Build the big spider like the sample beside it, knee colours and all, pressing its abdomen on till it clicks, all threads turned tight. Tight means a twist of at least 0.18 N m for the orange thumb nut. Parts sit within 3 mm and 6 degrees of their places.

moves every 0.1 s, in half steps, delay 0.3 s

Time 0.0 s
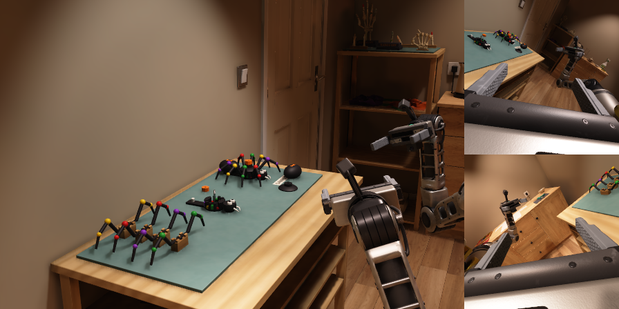C517 R605589571428507431437534570110e656656602 L560586482510507599596475492110e580644399

hold
R500496500 L500496500
R500488500e500488500 L500488500e500488500
R500478500e499478497 L500478500e500476500
R500466500e499466497 L500466500e503466499
R500458500e500458500 L500458500e500458500
R500448500e501448506 L500448500e497450501
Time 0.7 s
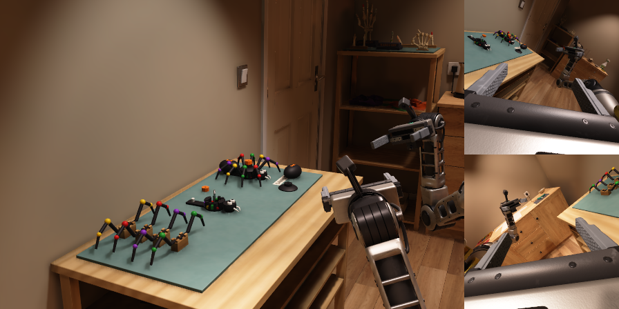C517 R605586571428507431437534570110e656653602 L560583482510507599596475492110e580641399

R500446500e500448507 L500446500e494450501
R500454500e500454504 L500454500e497454501
R500460500e500460500 L500460500e500460500
R500458500e500458500 L500458500e500460500
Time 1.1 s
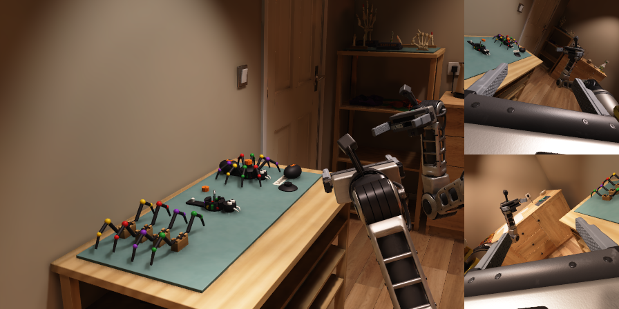C517 R605577571428507431437535570110e656646603 L560574482510507599596475492110e580633400

R500460500e501460498 L500460500e503460499
R500458500e500458500 L500458500e500458500
R500460500e498460499 L500460500e500460500
R500460500e500460500 L500460500e500460500
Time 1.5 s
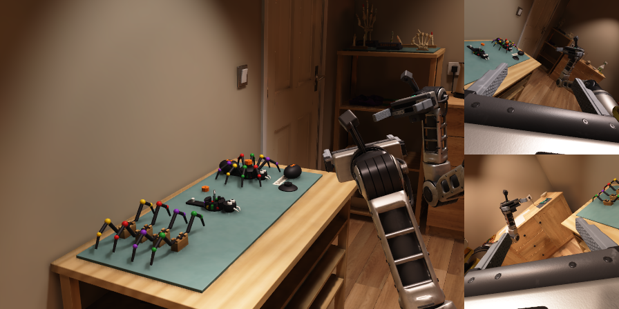C517 R605567571428507431437535570110e656636604 L560565482510507599596475492110e579624400

R500460500e500460500 L500460500e500460500
R500460500e500460500 L500460500e500460500
R500462500e499462497 L500462500e501462498
R500460500e500460500 L500460500e500460500
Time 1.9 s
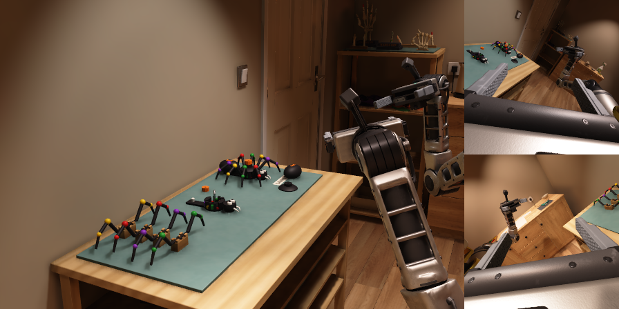C517 R605558571428507431437535570110e656627604 L560556482510507599596475492110e579615400

R500460500e500462500 L500460500e500460500
R500462500e501462498 L500462500e500462500
R500464500e500464496 L500464500e503464499
R500470500e499470490 L500470500e507468497
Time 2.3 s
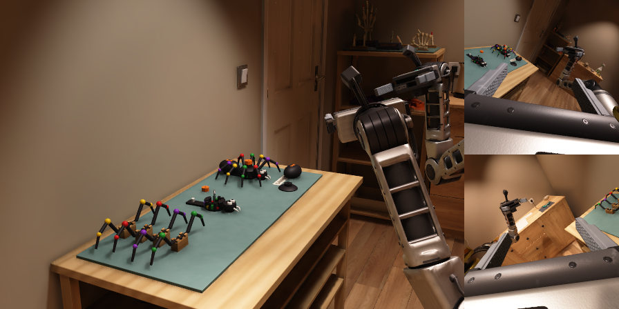C517 R605550571428507431437534570110e656618604 L560547482510507599596475492110e579606400

R500482500e500482493 L500482500e506478499
hold
hold
L500498500
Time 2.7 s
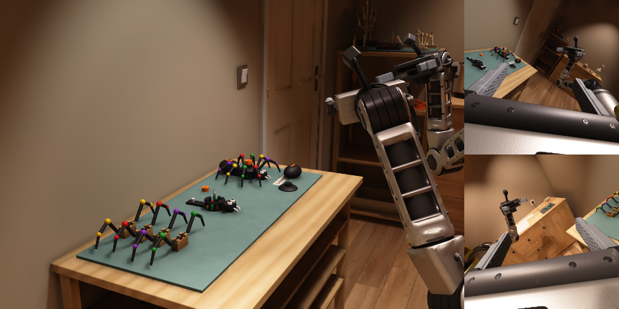C517 R605542571428507431437534570110e656610602 L560540482510507599596475492110e580597399

hold
hold
B500500499
B502500494
B506500486
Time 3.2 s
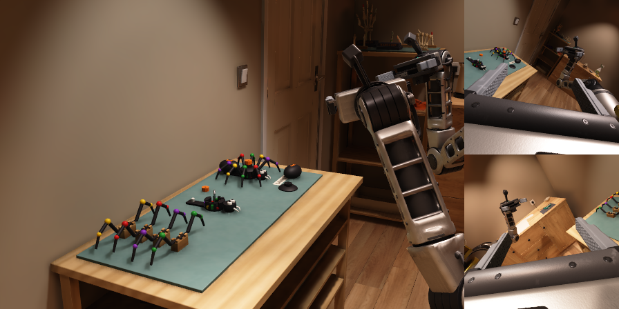C517 R605542571428507431437534570110e656610602 L560540482510507599596475492110e580597399

B511500475
R499500502 B515500465
L499500502 B519499456
L501500503 B523499448
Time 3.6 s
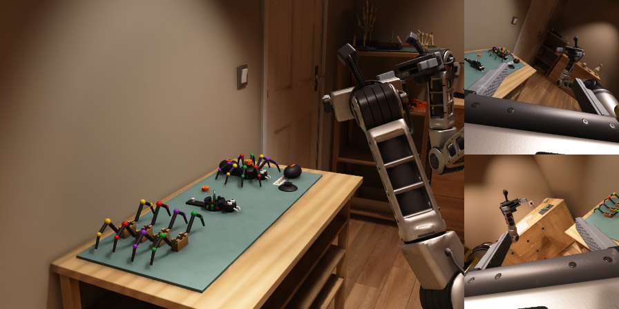C517 R606542573425507434440534572110e659610603 L558539487514507599596475488110e574597403

B526498441
R500500500 B528498435
R502500501 B530498429
B532498425
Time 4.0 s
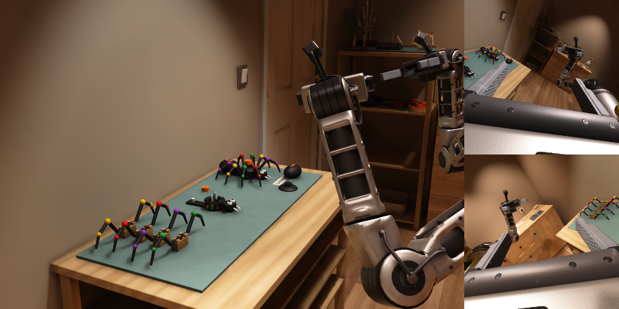C517 R610542582417507445450534579110e665610604 L551540502527507596594475476110e560597415

L499500502 B533498422
B534498420
B534497419
B534497420
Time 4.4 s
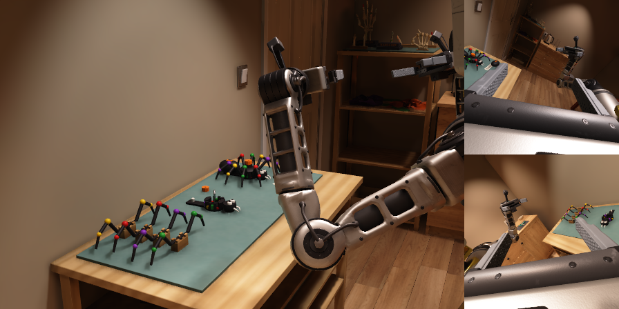C517 R621542597406507467471534589110e681610605 L544540534550507586585475453110e529597450

B533497423
B532498426
B530498430
B527499435
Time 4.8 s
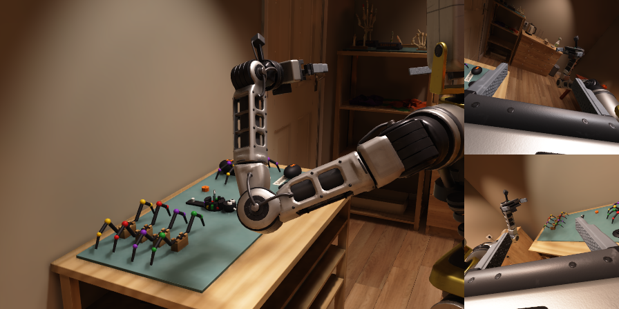C517 R635542608401507490493535594110e694610601 L545540566569507572571475434110e510597488

B524499442
B521499450
B518499459
B514499468
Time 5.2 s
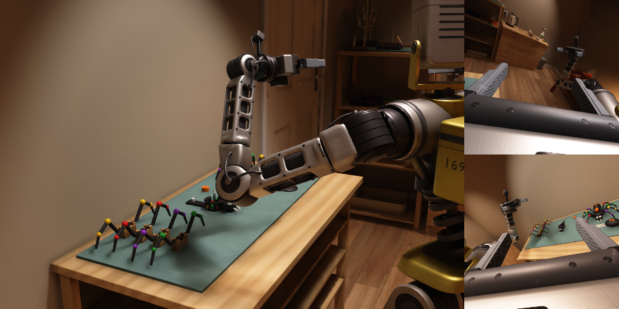C517 R648542614401507510512535593110e705610596 L551540591582507557557475422110e502597522

L499498497 B510500477
R498500499 B506500487
L498500496
B500500505
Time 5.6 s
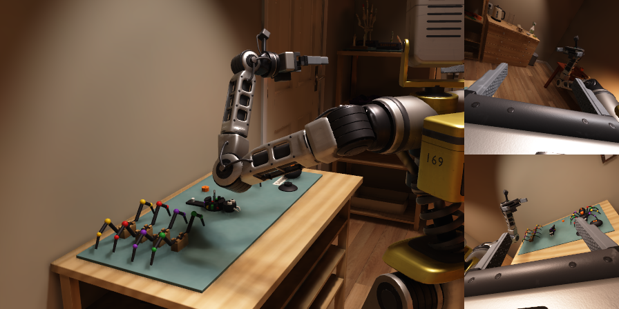C517 R655542617402507520521535592110e709610593 L556540603587507549549475416110e500597537

B499500512
B500500518
B500500524
R499500502 B500500531
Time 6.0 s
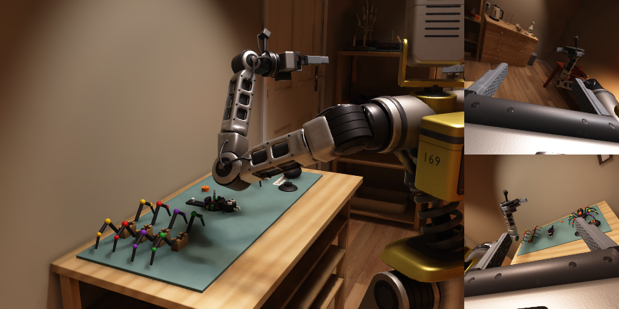C517 R654542617402507519521534592110e709610594 L556540603587507549549475417110e500597539

L498500499 B500500538
R498498499 B500500543
B500500548
B500500554
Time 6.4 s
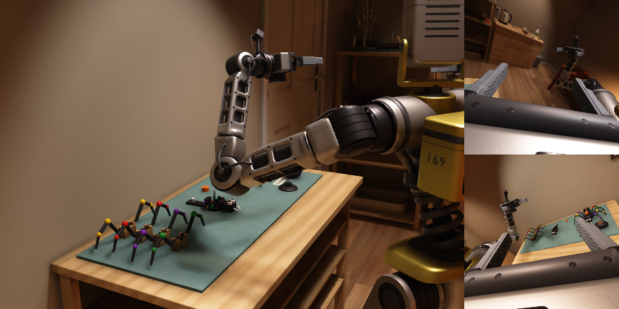C517 R647542620401507512514535593110e705610599 L550540598583507555555475420110e499597532

R500500500 B500500560
B500500564
B500500568
R500500500 B500500572
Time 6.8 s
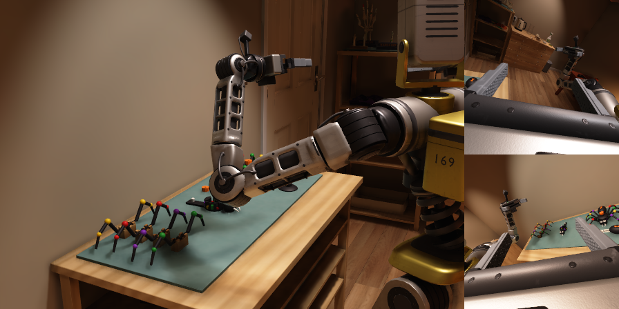C517 R631542623400507497499535594110e693610611 L539540587574507567567475430110e499597514

L498500499 B500500575
B500500578
B500500580
B500500582
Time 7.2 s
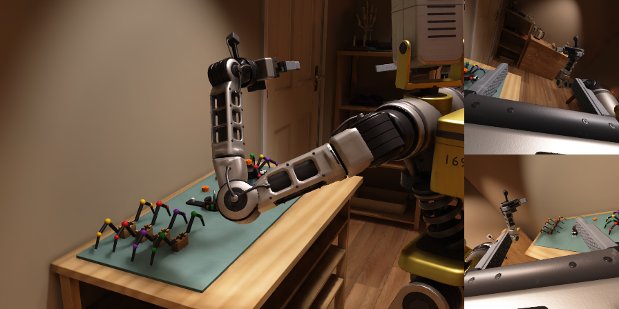C517 R610542624403507476479535592110e673610625 L527540569558507581580475445110e503597490

R500500500 B500500583
B500500585
B500500585
B500500584
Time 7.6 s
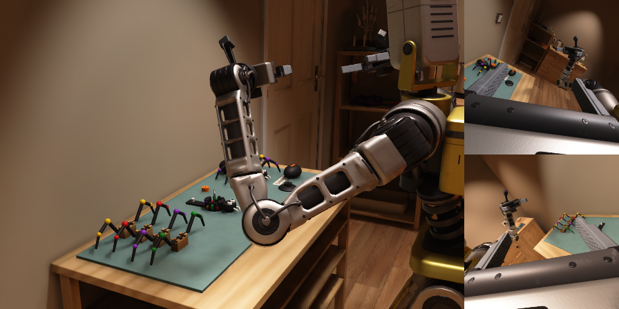C517 R585542619412507453458535584110e647610635 L518540545536507593591475466110e514597464

R500500500 B500500583
B500500582
B500500581
B500500578
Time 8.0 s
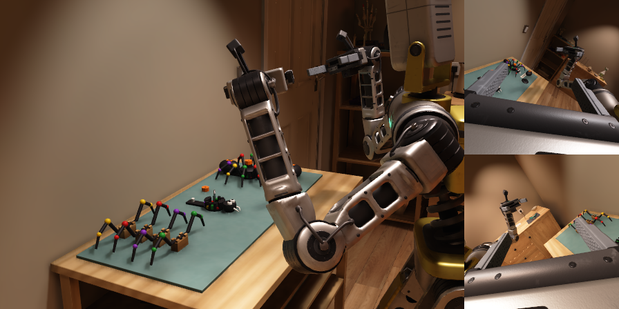C517 R559542606429507430436535568110e610610639 L516540516508507599597475494110e538597434

B500500575
B500500572
B500500568
B500500564
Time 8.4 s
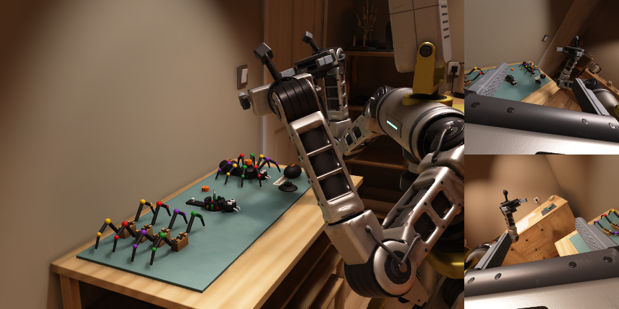C517 R543542592445507416423535553110e589610636 L520540495487507599596475514110e556597421

B500500559
B500500554
B500500548
B500500543
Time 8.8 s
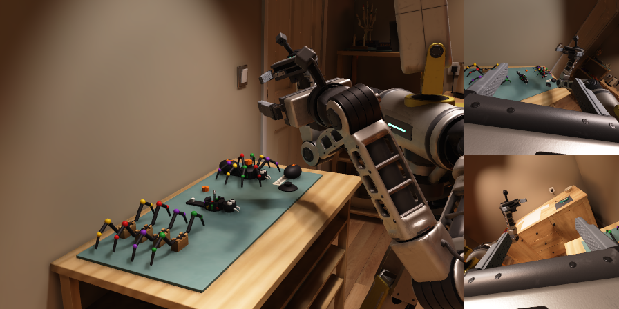C517 R530542576463507407414535537110e566610627 L527540476467507594591475533110e578597411

L499500502 B500500537
B500500531
R501500503 B500500525
B500500518
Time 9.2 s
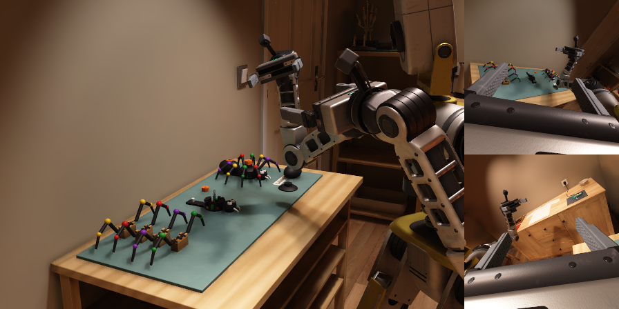C517 R524542563477507403409535524110e551610618 L535540464454507589585475546110e595597406

L499500502 B500500511
B500500505
hold
hold
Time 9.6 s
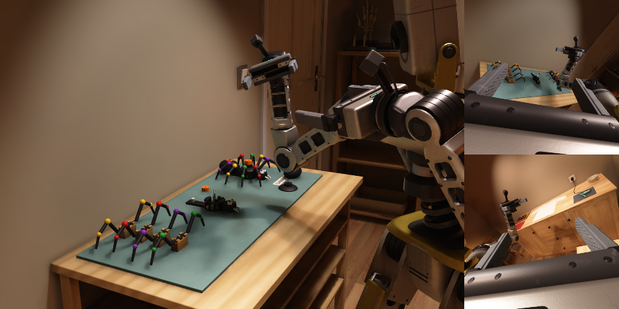C517 R521542556484507402408534517110e543610612 L539540458448507585582475552110e605597405

R487518501510498504500
R471538501520498506500
R460556500528498508500
R451566502534496510500
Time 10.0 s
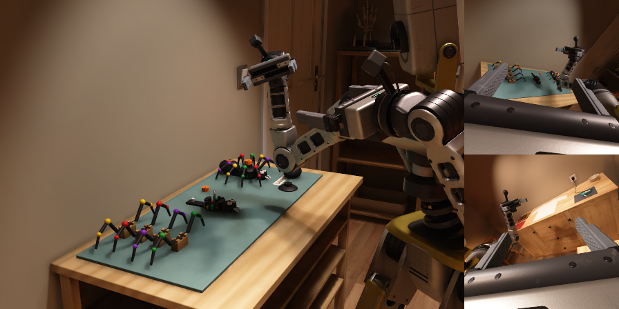C517 R521543556484507402408534517110e543610612 L539540458448507585582475552110e605597405

R447570505536496511500
R446570506536496511500
R446570506536496511500e504476524
R445570508539496510500e512464538
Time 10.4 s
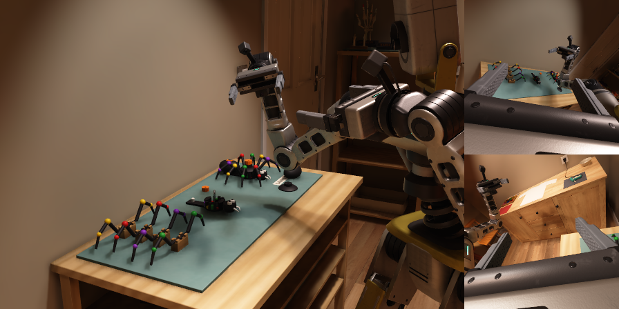C517 R510557557486531406405522522110e544607615 L539540458448507585582475552110e605597405

R444570510537498512500e509462534
R444568510536498511500
R444566510536496511500
R445564513536496511500
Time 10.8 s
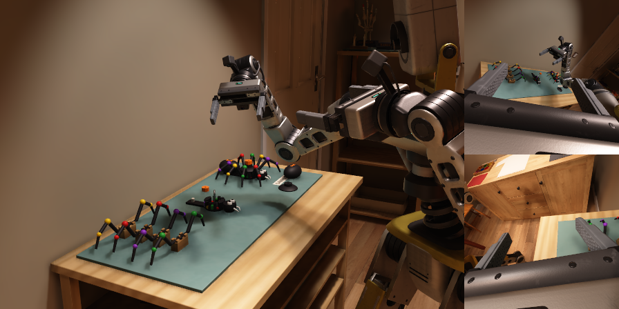C517 R498572558485555418403508523110e545601621 L539540458448507585582475552110e605597405

R447562514536498511500
R448560512537498512500
R448558512537496512500
R448556515536496511500
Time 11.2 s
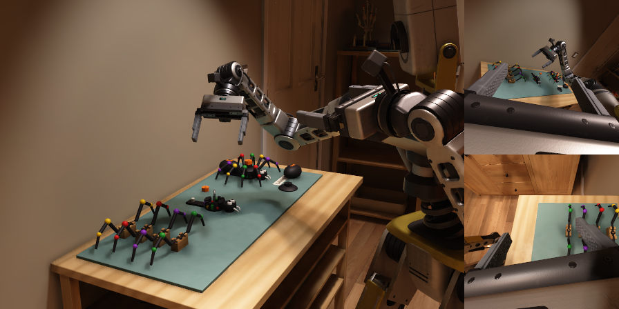C517 R488585561483571432402497521110e544595624 L539540458448507585582475552110e605597405

R450554516535496512500e476480490
R453550515535496512500
R455546512536496511500
R456544513536498511500
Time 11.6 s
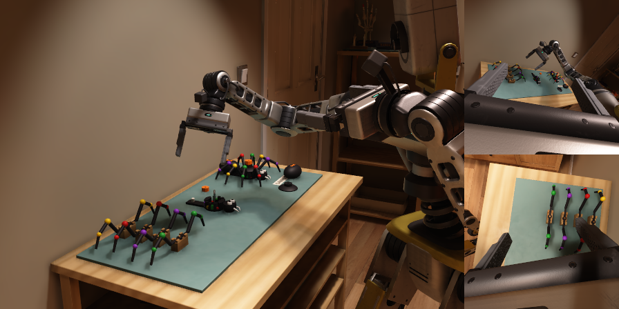C517 R475599564477587456403482514110e539585625 L539540458448507585582475552110e605597405

R458540511537498512500
R460536510537496512500
R463532510536496511500
R465530511536496511500
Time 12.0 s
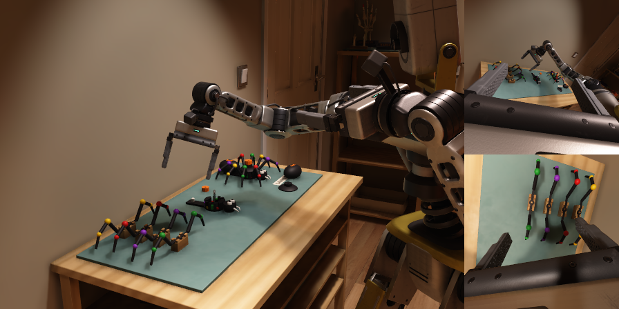C517 R465609567471594481404471505110e533586619 L539540458448507585582475552110e605597405

R466526509536496511500
R468522506536496511500
R475516506530498509500
R482512505520498506500
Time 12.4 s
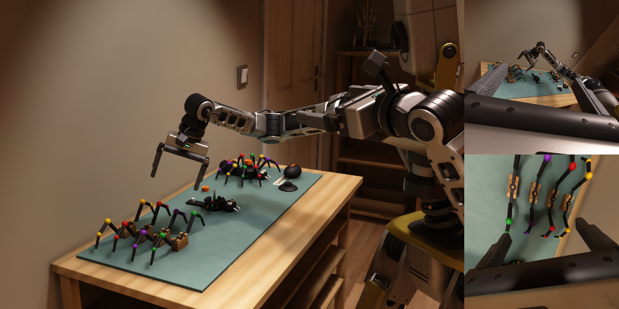C517 R457616569464593506407464493110e527589612 L539540458448507585582475552110e605597405

R491506504510498504500
hold
hold
R493522507500502500460
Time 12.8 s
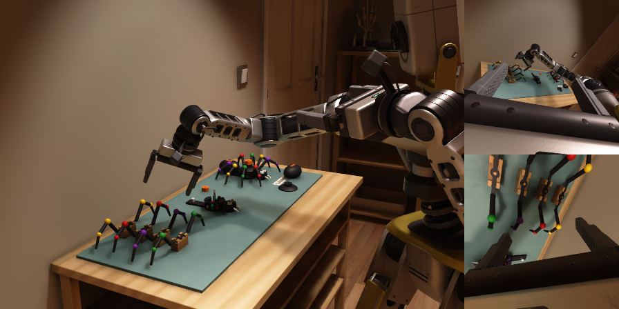C517 R453618570459589520409462485110e525589608 L539540458448507585582475552110e605597405

R484544518500502500460
R477562526500502500460
R473568528500504500460
R474564522500502500464
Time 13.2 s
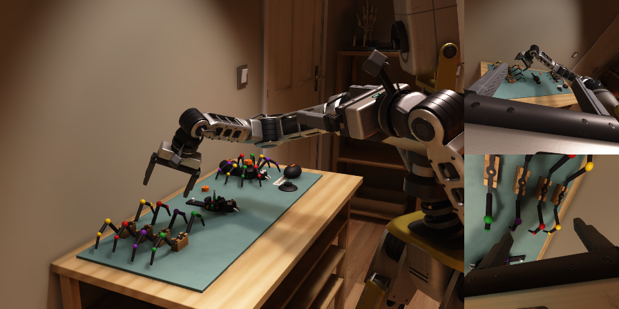C517 R452621571459589520409462486089e525590608 L539540458448507585582475552110e605597405

R476556516
R481544512
R485534509
R490522505
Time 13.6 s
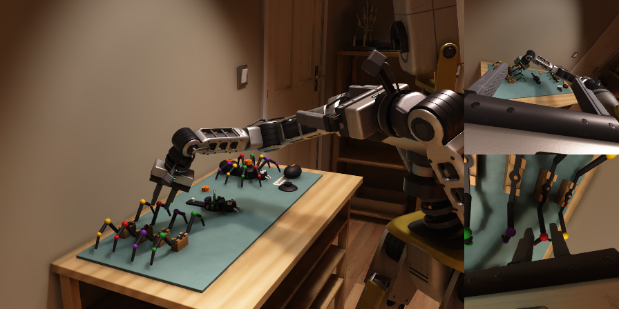C517 R446636577460589521408462487028e526594608 L539540458448507585582475552110e605597405

R494512501
hold
hold
R500500500500500500472
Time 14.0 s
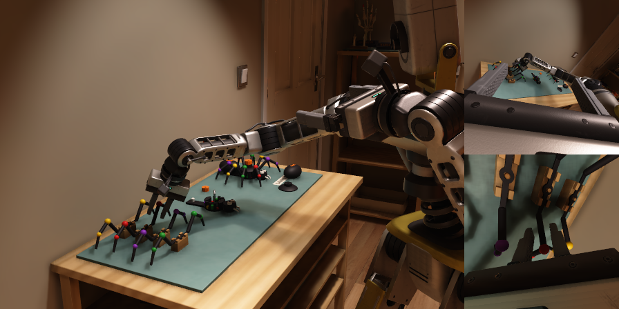C517 R443642578460589521409462487028e526595606 L539540458448507585582475552110e605597405

hold
hold
hold
hold
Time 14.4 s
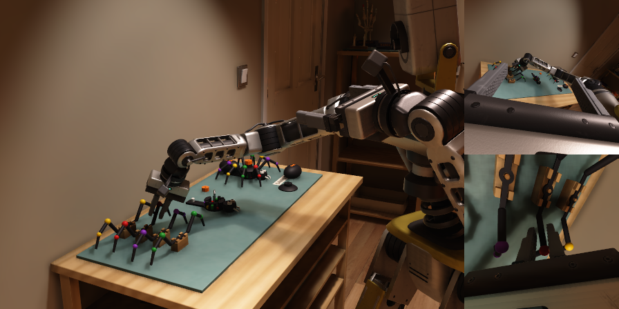C517 R443642578460589521409462487009e526595606 L539540458448507585582475552110e605597405

hold
R500490500
R500474500
R500440500e496488502
R503414507500498500500
R517414530500490500500
R534434555500478500500
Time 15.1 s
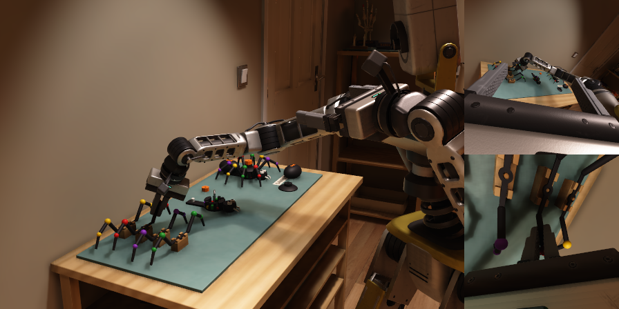C517 R444638578460589521408462487008e526594606 L539540458448507585582475552110e605597405

R546464576500468500500
R553490585500464500500
R555500585498464499500
R554498579498464499500
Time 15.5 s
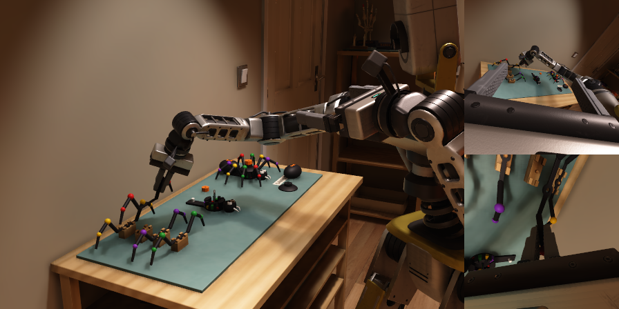C517 R447623584458589518410462479008e529587615 L539540458448507585582475552110e605597405

R553498581498464499500e571342533
R556498587498464499500e564372512
R557496593500464500500
R557498593499464502500
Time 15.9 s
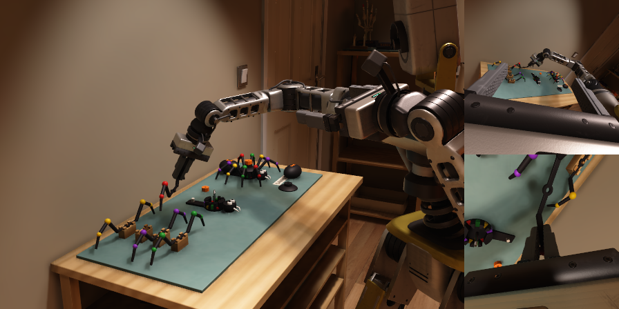C517 R459622602455589506419462456008e547563633 L539540458448507585582475552110e605597405

R554510586499464502500
R550528579500466500500e549520519
R535544550501478498500
R514552518501490498500
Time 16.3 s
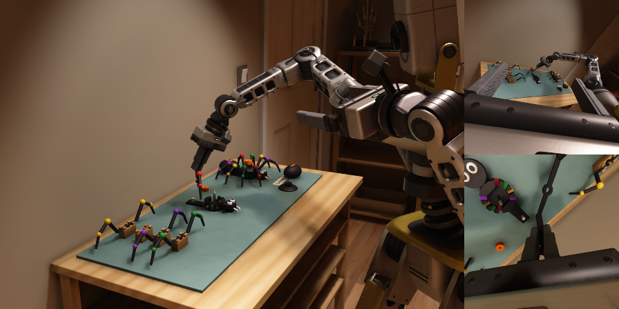C517 R473622624455589491436461434008e564542636 L539540458448507585582475552110e605597405

R503538502
R501516498
hold
hold
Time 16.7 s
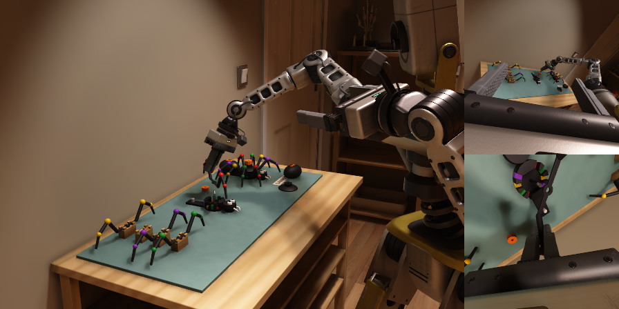C517 R479631633457589485446461425008e566547638 L539540458448507585582475552110e605597405

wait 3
R498502499
R497506498
R498510499500498500500
R500512500
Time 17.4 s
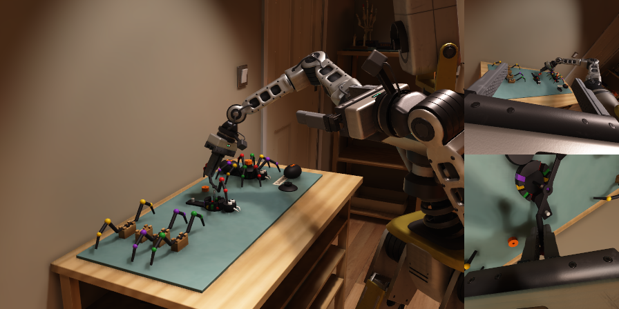C517 R479631633457589486446462425008e566547638 L539540458448507585582475552110e605597405

R500512500
R502512501
R502510501
R500508500
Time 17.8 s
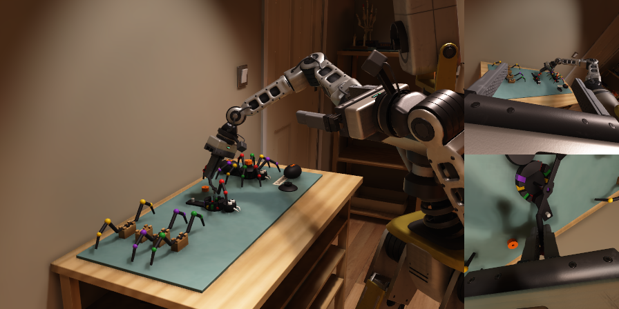C517 R479633632457589485446462425008e565548638 L539540458448507585582475552110e605597405

R498506499
R498504499
R501504498
hold
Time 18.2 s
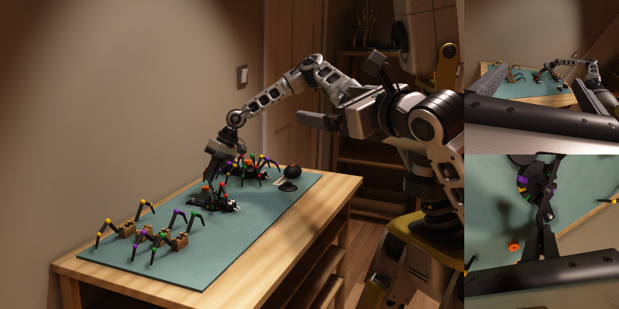C517 R479635632457589485446462425008e564549638 L539540458448507585582475552110e605597405

R500502500
R499502502
R500504500
R500508500
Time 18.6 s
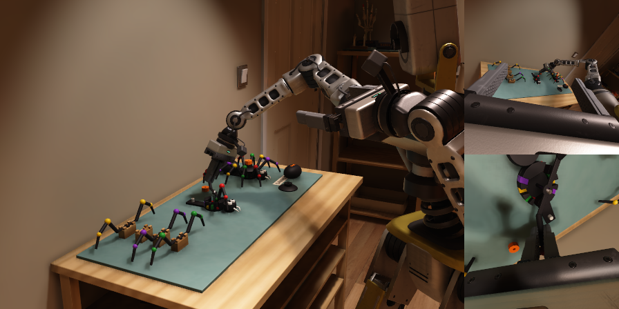C517 R479636632457589485446462425008e564549638 L539540458448507585582475552110e605597405

R500510500
R500510500
R500510500
R500512500
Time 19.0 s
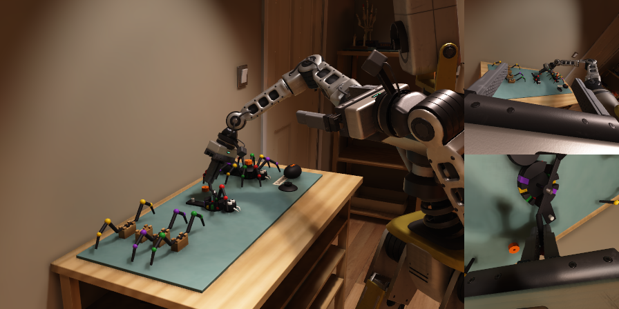C517 R479638632457589485446462425008e563550638 L539540458448507585582475552110e605597405

R500512500
R500512500
R500512500
R500512500
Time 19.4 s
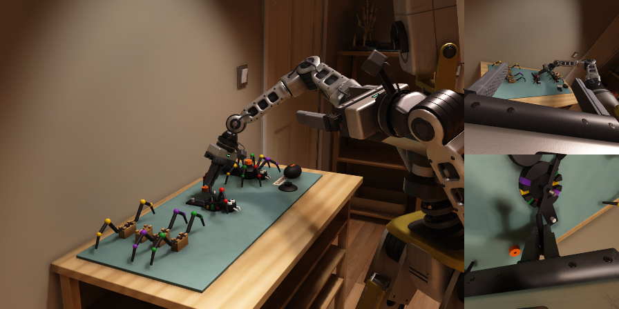C517 R479640632457589485446462425008e562551638 L539540458448507585582475552110e605597405

R500510500
R500510500
R500512500
R500512500
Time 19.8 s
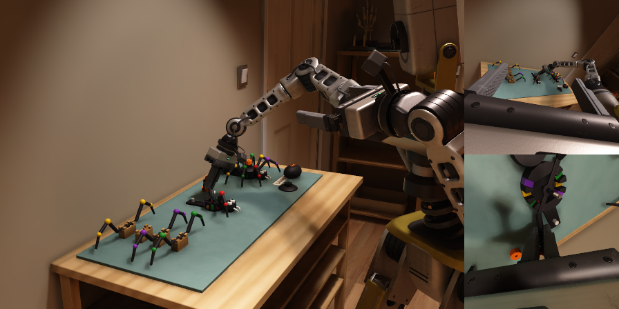C517 R479642632457589485446462425008e561552638 L539540458448507585582475552110e605597405

R500508500
R500504500
hold
hold
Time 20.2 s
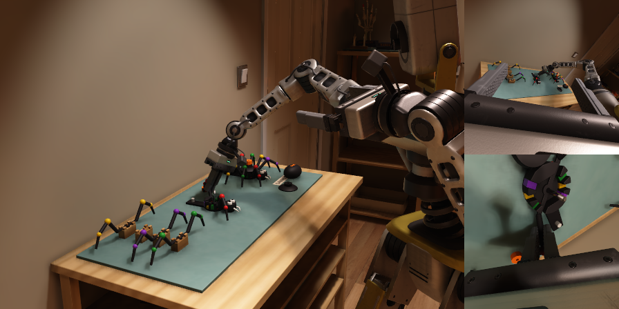C517 R479645632457589485446462425008e560553638 L539540458448507585582475552110e605597405

R500500500500500500510
R500500500500500500508
hold
hold
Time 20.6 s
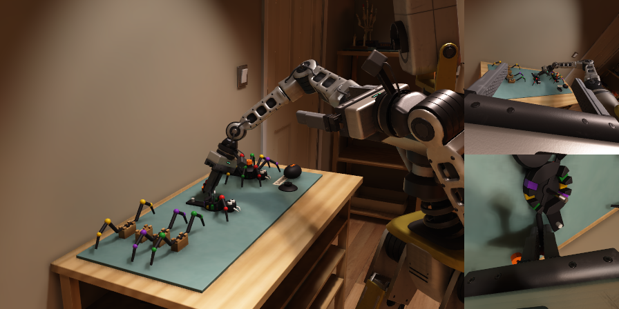C517 R479646632457589485446462425017e560553638 L539540458448507585582475552110e605597405

hold
hold
hold
hold
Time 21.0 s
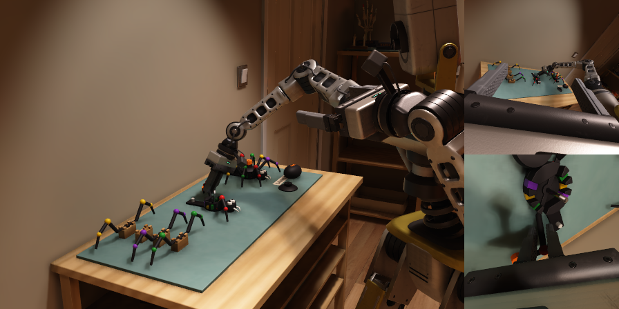C517 R479646632457589485446462425016e560553638 L539540458448507585582475552110e605597405

hold
R506488502
R514472504
R525448509
R532428509500502500512
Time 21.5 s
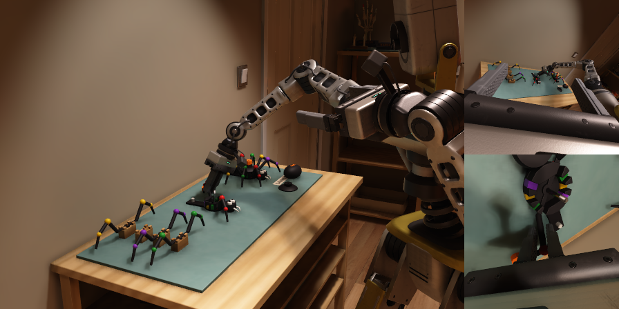C517 R479645632457589485446462425016e561552638 L539540458448507585582475552110e605597405

R525420497500506500500
R506426480498514499500
R472454454497522498500
R443484433497528501500
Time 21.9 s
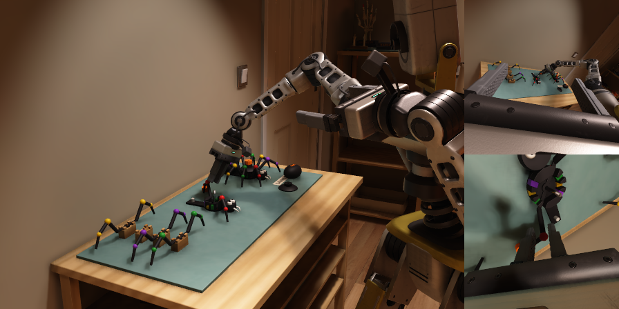C517 R483635634457589486446462425028e567546638 L539540458448507585582475552110e605597405

R430502423497530501500
R429502422496532500500e433522486
R430500420496532500500e439552495
R430500423496530502500e443582500
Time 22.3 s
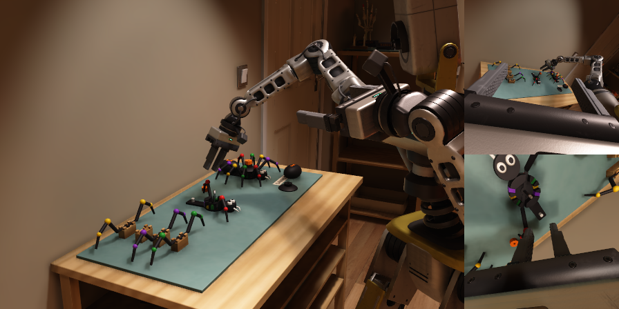C517 R479624625455589491435461434028e564538635 L539540458448507585582475552110e605597405

R439498436496528502500
R448498448496524502500
R452498453497524501500e460660477
R445500444497526501500
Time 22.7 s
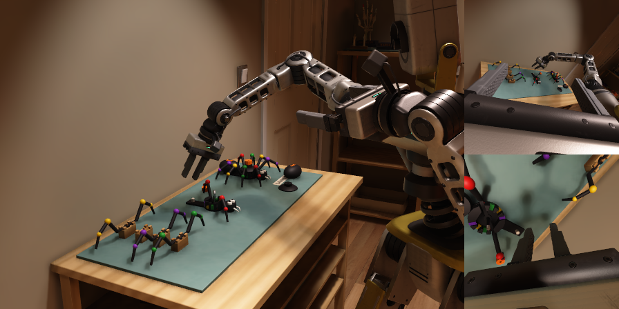C517 R464625608455589499422460451028e550548633 L539540458448507585582475552110e605597405

R434498428499528502500
R432504424499528502500
R430510427497528501500
R444522453500518500500
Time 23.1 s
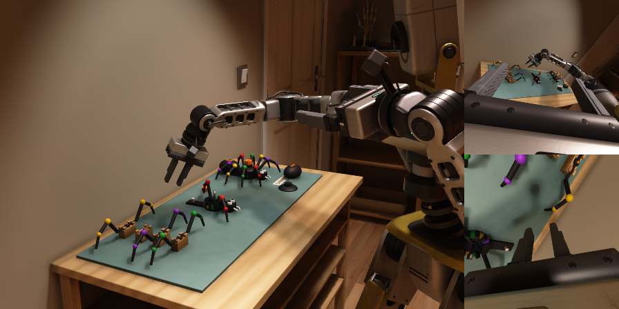C517 R451625595455589507414459471028e536586622 L539540458448507585582475552110e605597405

R463532479502508501500
R482524498
R494510501
hold
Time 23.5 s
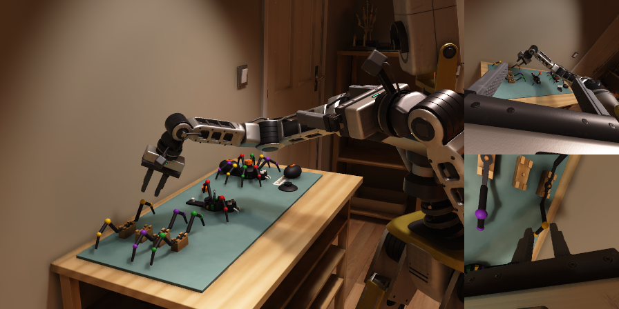C517 R437628582457589513410459486028e525593605 L539540458448507585582475552110e605597405

hold
hold
R493518503
R484534507498500499500
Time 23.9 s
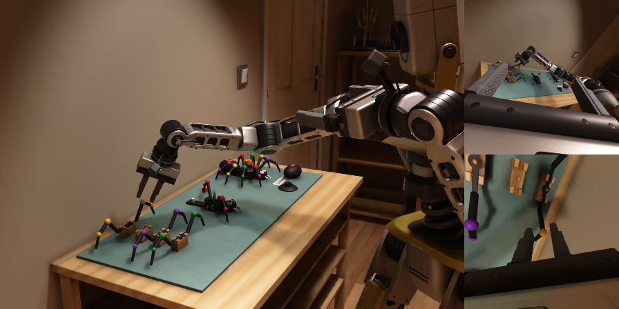C517 R436631582457589514410458487028e525594605 L539540458448507585582475552110e605597405

R480542506
R480540506499500502500
R483536504
R488528504
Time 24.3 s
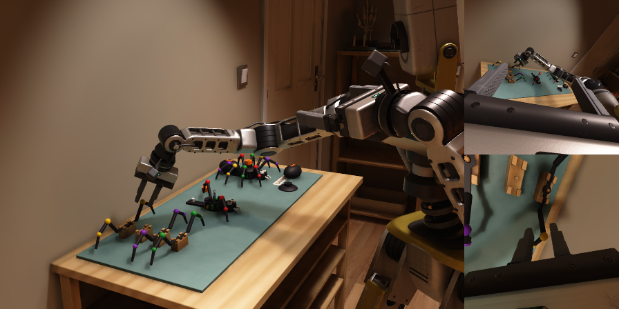C517 R434635583457589513410459487028e524595604 L539540458448507585582475552110e605597405

R492516502
R496508502
hold
hold
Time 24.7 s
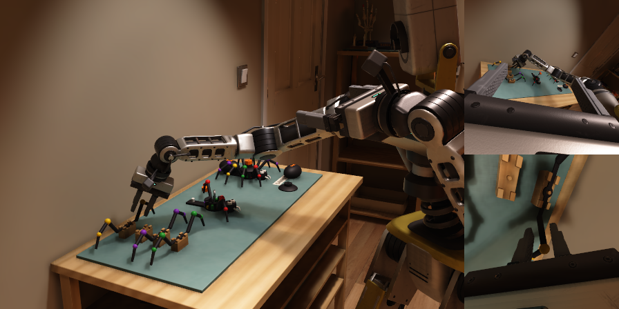C517 R430643584456589513410458487028e523596600 L539540458448507585582475552110e605597405

R500500500500500500471
hold
hold
hold
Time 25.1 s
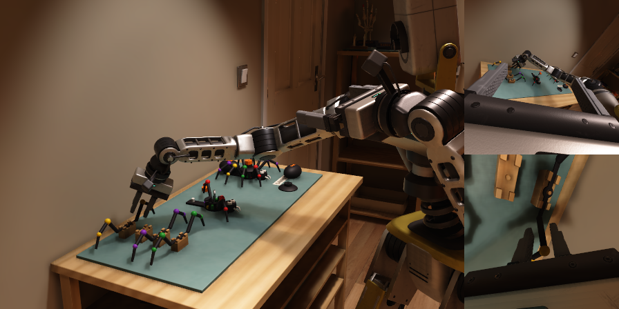C517 R430643584456589513410458487013e523596600 L539540458448507585582475552110e605597405

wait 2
R500490500
R500474500
R500440500
R503414502
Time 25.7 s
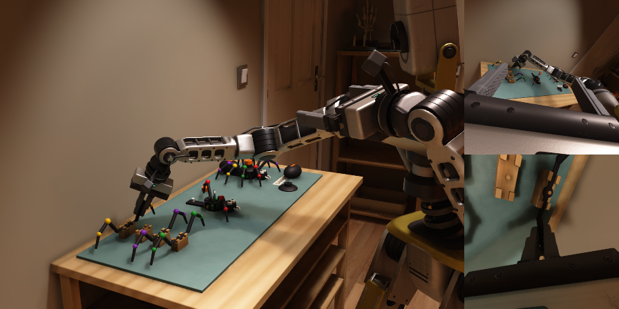C517 R430643584456589513410458487008e523596600 L539540458448507585582475552110e605597405

R524412518500502500500e506480528
R548428537500506500500e526484552
R570458554500508500500
R584484562498510499500
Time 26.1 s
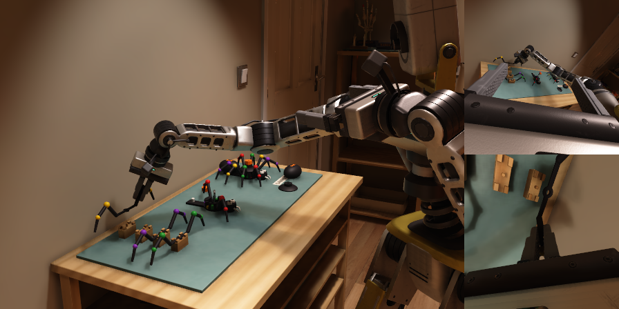C517 R431629585456589513410458487008e522592602 L539540458448507585582475552110e605597405

R587498564499510497500
R584502562501510498500
R573502553500508500500
R562500541500506500500
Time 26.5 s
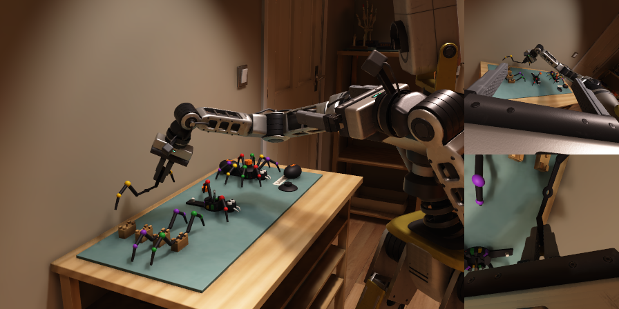C517 R449621598457589516410458493008e536585622 L539540458448507585582475552110e605597405

R555498537499506497500e540340523
R563500542499506497500e539348501
R577498558498510499500
R588498567500512500500
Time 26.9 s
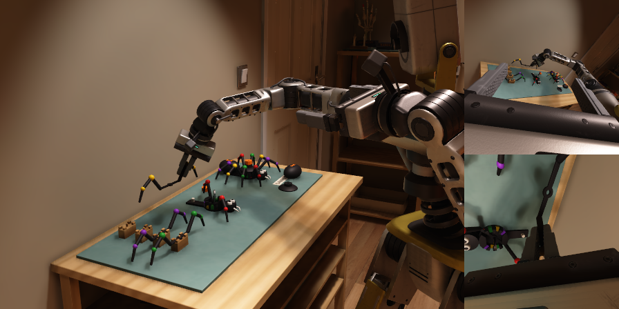C517 R463621608458589519409458498008e547557633 L539540458448507585582475552110e605597405

R591498569500510500500
R587512564500510500500
R579530559500510500500
R556546542501506498500
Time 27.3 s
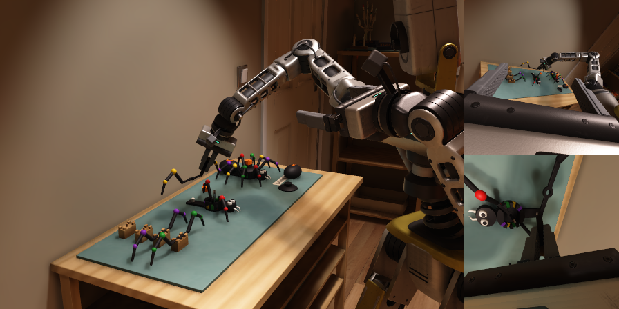C517 R481621621459589521410458504008e560532631 L539540458448507585582475552110e605597405

R526552519
R506544502
R500520500
hold
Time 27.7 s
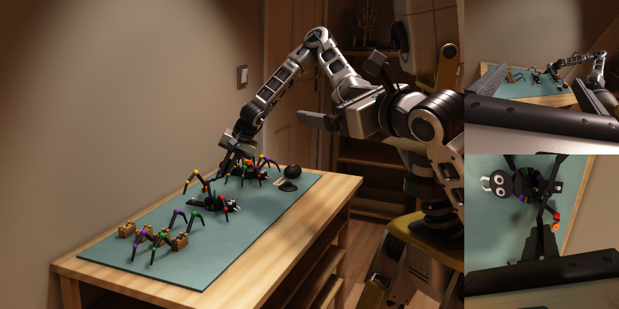C517 R494630630461589523410458509008e565530631 L539540458448507585582475552110e605597405

hold
hold
hold
R500502500
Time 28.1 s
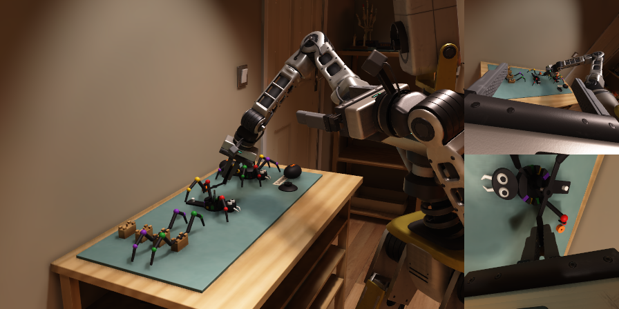C517 R494632630461589523410458509008e564532632 L539540458448507585582475552110e605597405

R498508499
R497512501
R499512502
R500510500
R501510498
R501512498
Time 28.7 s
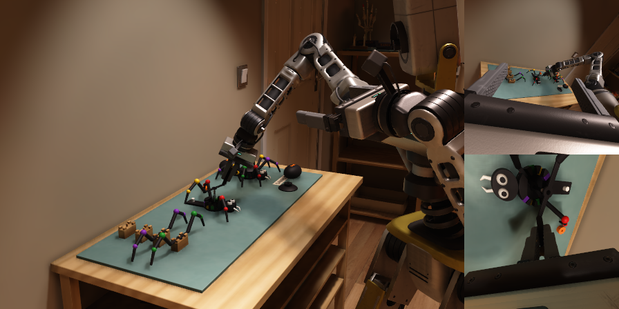C517 R493634630461589523410458508008e563533632 L539540458448507585582475552110e605597405

R501512498
R500508500
R499504502
R499502502
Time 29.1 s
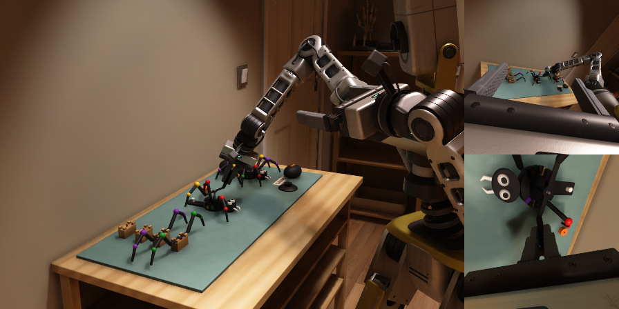C517 R493637630461589523410458508008e562535633 L539540458448507585582475552110e605597405

R498502499
R501502498
R502502501
R502504501
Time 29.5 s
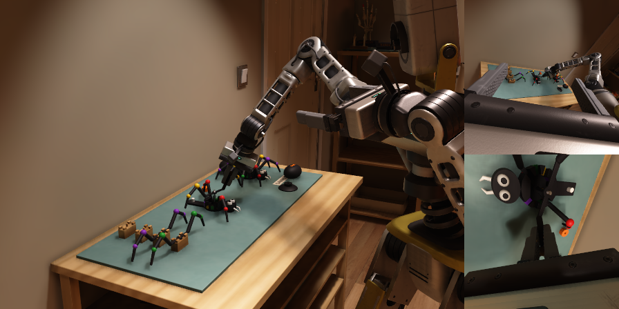C517 R493637630461589523410458509008e561536633 L539540458448507585582475552110e605597405

R499506502
R498508499
R498510499
R500512500
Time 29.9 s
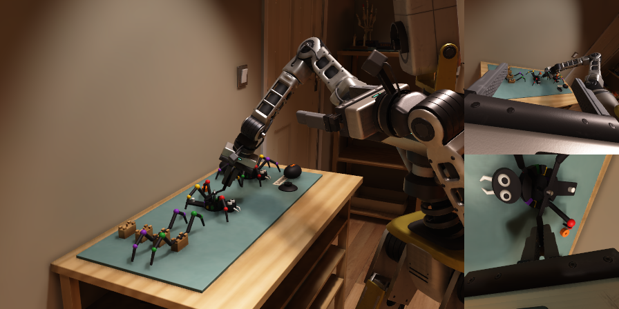C517 R493638630461589523410458508008e561536633 L539540458448507585582475552110e605597405

R500512500
R500510500
R500510500
R500512500
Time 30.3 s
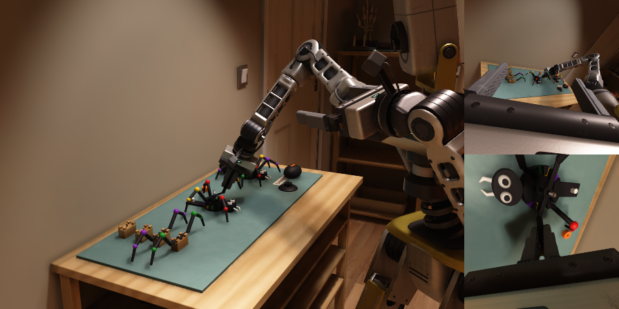C517 R493640630461589523410458508008e560538634 L539540458448507585582475552110e605597405

R500512500
R500510500
R500510500
R500512500
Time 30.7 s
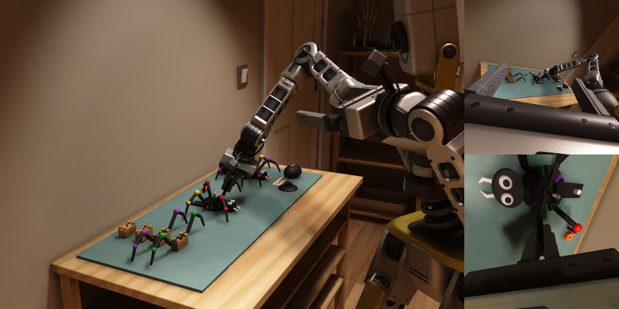C517 R493643630461589523410458508008e560540634 L539540458448507585582475552110e605597405

R500510500
hold
hold
R500500500500500500510
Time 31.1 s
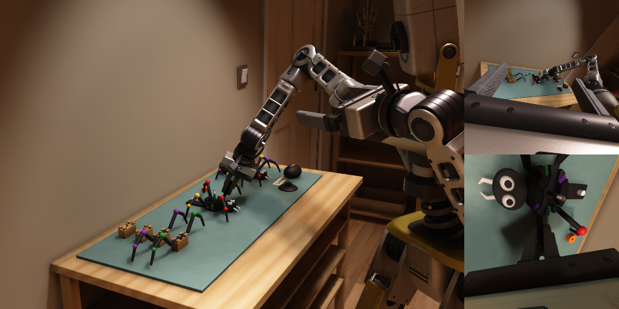C517 R493645630461589523410458508008e559542635 L539540458448507585582475552110e605597405

R500500500498500499508
hold
R500500500500500500500
hold
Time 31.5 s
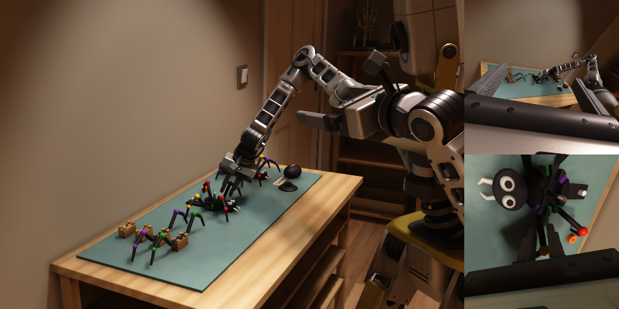C517 R493646630461589523409458509016e559542635 L539540458448507585582475552110e605597405

hold
hold
hold
hold
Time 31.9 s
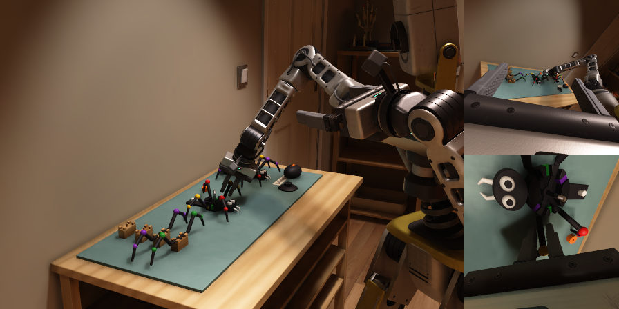C517 R493646630461589523409458509016e559542635 L539540458448507585582475552110e605597405

hold
hold
hold
hold
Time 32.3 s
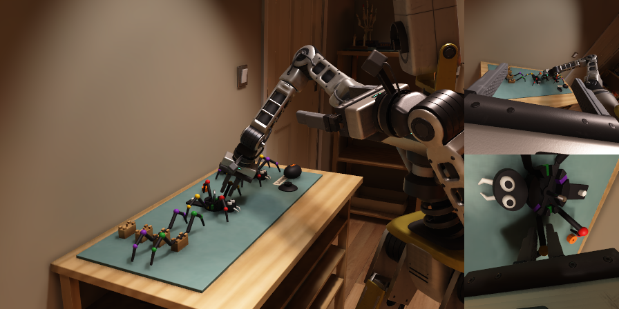C517 R493646630461589523409458509016e559542635 L539540458448507585582475552110e605597405

hold
R507488497
R513472494
R523444486
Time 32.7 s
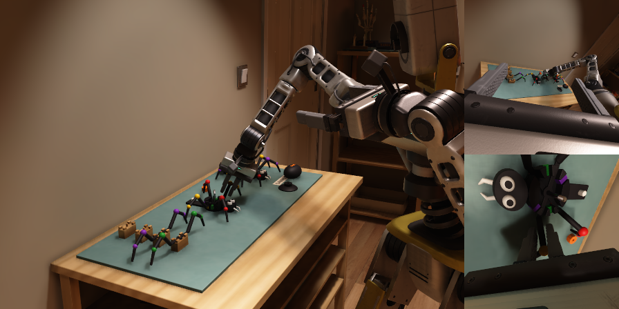C517 R493646630461589523409458509016e559542635 L539540458448507585582475552110e605597405

R531424477500500500511
R526420459498502499500
R510430440496502495500
R485460419492504490500
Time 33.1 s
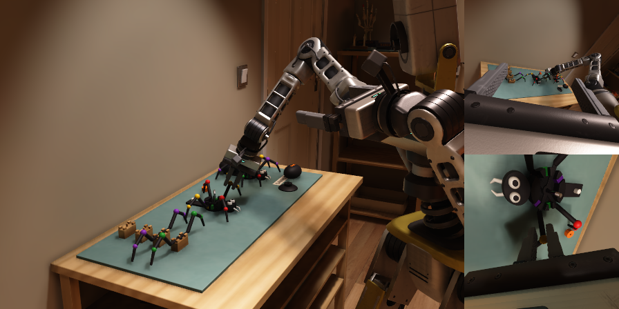C517 R498635627461589523410458509025e564532632 L539540458448507585582475552110e605597405

R463488408490506489500
R453504402489508488500
R452504404490508489500
R461502416492506490500
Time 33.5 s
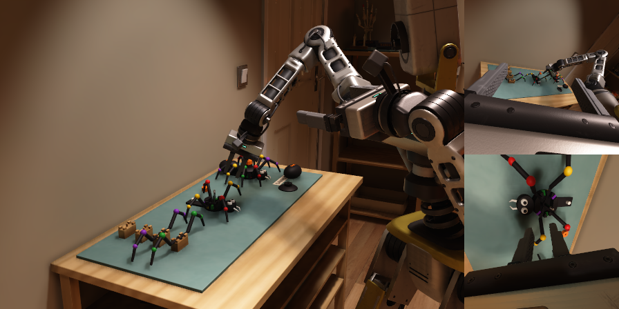C517 R495625611467592520408464513027e562530631 L539540458448507585582475552110e605597405

R467500432494504491500
R468500442494504494500
R470500443494506494500e461662487
R469502440493506493500
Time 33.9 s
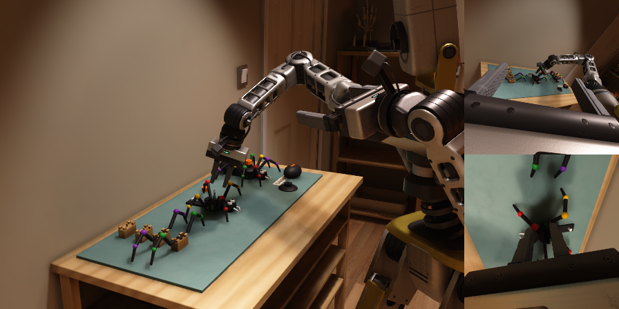C517 R487625592475596515406472520027e549551633 L539540458448507585582475552110e605597405

R467500432493504493500
R464504423494504491500e438586426
R458504410492506490500e431562411
R460512421493506493500e444532427
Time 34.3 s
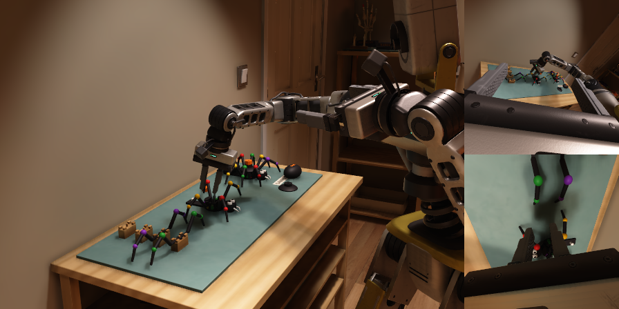C517 R480625580481598511406479525027e539583626 L539540458448507585582475552110e605597405

R473526450496504495500e470514457
R487526480
R496514495498500499500
hold
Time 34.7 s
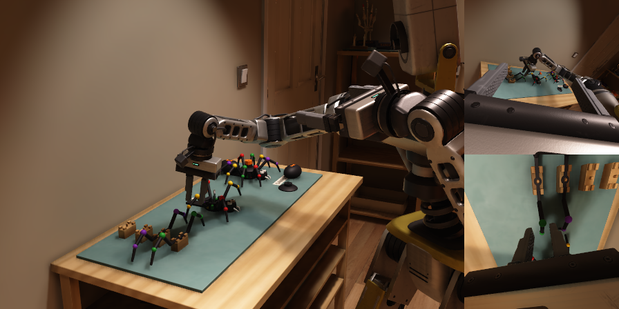C517 R472628564487599507406486530027e528591611 L539540458448507585582475552110e605597405

R500500500
hold
hold
R499502502
R496518502
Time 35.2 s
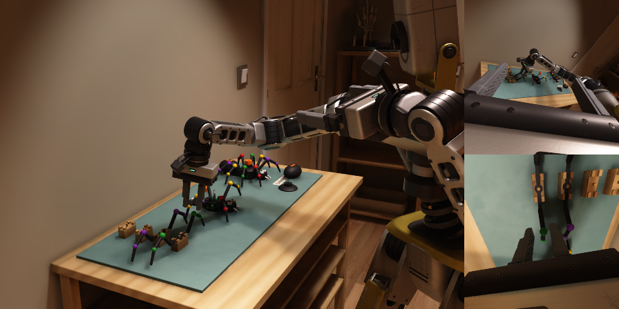C517 R471630563488599506406486530027e527592610 L539540458448507585582475552110e605597405

R495536504499502502500
R494546501
R493546503
R496538502
R496528502
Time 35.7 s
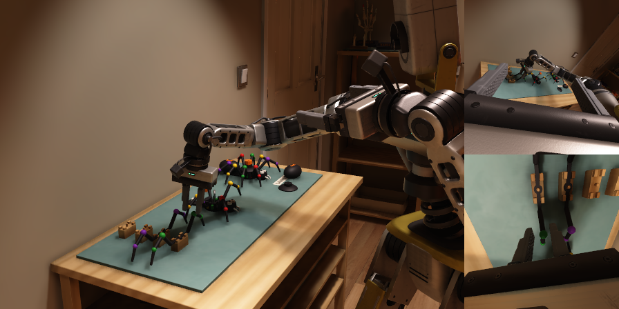C517 R471635564487599506406486531027e528594610 L539540458448507585582475552110e605597405

R497518501
R498510499
R500504500
hold
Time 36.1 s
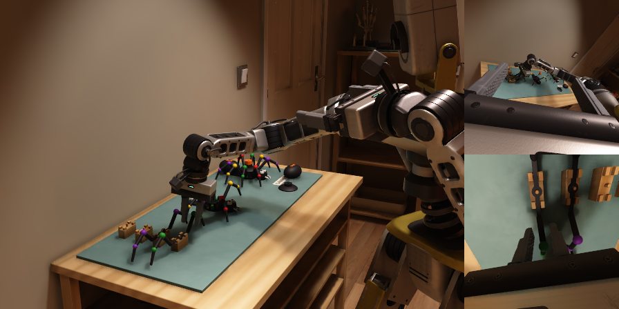C517 R469643564487599506406486531027e529595610 L539540458448507585582475552110e605597405

hold
R500500500500500500472
hold
hold
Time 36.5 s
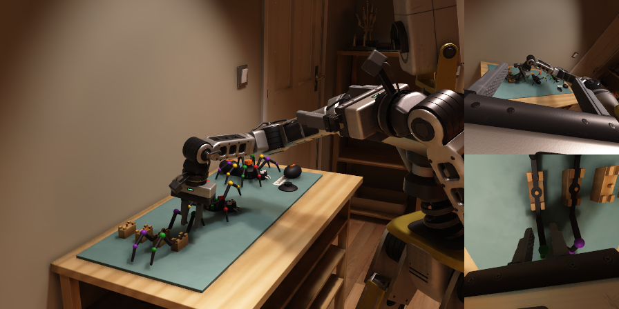C517 R469644564487599506406486531027e529596610 L539540458448507585582475552110e605597405

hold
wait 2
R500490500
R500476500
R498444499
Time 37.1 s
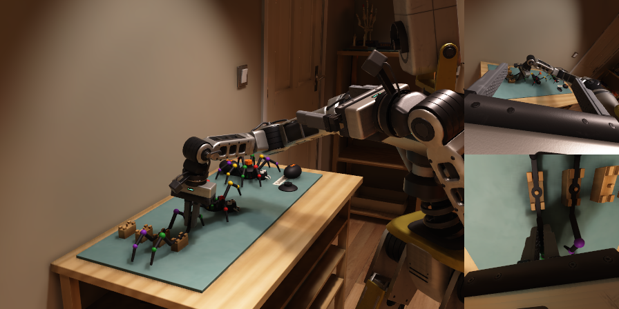C517 R469644564487599506406486531008e529596610 L539540458448507585582475552110e605597405

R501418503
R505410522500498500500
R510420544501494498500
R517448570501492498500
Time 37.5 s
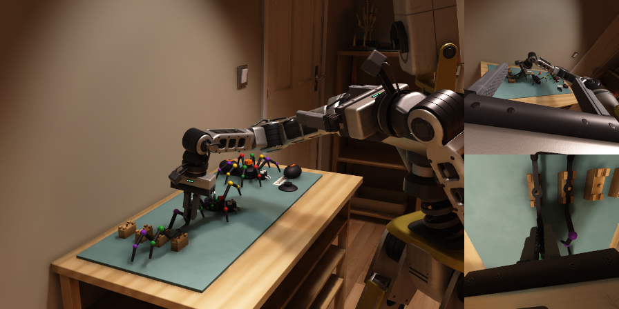C517 R469635564487599506406486531010e528594610 L539540458448507585582475552110e605597405

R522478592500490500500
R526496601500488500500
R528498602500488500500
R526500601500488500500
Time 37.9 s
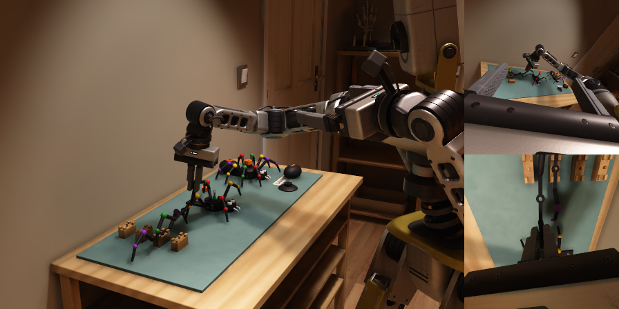C517 R473621579487599506404486525008e534582622 L539540458448507585582475552110e605597405

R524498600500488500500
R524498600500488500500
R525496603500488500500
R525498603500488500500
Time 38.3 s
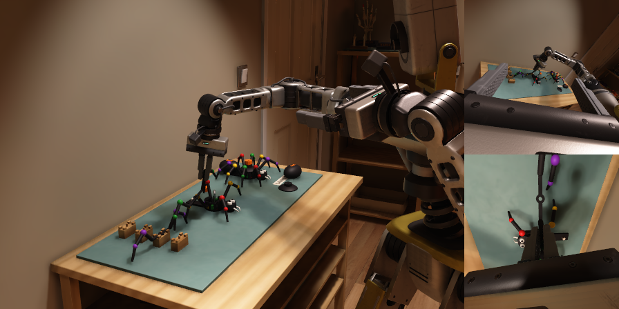C517 R478621598486599505402486517008e545566632 L539540458448507585582475552110e605597405

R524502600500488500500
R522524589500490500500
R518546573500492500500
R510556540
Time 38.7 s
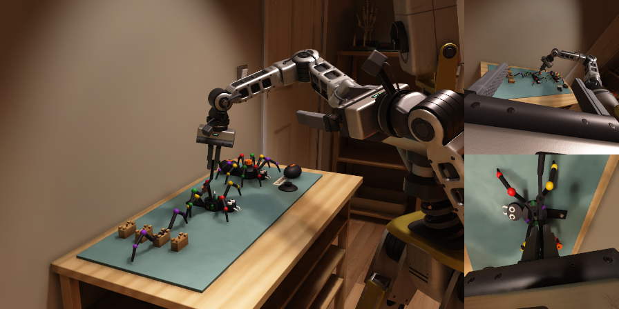C517 R484621620486599503401486508008e557544635 L539540458448507585582475552110e605597405

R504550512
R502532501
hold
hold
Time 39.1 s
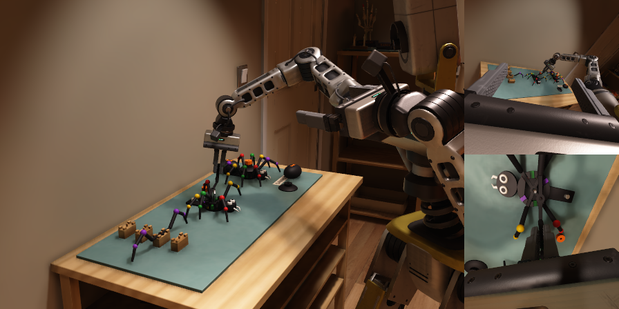C517 R487631632486599502401486504007e559544635 L539540458448507585582475552110e605597405

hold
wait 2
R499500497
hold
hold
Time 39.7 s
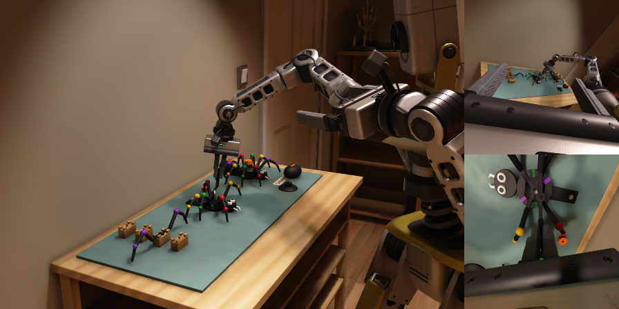C517 R487633633486599502401486504007e558545635 L539540458448507585582475552110e605597405

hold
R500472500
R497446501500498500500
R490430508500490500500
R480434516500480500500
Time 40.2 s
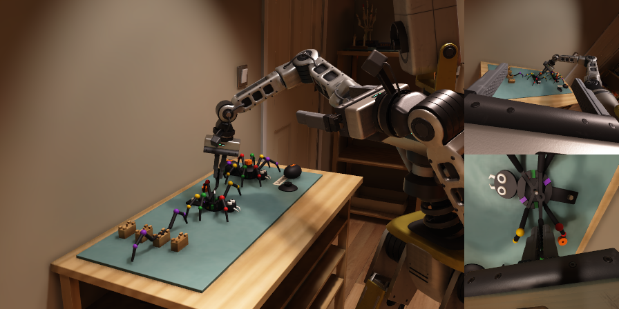C517 R487633632486599502401486504007e558545635 L539540458448507585582475552110e605597405

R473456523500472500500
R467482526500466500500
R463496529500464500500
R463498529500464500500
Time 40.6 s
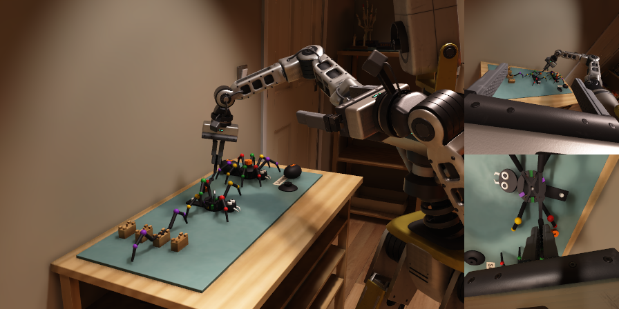C517 R484618635486599501401486493007e560543635 L539540458448507585582475552110e605597405

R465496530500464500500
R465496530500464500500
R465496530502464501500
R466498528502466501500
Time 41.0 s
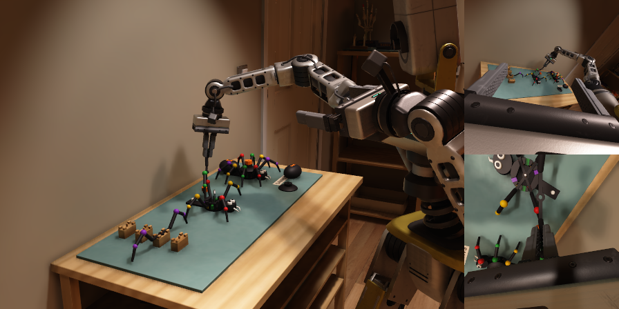C517 R476617641486599497407486467007e554552635 L539540458448507585582475552110e605597405

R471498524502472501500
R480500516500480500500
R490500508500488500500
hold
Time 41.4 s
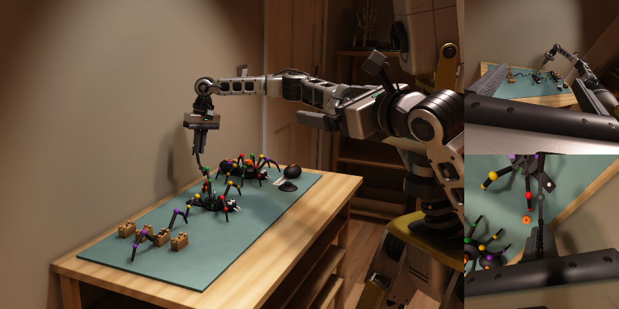C517 R470616646487599494417486447007e547562633 L539540458448507585582475552110e605597405

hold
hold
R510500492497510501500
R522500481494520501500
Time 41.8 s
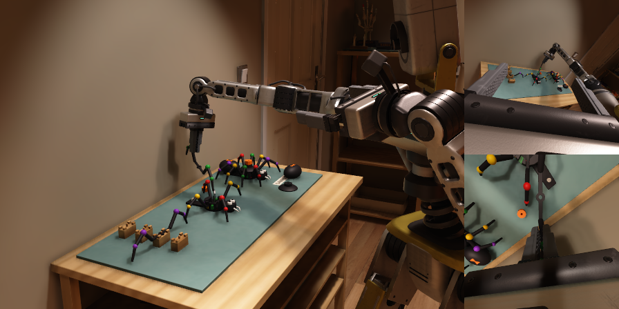C517 R467616649488599493423486438007e542569630 L539540458448507585582475552110e605597405

R534500472491526499500
R540502466488532500500
R542504463487536501500
R544502464486538500500
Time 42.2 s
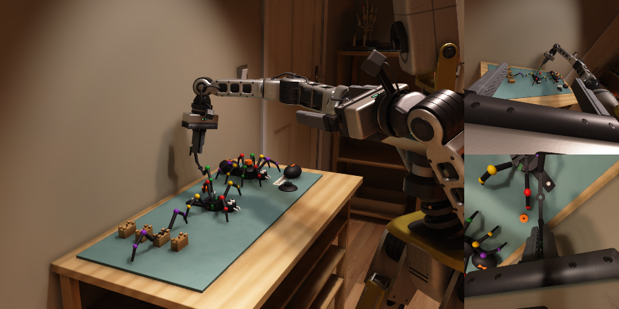C517 R470616646487599492417484446007e547563633 L539540458448507585582475552110e605597405

R543502466487536499500
R543506466488536500500
R542522467488534500500
R537538471488530500500
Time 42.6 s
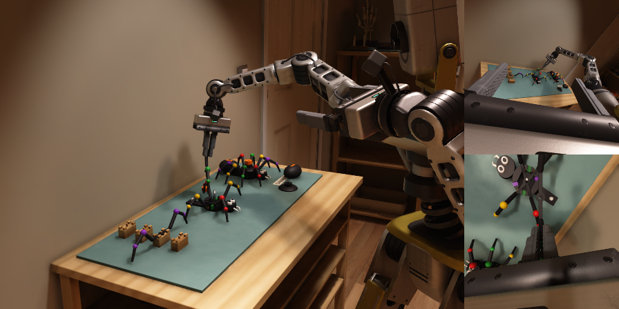C517 R479617638483598486406480472007e556546635 L539540458448507585582475552110e605597405

R521550482
R506550494498506499500
R500532500
hold
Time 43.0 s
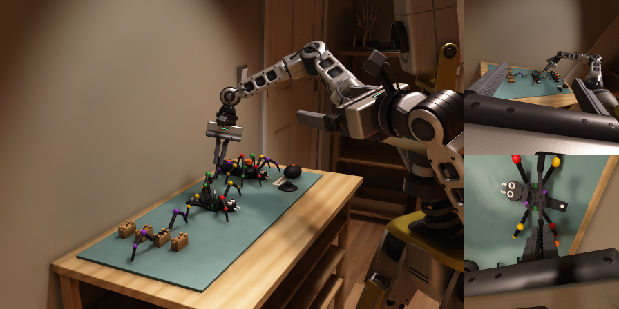C517 R488623632480596483402479496007e563539635 L539540458448507585582475552110e605597405

hold
hold
hold
R499502502
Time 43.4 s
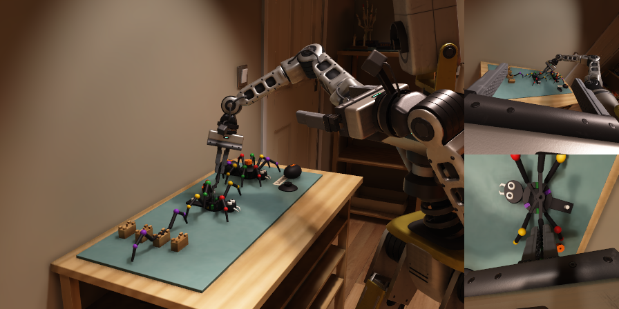C517 R488629631480597483402479498007e562541635 L539540458448507585582475552110e605597405

R499506502499498502500
R499512502
R499512502
R500512500
R500510500
R501510498
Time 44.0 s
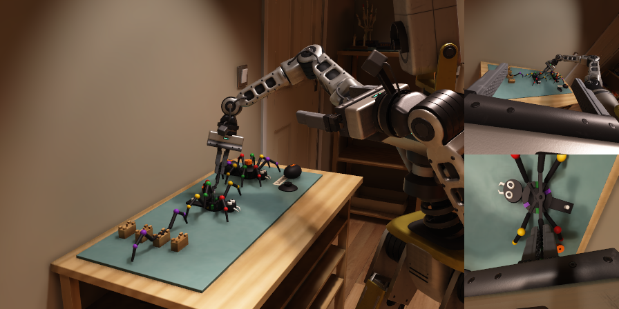C517 R488630632479596483402479497007e562542636 L539540458448507585582475552110e605597405

R501512498
R500510500
R499506502
R499504502
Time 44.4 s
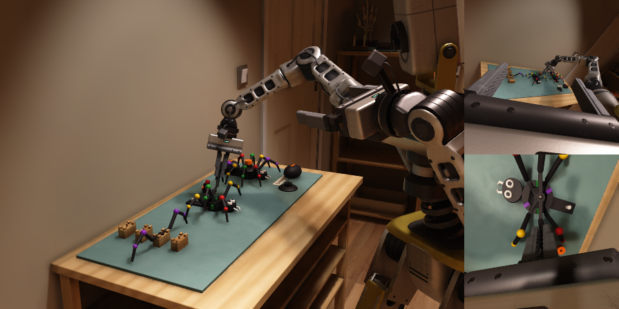C517 R488633632480596482402479497007e561543636 L539540458448507585582475552110e605597405

R498502499
R501502498
R502502501502500501500
R501504503
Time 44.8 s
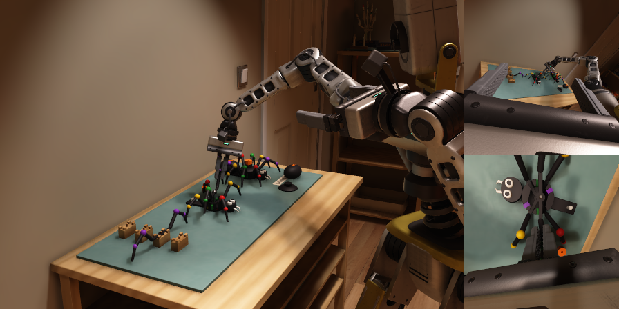C517 R488634632480596482402479497007e560544636 L539540458448507585582475552110e605597405

R500506500
R498508499
R498508499
R500510500
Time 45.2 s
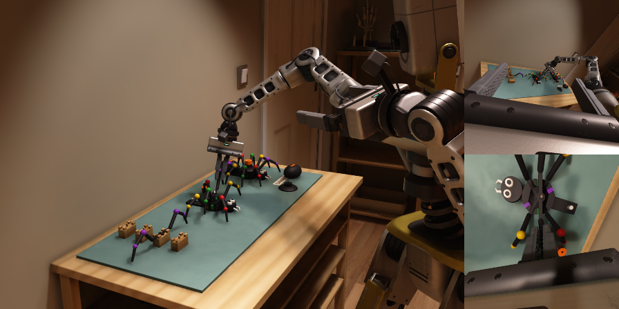C517 R488634632479596483402478496007e560544636 L539540458448507585582475552110e605597405

R500512500
R500512500
R500510500
R500510500
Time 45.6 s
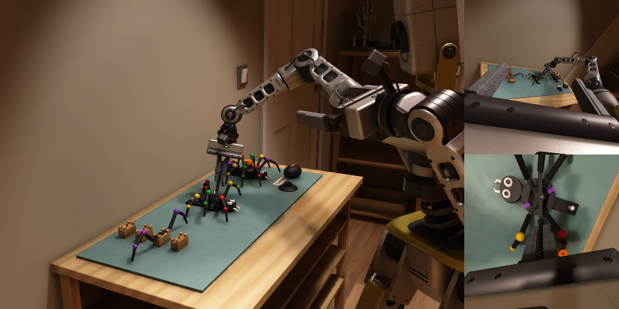C517 R488636632479596483402478496007e560545636 L539540458448507585582475552110e605597405

R500512500
R500512500
R500512500
hold
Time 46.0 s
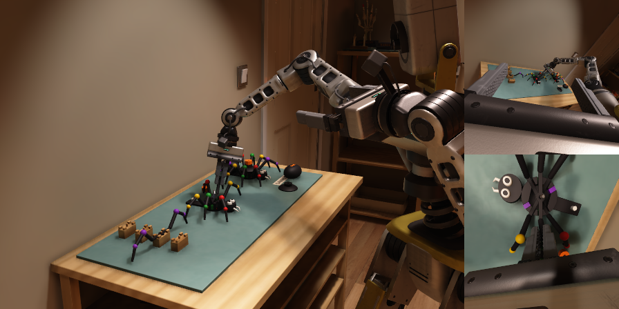C517 R487639632479596483402478496007e559546636 L539540458448507585582475552110e605597405

hold
R500500500
hold
R500500500500500500510
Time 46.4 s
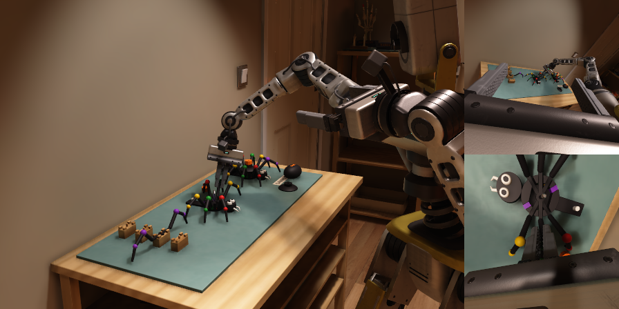C517 R488641632479596483402478497007e558547636 L539540458448507585582475552110e605597405

hold
hold
hold
R503488502
R507470504
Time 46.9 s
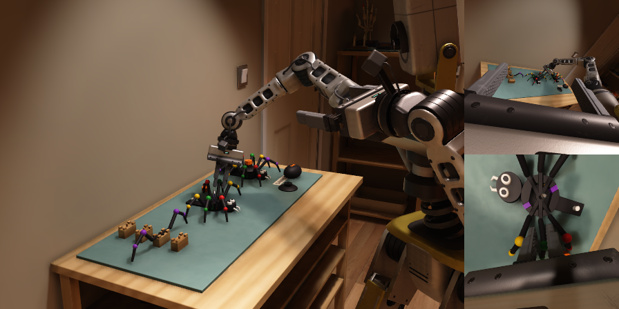C517 R487641632479596483402478497017e558547636 L539540458448507585582475552110e605597405

R510440506
R510422499502500501511
R496438465505502503500
R477466424509504508500
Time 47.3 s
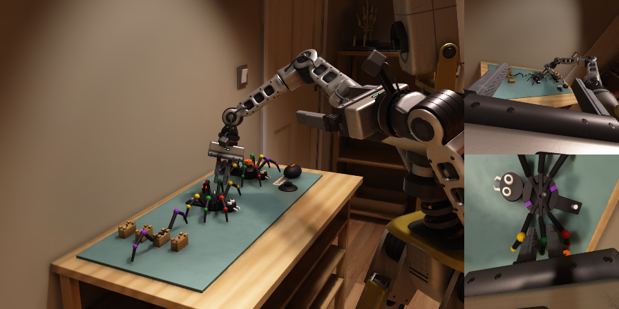C517 R489637632479596483402478497017e559545636 L539540458448507585582475552110e605597405

R466490403512504510500e475480484
R462498398512504510500
R461500400512504510500
R463500401511504509500
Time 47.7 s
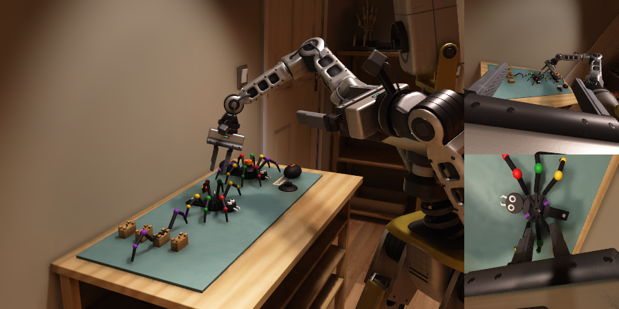C517 R485625619474596490404474497028e561535633 L539540458448507585582475552110e605597405

R464500407510504511500
R466500412510504511500
R467498420509504508500
R472496432509506508500e450528478
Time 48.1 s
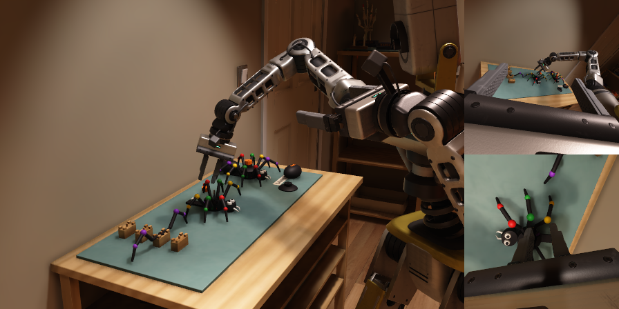C517 R477625598467594500406467497028e550538629 L539540458448507585582475552110e605597405

R473494438508504510500e445476451
R470500427508502510500e432448420
R462510414509504508500e420454395
R461526426507502507500
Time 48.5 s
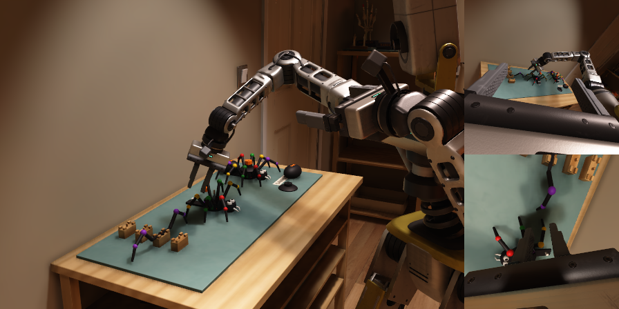C517 R471625583461592508408462497028e538542623 L539540458448507585582475552110e605597405

R470538462
R481536493
R491518504
hold
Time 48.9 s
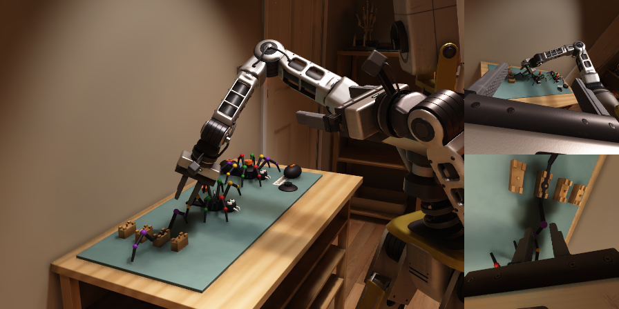C517 R464629569457589513410457496028e526536607 L539540458448507585582475552110e605597405

hold
hold
hold
hold
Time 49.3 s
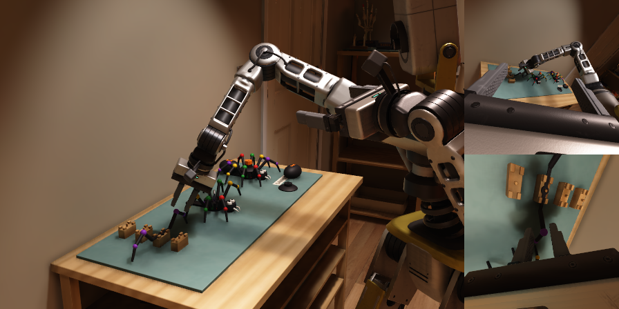C517 R462632569457589513410457496028e523538604 L539540458448507585582475552110e605597405

R492516505502502501500
R484532507
R480542506
R479542508
R482534505
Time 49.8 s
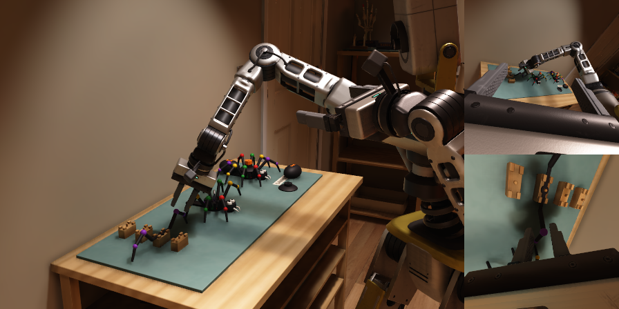C517 R462633569457589514410457497028e522538603 L539540458448507585582475552110e605597405

R488526504
R492516502
R496508502
R497502501
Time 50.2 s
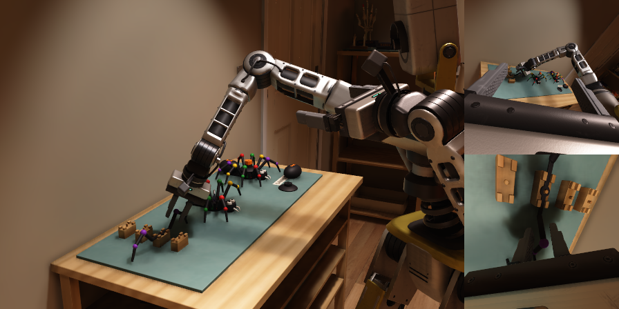C517 R457642571457589514410457497028e518544599 L539540458448507585582475552110e605597405

hold
hold
R500500500500500500472
hold
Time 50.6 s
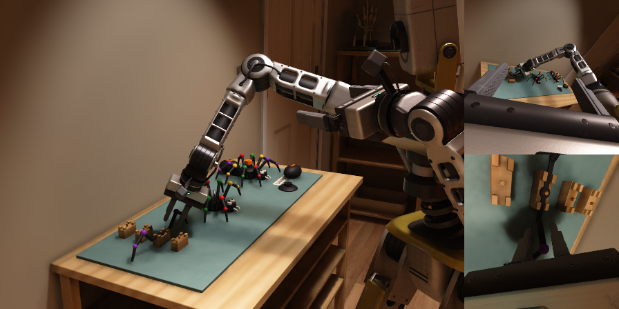C517 R456644571457589514410457497028e517545598 L539540458448507585582475552110e605597405

hold
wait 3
R500490500
R500476500
R500448500
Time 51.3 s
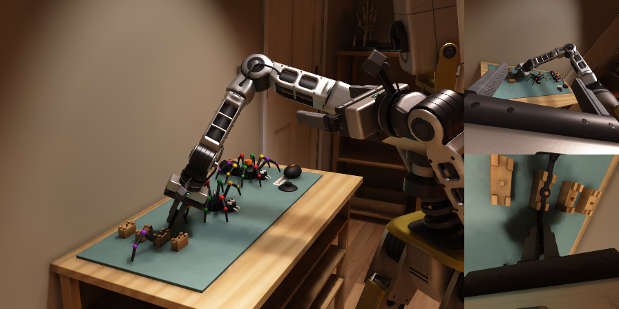C517 R456644571457589514410457497008e517545598 L539540458448507585582475552110e605597405

R502422501
R511410512500506500500
R522416528500512500500
R538442552500522500500
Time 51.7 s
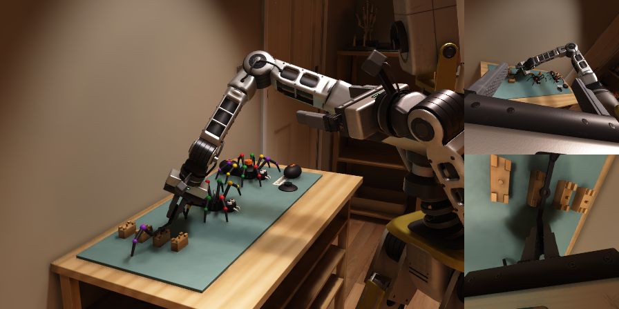C517 R456636571457589514410457497008e521539602 L539540458448507585582475552110e605597405

R553470574500530500500
R561490583500534500500
R564498585503534499500
R565502584503536499500
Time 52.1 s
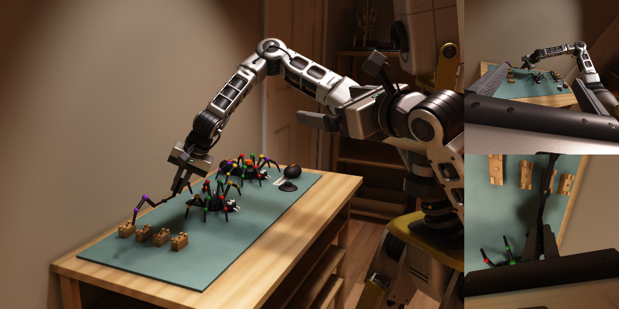C517 R462621579458589518410456508008e532535614 L539540458448507585582475552110e605597405

R565502584501536498500
R566502587500536500500
R566500587502536501500
R566500587503536499500
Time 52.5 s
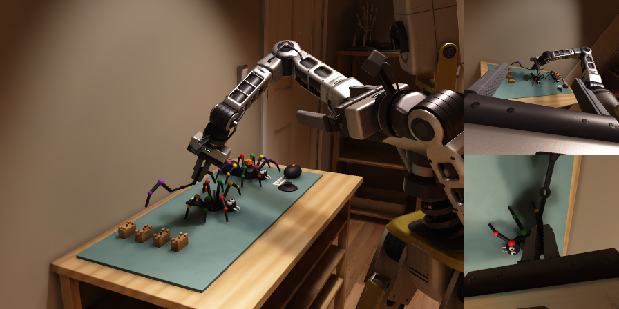C517 R475620595463589527414456527008e541538624 L539540458448507585582475552110e605597405

R564506583501534498500
R555530570500528500500
R541554552500522500500
R522560528500512500500
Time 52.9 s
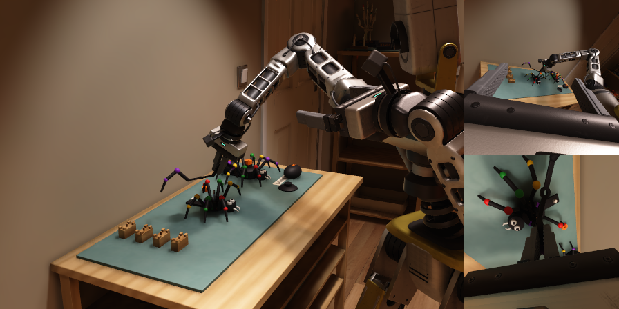C517 R491621615473589537426456551008e556529627 L539540458448507585582475552110e605597405

R506552509
R502530501
hold
hold
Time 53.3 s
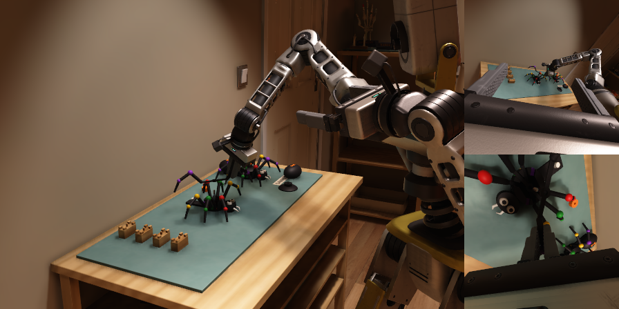C517 R498631624478589540433457560008e554533629 L539540458448507585582475552110e605597405

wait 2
R498502499
R495506497501500498500
R494510498
R498510499
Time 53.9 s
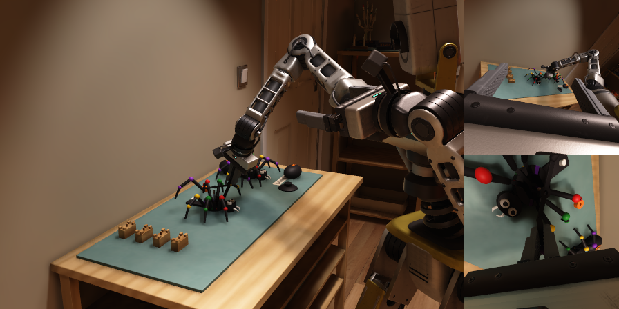C517 R498634624478589540433457560008e554534629 L539540458448507585582475552110e605597405

R500510500
R501512498
R501512498
R500510500
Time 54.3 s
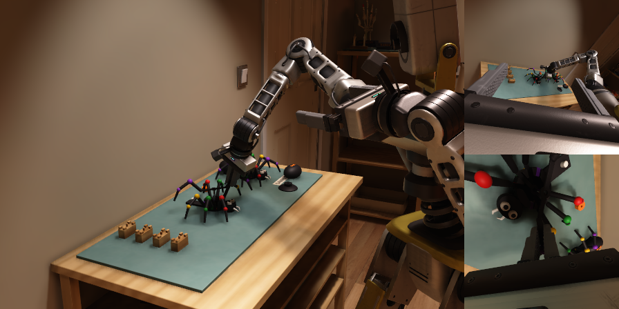C517 R497635624479589540433457560008e553536630 L539540458448507585582475552110e605597405

R499508502
hold
R500502500
R498502499
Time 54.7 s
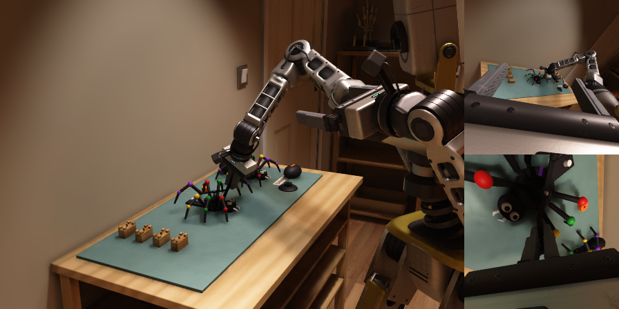C517 R497638624479589540433457560008e552538630 L539540458448507585582475552110e605597405

R501504498
R502502501
R502504501
R500508500
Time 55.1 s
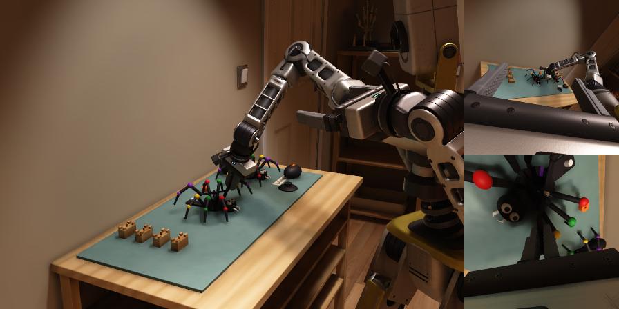C517 R497639624479589540433457560008e552539630 L539540458448507585582475552110e605597405

R500510500
R500510500
R500510500
R500512500
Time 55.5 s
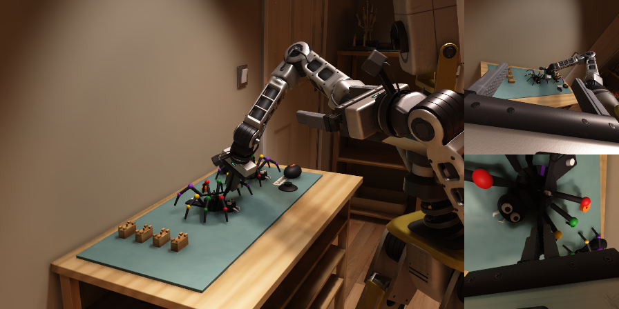C517 R497640624479589540433457560008e551539631 L539540458448507585582475552110e605597405

R500512500
R500510500
R500510500
R500510500
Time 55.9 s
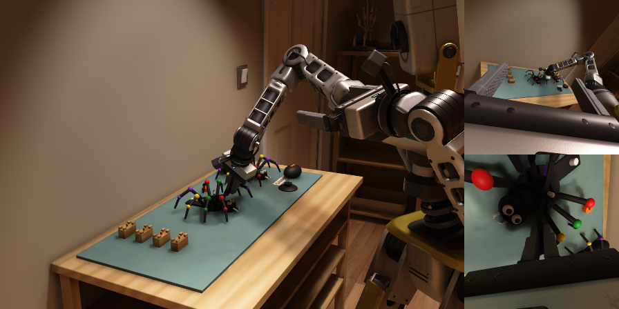C517 R497642624479589540433457560008e550542631 L539540458448507585582475552110e605597405

R500508500
hold
hold
R500500500500502500510
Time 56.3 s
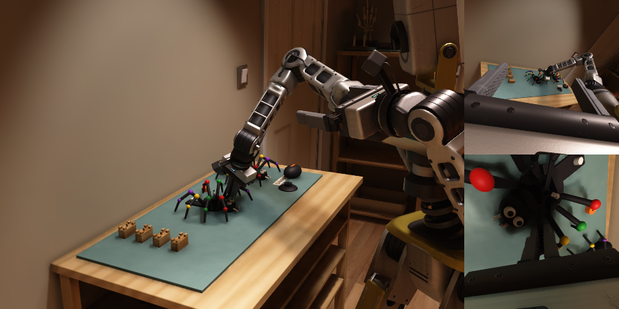C517 R497644624479589540433457560008e550544632 L539540458448507585582475552110e605597405

R500500500500500500508
R500500500500500500500
hold
hold
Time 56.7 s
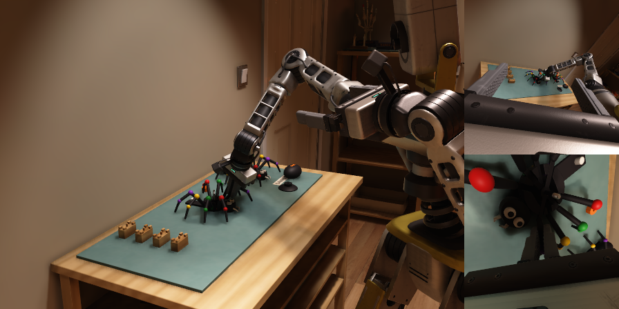C517 R497645624479589540433457560014e550544632 L539540458448507585582475552110e605597405

hold
hold
hold
hold
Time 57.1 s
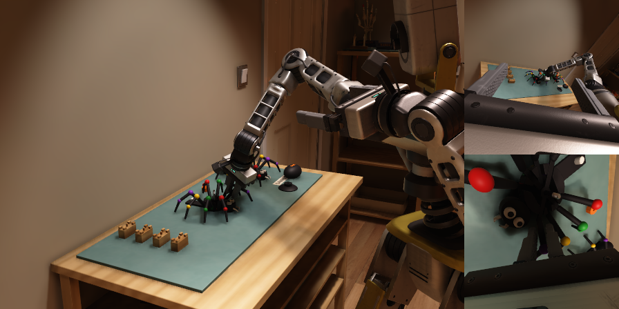C517 R497645624479589540433457560016e550544632 L539540458448507585582475552110e605597405

hold
R503488495
R505472489
R511448479e510454488
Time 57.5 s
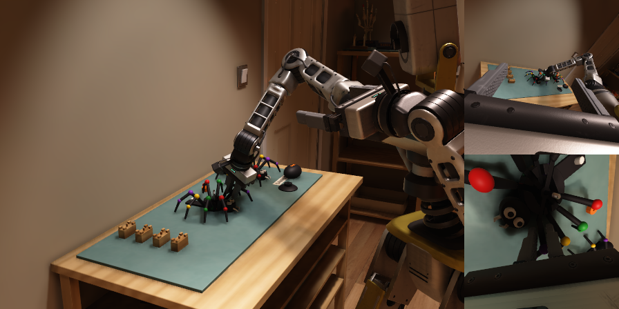C517 R497645624479589540433457560016e550544632 L539540458448507585582475552110e605597405

R520434475498500499540
R538440503495500497540
R553458540490498494540
R559480568488498493523
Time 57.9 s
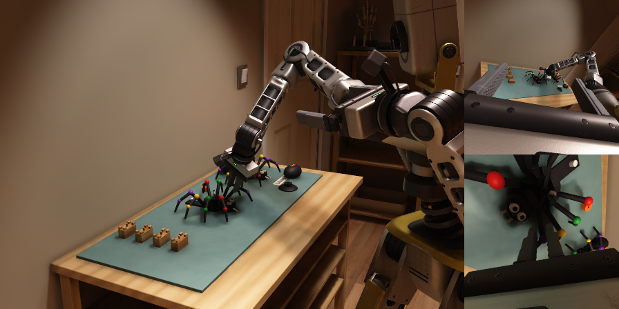C517 R499637621479589540433457560016e551539630 L539540458448507585582475552110e605597405

R559496579488498493500
R558502584486498491500
R559500582486498491500
R559500582488498493500
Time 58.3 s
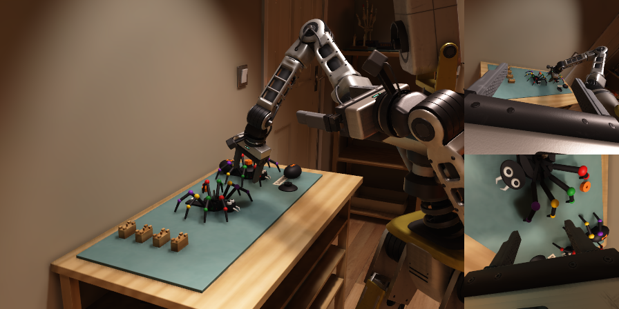C517 R512629632482593532430465563076e564521625 L539540458448507585582475552110e605597405

R558500584488498493500
R558500584486498491500
R559502582486498491500
R560502581486496491500
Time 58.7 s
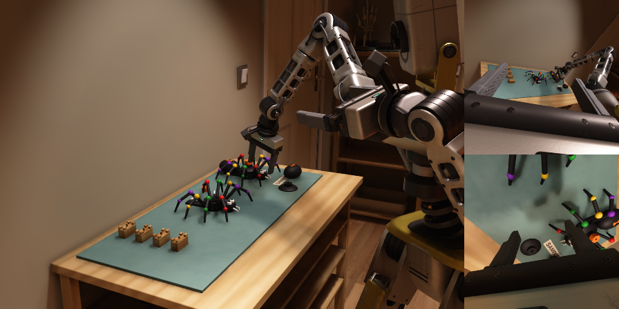C517 R525629651487597523428475565076e574519626 L539540458448507585582475552110e605597405

R560500581486496491500
R558500581486498491500
R558502581488498493500
R559502582488496493500
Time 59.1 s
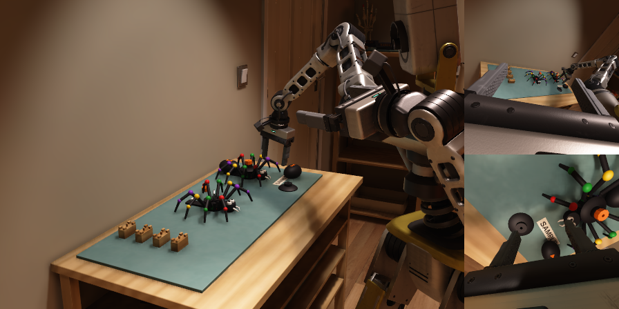C517 R537630666492599514426485566076e585525631 L539540458448507585582475552110e605597405

R557502578489496491500
R543508560493498493500
R527514540495500497500
R513510520
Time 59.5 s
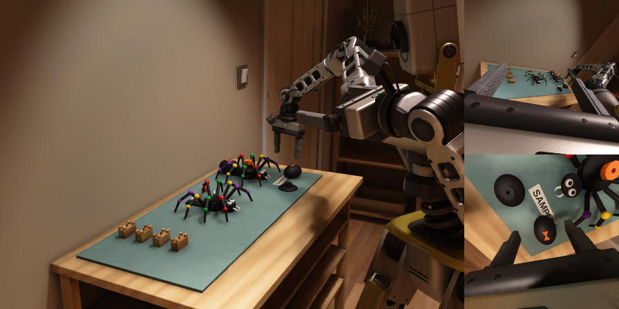C517 R551630686498600502424497565076e592539637 L539540458448507585582475552110e605597405

R505504508501500498500
hold
hold
hold
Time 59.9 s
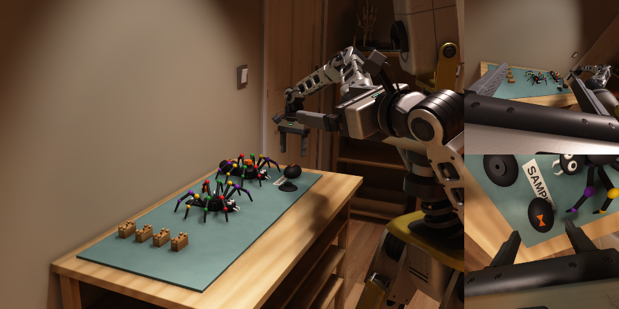C517 R555632691500600500424500565076e591544639 L539540458448507585582475552110e605597405

hold
hold
hold
R502500501
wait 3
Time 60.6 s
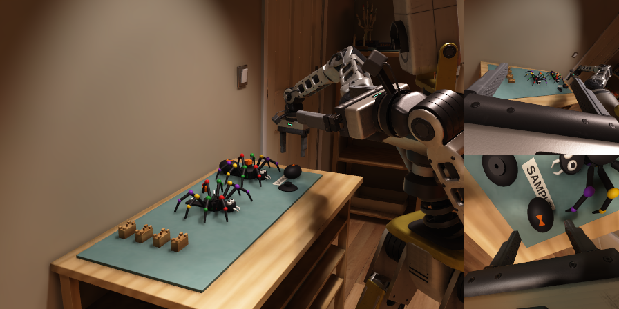C517 R555632691500600500424500565076e591543639 L539540458448507585582475552110e605597405

R498522499500498500500
R499546497500496500500
R499560497
R499560497
R498550499
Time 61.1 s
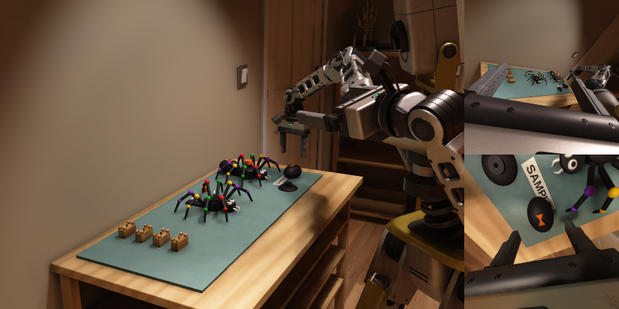C517 R555634691500600500424500565076e591544639 L539540458448507585582475552110e605597405

R500538500e497528505
R502524501
R500514500
hold
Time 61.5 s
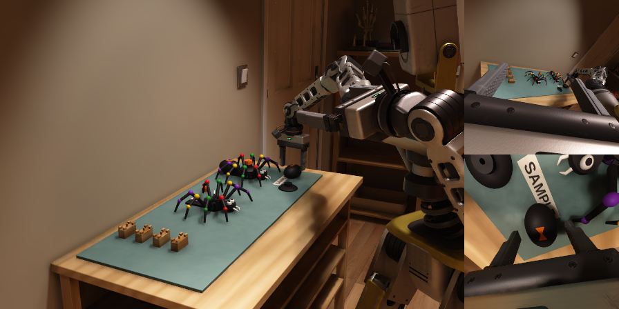C517 R554646691500600500423500564076e588551641 L539540458448507585582475552110e605597405

hold
hold
R500500500498500499460
R500500500498500499460
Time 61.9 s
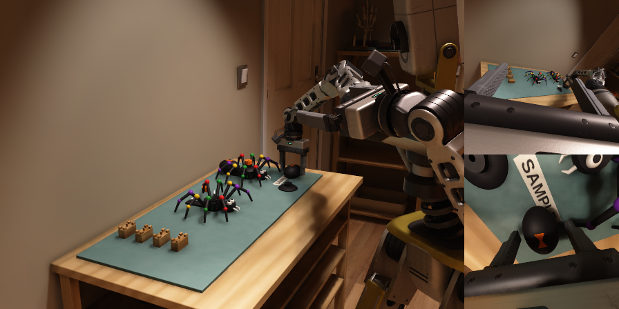C517 R554650691500600500423500564076e588554641 L539540458448507585582475552110e605597405

R500500500500500500460
R503500499500500500490
R503500499500500500490
R500500500500500500490
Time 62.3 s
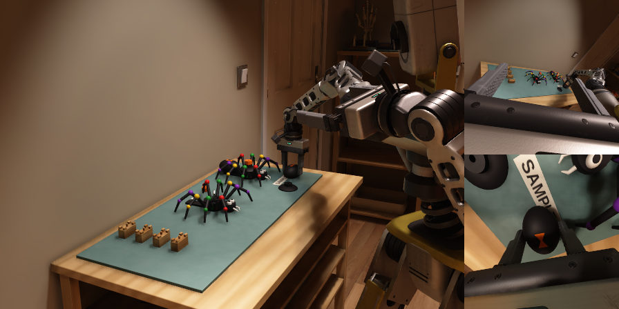C517 R554650691500600500423500564056e588554641 L539540458448507585582475552110e605597405

hold
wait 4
R500490500
R500474500
R500440500
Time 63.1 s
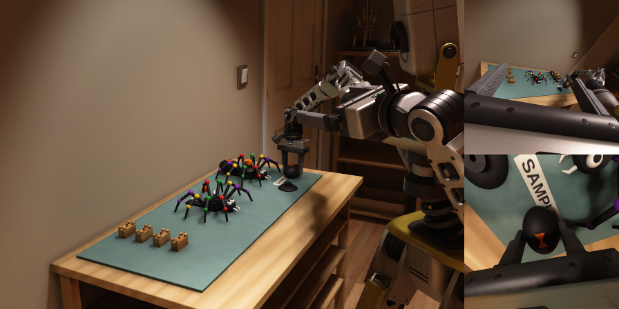C517 R555650691500600500423501564056e588554641 L539540458448507585582475552110e605597405

R497412498
R478408482499510502500
R452424463499522502500
R429456448500530500500
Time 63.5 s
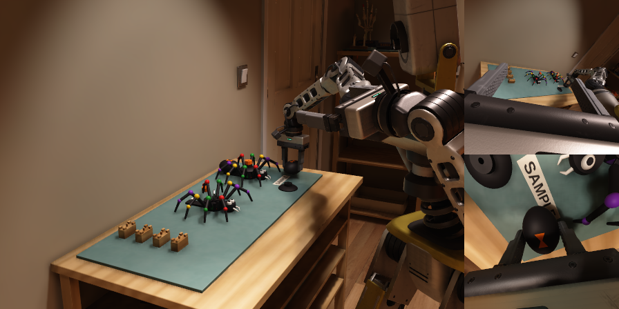C517 R554643691500600500423500564056e589550640 L539540458448507585582475552110e605597405

R415484440498536499500
R411498435498538499500
R411502435500538500500
R411502435499538502500
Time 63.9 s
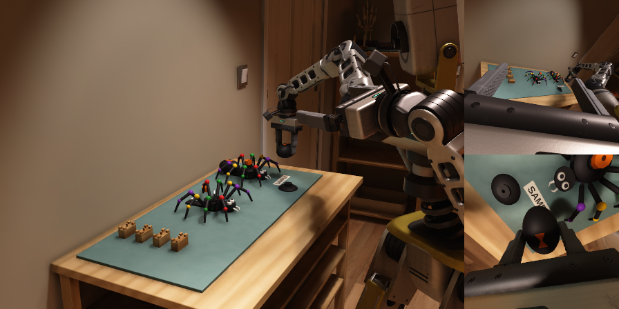C517 R545627684500600500433500574056e588538637 L539540458448507585582475552110e605597405

R413500436499540502500e453500496
R413500436500540500500
R413500436500538500500
R411500435500538500500
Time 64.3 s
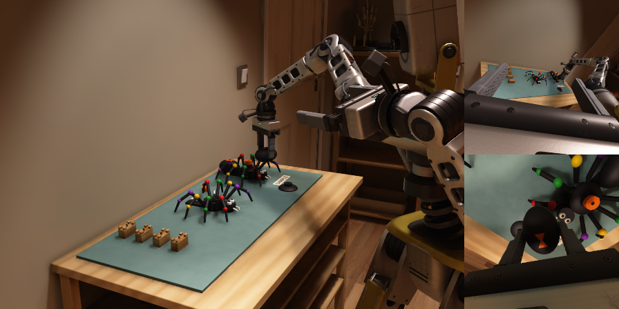C517 R526627670500600500456501590056e576534635 L539540458448507585582475552110e605597405

R411498435500540500500
R413498436499540502500
R413500436499538502500
R410500436500538500500
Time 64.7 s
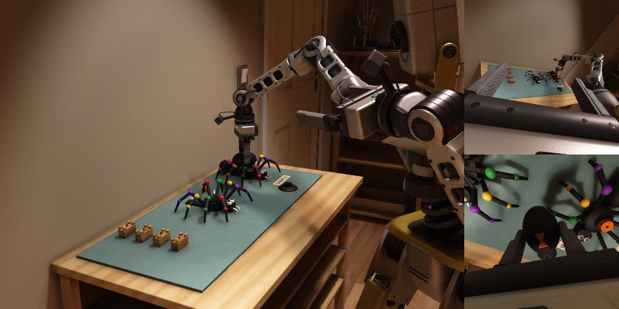C517 R507627656500600499484501599056e565536634 L539540458448507585582475552110e605597405

R411500435500538500500e449570499
R423500442501534503500e462592504
R433498453501528503500e470622502
R440504460499526502500e466646486
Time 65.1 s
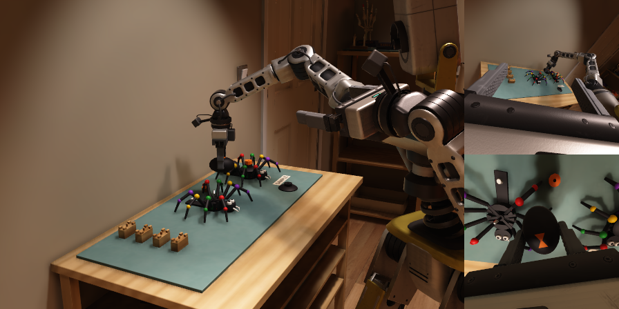C517 R487627642500600499513501599056e553543633 L539540458448507585582475552110e605597405

R448536467500524500500e460632466
R453564466502520501500e455596455
R470568476
R488556493
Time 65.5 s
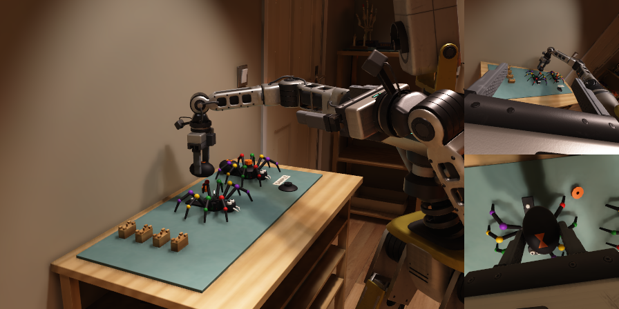C517 R471628630500600498537502593056e542575630 L539540458448507585582475552110e605597405

R497532501499500502500
hold
hold
R500498500
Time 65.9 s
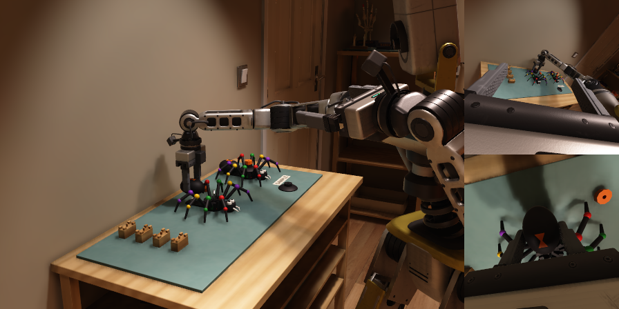C517 R466641626500600499543501590056e539583625 L539540458448507585582475552110e605597405

hold
hold
R499504502502500501500
R498508503
R501512503
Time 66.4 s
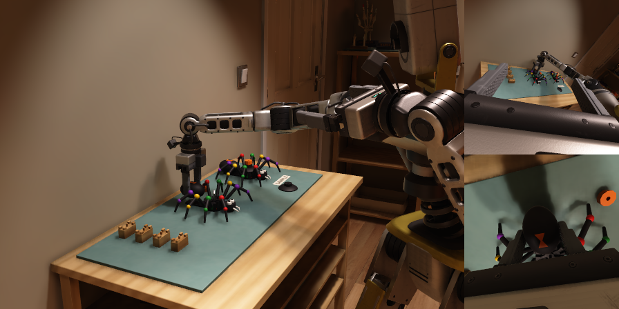C517 R466642627500600499544501590056e539584625 L539540458448507585582475552110e605597405

R499514502
R500516500
R500514500
R500512500
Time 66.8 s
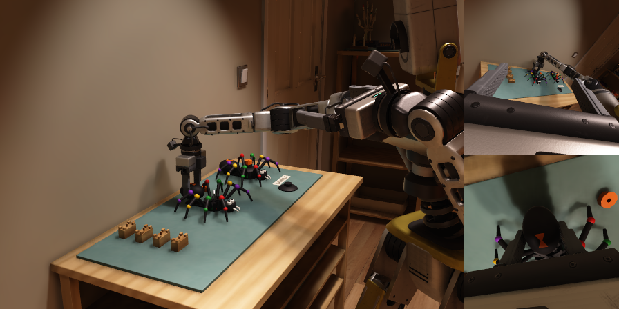C517 R466644627499600500544501590056e539584625 L539540458448507585582475552110e605597405

R500508500
hold
hold
hold
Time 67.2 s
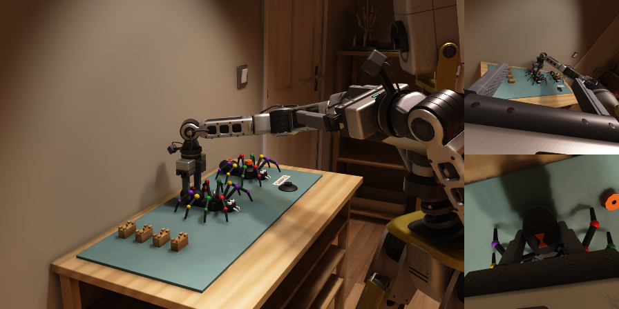C517 R466647627499600500544501590056e538586624 L539540458448507585582475552110e605597405

hold
hold
hold
hold
R500502500500500500510
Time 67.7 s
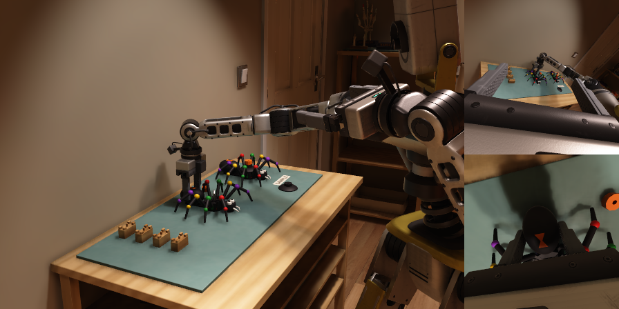C517 R466647627499600500544501590056e538586624 L539540458448507585582475552110e605597405

R500502500500500500509
hold
hold
hold
hold
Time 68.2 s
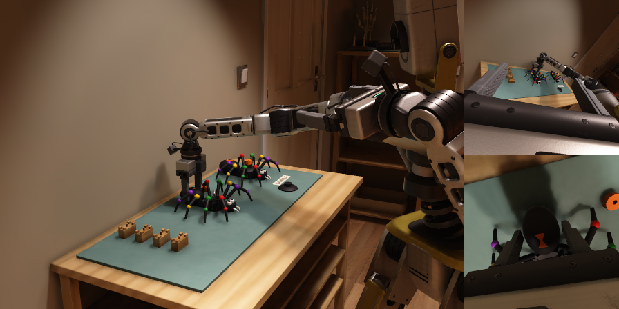C517 R466647627499600500544501590065e538586624 L539540458448507585582475552110e605597405

R500462500501500498500
R499432502501500498460
R499446502500500500460
R500482500500500500460
R500500500500500500482
hold
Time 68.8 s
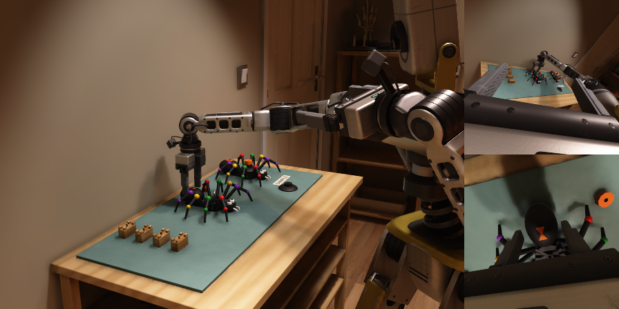C517 R466638627500600500544500590038e538582625 L539540458448507585582475552110e605597405

R500500500
hold
R500508500
R500514500
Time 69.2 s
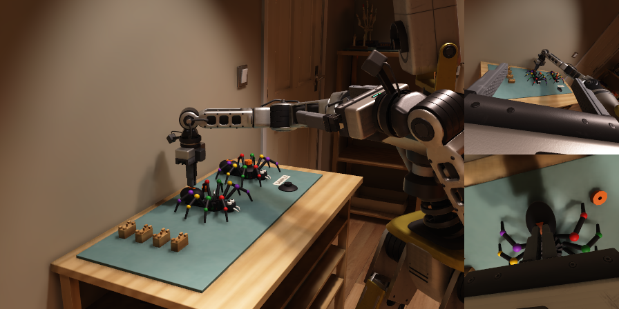C517 R466638627500600500544500590004e538582625 L539540458448507585582475552110e605597405

R500516500
R500516500
R500516500
R500524500
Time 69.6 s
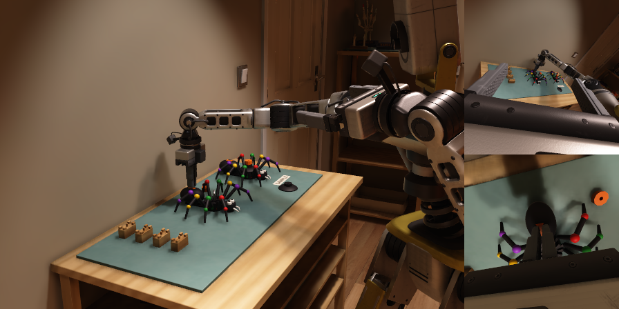C517 R466639627500600500544500590004e538583625 L539540458448507585582475552110e605597405

R500530500
R500534500
R502536501
hold
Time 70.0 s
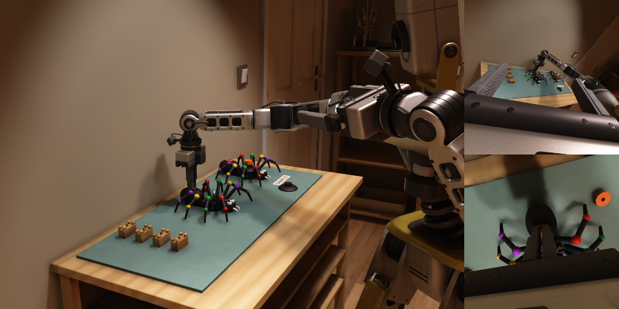C517 R466640627499600500544500590004e538583625 L540540458448507585582475552110e606597405

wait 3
R503542499
R503546499
R503548499
hold
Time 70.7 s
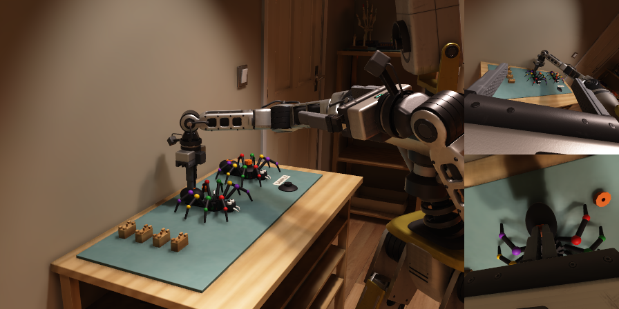C517 R466640627498600500544501590004e538583625 L540540458448507585582475552110e605597405

hold
R503552499
R503556499
R503558499
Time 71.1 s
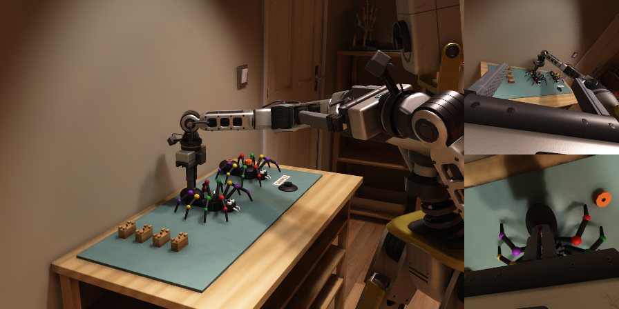C517 R466640627498600500544501590004e538583625 L540540458448506585582475552110e606597405

hold
hold
R501530498
R501502498
R501476498
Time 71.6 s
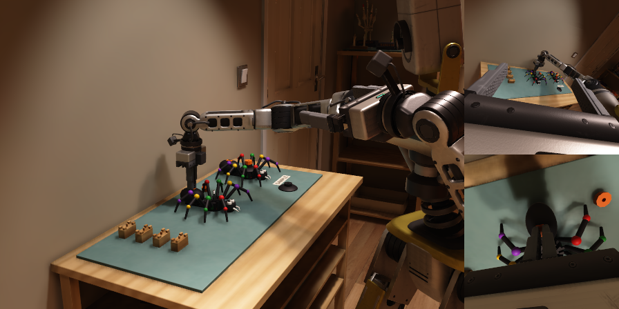C517 R466640627498600500544501590004e538583625 L540540457448506585582475552110e606597405

R506452502502500501540
R529446511504506505540
R554458520507514504526
R570474520508518505500e556330538
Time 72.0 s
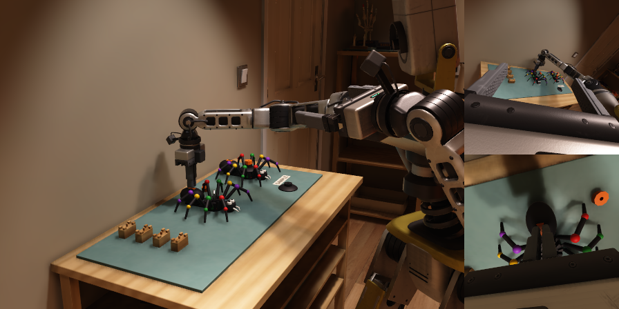C517 R466637627500600500544500590006e538582625 L539540458448507585582475552110e605597405

R578488518507520507500e552332511
R592496530507524507500e559360500
R598498536509526508500e559390492
R597498533509524508500
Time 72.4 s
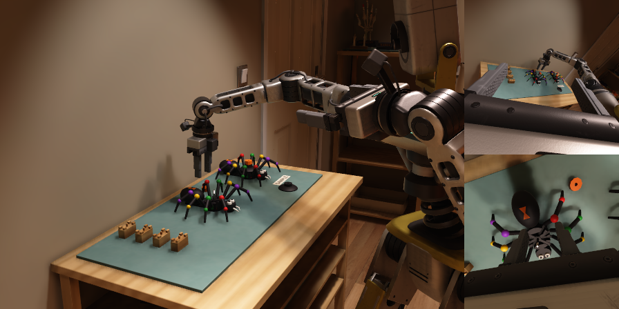C517 R477629630496600506552497586045e547560633 L539540458448507585582475552110e605597405

R596498532509524508500
R594498531511524509500
R594498531511524509500
R596496532512524507500
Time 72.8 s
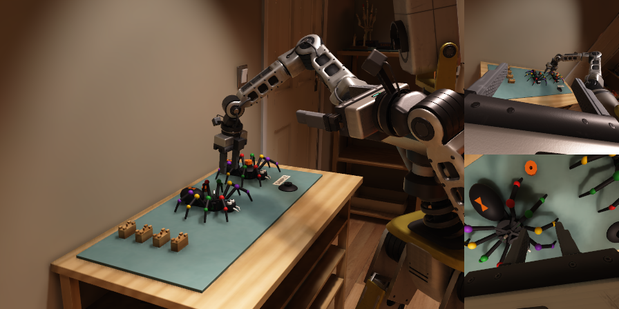C517 R498629637491599514567495574045e560534632 L539539458448507585582475552110e605597405

R596496532512524507500e534452469
R596498532509524508500
R594498531509524508500
R596498532512524507500
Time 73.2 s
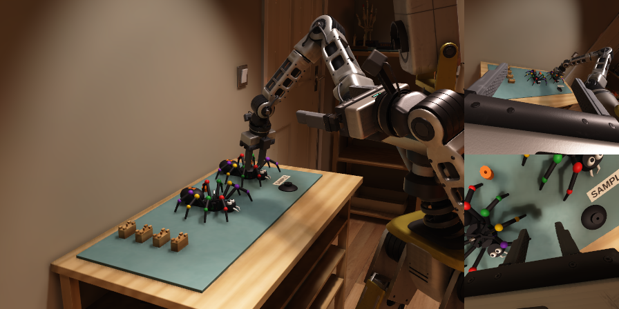C517 R522628645488596526581495558045e571517624 L539540458448507585582475552110e605597405

R596500532512524507500
R580508531509522508500
R547522527507514504500
R519526519
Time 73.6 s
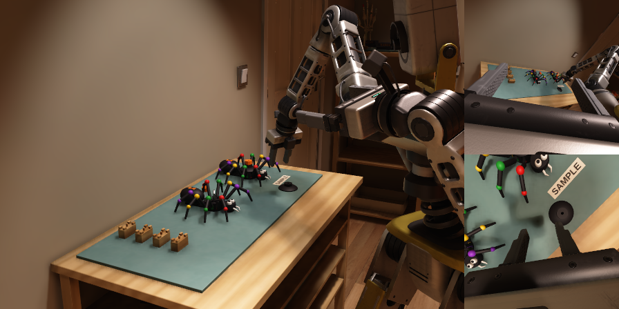C517 R540627651487593534589496545045e576512620 L539540458448507585582475552110e605597405

R504516509
R501504503500500500500
hold
R500500500
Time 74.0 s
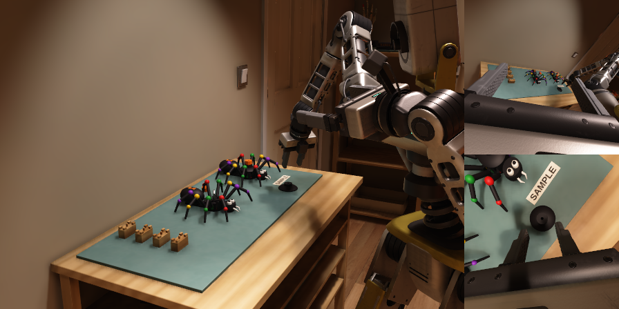C517 R549632656487592538593497537045e588517625 L539540458448507585582475552110e605597405

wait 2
R497524505501502503500
R495548511e505548536
R492562516501502503500e496558540
R493560519499500502500
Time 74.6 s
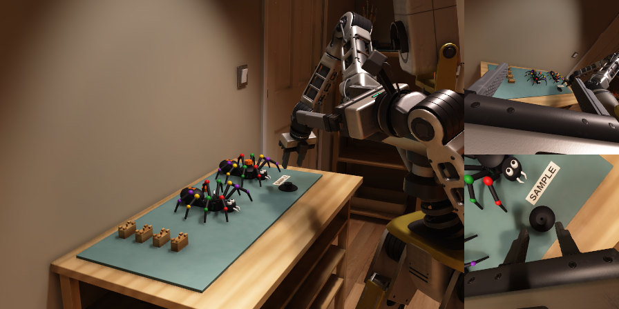C517 R549632656487592538593498537045e588517625 L539540458448507585582475552110e605597405

R493552519499500502500
R494540517
R495526511
R498514506
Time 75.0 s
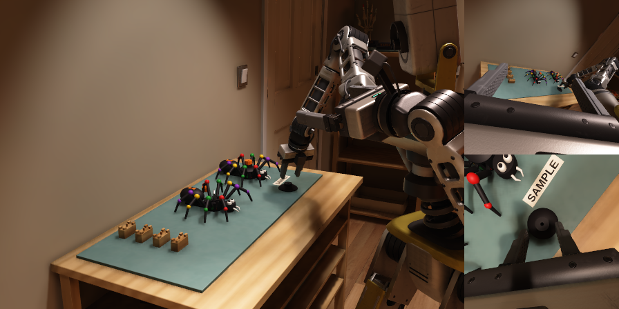C517 R548643659486591538593500536045e588529633 L539540458448507585582475552110e605597405

hold
R500500500
R500498500500500500460
R500500500500500500460
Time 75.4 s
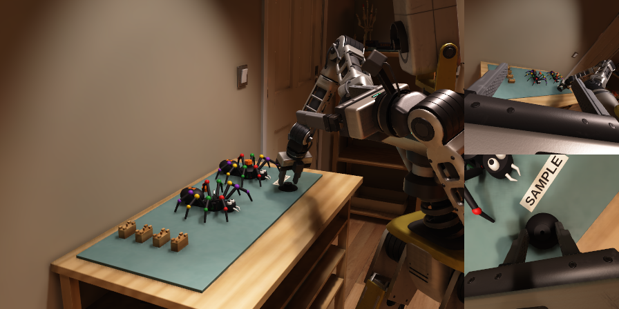C517 R547650662486591538594500535045e587535636 L539540458448507585582475552110e605597404

R500500500500500500460
R500500500500500500490
R500500500500500500490
R500500500500500500490
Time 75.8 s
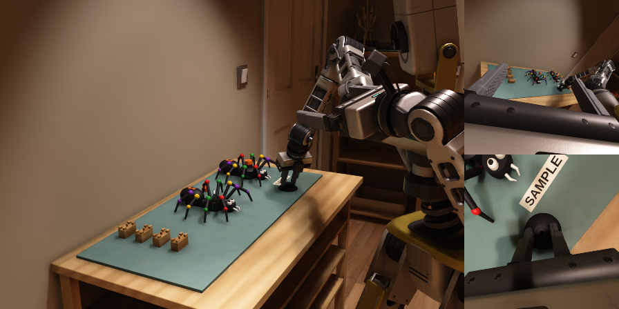C517 R547650662486591538594500535026e587535636 L539540458448507585582475552110e605597404

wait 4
R500490500
R500476500
R500448500
R495422497e492426460
R482412487500494500500e479416447
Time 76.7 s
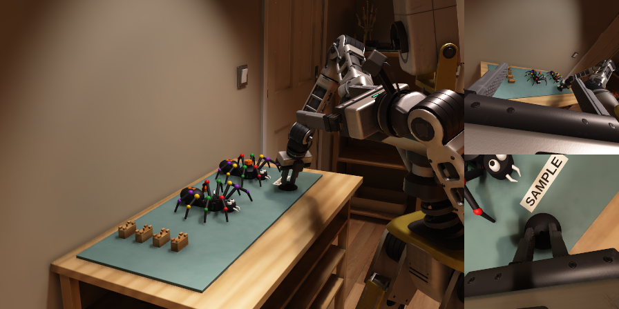C517 R547648662486591538594500535025e587534635 L539540458448507585582475552110e605597404

R462420474500486500500e467424444
R438450459500480500500e462454462
R422480448500474500500e461486487
R413496443500472500500e464504501
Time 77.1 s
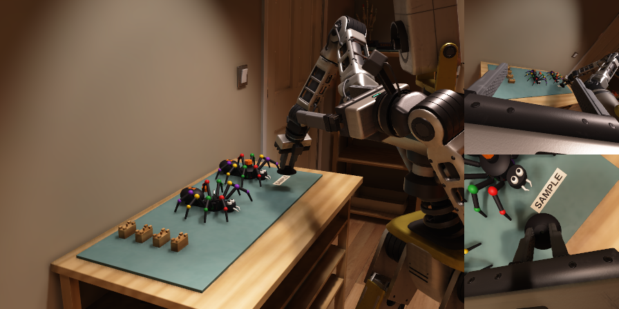C517 R543630659484591538592500540025e583516624 L539540458448507585582475552110e605597405

R411500442500472500500e462510504
R412500440499472502500e461514506
R411500442499470502500e458516507
R413502443500470500500e456518506
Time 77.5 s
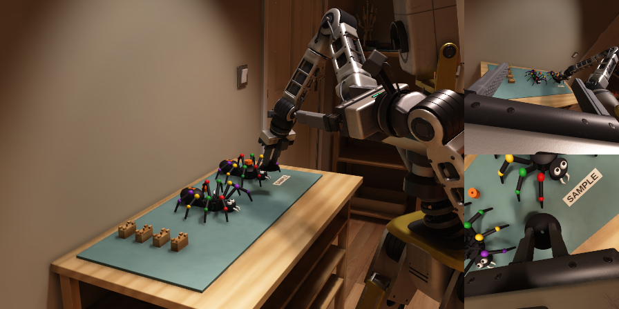C517 R525627647477591534582499557025e574515623 L539540458448507585582475552110e605597405

R412502440500470500500e456522506
R412500440500472500500e458526507
R412500440499472502500e457530508
R414502441499470502500
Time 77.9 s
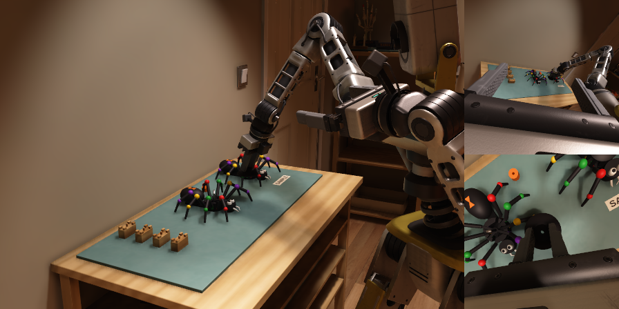C517 R508628636471591529569499572025e567518624 L539540458448507585582475552110e605597405

R419508444500472500500
R444522462500482500500
R471532482499492502500
R490522494499496502500
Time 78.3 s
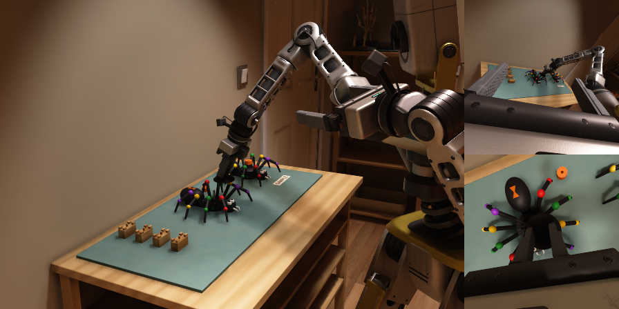C517 R489628623466591521552500585025e557525625 L539540458448507585582475552110e605597405

hold
hold
hold
hold
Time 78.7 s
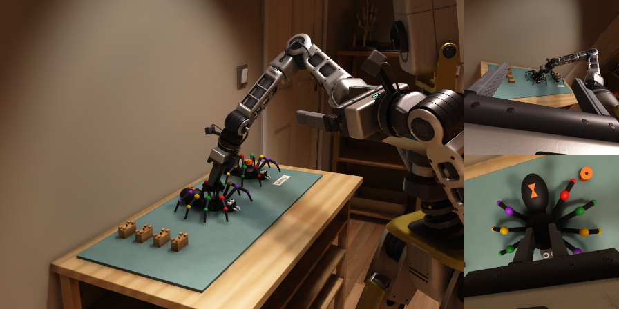C517 R483633619464591519546500589025e552533628 L539540458448507585582475552110e605597405

R500502500
R500506500
R499510502
R499512502
R500512500
R502512501
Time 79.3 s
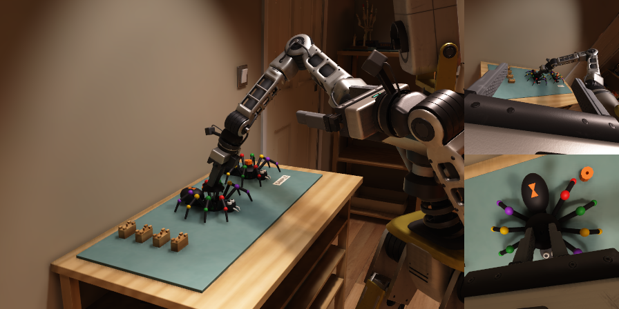C517 R483633619464591519546500589025e552533628 L539540458448507585582475552110e605597405

R501512503
R502510501
R500508500
R498504499
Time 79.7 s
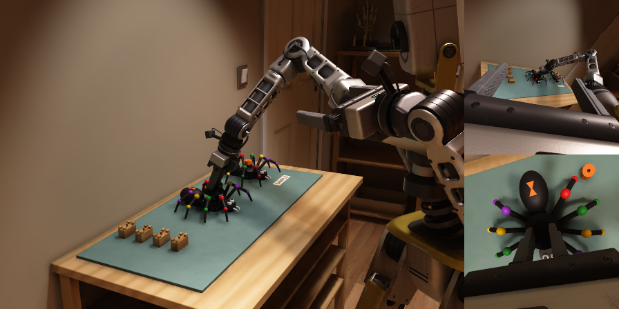C517 R483636619464591519546500589025e551536629 L539540458448507585582475552110e605597405

R499502497
R501504498
R500504500
R499506502
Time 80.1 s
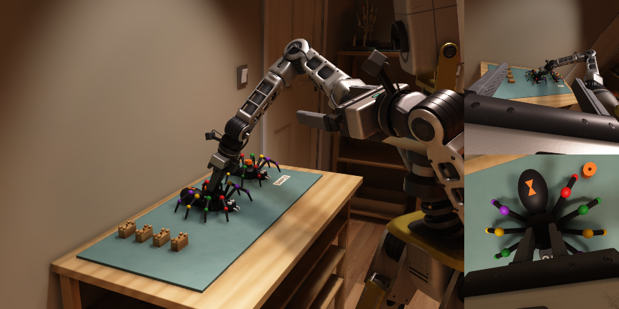C517 R483637619464591519546500589025e550537629 L539540458448507585582475552110e605597405

R500508500500500500500
R500512500
R500516500
R500522500
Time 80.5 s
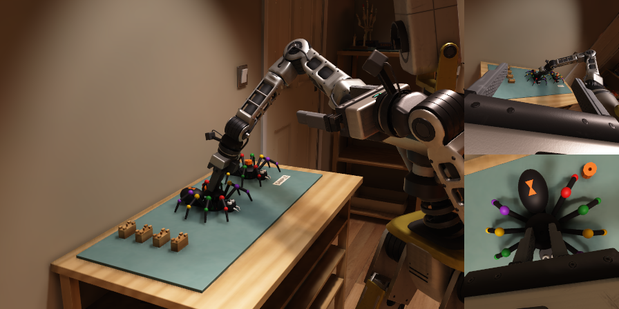C517 R483637619464591519546500589025e550537629 L539540458448507585582475552110e605597405

R499502502500500500500
R500502500498500499500
hold
hold
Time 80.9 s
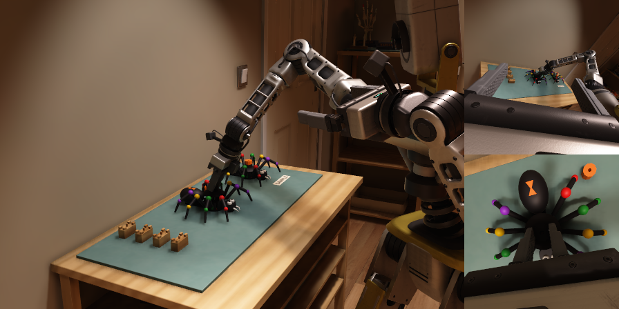C517 R483637619463591520546500589025e550537629 L540540458448507585582475552110e606597405

hold
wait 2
R500500500498500499500
hold
R500500500501498498500
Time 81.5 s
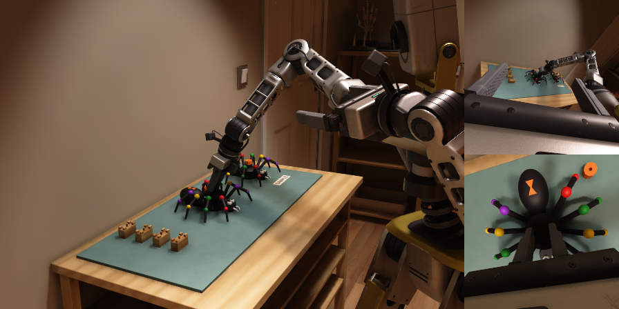C517 R483638619463591519546500589026e551537629 L539540458448507585582475552110e605597405

R499500497
R501500498500500500500
hold
R500500500
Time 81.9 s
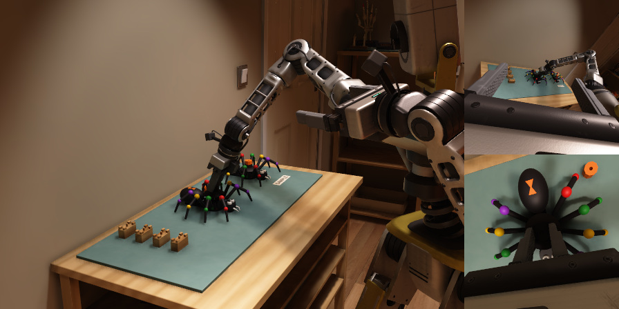C517 R483638619464591518546500589026e550537629 L539540458448507585582475552110e605597405

R497502501
R497504501
R500506500
R501508498
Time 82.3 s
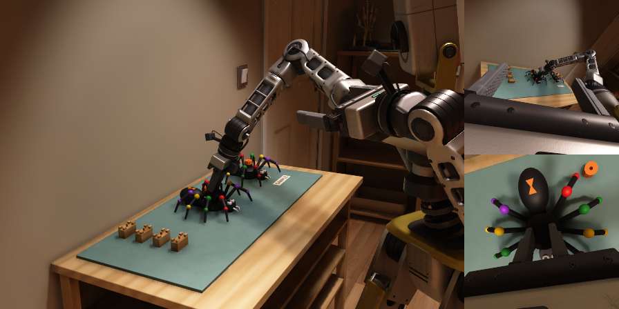C517 R483638619464591518546500589026e550537629 L539540458448507585582475552110e605597405

R501512498
R502512501
R500512500
R500510500
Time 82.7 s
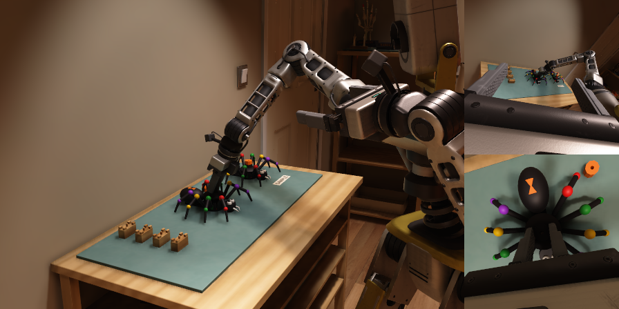C517 R483639619464591519546500589026e550538630 L539540458448507585582475552110e605597405

R500510500
R500508500
hold
hold
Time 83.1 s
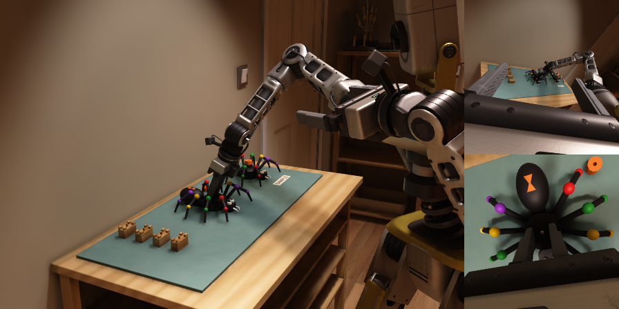C517 R483642619464591519546500589025e549541630 L539540458448507585582475552110e605597405

hold
R502504501498500499512
hold
R500502500
hold
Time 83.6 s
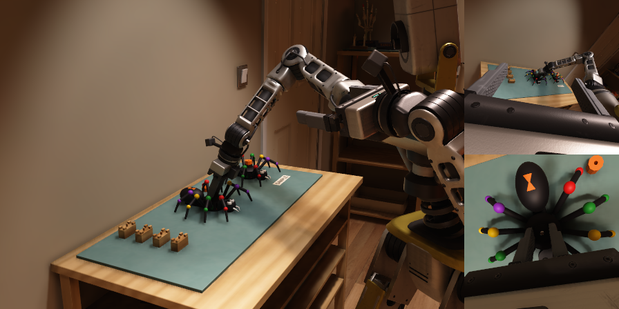C517 R483642619464591519546500589026e549541630 L539540458448507585582475552110e605597405

hold
R500498500
R504488498
R510474495
R519452493501498498500
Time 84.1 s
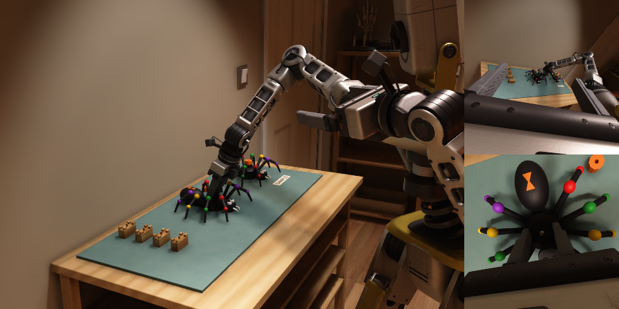C517 R483642619464592518546501589038e549541630 L539540458448507585582475552110e605597405

R522436495502492497506
R512448510502482494500
R500474526500472488500
R489492536501468487500
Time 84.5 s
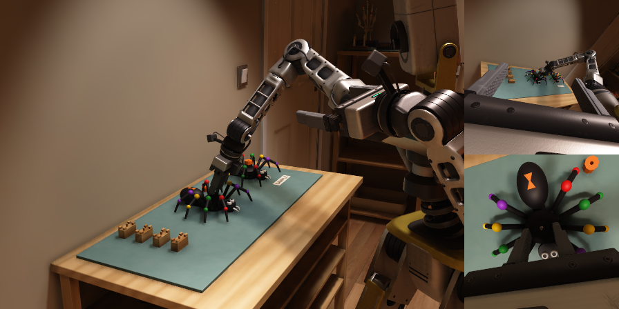C517 R485637618464592518545500589038e551535629 L539540458448507585582475552110e605597405

R485498538501466487500
R485500538501466487500
R485500538502466489500
R488502537502466489500
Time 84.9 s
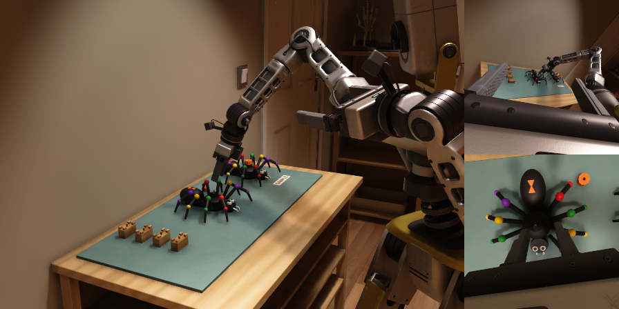C517 R486629623469594512526496597044e555530628 L539540458448507585582475552110e605597405

R488502537501464487500
R487502536501464487500
R487500536503466488500
R487500539503466488500
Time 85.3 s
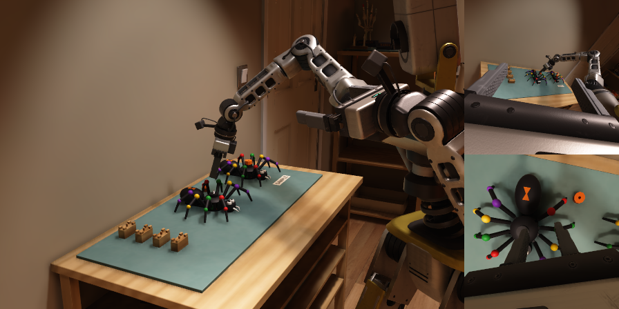C517 R483629632475597506500494600044e556537632 L539540458448507585582475552110e605597405

R487500539503466488500
R485500538502466489500
R487500539502466489500
R487500539503466488500
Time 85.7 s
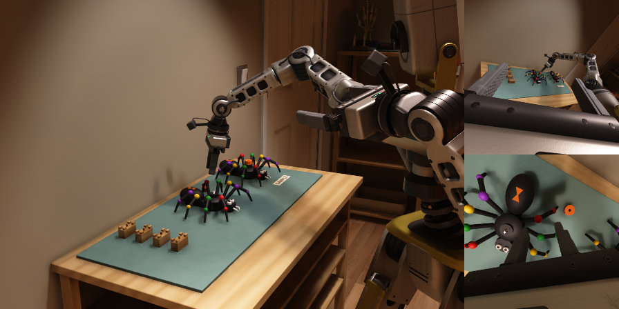C517 R480629639483598502477494597044e554543634 L539540458448507585582475552110e605597405

R487502539503466488500
R486504541503466488500
R489510540502470489500
R495522527501478491500
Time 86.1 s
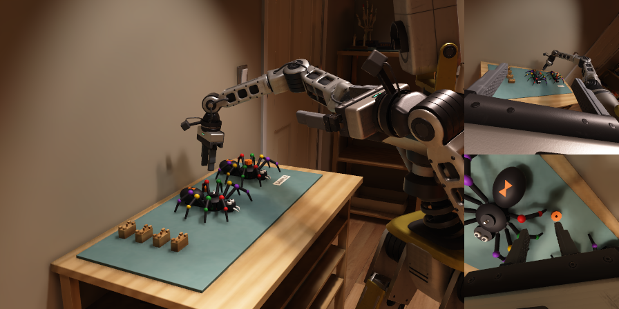C517 R477629647491600500453496588044e550554634 L539540458448507585582475552110e605597405

R496528514502486494500
R497520508
hold
hold
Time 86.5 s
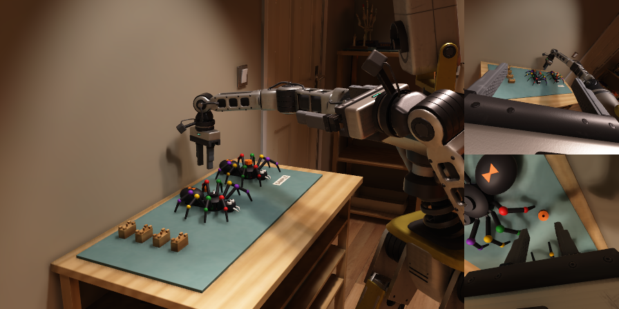C517 R475632655499600499435500576044e544571631 L539540458448507585582475552110e605597405

hold
hold
R498522499500504500500
R499546497500510500500
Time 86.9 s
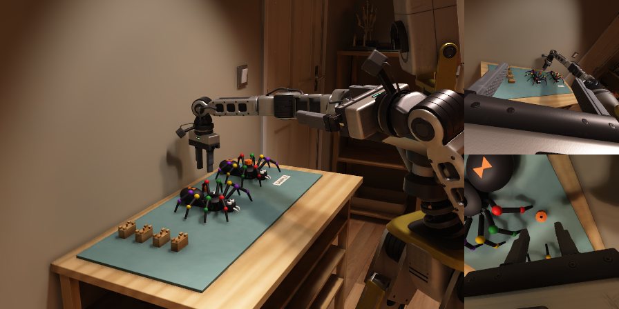C517 R475634656500600500433500574044e542574630 L539540458448507585582475552110e605597405

R499560497500510500500
R500560500500506500500
R500552500
R498540499
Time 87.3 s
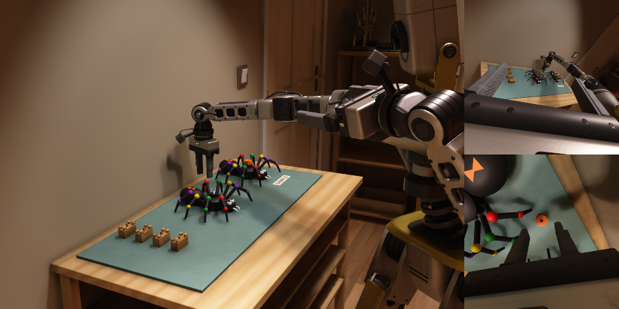C517 R475641656500600500436500577044e541576629 L539540458448507585582475552110e605597405

R500524500
R500512500
R500504500
hold
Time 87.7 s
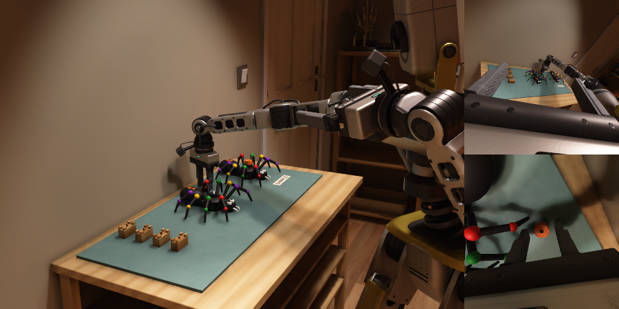C517 R475651655500600500438500578044e539582626 L539540458448507585582475552110e605597405

R500500500500502500460
R500500500500502500460
R500500500500500500474
hold
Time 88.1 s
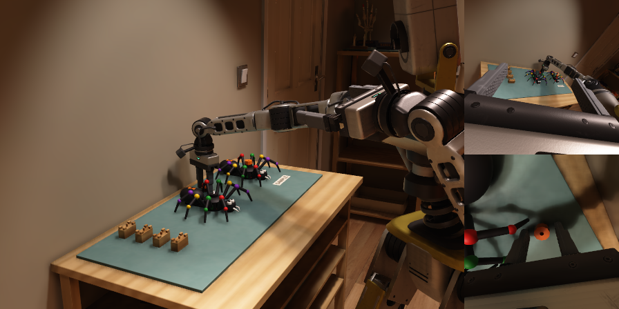C517 R475652655500600500438500578041e539583626 L539540458448507585582475552110e605597405

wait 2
R500490500
R500476500
R500446500
R501420498500498500500
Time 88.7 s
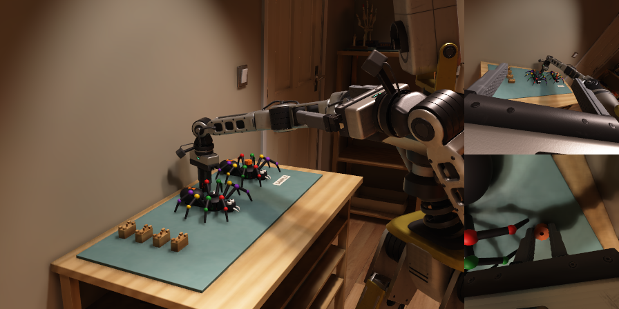C517 R475652655500600500438500578023e539582626 L539540458448507585582475552110e605597405

R506410483500490500500
R509420463500482500500
R512448444500472500500
R515478431498466499500
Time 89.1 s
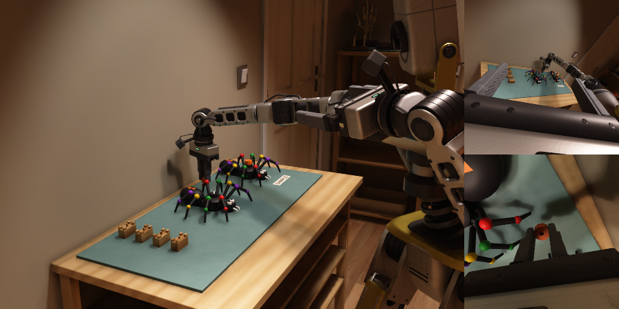C517 R475639655500600501437500577023e543573631 L539540458448507585582475552110e605597405

R519496429498464499500
R519502429497464501500
R519502429497464501500
R518500431498464499500
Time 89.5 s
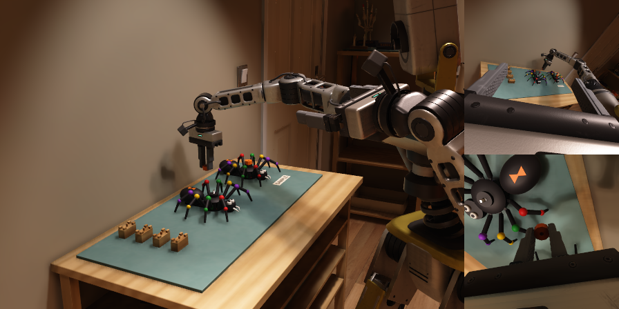C517 R478629642500600501422499562023e548557633 L539540458448507585582475552110e605597405

R518502431500464500500
R515508434500466500500
R511520453500476500500
R505532473498488499500
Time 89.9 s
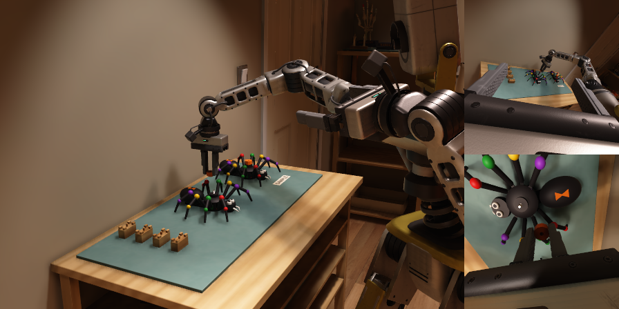C517 R482630627500600500408500539023e550551633 L539540458448507585582475552110e605597405

R502524489
R501508498500498500500
hold
hold
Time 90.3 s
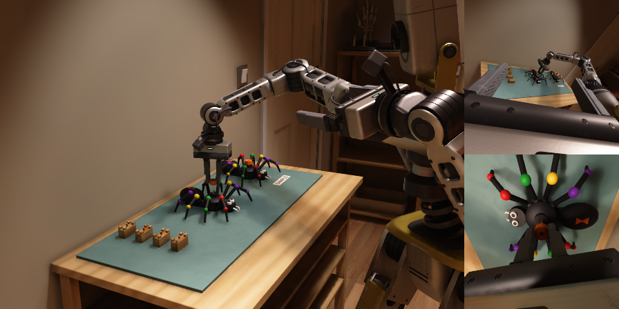C517 R484634618500600500403500524023e549552633 L539540458448507585582475552110e605597405

hold
R497504501
R496508502
R499512502
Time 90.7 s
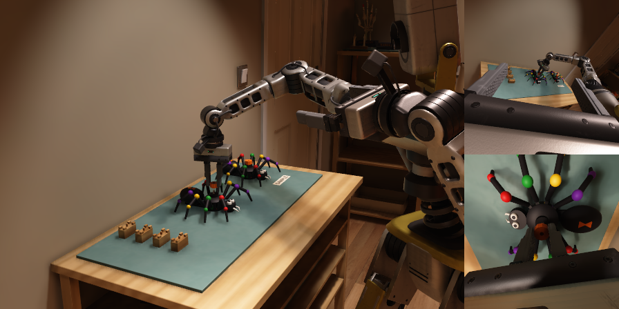C517 R484635618500600500403500523023e549553633 L539540458448507585582475552110e605597405

R500512500
R500514500
R500514500
R500512500
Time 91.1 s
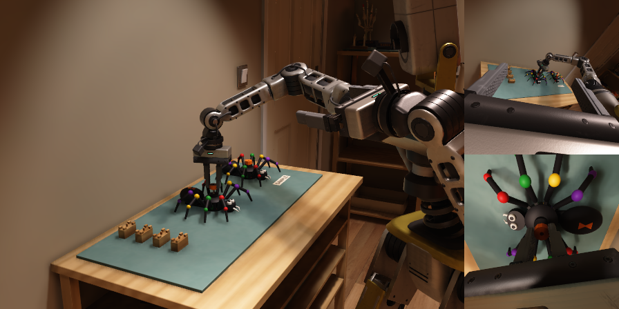C517 R484637618500600500403500523023e549554633 L539540458448507585582475552110e605597405

R500508500
hold
hold
hold
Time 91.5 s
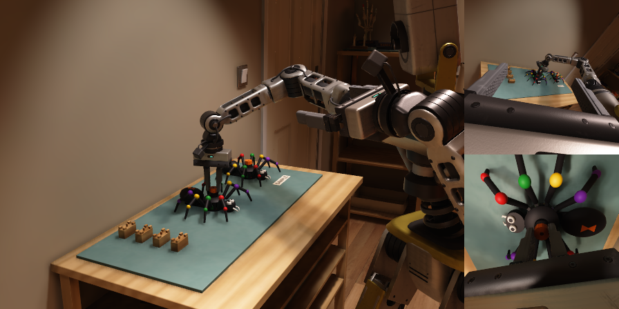C517 R484639618500600500403500523023e548556633 L539540458448507585582475552110e605597405

hold
R499506502500544500500
R499506502500586500500
R500506500500604500500
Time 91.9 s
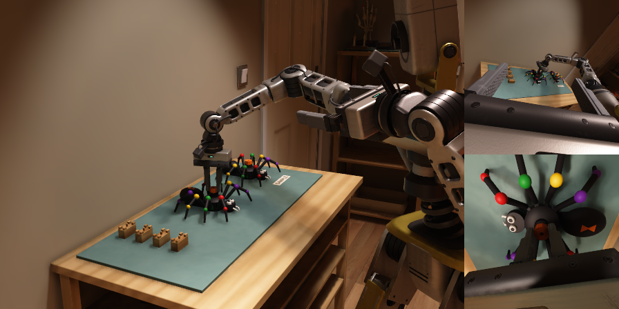C517 R484639618500600500403500523023e548556633 L539540458448507585582475552110e605597405

R500506500502606501500
R500506500502604501500
R500506500500604500500
R500506500500606500500
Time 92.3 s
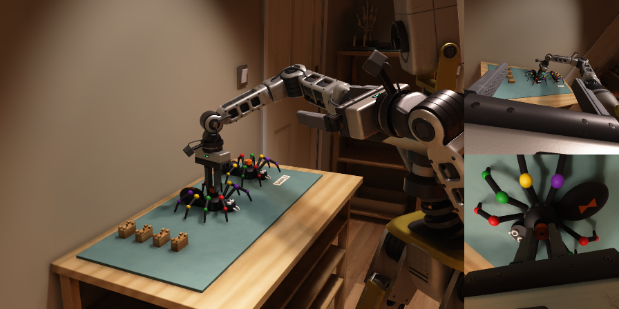C517 R484639618500600500441500580023e548556633 L539540458448507585582475552110e605597405

R500506500502606501500
R500506500502606501500
R501506498500606500500
R501506498500604500500
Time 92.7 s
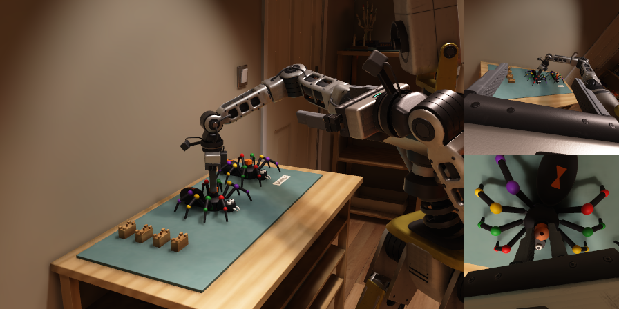C517 R484639619500600500504500600023e548555633 L539540458448507585582475552110e605597405

R501506498500604500500
R501506498500606500500
R501506498500606500500
R501506498500604500500
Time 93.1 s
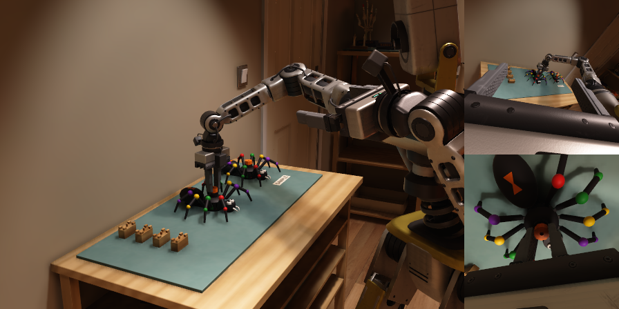C517 R484639619500600500579500561023e548554633 L539540458448507585582475552110e605597405

R499506497500604500500
R499506497500606500500
R499506497500606500500
R498506499500606500500
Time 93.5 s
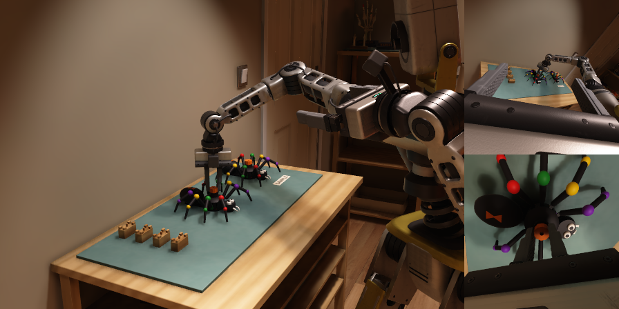C517 R484639619500600500599500489023e548553633 L539540458448507585582475552110e605597405

R498506499500598500500
R498506499500562500500
R498506499500524500500
hold
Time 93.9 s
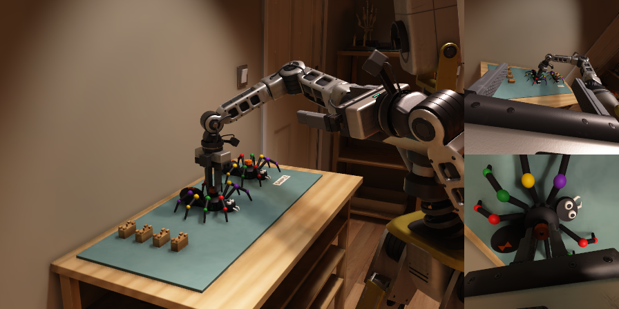C517 R484639619500600501570500429023e547553632 L539540458448507585582475552110e605597405

hold
R498502499
R498500499500500500510
hold
R500500500
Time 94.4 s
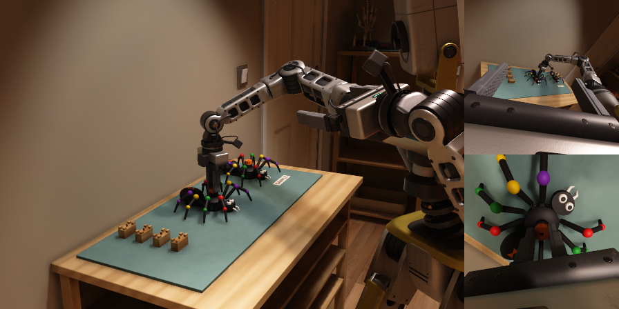C517 R484639619500600501556501417023e547553632 L539540458448507585582475552110e605597405

hold
R500500500500492500500
R500500500498456499500
R500500500498416499500
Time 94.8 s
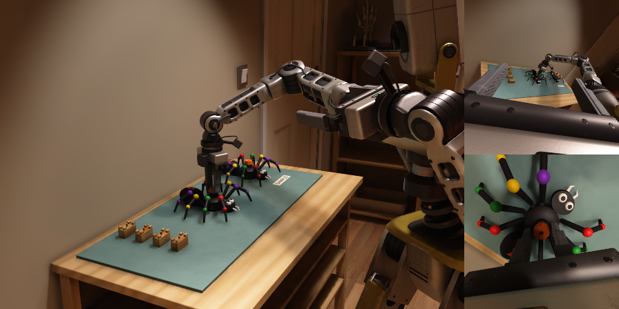C517 R484639618500600501556501417033e547553632 L539540458448507585582475552110e605597405

R500500500500396500500
R500500500500392500500
R500500500500392500500
R502500501500392500500
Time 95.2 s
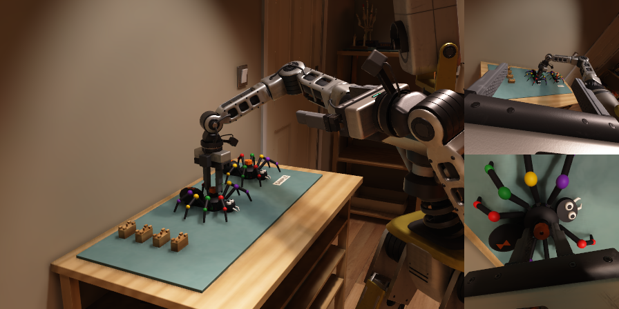C517 R484639618500600500585500447033e547553632 L539540458448507585582475552110e605597405

R500500500500392500500
R500500500500392500500
R500500500500392500500
R500500500500392500500
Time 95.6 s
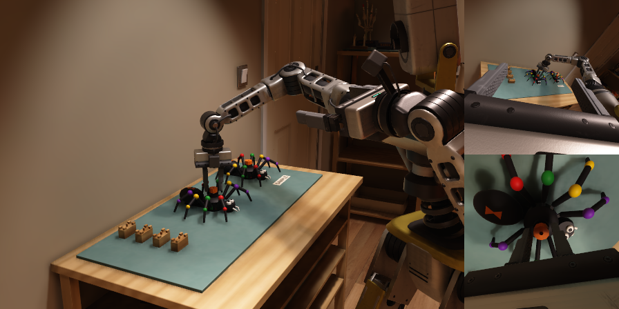C517 R484639618500600500594500535033e548554633 L539540458448507585582475552110e605597405

R500500500500392500500
R500500500498392499500
R500500500498392499500
R500500500500392500500
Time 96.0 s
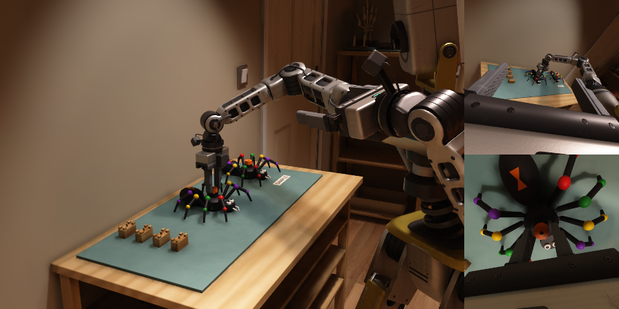C517 R484639618500600501549500587033e548554633 L539540458448507585582475552110e605597405

R500500500500392500500
R500500500500392500500
R500500500500392500500
R500500500500392500500
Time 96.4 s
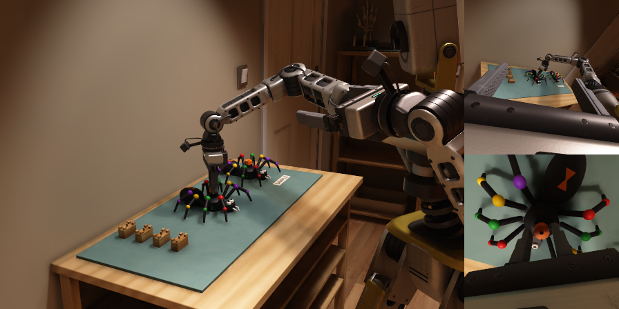C517 R484639618500600500471500596033e548555633 L539540458448507585582475552110e605597405

R500500500500392500500
R500500500498392499500
R500500500498392499500
R500502500500392500500
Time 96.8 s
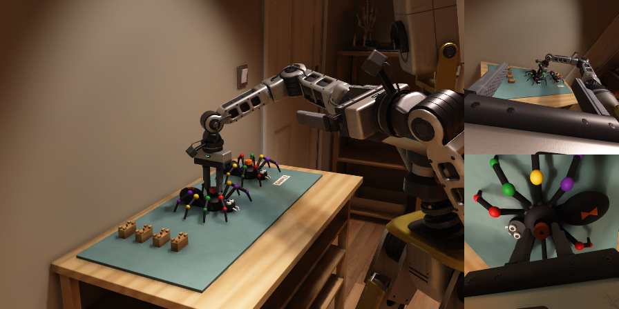C517 R484639618500600501407500536033e548555633 L539540458448507585582475552110e605597405

R500500500500392500500
R500500500500392500500
R500500500500392500500
R500500500500392500500
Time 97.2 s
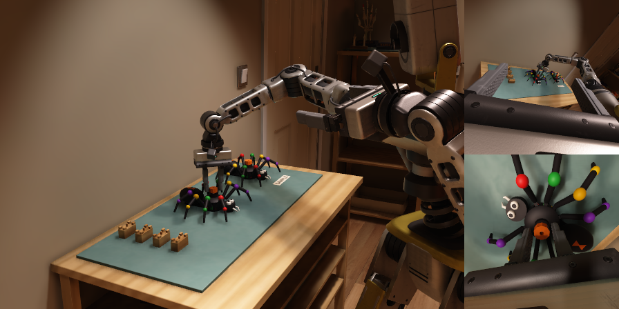C517 R484639618500600500406500466033e548555633 L539540458448507585582475552110e605597405

R500500500500392500500
R500500500500398500500
R500500500500436500500
hold
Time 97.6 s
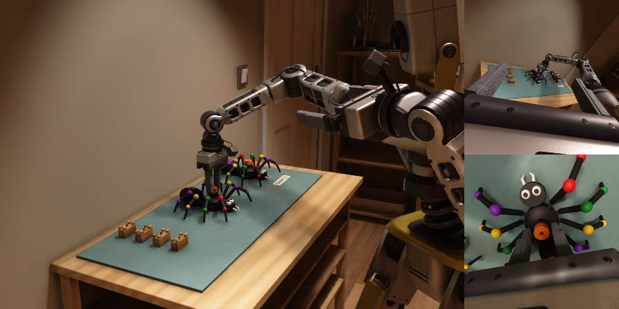C517 R484639618500600500469500405033e549556634 L539540458448507585582475552110e605597405

hold
R500500500500500500500
hold
hold
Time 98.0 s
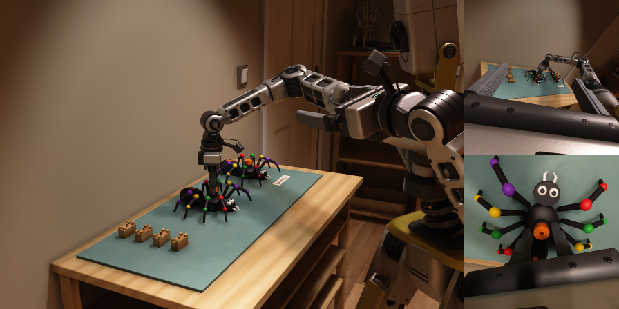C517 R484639618500600500497500400033e549556634 L539540458448507585582475552110e605597405

R500500500501500498466
hold
hold
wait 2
R500504500
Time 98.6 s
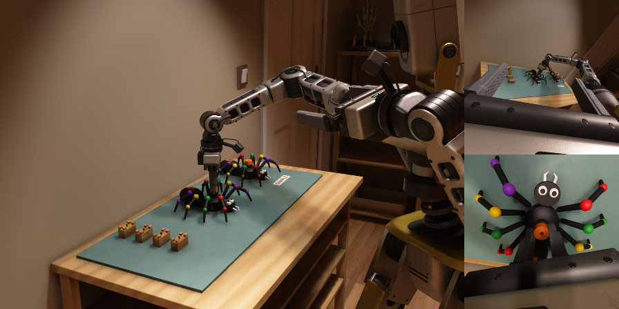C517 R484639618500600501497501400023e548556634 L539540458448507585582475552110e605597405

R500506500500508500500
R500506500500546500500
R500506500500586500500
R500506500500606500500
R500506500502612501500
R500506500502612501500
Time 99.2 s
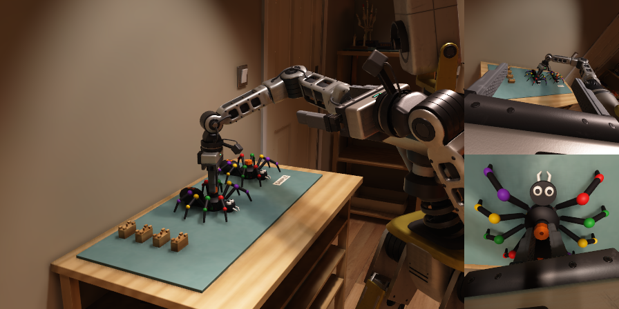C517 R484639618500600500465500406023e548556634 L539540458448507585582475552110e605597405

R499506502500610500500
R499506502500610500500
R500506500502612501500
R500506500502612501500
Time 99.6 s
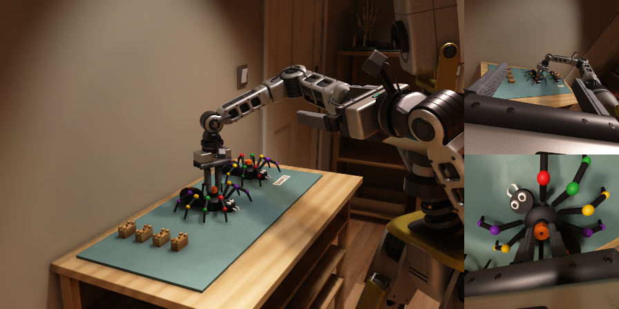C517 R484639618500600500408500461023e548556633 L539540458448507585582475552110e605597405

R502506501500612500500
R502506501502612501500
R502506501503612499500
R502506501501610498500
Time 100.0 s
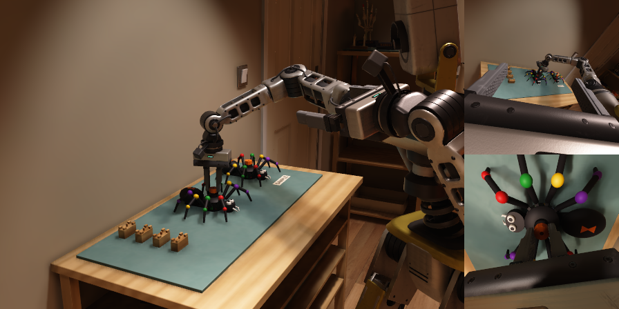C517 R484639618500600500405500532023e548556633 L539540458448507585582475552110e605597405

R502506501500610500500
R502506501501612498500
R502506501501612498500
R502506501501612498500
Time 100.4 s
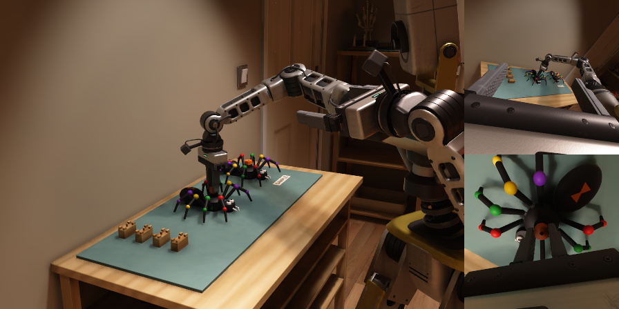C517 R483639618500600500459500591023e548555633 L539540458448507585582475552110e605597405

R502506501501612498500
R502506501501612498500
R502506501501610498500
R501504498501610498500
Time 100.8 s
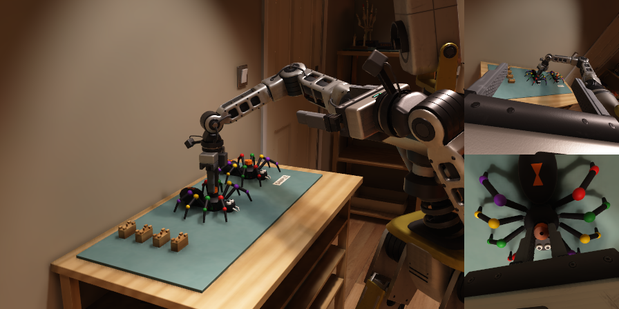C517 R483639618500600500539500592023e548554633 L539540458448507585582475552110e605597405

R501504498500612500500
R500506500500612500500
R502504501500612500500e499508502
R500504500500612500500
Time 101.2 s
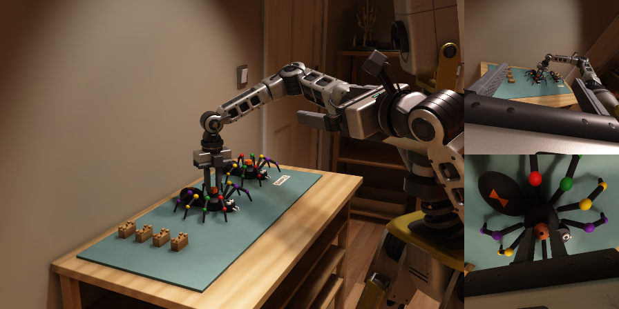C517 R483639618500600500594500535023e547554633 L539540458448507585582475552110e605597405

R500504500500610500500
R500504500500610500500
R500504500500604500500
R499504502500566500500
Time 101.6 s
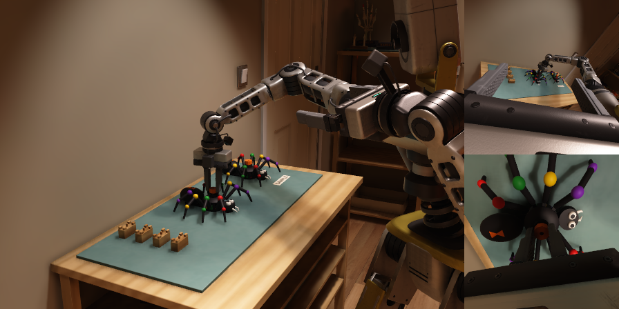C517 R484639618500600500584501446023e548554633 L539540458448507585582475552110e606597405

R499504502500524500500
hold
hold
R500502500
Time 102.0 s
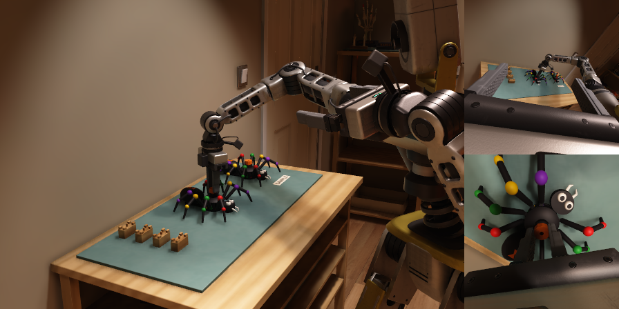C517 R484639618500600500548500413023e547554633 L539540458448507585582475552110e606597405

R502500501500502500510
hold
R500500500500500500500
hold
R500500500500492500500
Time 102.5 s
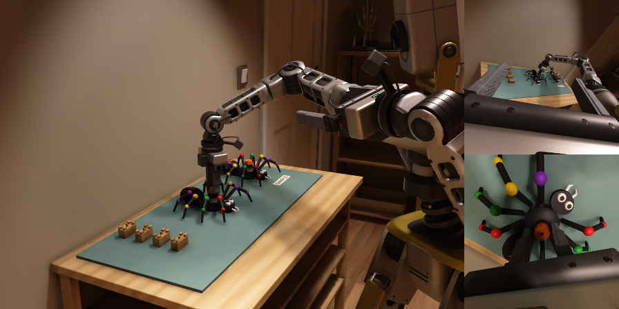C517 R484639619500600500548500412033e547553633 L539540458448507585582475552110e606597405

R500500500500454500500
R500500500500414500500
R500500500498396499500
R500500500500394500500
R500500500500392500500
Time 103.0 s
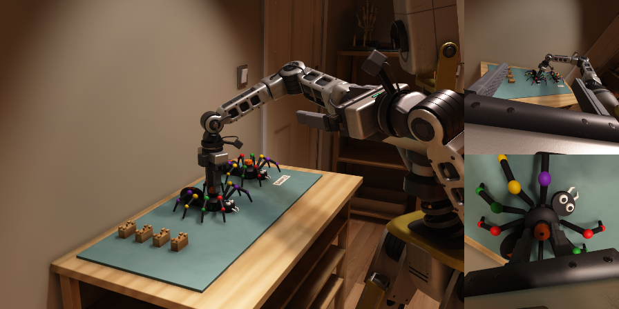C517 R484639618500600500567501426033e548553633 L539540458448507585582475552110e606597405

R500500500500392500500
R499500502500392500500
R499500502500392500500
R500500500500392500500
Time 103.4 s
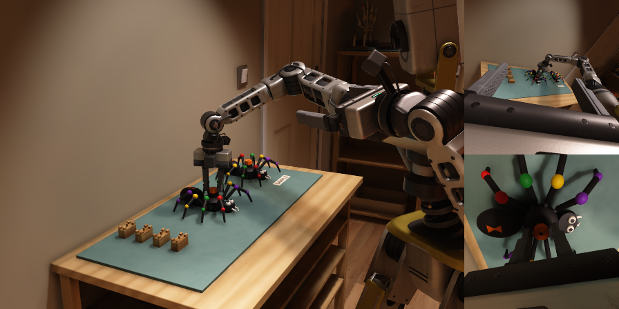C517 R484639618500600500599500486033e548554633 L539540458448507585582475552110e606597405

R500500500500392500500
R500500500500392500500
R500500500500392500500
R501500498500392500500
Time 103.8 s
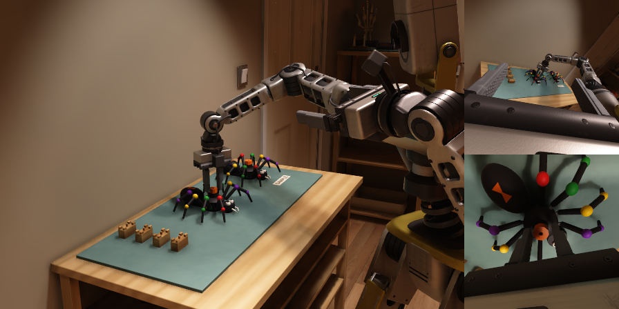C517 R484639619500600500579500562033e548555633 L539540458448507585582475552110e606597405

R501500498500392500500
R500500500500392500500
R499500502500392500500
R500500500498392499500
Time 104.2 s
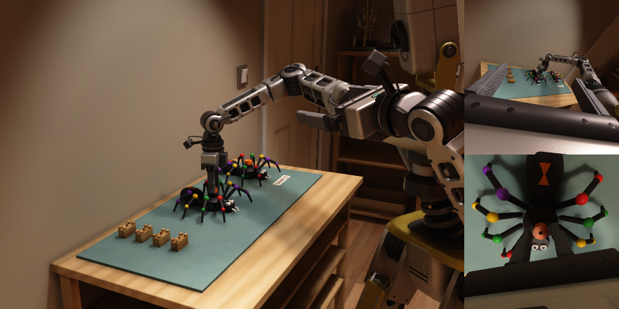C517 R484639618500600500510500600033e548555633 L539540458448507585582475552110e606597405

R498500499498392499500
R500502500500392500500
R500500500500392500500
R500500500500392500500
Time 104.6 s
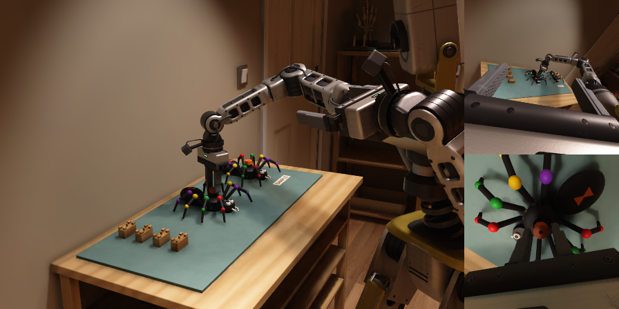C517 R484639619500600500435500576033e548555633 L539540458448507585582475552110e606597405

R500500500500392500500
R500500500500392500500
R500500500500392500500
R500500500500392500500
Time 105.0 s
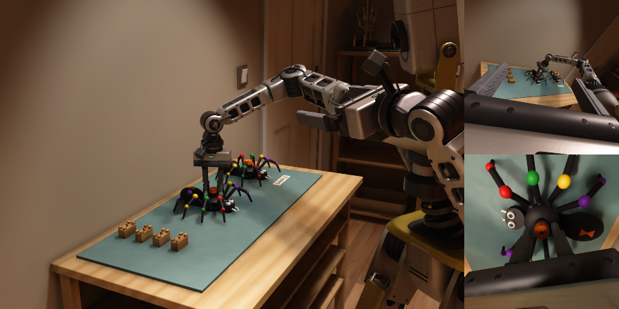C517 R484639618500600500400500495033e548556634 L539540458448507585582475552110e606597405

R500500500500392500500
R500500500500392500500
R500500500500398500500
R500500500501436498500
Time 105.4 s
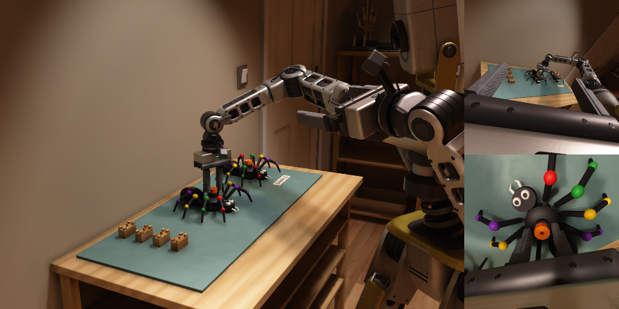C517 R484639618500600500427500432033e548556634 L539540458448507585582475552110e606597405

hold
R500500500500498500500
hold
hold
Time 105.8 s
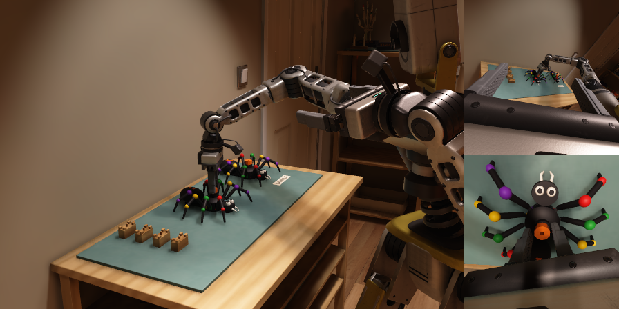C517 R484639618500600501487501401033e548557634 L539540458448507585582475552110e606597405

R500500500500500500466
hold
hold
hold
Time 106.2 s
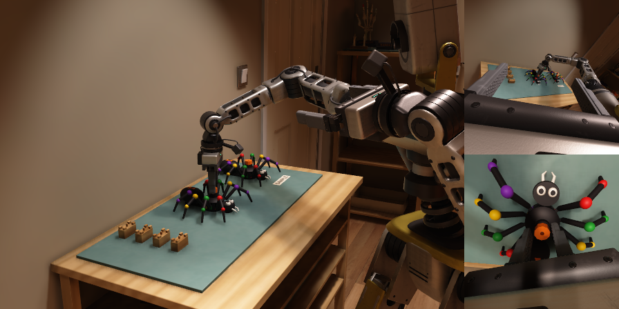C517 R484639618500600501487500401033e548556634 L539540458448507585582475552110e606597405

hold
R499502502
R499506502500508500500
R500506500500544500500
R502506501500584500500
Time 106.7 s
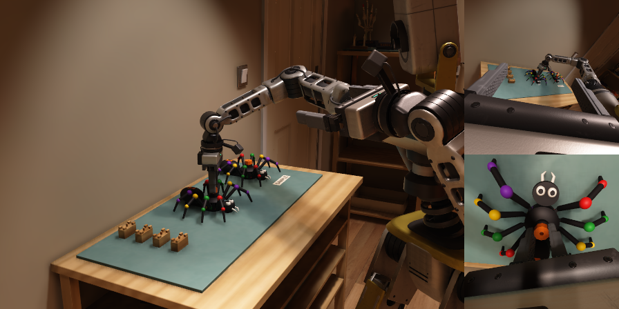C517 R484639618500600500487500401023e548556634 L539540458448507585582475552110e606597405

R502506501500602500500
R502506501500606500500
R502506501500608500500
R502506501500608500500
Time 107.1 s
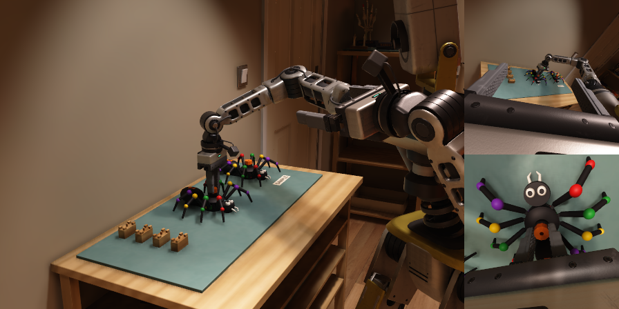C517 R483639618500600500441500420023e548556634 L539540458448507585582475552110e606597405

R502506501502608501500
R502506501502608501500
R502506501500608500500
R502506501500608500500
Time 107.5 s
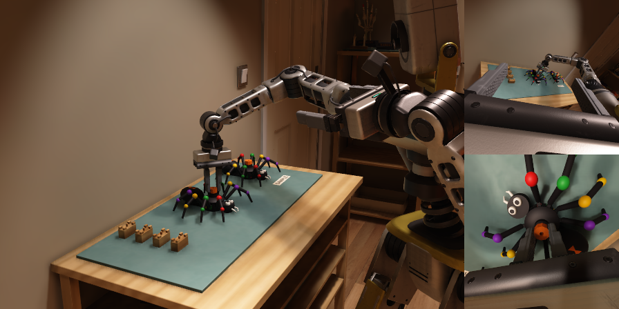C517 R483639618500600500401500486023e548556633 L539540458448507585582475552110e606597405

R502506501502606501500
R502506501502606501500
R503504499500608500500
R503504499500608500500
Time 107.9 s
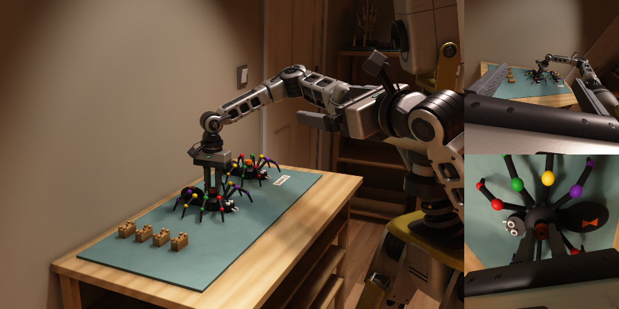C517 R483639618500600500420500561023e548556633 L539540458448507585582475552110e606597405

R501504498502608501500
R501504498500606500500
R501504498500606500500
R501504498500608500500
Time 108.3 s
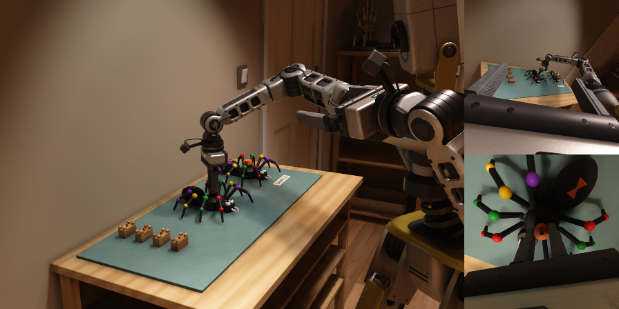C517 R484639619500600500488500599023e548555633 L539540458448507585582475552110e606597405

R501504498501608498500
R501504498500606500500
R500504500500606500500
R500504500500608500500
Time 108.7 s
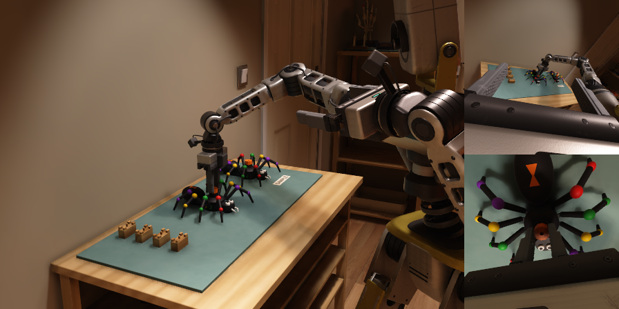C517 R484639619500600500554500584023e548555633 L539540458448507585582475552110e606597405

R498504499501608498500
R498504499500606500500
R500504500500606500500e503506502
R499504502500608500500
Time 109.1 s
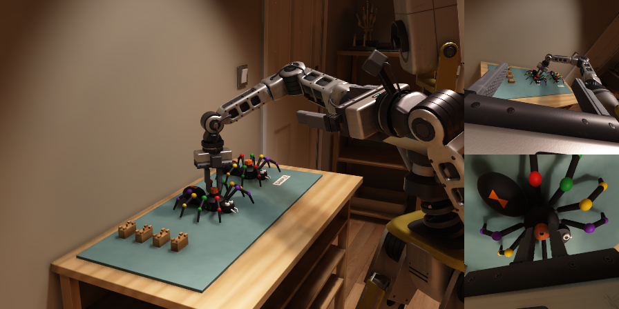C517 R484639618500600500598500520023e548554633 L539540458448507585582475552110e606597405

R499504502501608498500
R499504502500600500500
R500504500500562500500
hold
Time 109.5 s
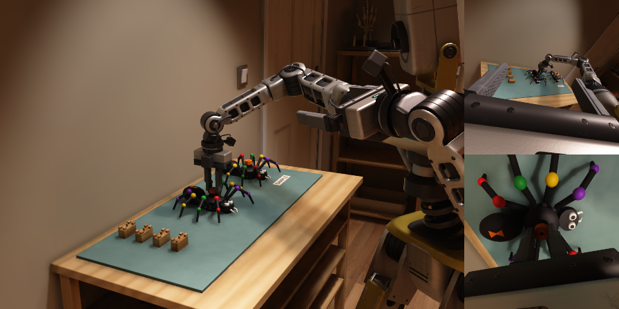C517 R484639618500600500577500437023e548554633 L539540458448507585582475552110e605597405

R502504501501504498500
hold
hold
R502502501
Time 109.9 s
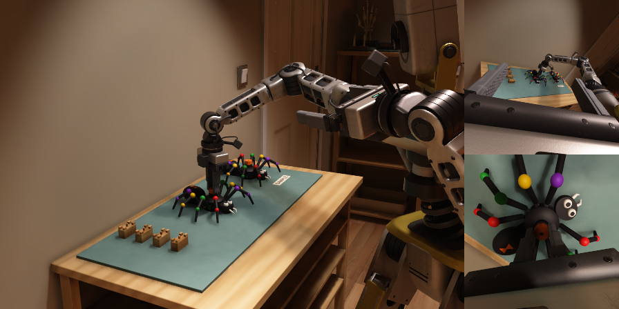C517 R483639618500600500557501418023e548554633 L539540458448507585582475552110e605597405

R502500501500500500510
hold
hold
hold
R500500500501492498500
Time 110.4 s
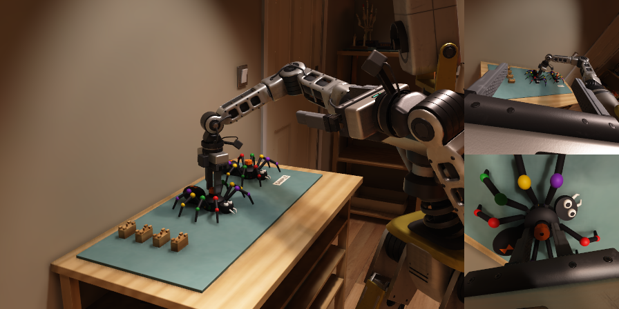C517 R484639619499600500557501418033e548553633 L539540458448507585582475552110e605597405

R500500500500456500500
R500500500500418500500
R500498500500398500500
R500500500500394500500
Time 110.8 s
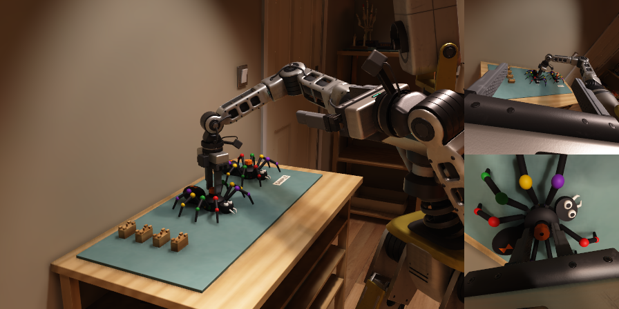C517 R484639618500600500562500421033e548554633 L539540458448507585582475552110e605597405

R500500500500394500500
R500500500500396500500
R500500500501396498500
R500500500501394498500
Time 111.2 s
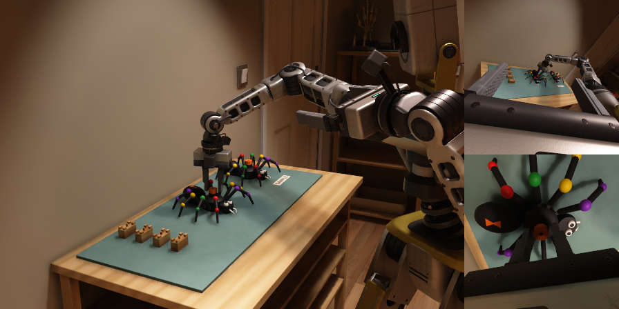C517 R484639618500600500599501484033e548554633 L539540458448507585582475552110e605597405

R498500499498394499500
R500500500498394499500
R500502500500394500500
R500500500500396500500
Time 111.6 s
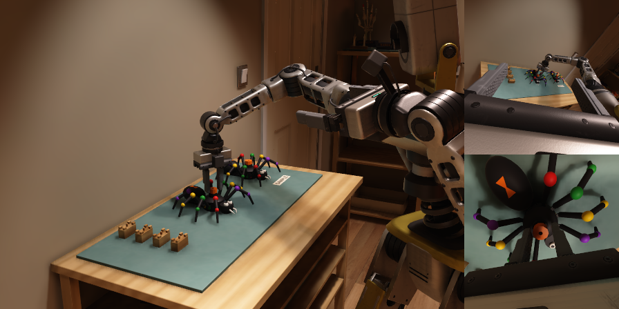C517 R484639618500600501581499559033e548555633 L539540458448507585582475552110e605597405

R500500500500396500500
R500500500500394500500
R500500500498394499500
R500500500498394499500
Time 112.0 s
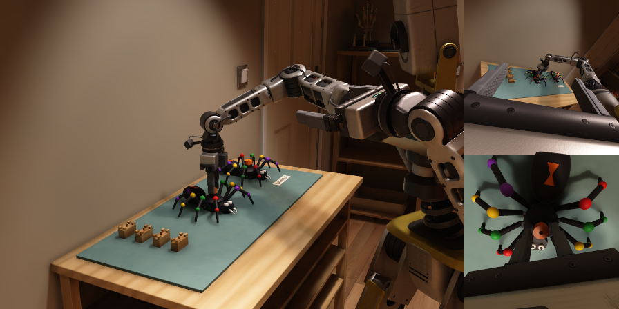C517 R484639618500600501506499600033e548556633 L539540458448507585582475552110e605597405

R500500500500394500500
R500500500500394500500
R499500502500396500500
R499500502500396500500
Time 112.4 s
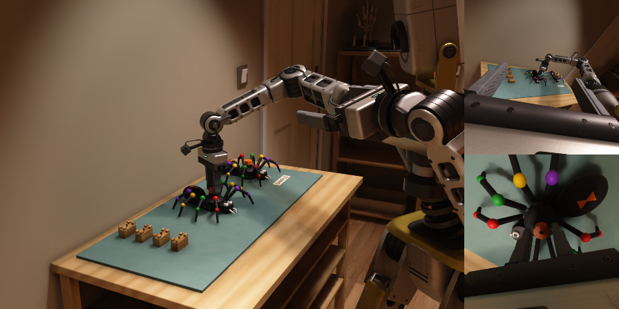C517 R484639618500600500433500574033e548556633 L539540458448507585582475552110e605597405

R500500500500394500500
R500500500498394499500
R500500500498394499500
R500500500500396500500
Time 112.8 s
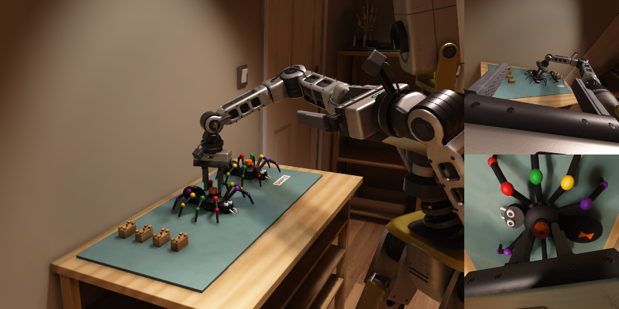C517 R483639618500600501401500515033e548556633 L539540458448507585582475552110e605597405

R500500500500396500500
R500500500500394500500
R500500500500394500500
R500500500500400500500
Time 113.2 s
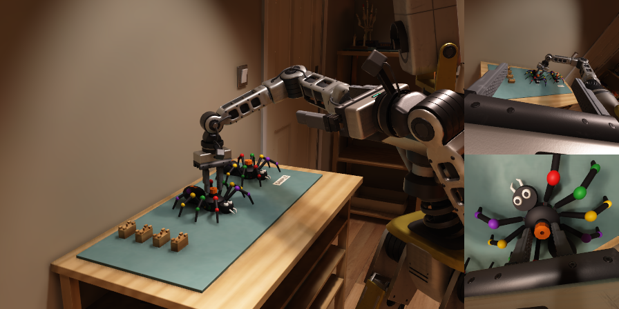C517 R484639618500600500420500441033e548556634 L539540458448507585582475552110e605597405

R500500500500422500500
R500500500500450500500
R498500499500476500500
hold
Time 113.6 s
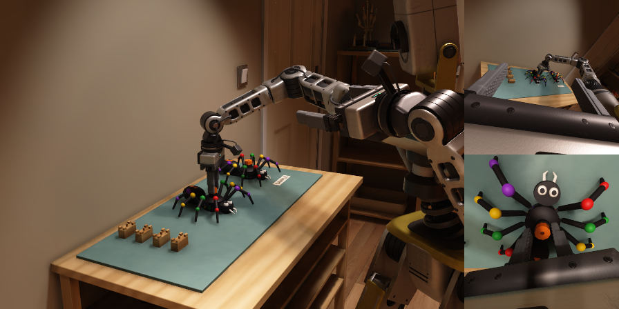C517 R484639618500600500482500402033e549556634 L539540458448507585582475552110e605597405

R500500500
hold
R500500500500500500466
hold
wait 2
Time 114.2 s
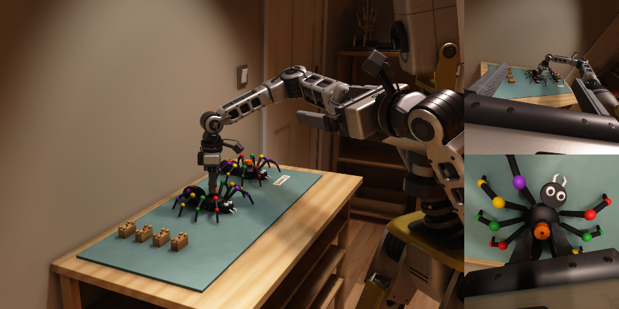C517 R483639618500600500498500400033e549557634 L539540458448507585582475552110e605597405

hold
hold
hold
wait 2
R500504500
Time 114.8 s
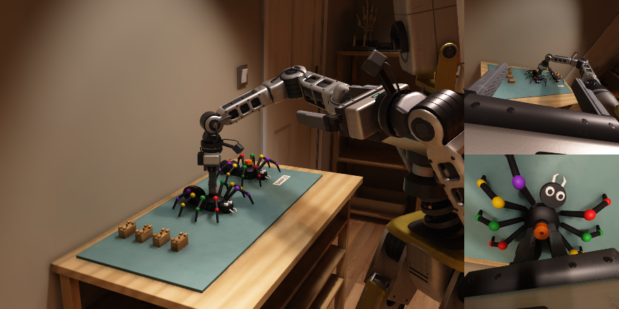C517 R483639618500600500498500400023e548557634 L539540458448507585582475552110e605597405

R500506500500508500500
R500506500500546500500
R500506500500586500500
R500506500500604500500
R500506500500608500500
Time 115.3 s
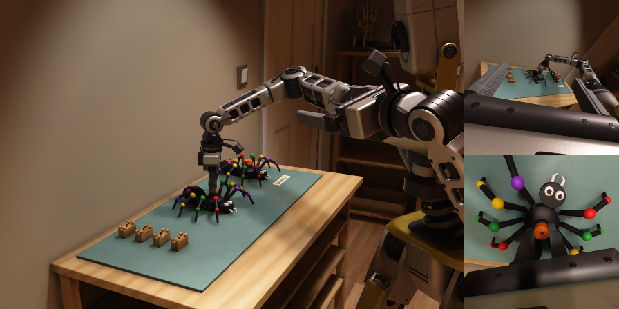C517 R483639618500600500484500401023e548557634 L539540458448507585582475552110e605597405

R500506500500610500500
R500506500500610500500
R500506500500610500500
R500506500500610500500
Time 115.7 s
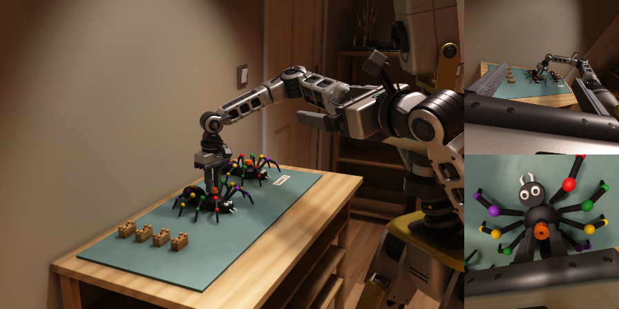C517 R483639618500600500425500434023e548557634 L539540458448507585582475552110e605597405

R500506500500610500500
R500506500500610500500
R500506500502610501500
R500506500502608501500
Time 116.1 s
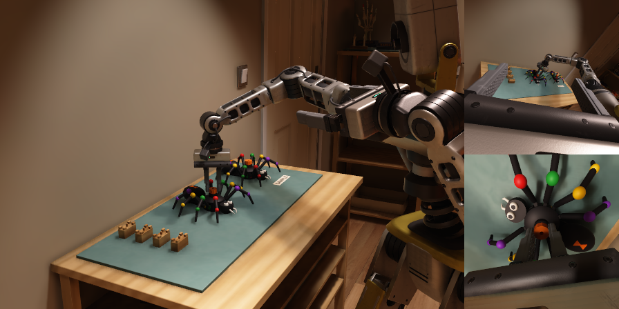C517 R483639618500600500400500509023e548557633 L539540458448507585582475552110e605597405

R500506500500608500500
R500506500500610500500
R500506500502610501500
R500506500502610501500
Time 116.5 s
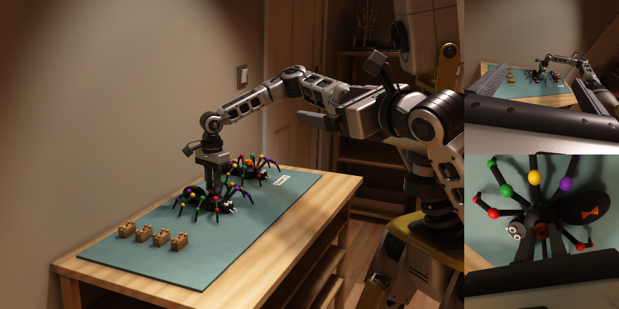C517 R483639618500600500445500584023e548556633 L539540458448507585582475552110e605597405

R500506500500610500500
R500506500500610500500
R500506500503610499500
R500506500501608498500
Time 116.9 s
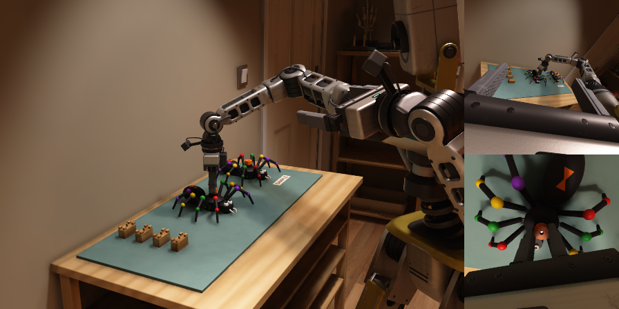C517 R483639618500600500523500597023e548556633 L539540458448507585582475552110e605597405

R502506501500608500500
R502506501500610500500
R500506500501610498500
R500506500501610498500
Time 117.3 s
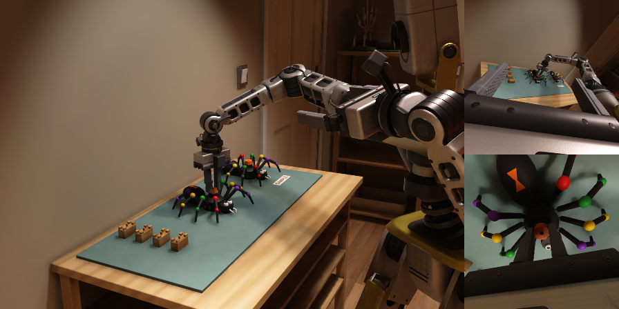C517 R483639618500600500581500559023e548556633 L539540458448507585582475552110e605597405

R502506501500610500500e499508502
R502506501500610500500
R500504500501610498500
R500504500501602498500
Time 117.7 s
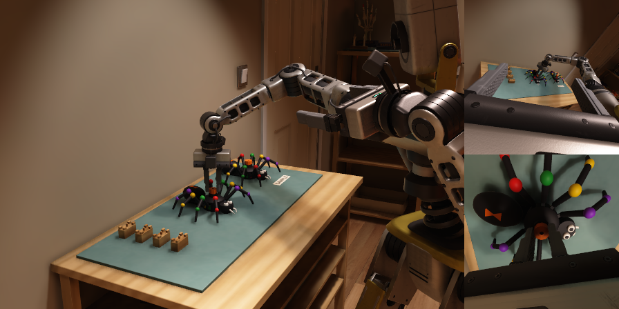C517 R483639618499600500596501472023e548555633 L539540458448507585582475552110e606597405

R500504500500564500500
R502504501500524500500
hold
hold
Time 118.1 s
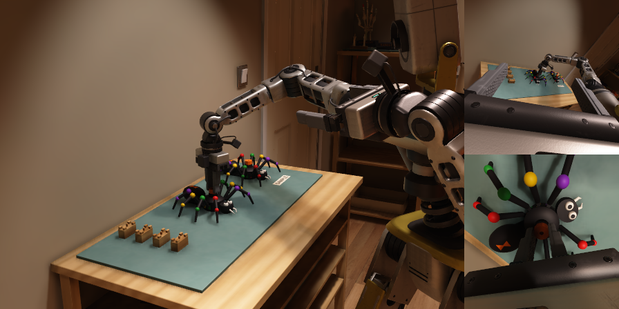C517 R483639618500600500560500420023e548555633 L539540458448507585582475552110e606597405

hold
R500500500500500500510
hold
hold
hold
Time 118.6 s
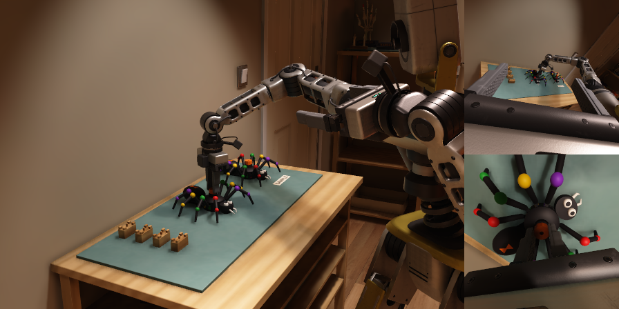C517 R483639618499600500557501418032e548555633 L539540458448507585582475552110e606597405

R500500500501494498500
R500500500501456498500
R500502500500414500500
R500500500498396499500
R500500500498394499500
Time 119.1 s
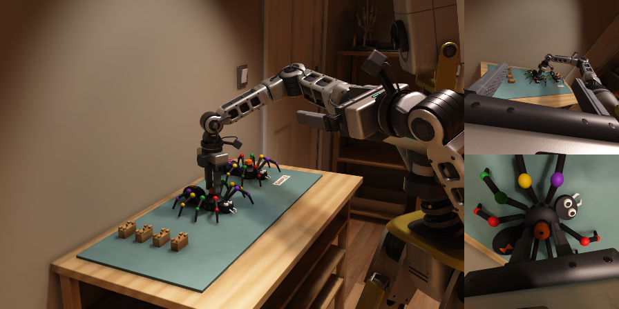C517 R483639618500600501558501419033e548555633 L539540458448507585582475552110e606597405

R500500500500392500500
R502500501500392500500
R500498500500392500500
R500500500500392500500
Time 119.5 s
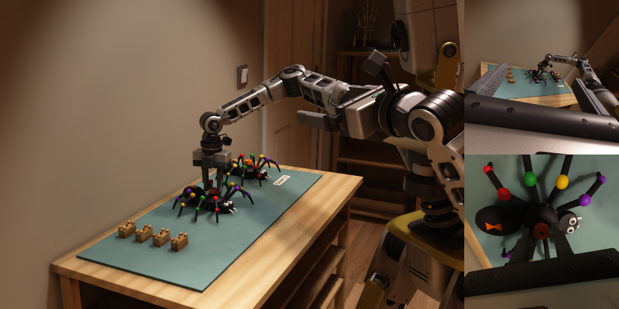C517 R483640618500600500599500485033e548556633 L539540458448507585582475552110e606597405

R500500500500392500500
R500500500500392500500
R500500500500392500500
R500500500498392499500
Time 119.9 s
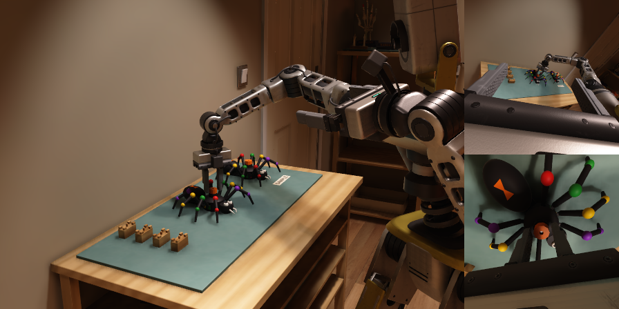C517 R483639618500600501579500561033e548556633 L539540458448507585582475552110e606597405

R500500500498392499500
R500500500500392500500
R500500500500392500500
R500500500500392500500
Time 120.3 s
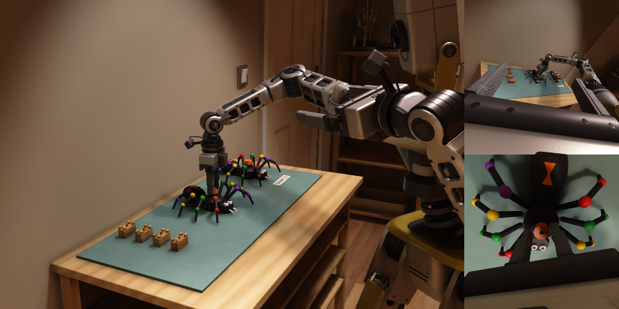C517 R483639618500600500520500598033e548556633 L539540458448507585582475552110e606597405

R500502500500392500500
R500500500500392500500
R500500500498392499500
R500500500498392499500
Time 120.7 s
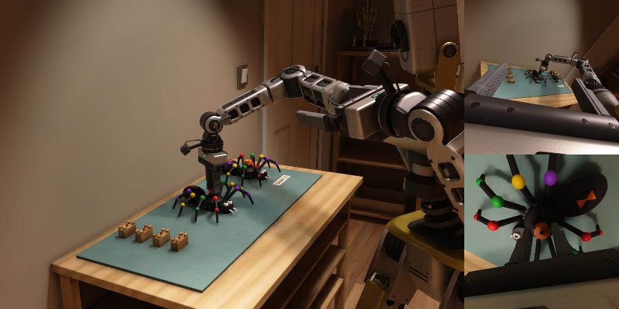C517 R483639618500600501443500582033e548556633 L539540458448507585582475552110e606597405

R500500500500392500500
R500500500500392500500
R500500500500392500500
R500500500500392500500
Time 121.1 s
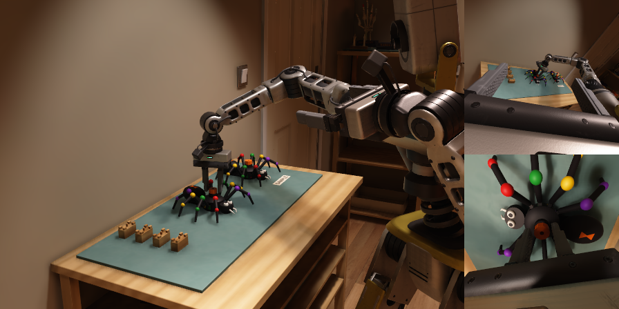C517 R483639618500600500400500506033e548556634 L539540458448507585582475552110e606597405

R500500500500392500500
R500500500500392500500
R500500500501392498500
R500500500501398498500
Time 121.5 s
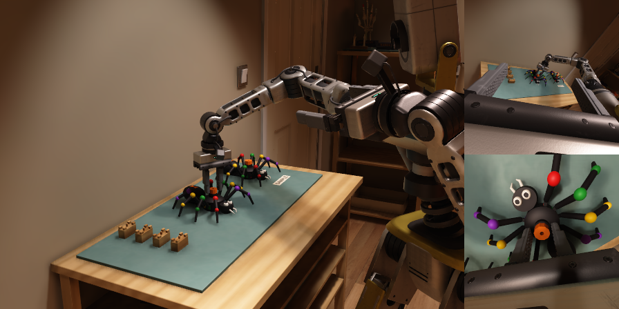C517 R483639618500600500420500440033e548556634 L539540458448507585582475552110e606597405

R500500500498436499500
hold
R500500500500496500500
hold
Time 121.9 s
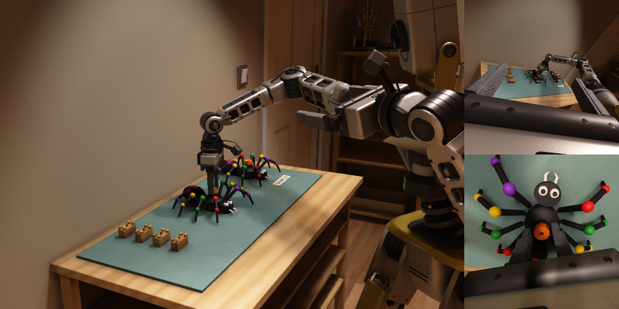C517 R483639618500600501487501401033e548557634 L539540458448507585582475552110e606597405

hold
R500500500500502500466
hold
hold
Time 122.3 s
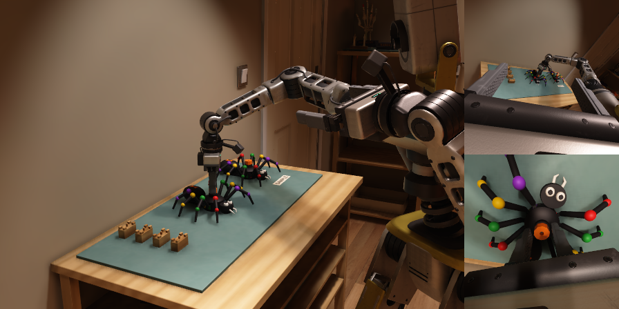C517 R483639618500600500498500400033e548557634 L539540458448507585582475552110e606597405

hold
R500502500
R500514500
R500524500500506500500
R500526500500542500500
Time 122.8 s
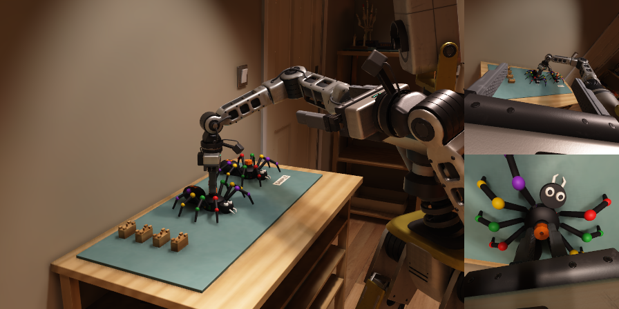C517 R483639618500600500497500400023e548557634 L539540458448507585582475552110e606597405

R500526500500582500500
R500526500500602500500
R500526500500604500500
R500526500500604500500
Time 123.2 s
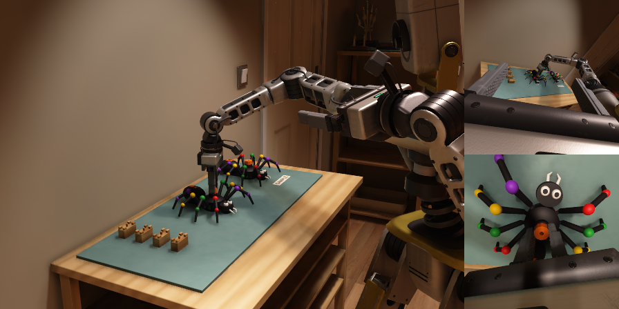C517 R483639618500600500476500403023e548558634 L540540458448507585582475552110e606597405

R500526500500604500500
R501526503500606500500
R501526503500606500500
R502526501500606500500
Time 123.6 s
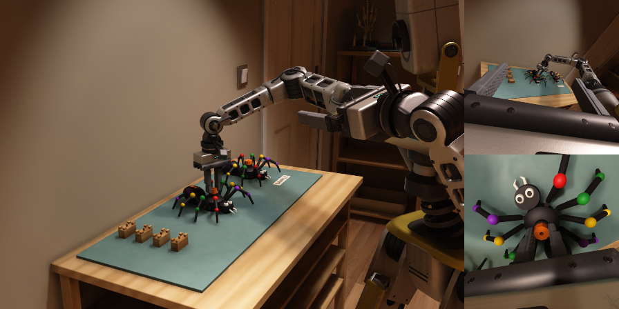C517 R483639618500600501415500447023e548557634 L540540458448507585582475552110e606597405

R502526501500604500500
R502526501500604500500
R502526501500606500500
R502526501500606500500
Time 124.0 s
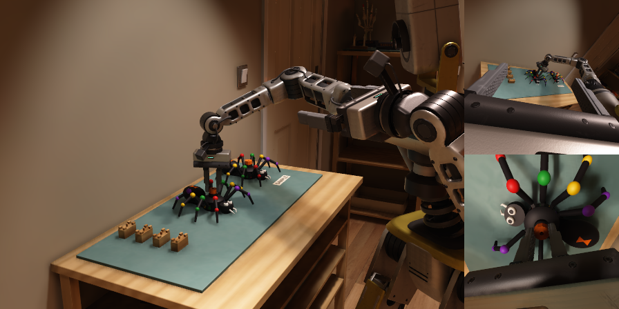C517 R483640618500600501405499531023e548557633 L540540458448507585582475552110e606597405

R502526501500604500500
R502526501500604500500
R502526501500606500500
R502526501500606500500
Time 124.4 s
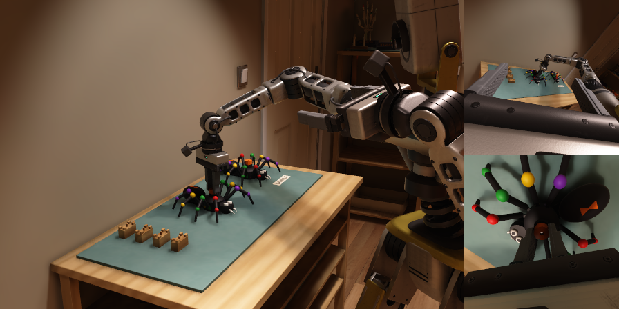C517 R483640618499600501446499584023e548557633 L540540458448507585582475552110e606597405

R502526501498606499500
R503526499498606499500
R503526499500604500500
R503526499500604500500
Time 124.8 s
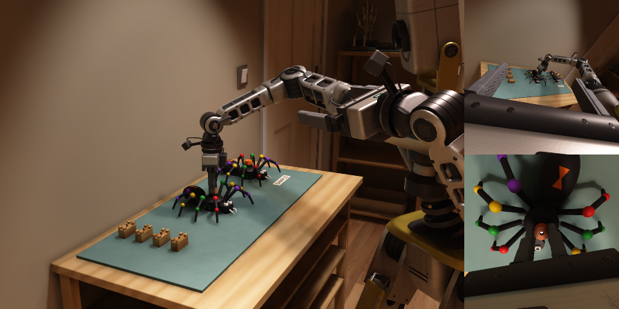C517 R483640618499600501521500598023e548557633 L540540458448507585582475552110e606597405

R503524499498602499500
R503524499498590499500
R503524499498576499500
R501524498498564499500
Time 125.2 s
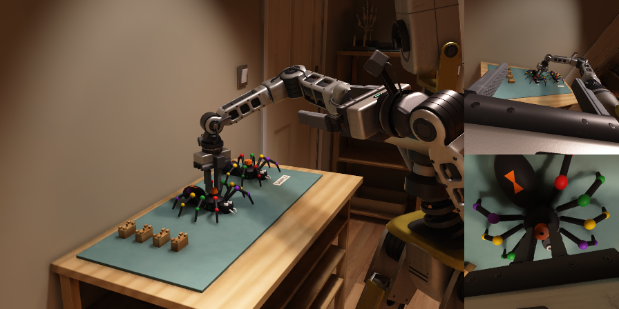C517 R483640619499600501588500548023e548556633 L540540458448507585582475552110e606597405

R501524498498558499500
R501524498498550499500
R503524499498542499500
R504524500498526499500
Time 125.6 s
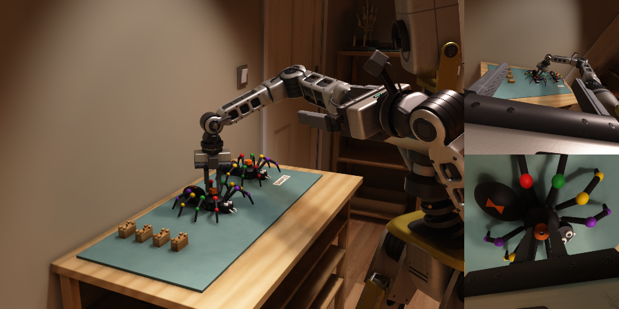C517 R483640619499600501600501506023e548556633 L540540458448507585582475552110e606597405

hold
R504524500499504497500
hold
hold
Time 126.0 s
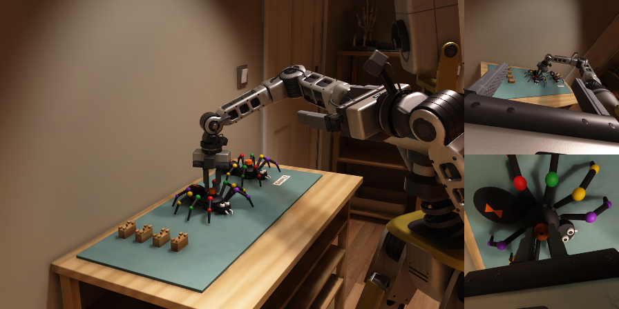C517 R483640618499600501598501482023e548556633 L539540458448507585582475552110e606597405

R504526500
R504528500499504497500
R504528500499516497500
R504528500499530497500
R504528500498532499500
R504528500498528499500
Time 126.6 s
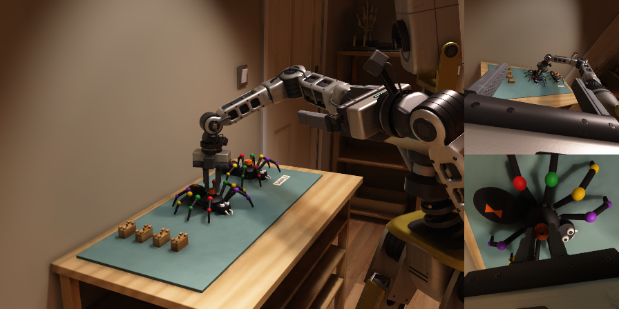C517 R483640618499600501598501481023e547557633 L540540458448507585582475552110e606597405

R504528500499518497500
hold
hold
R507514500
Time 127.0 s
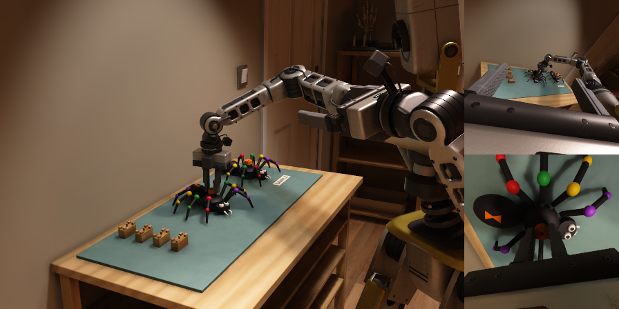C517 R483640618499600501592501462023e547557633 L540540458448507585582475552110e606597405

R507502500499502497520e502500501
R506500499
hold
hold
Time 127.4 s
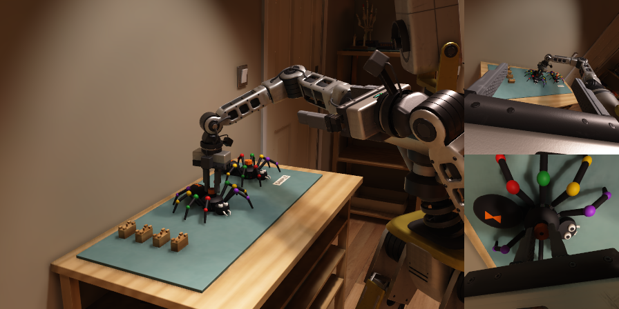C517 R483640618499600500592501460023e548556633 L539540458448507585582475552110e606597405

hold
hold
R502478501
R503454499
R509434494
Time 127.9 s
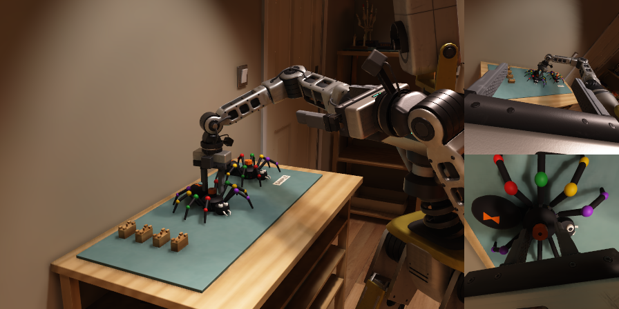C517 R483640618500600500592500460043e548556633 L539540458448507585582475552110e605597404

R519426488
R534426484
R544434478
R542450479
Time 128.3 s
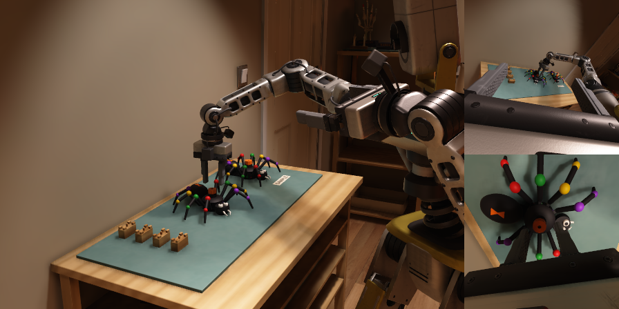C517 R484631618500600500592500460043e550550633 L539540458448507585582475552110e605597405

R531466484
R517484492
hold
hold
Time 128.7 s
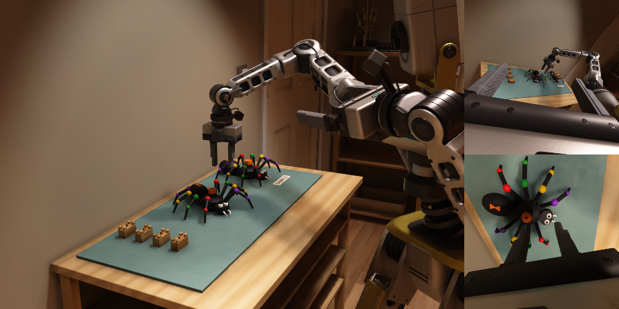C517 R492617614500600501592500460043e557536632 L539540458448507585582475552110e605597405

hold
hold
hold
hold
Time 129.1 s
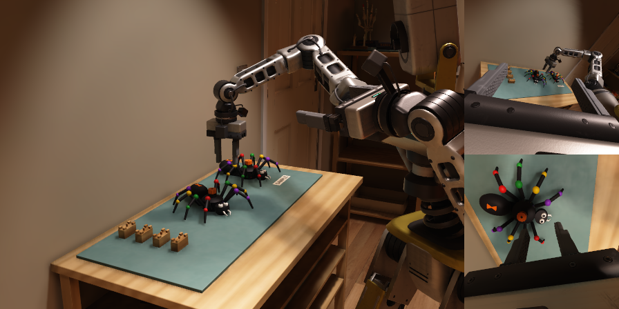C517 R495615613500600500592500460043e559534631 L539540458448507585582475552110e605597405

hold
hold
hold
hold
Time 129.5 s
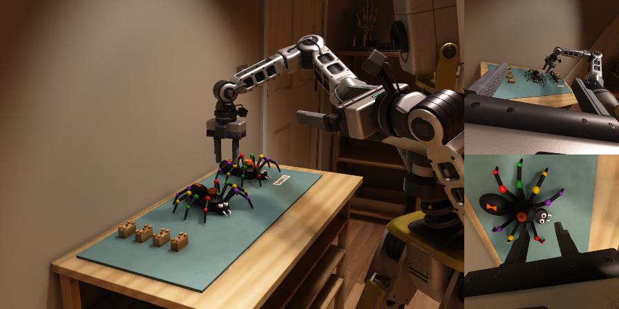C517 R495615613500600500592500460043e559534632 L539540458448507585582475552110e605597405

hold
hold
hold
hold
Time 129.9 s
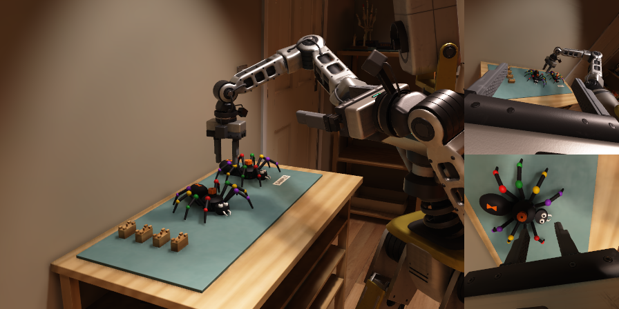C517 R495615613500600500592500460043e559534632 L539540458448507585582475552110e605597405

done
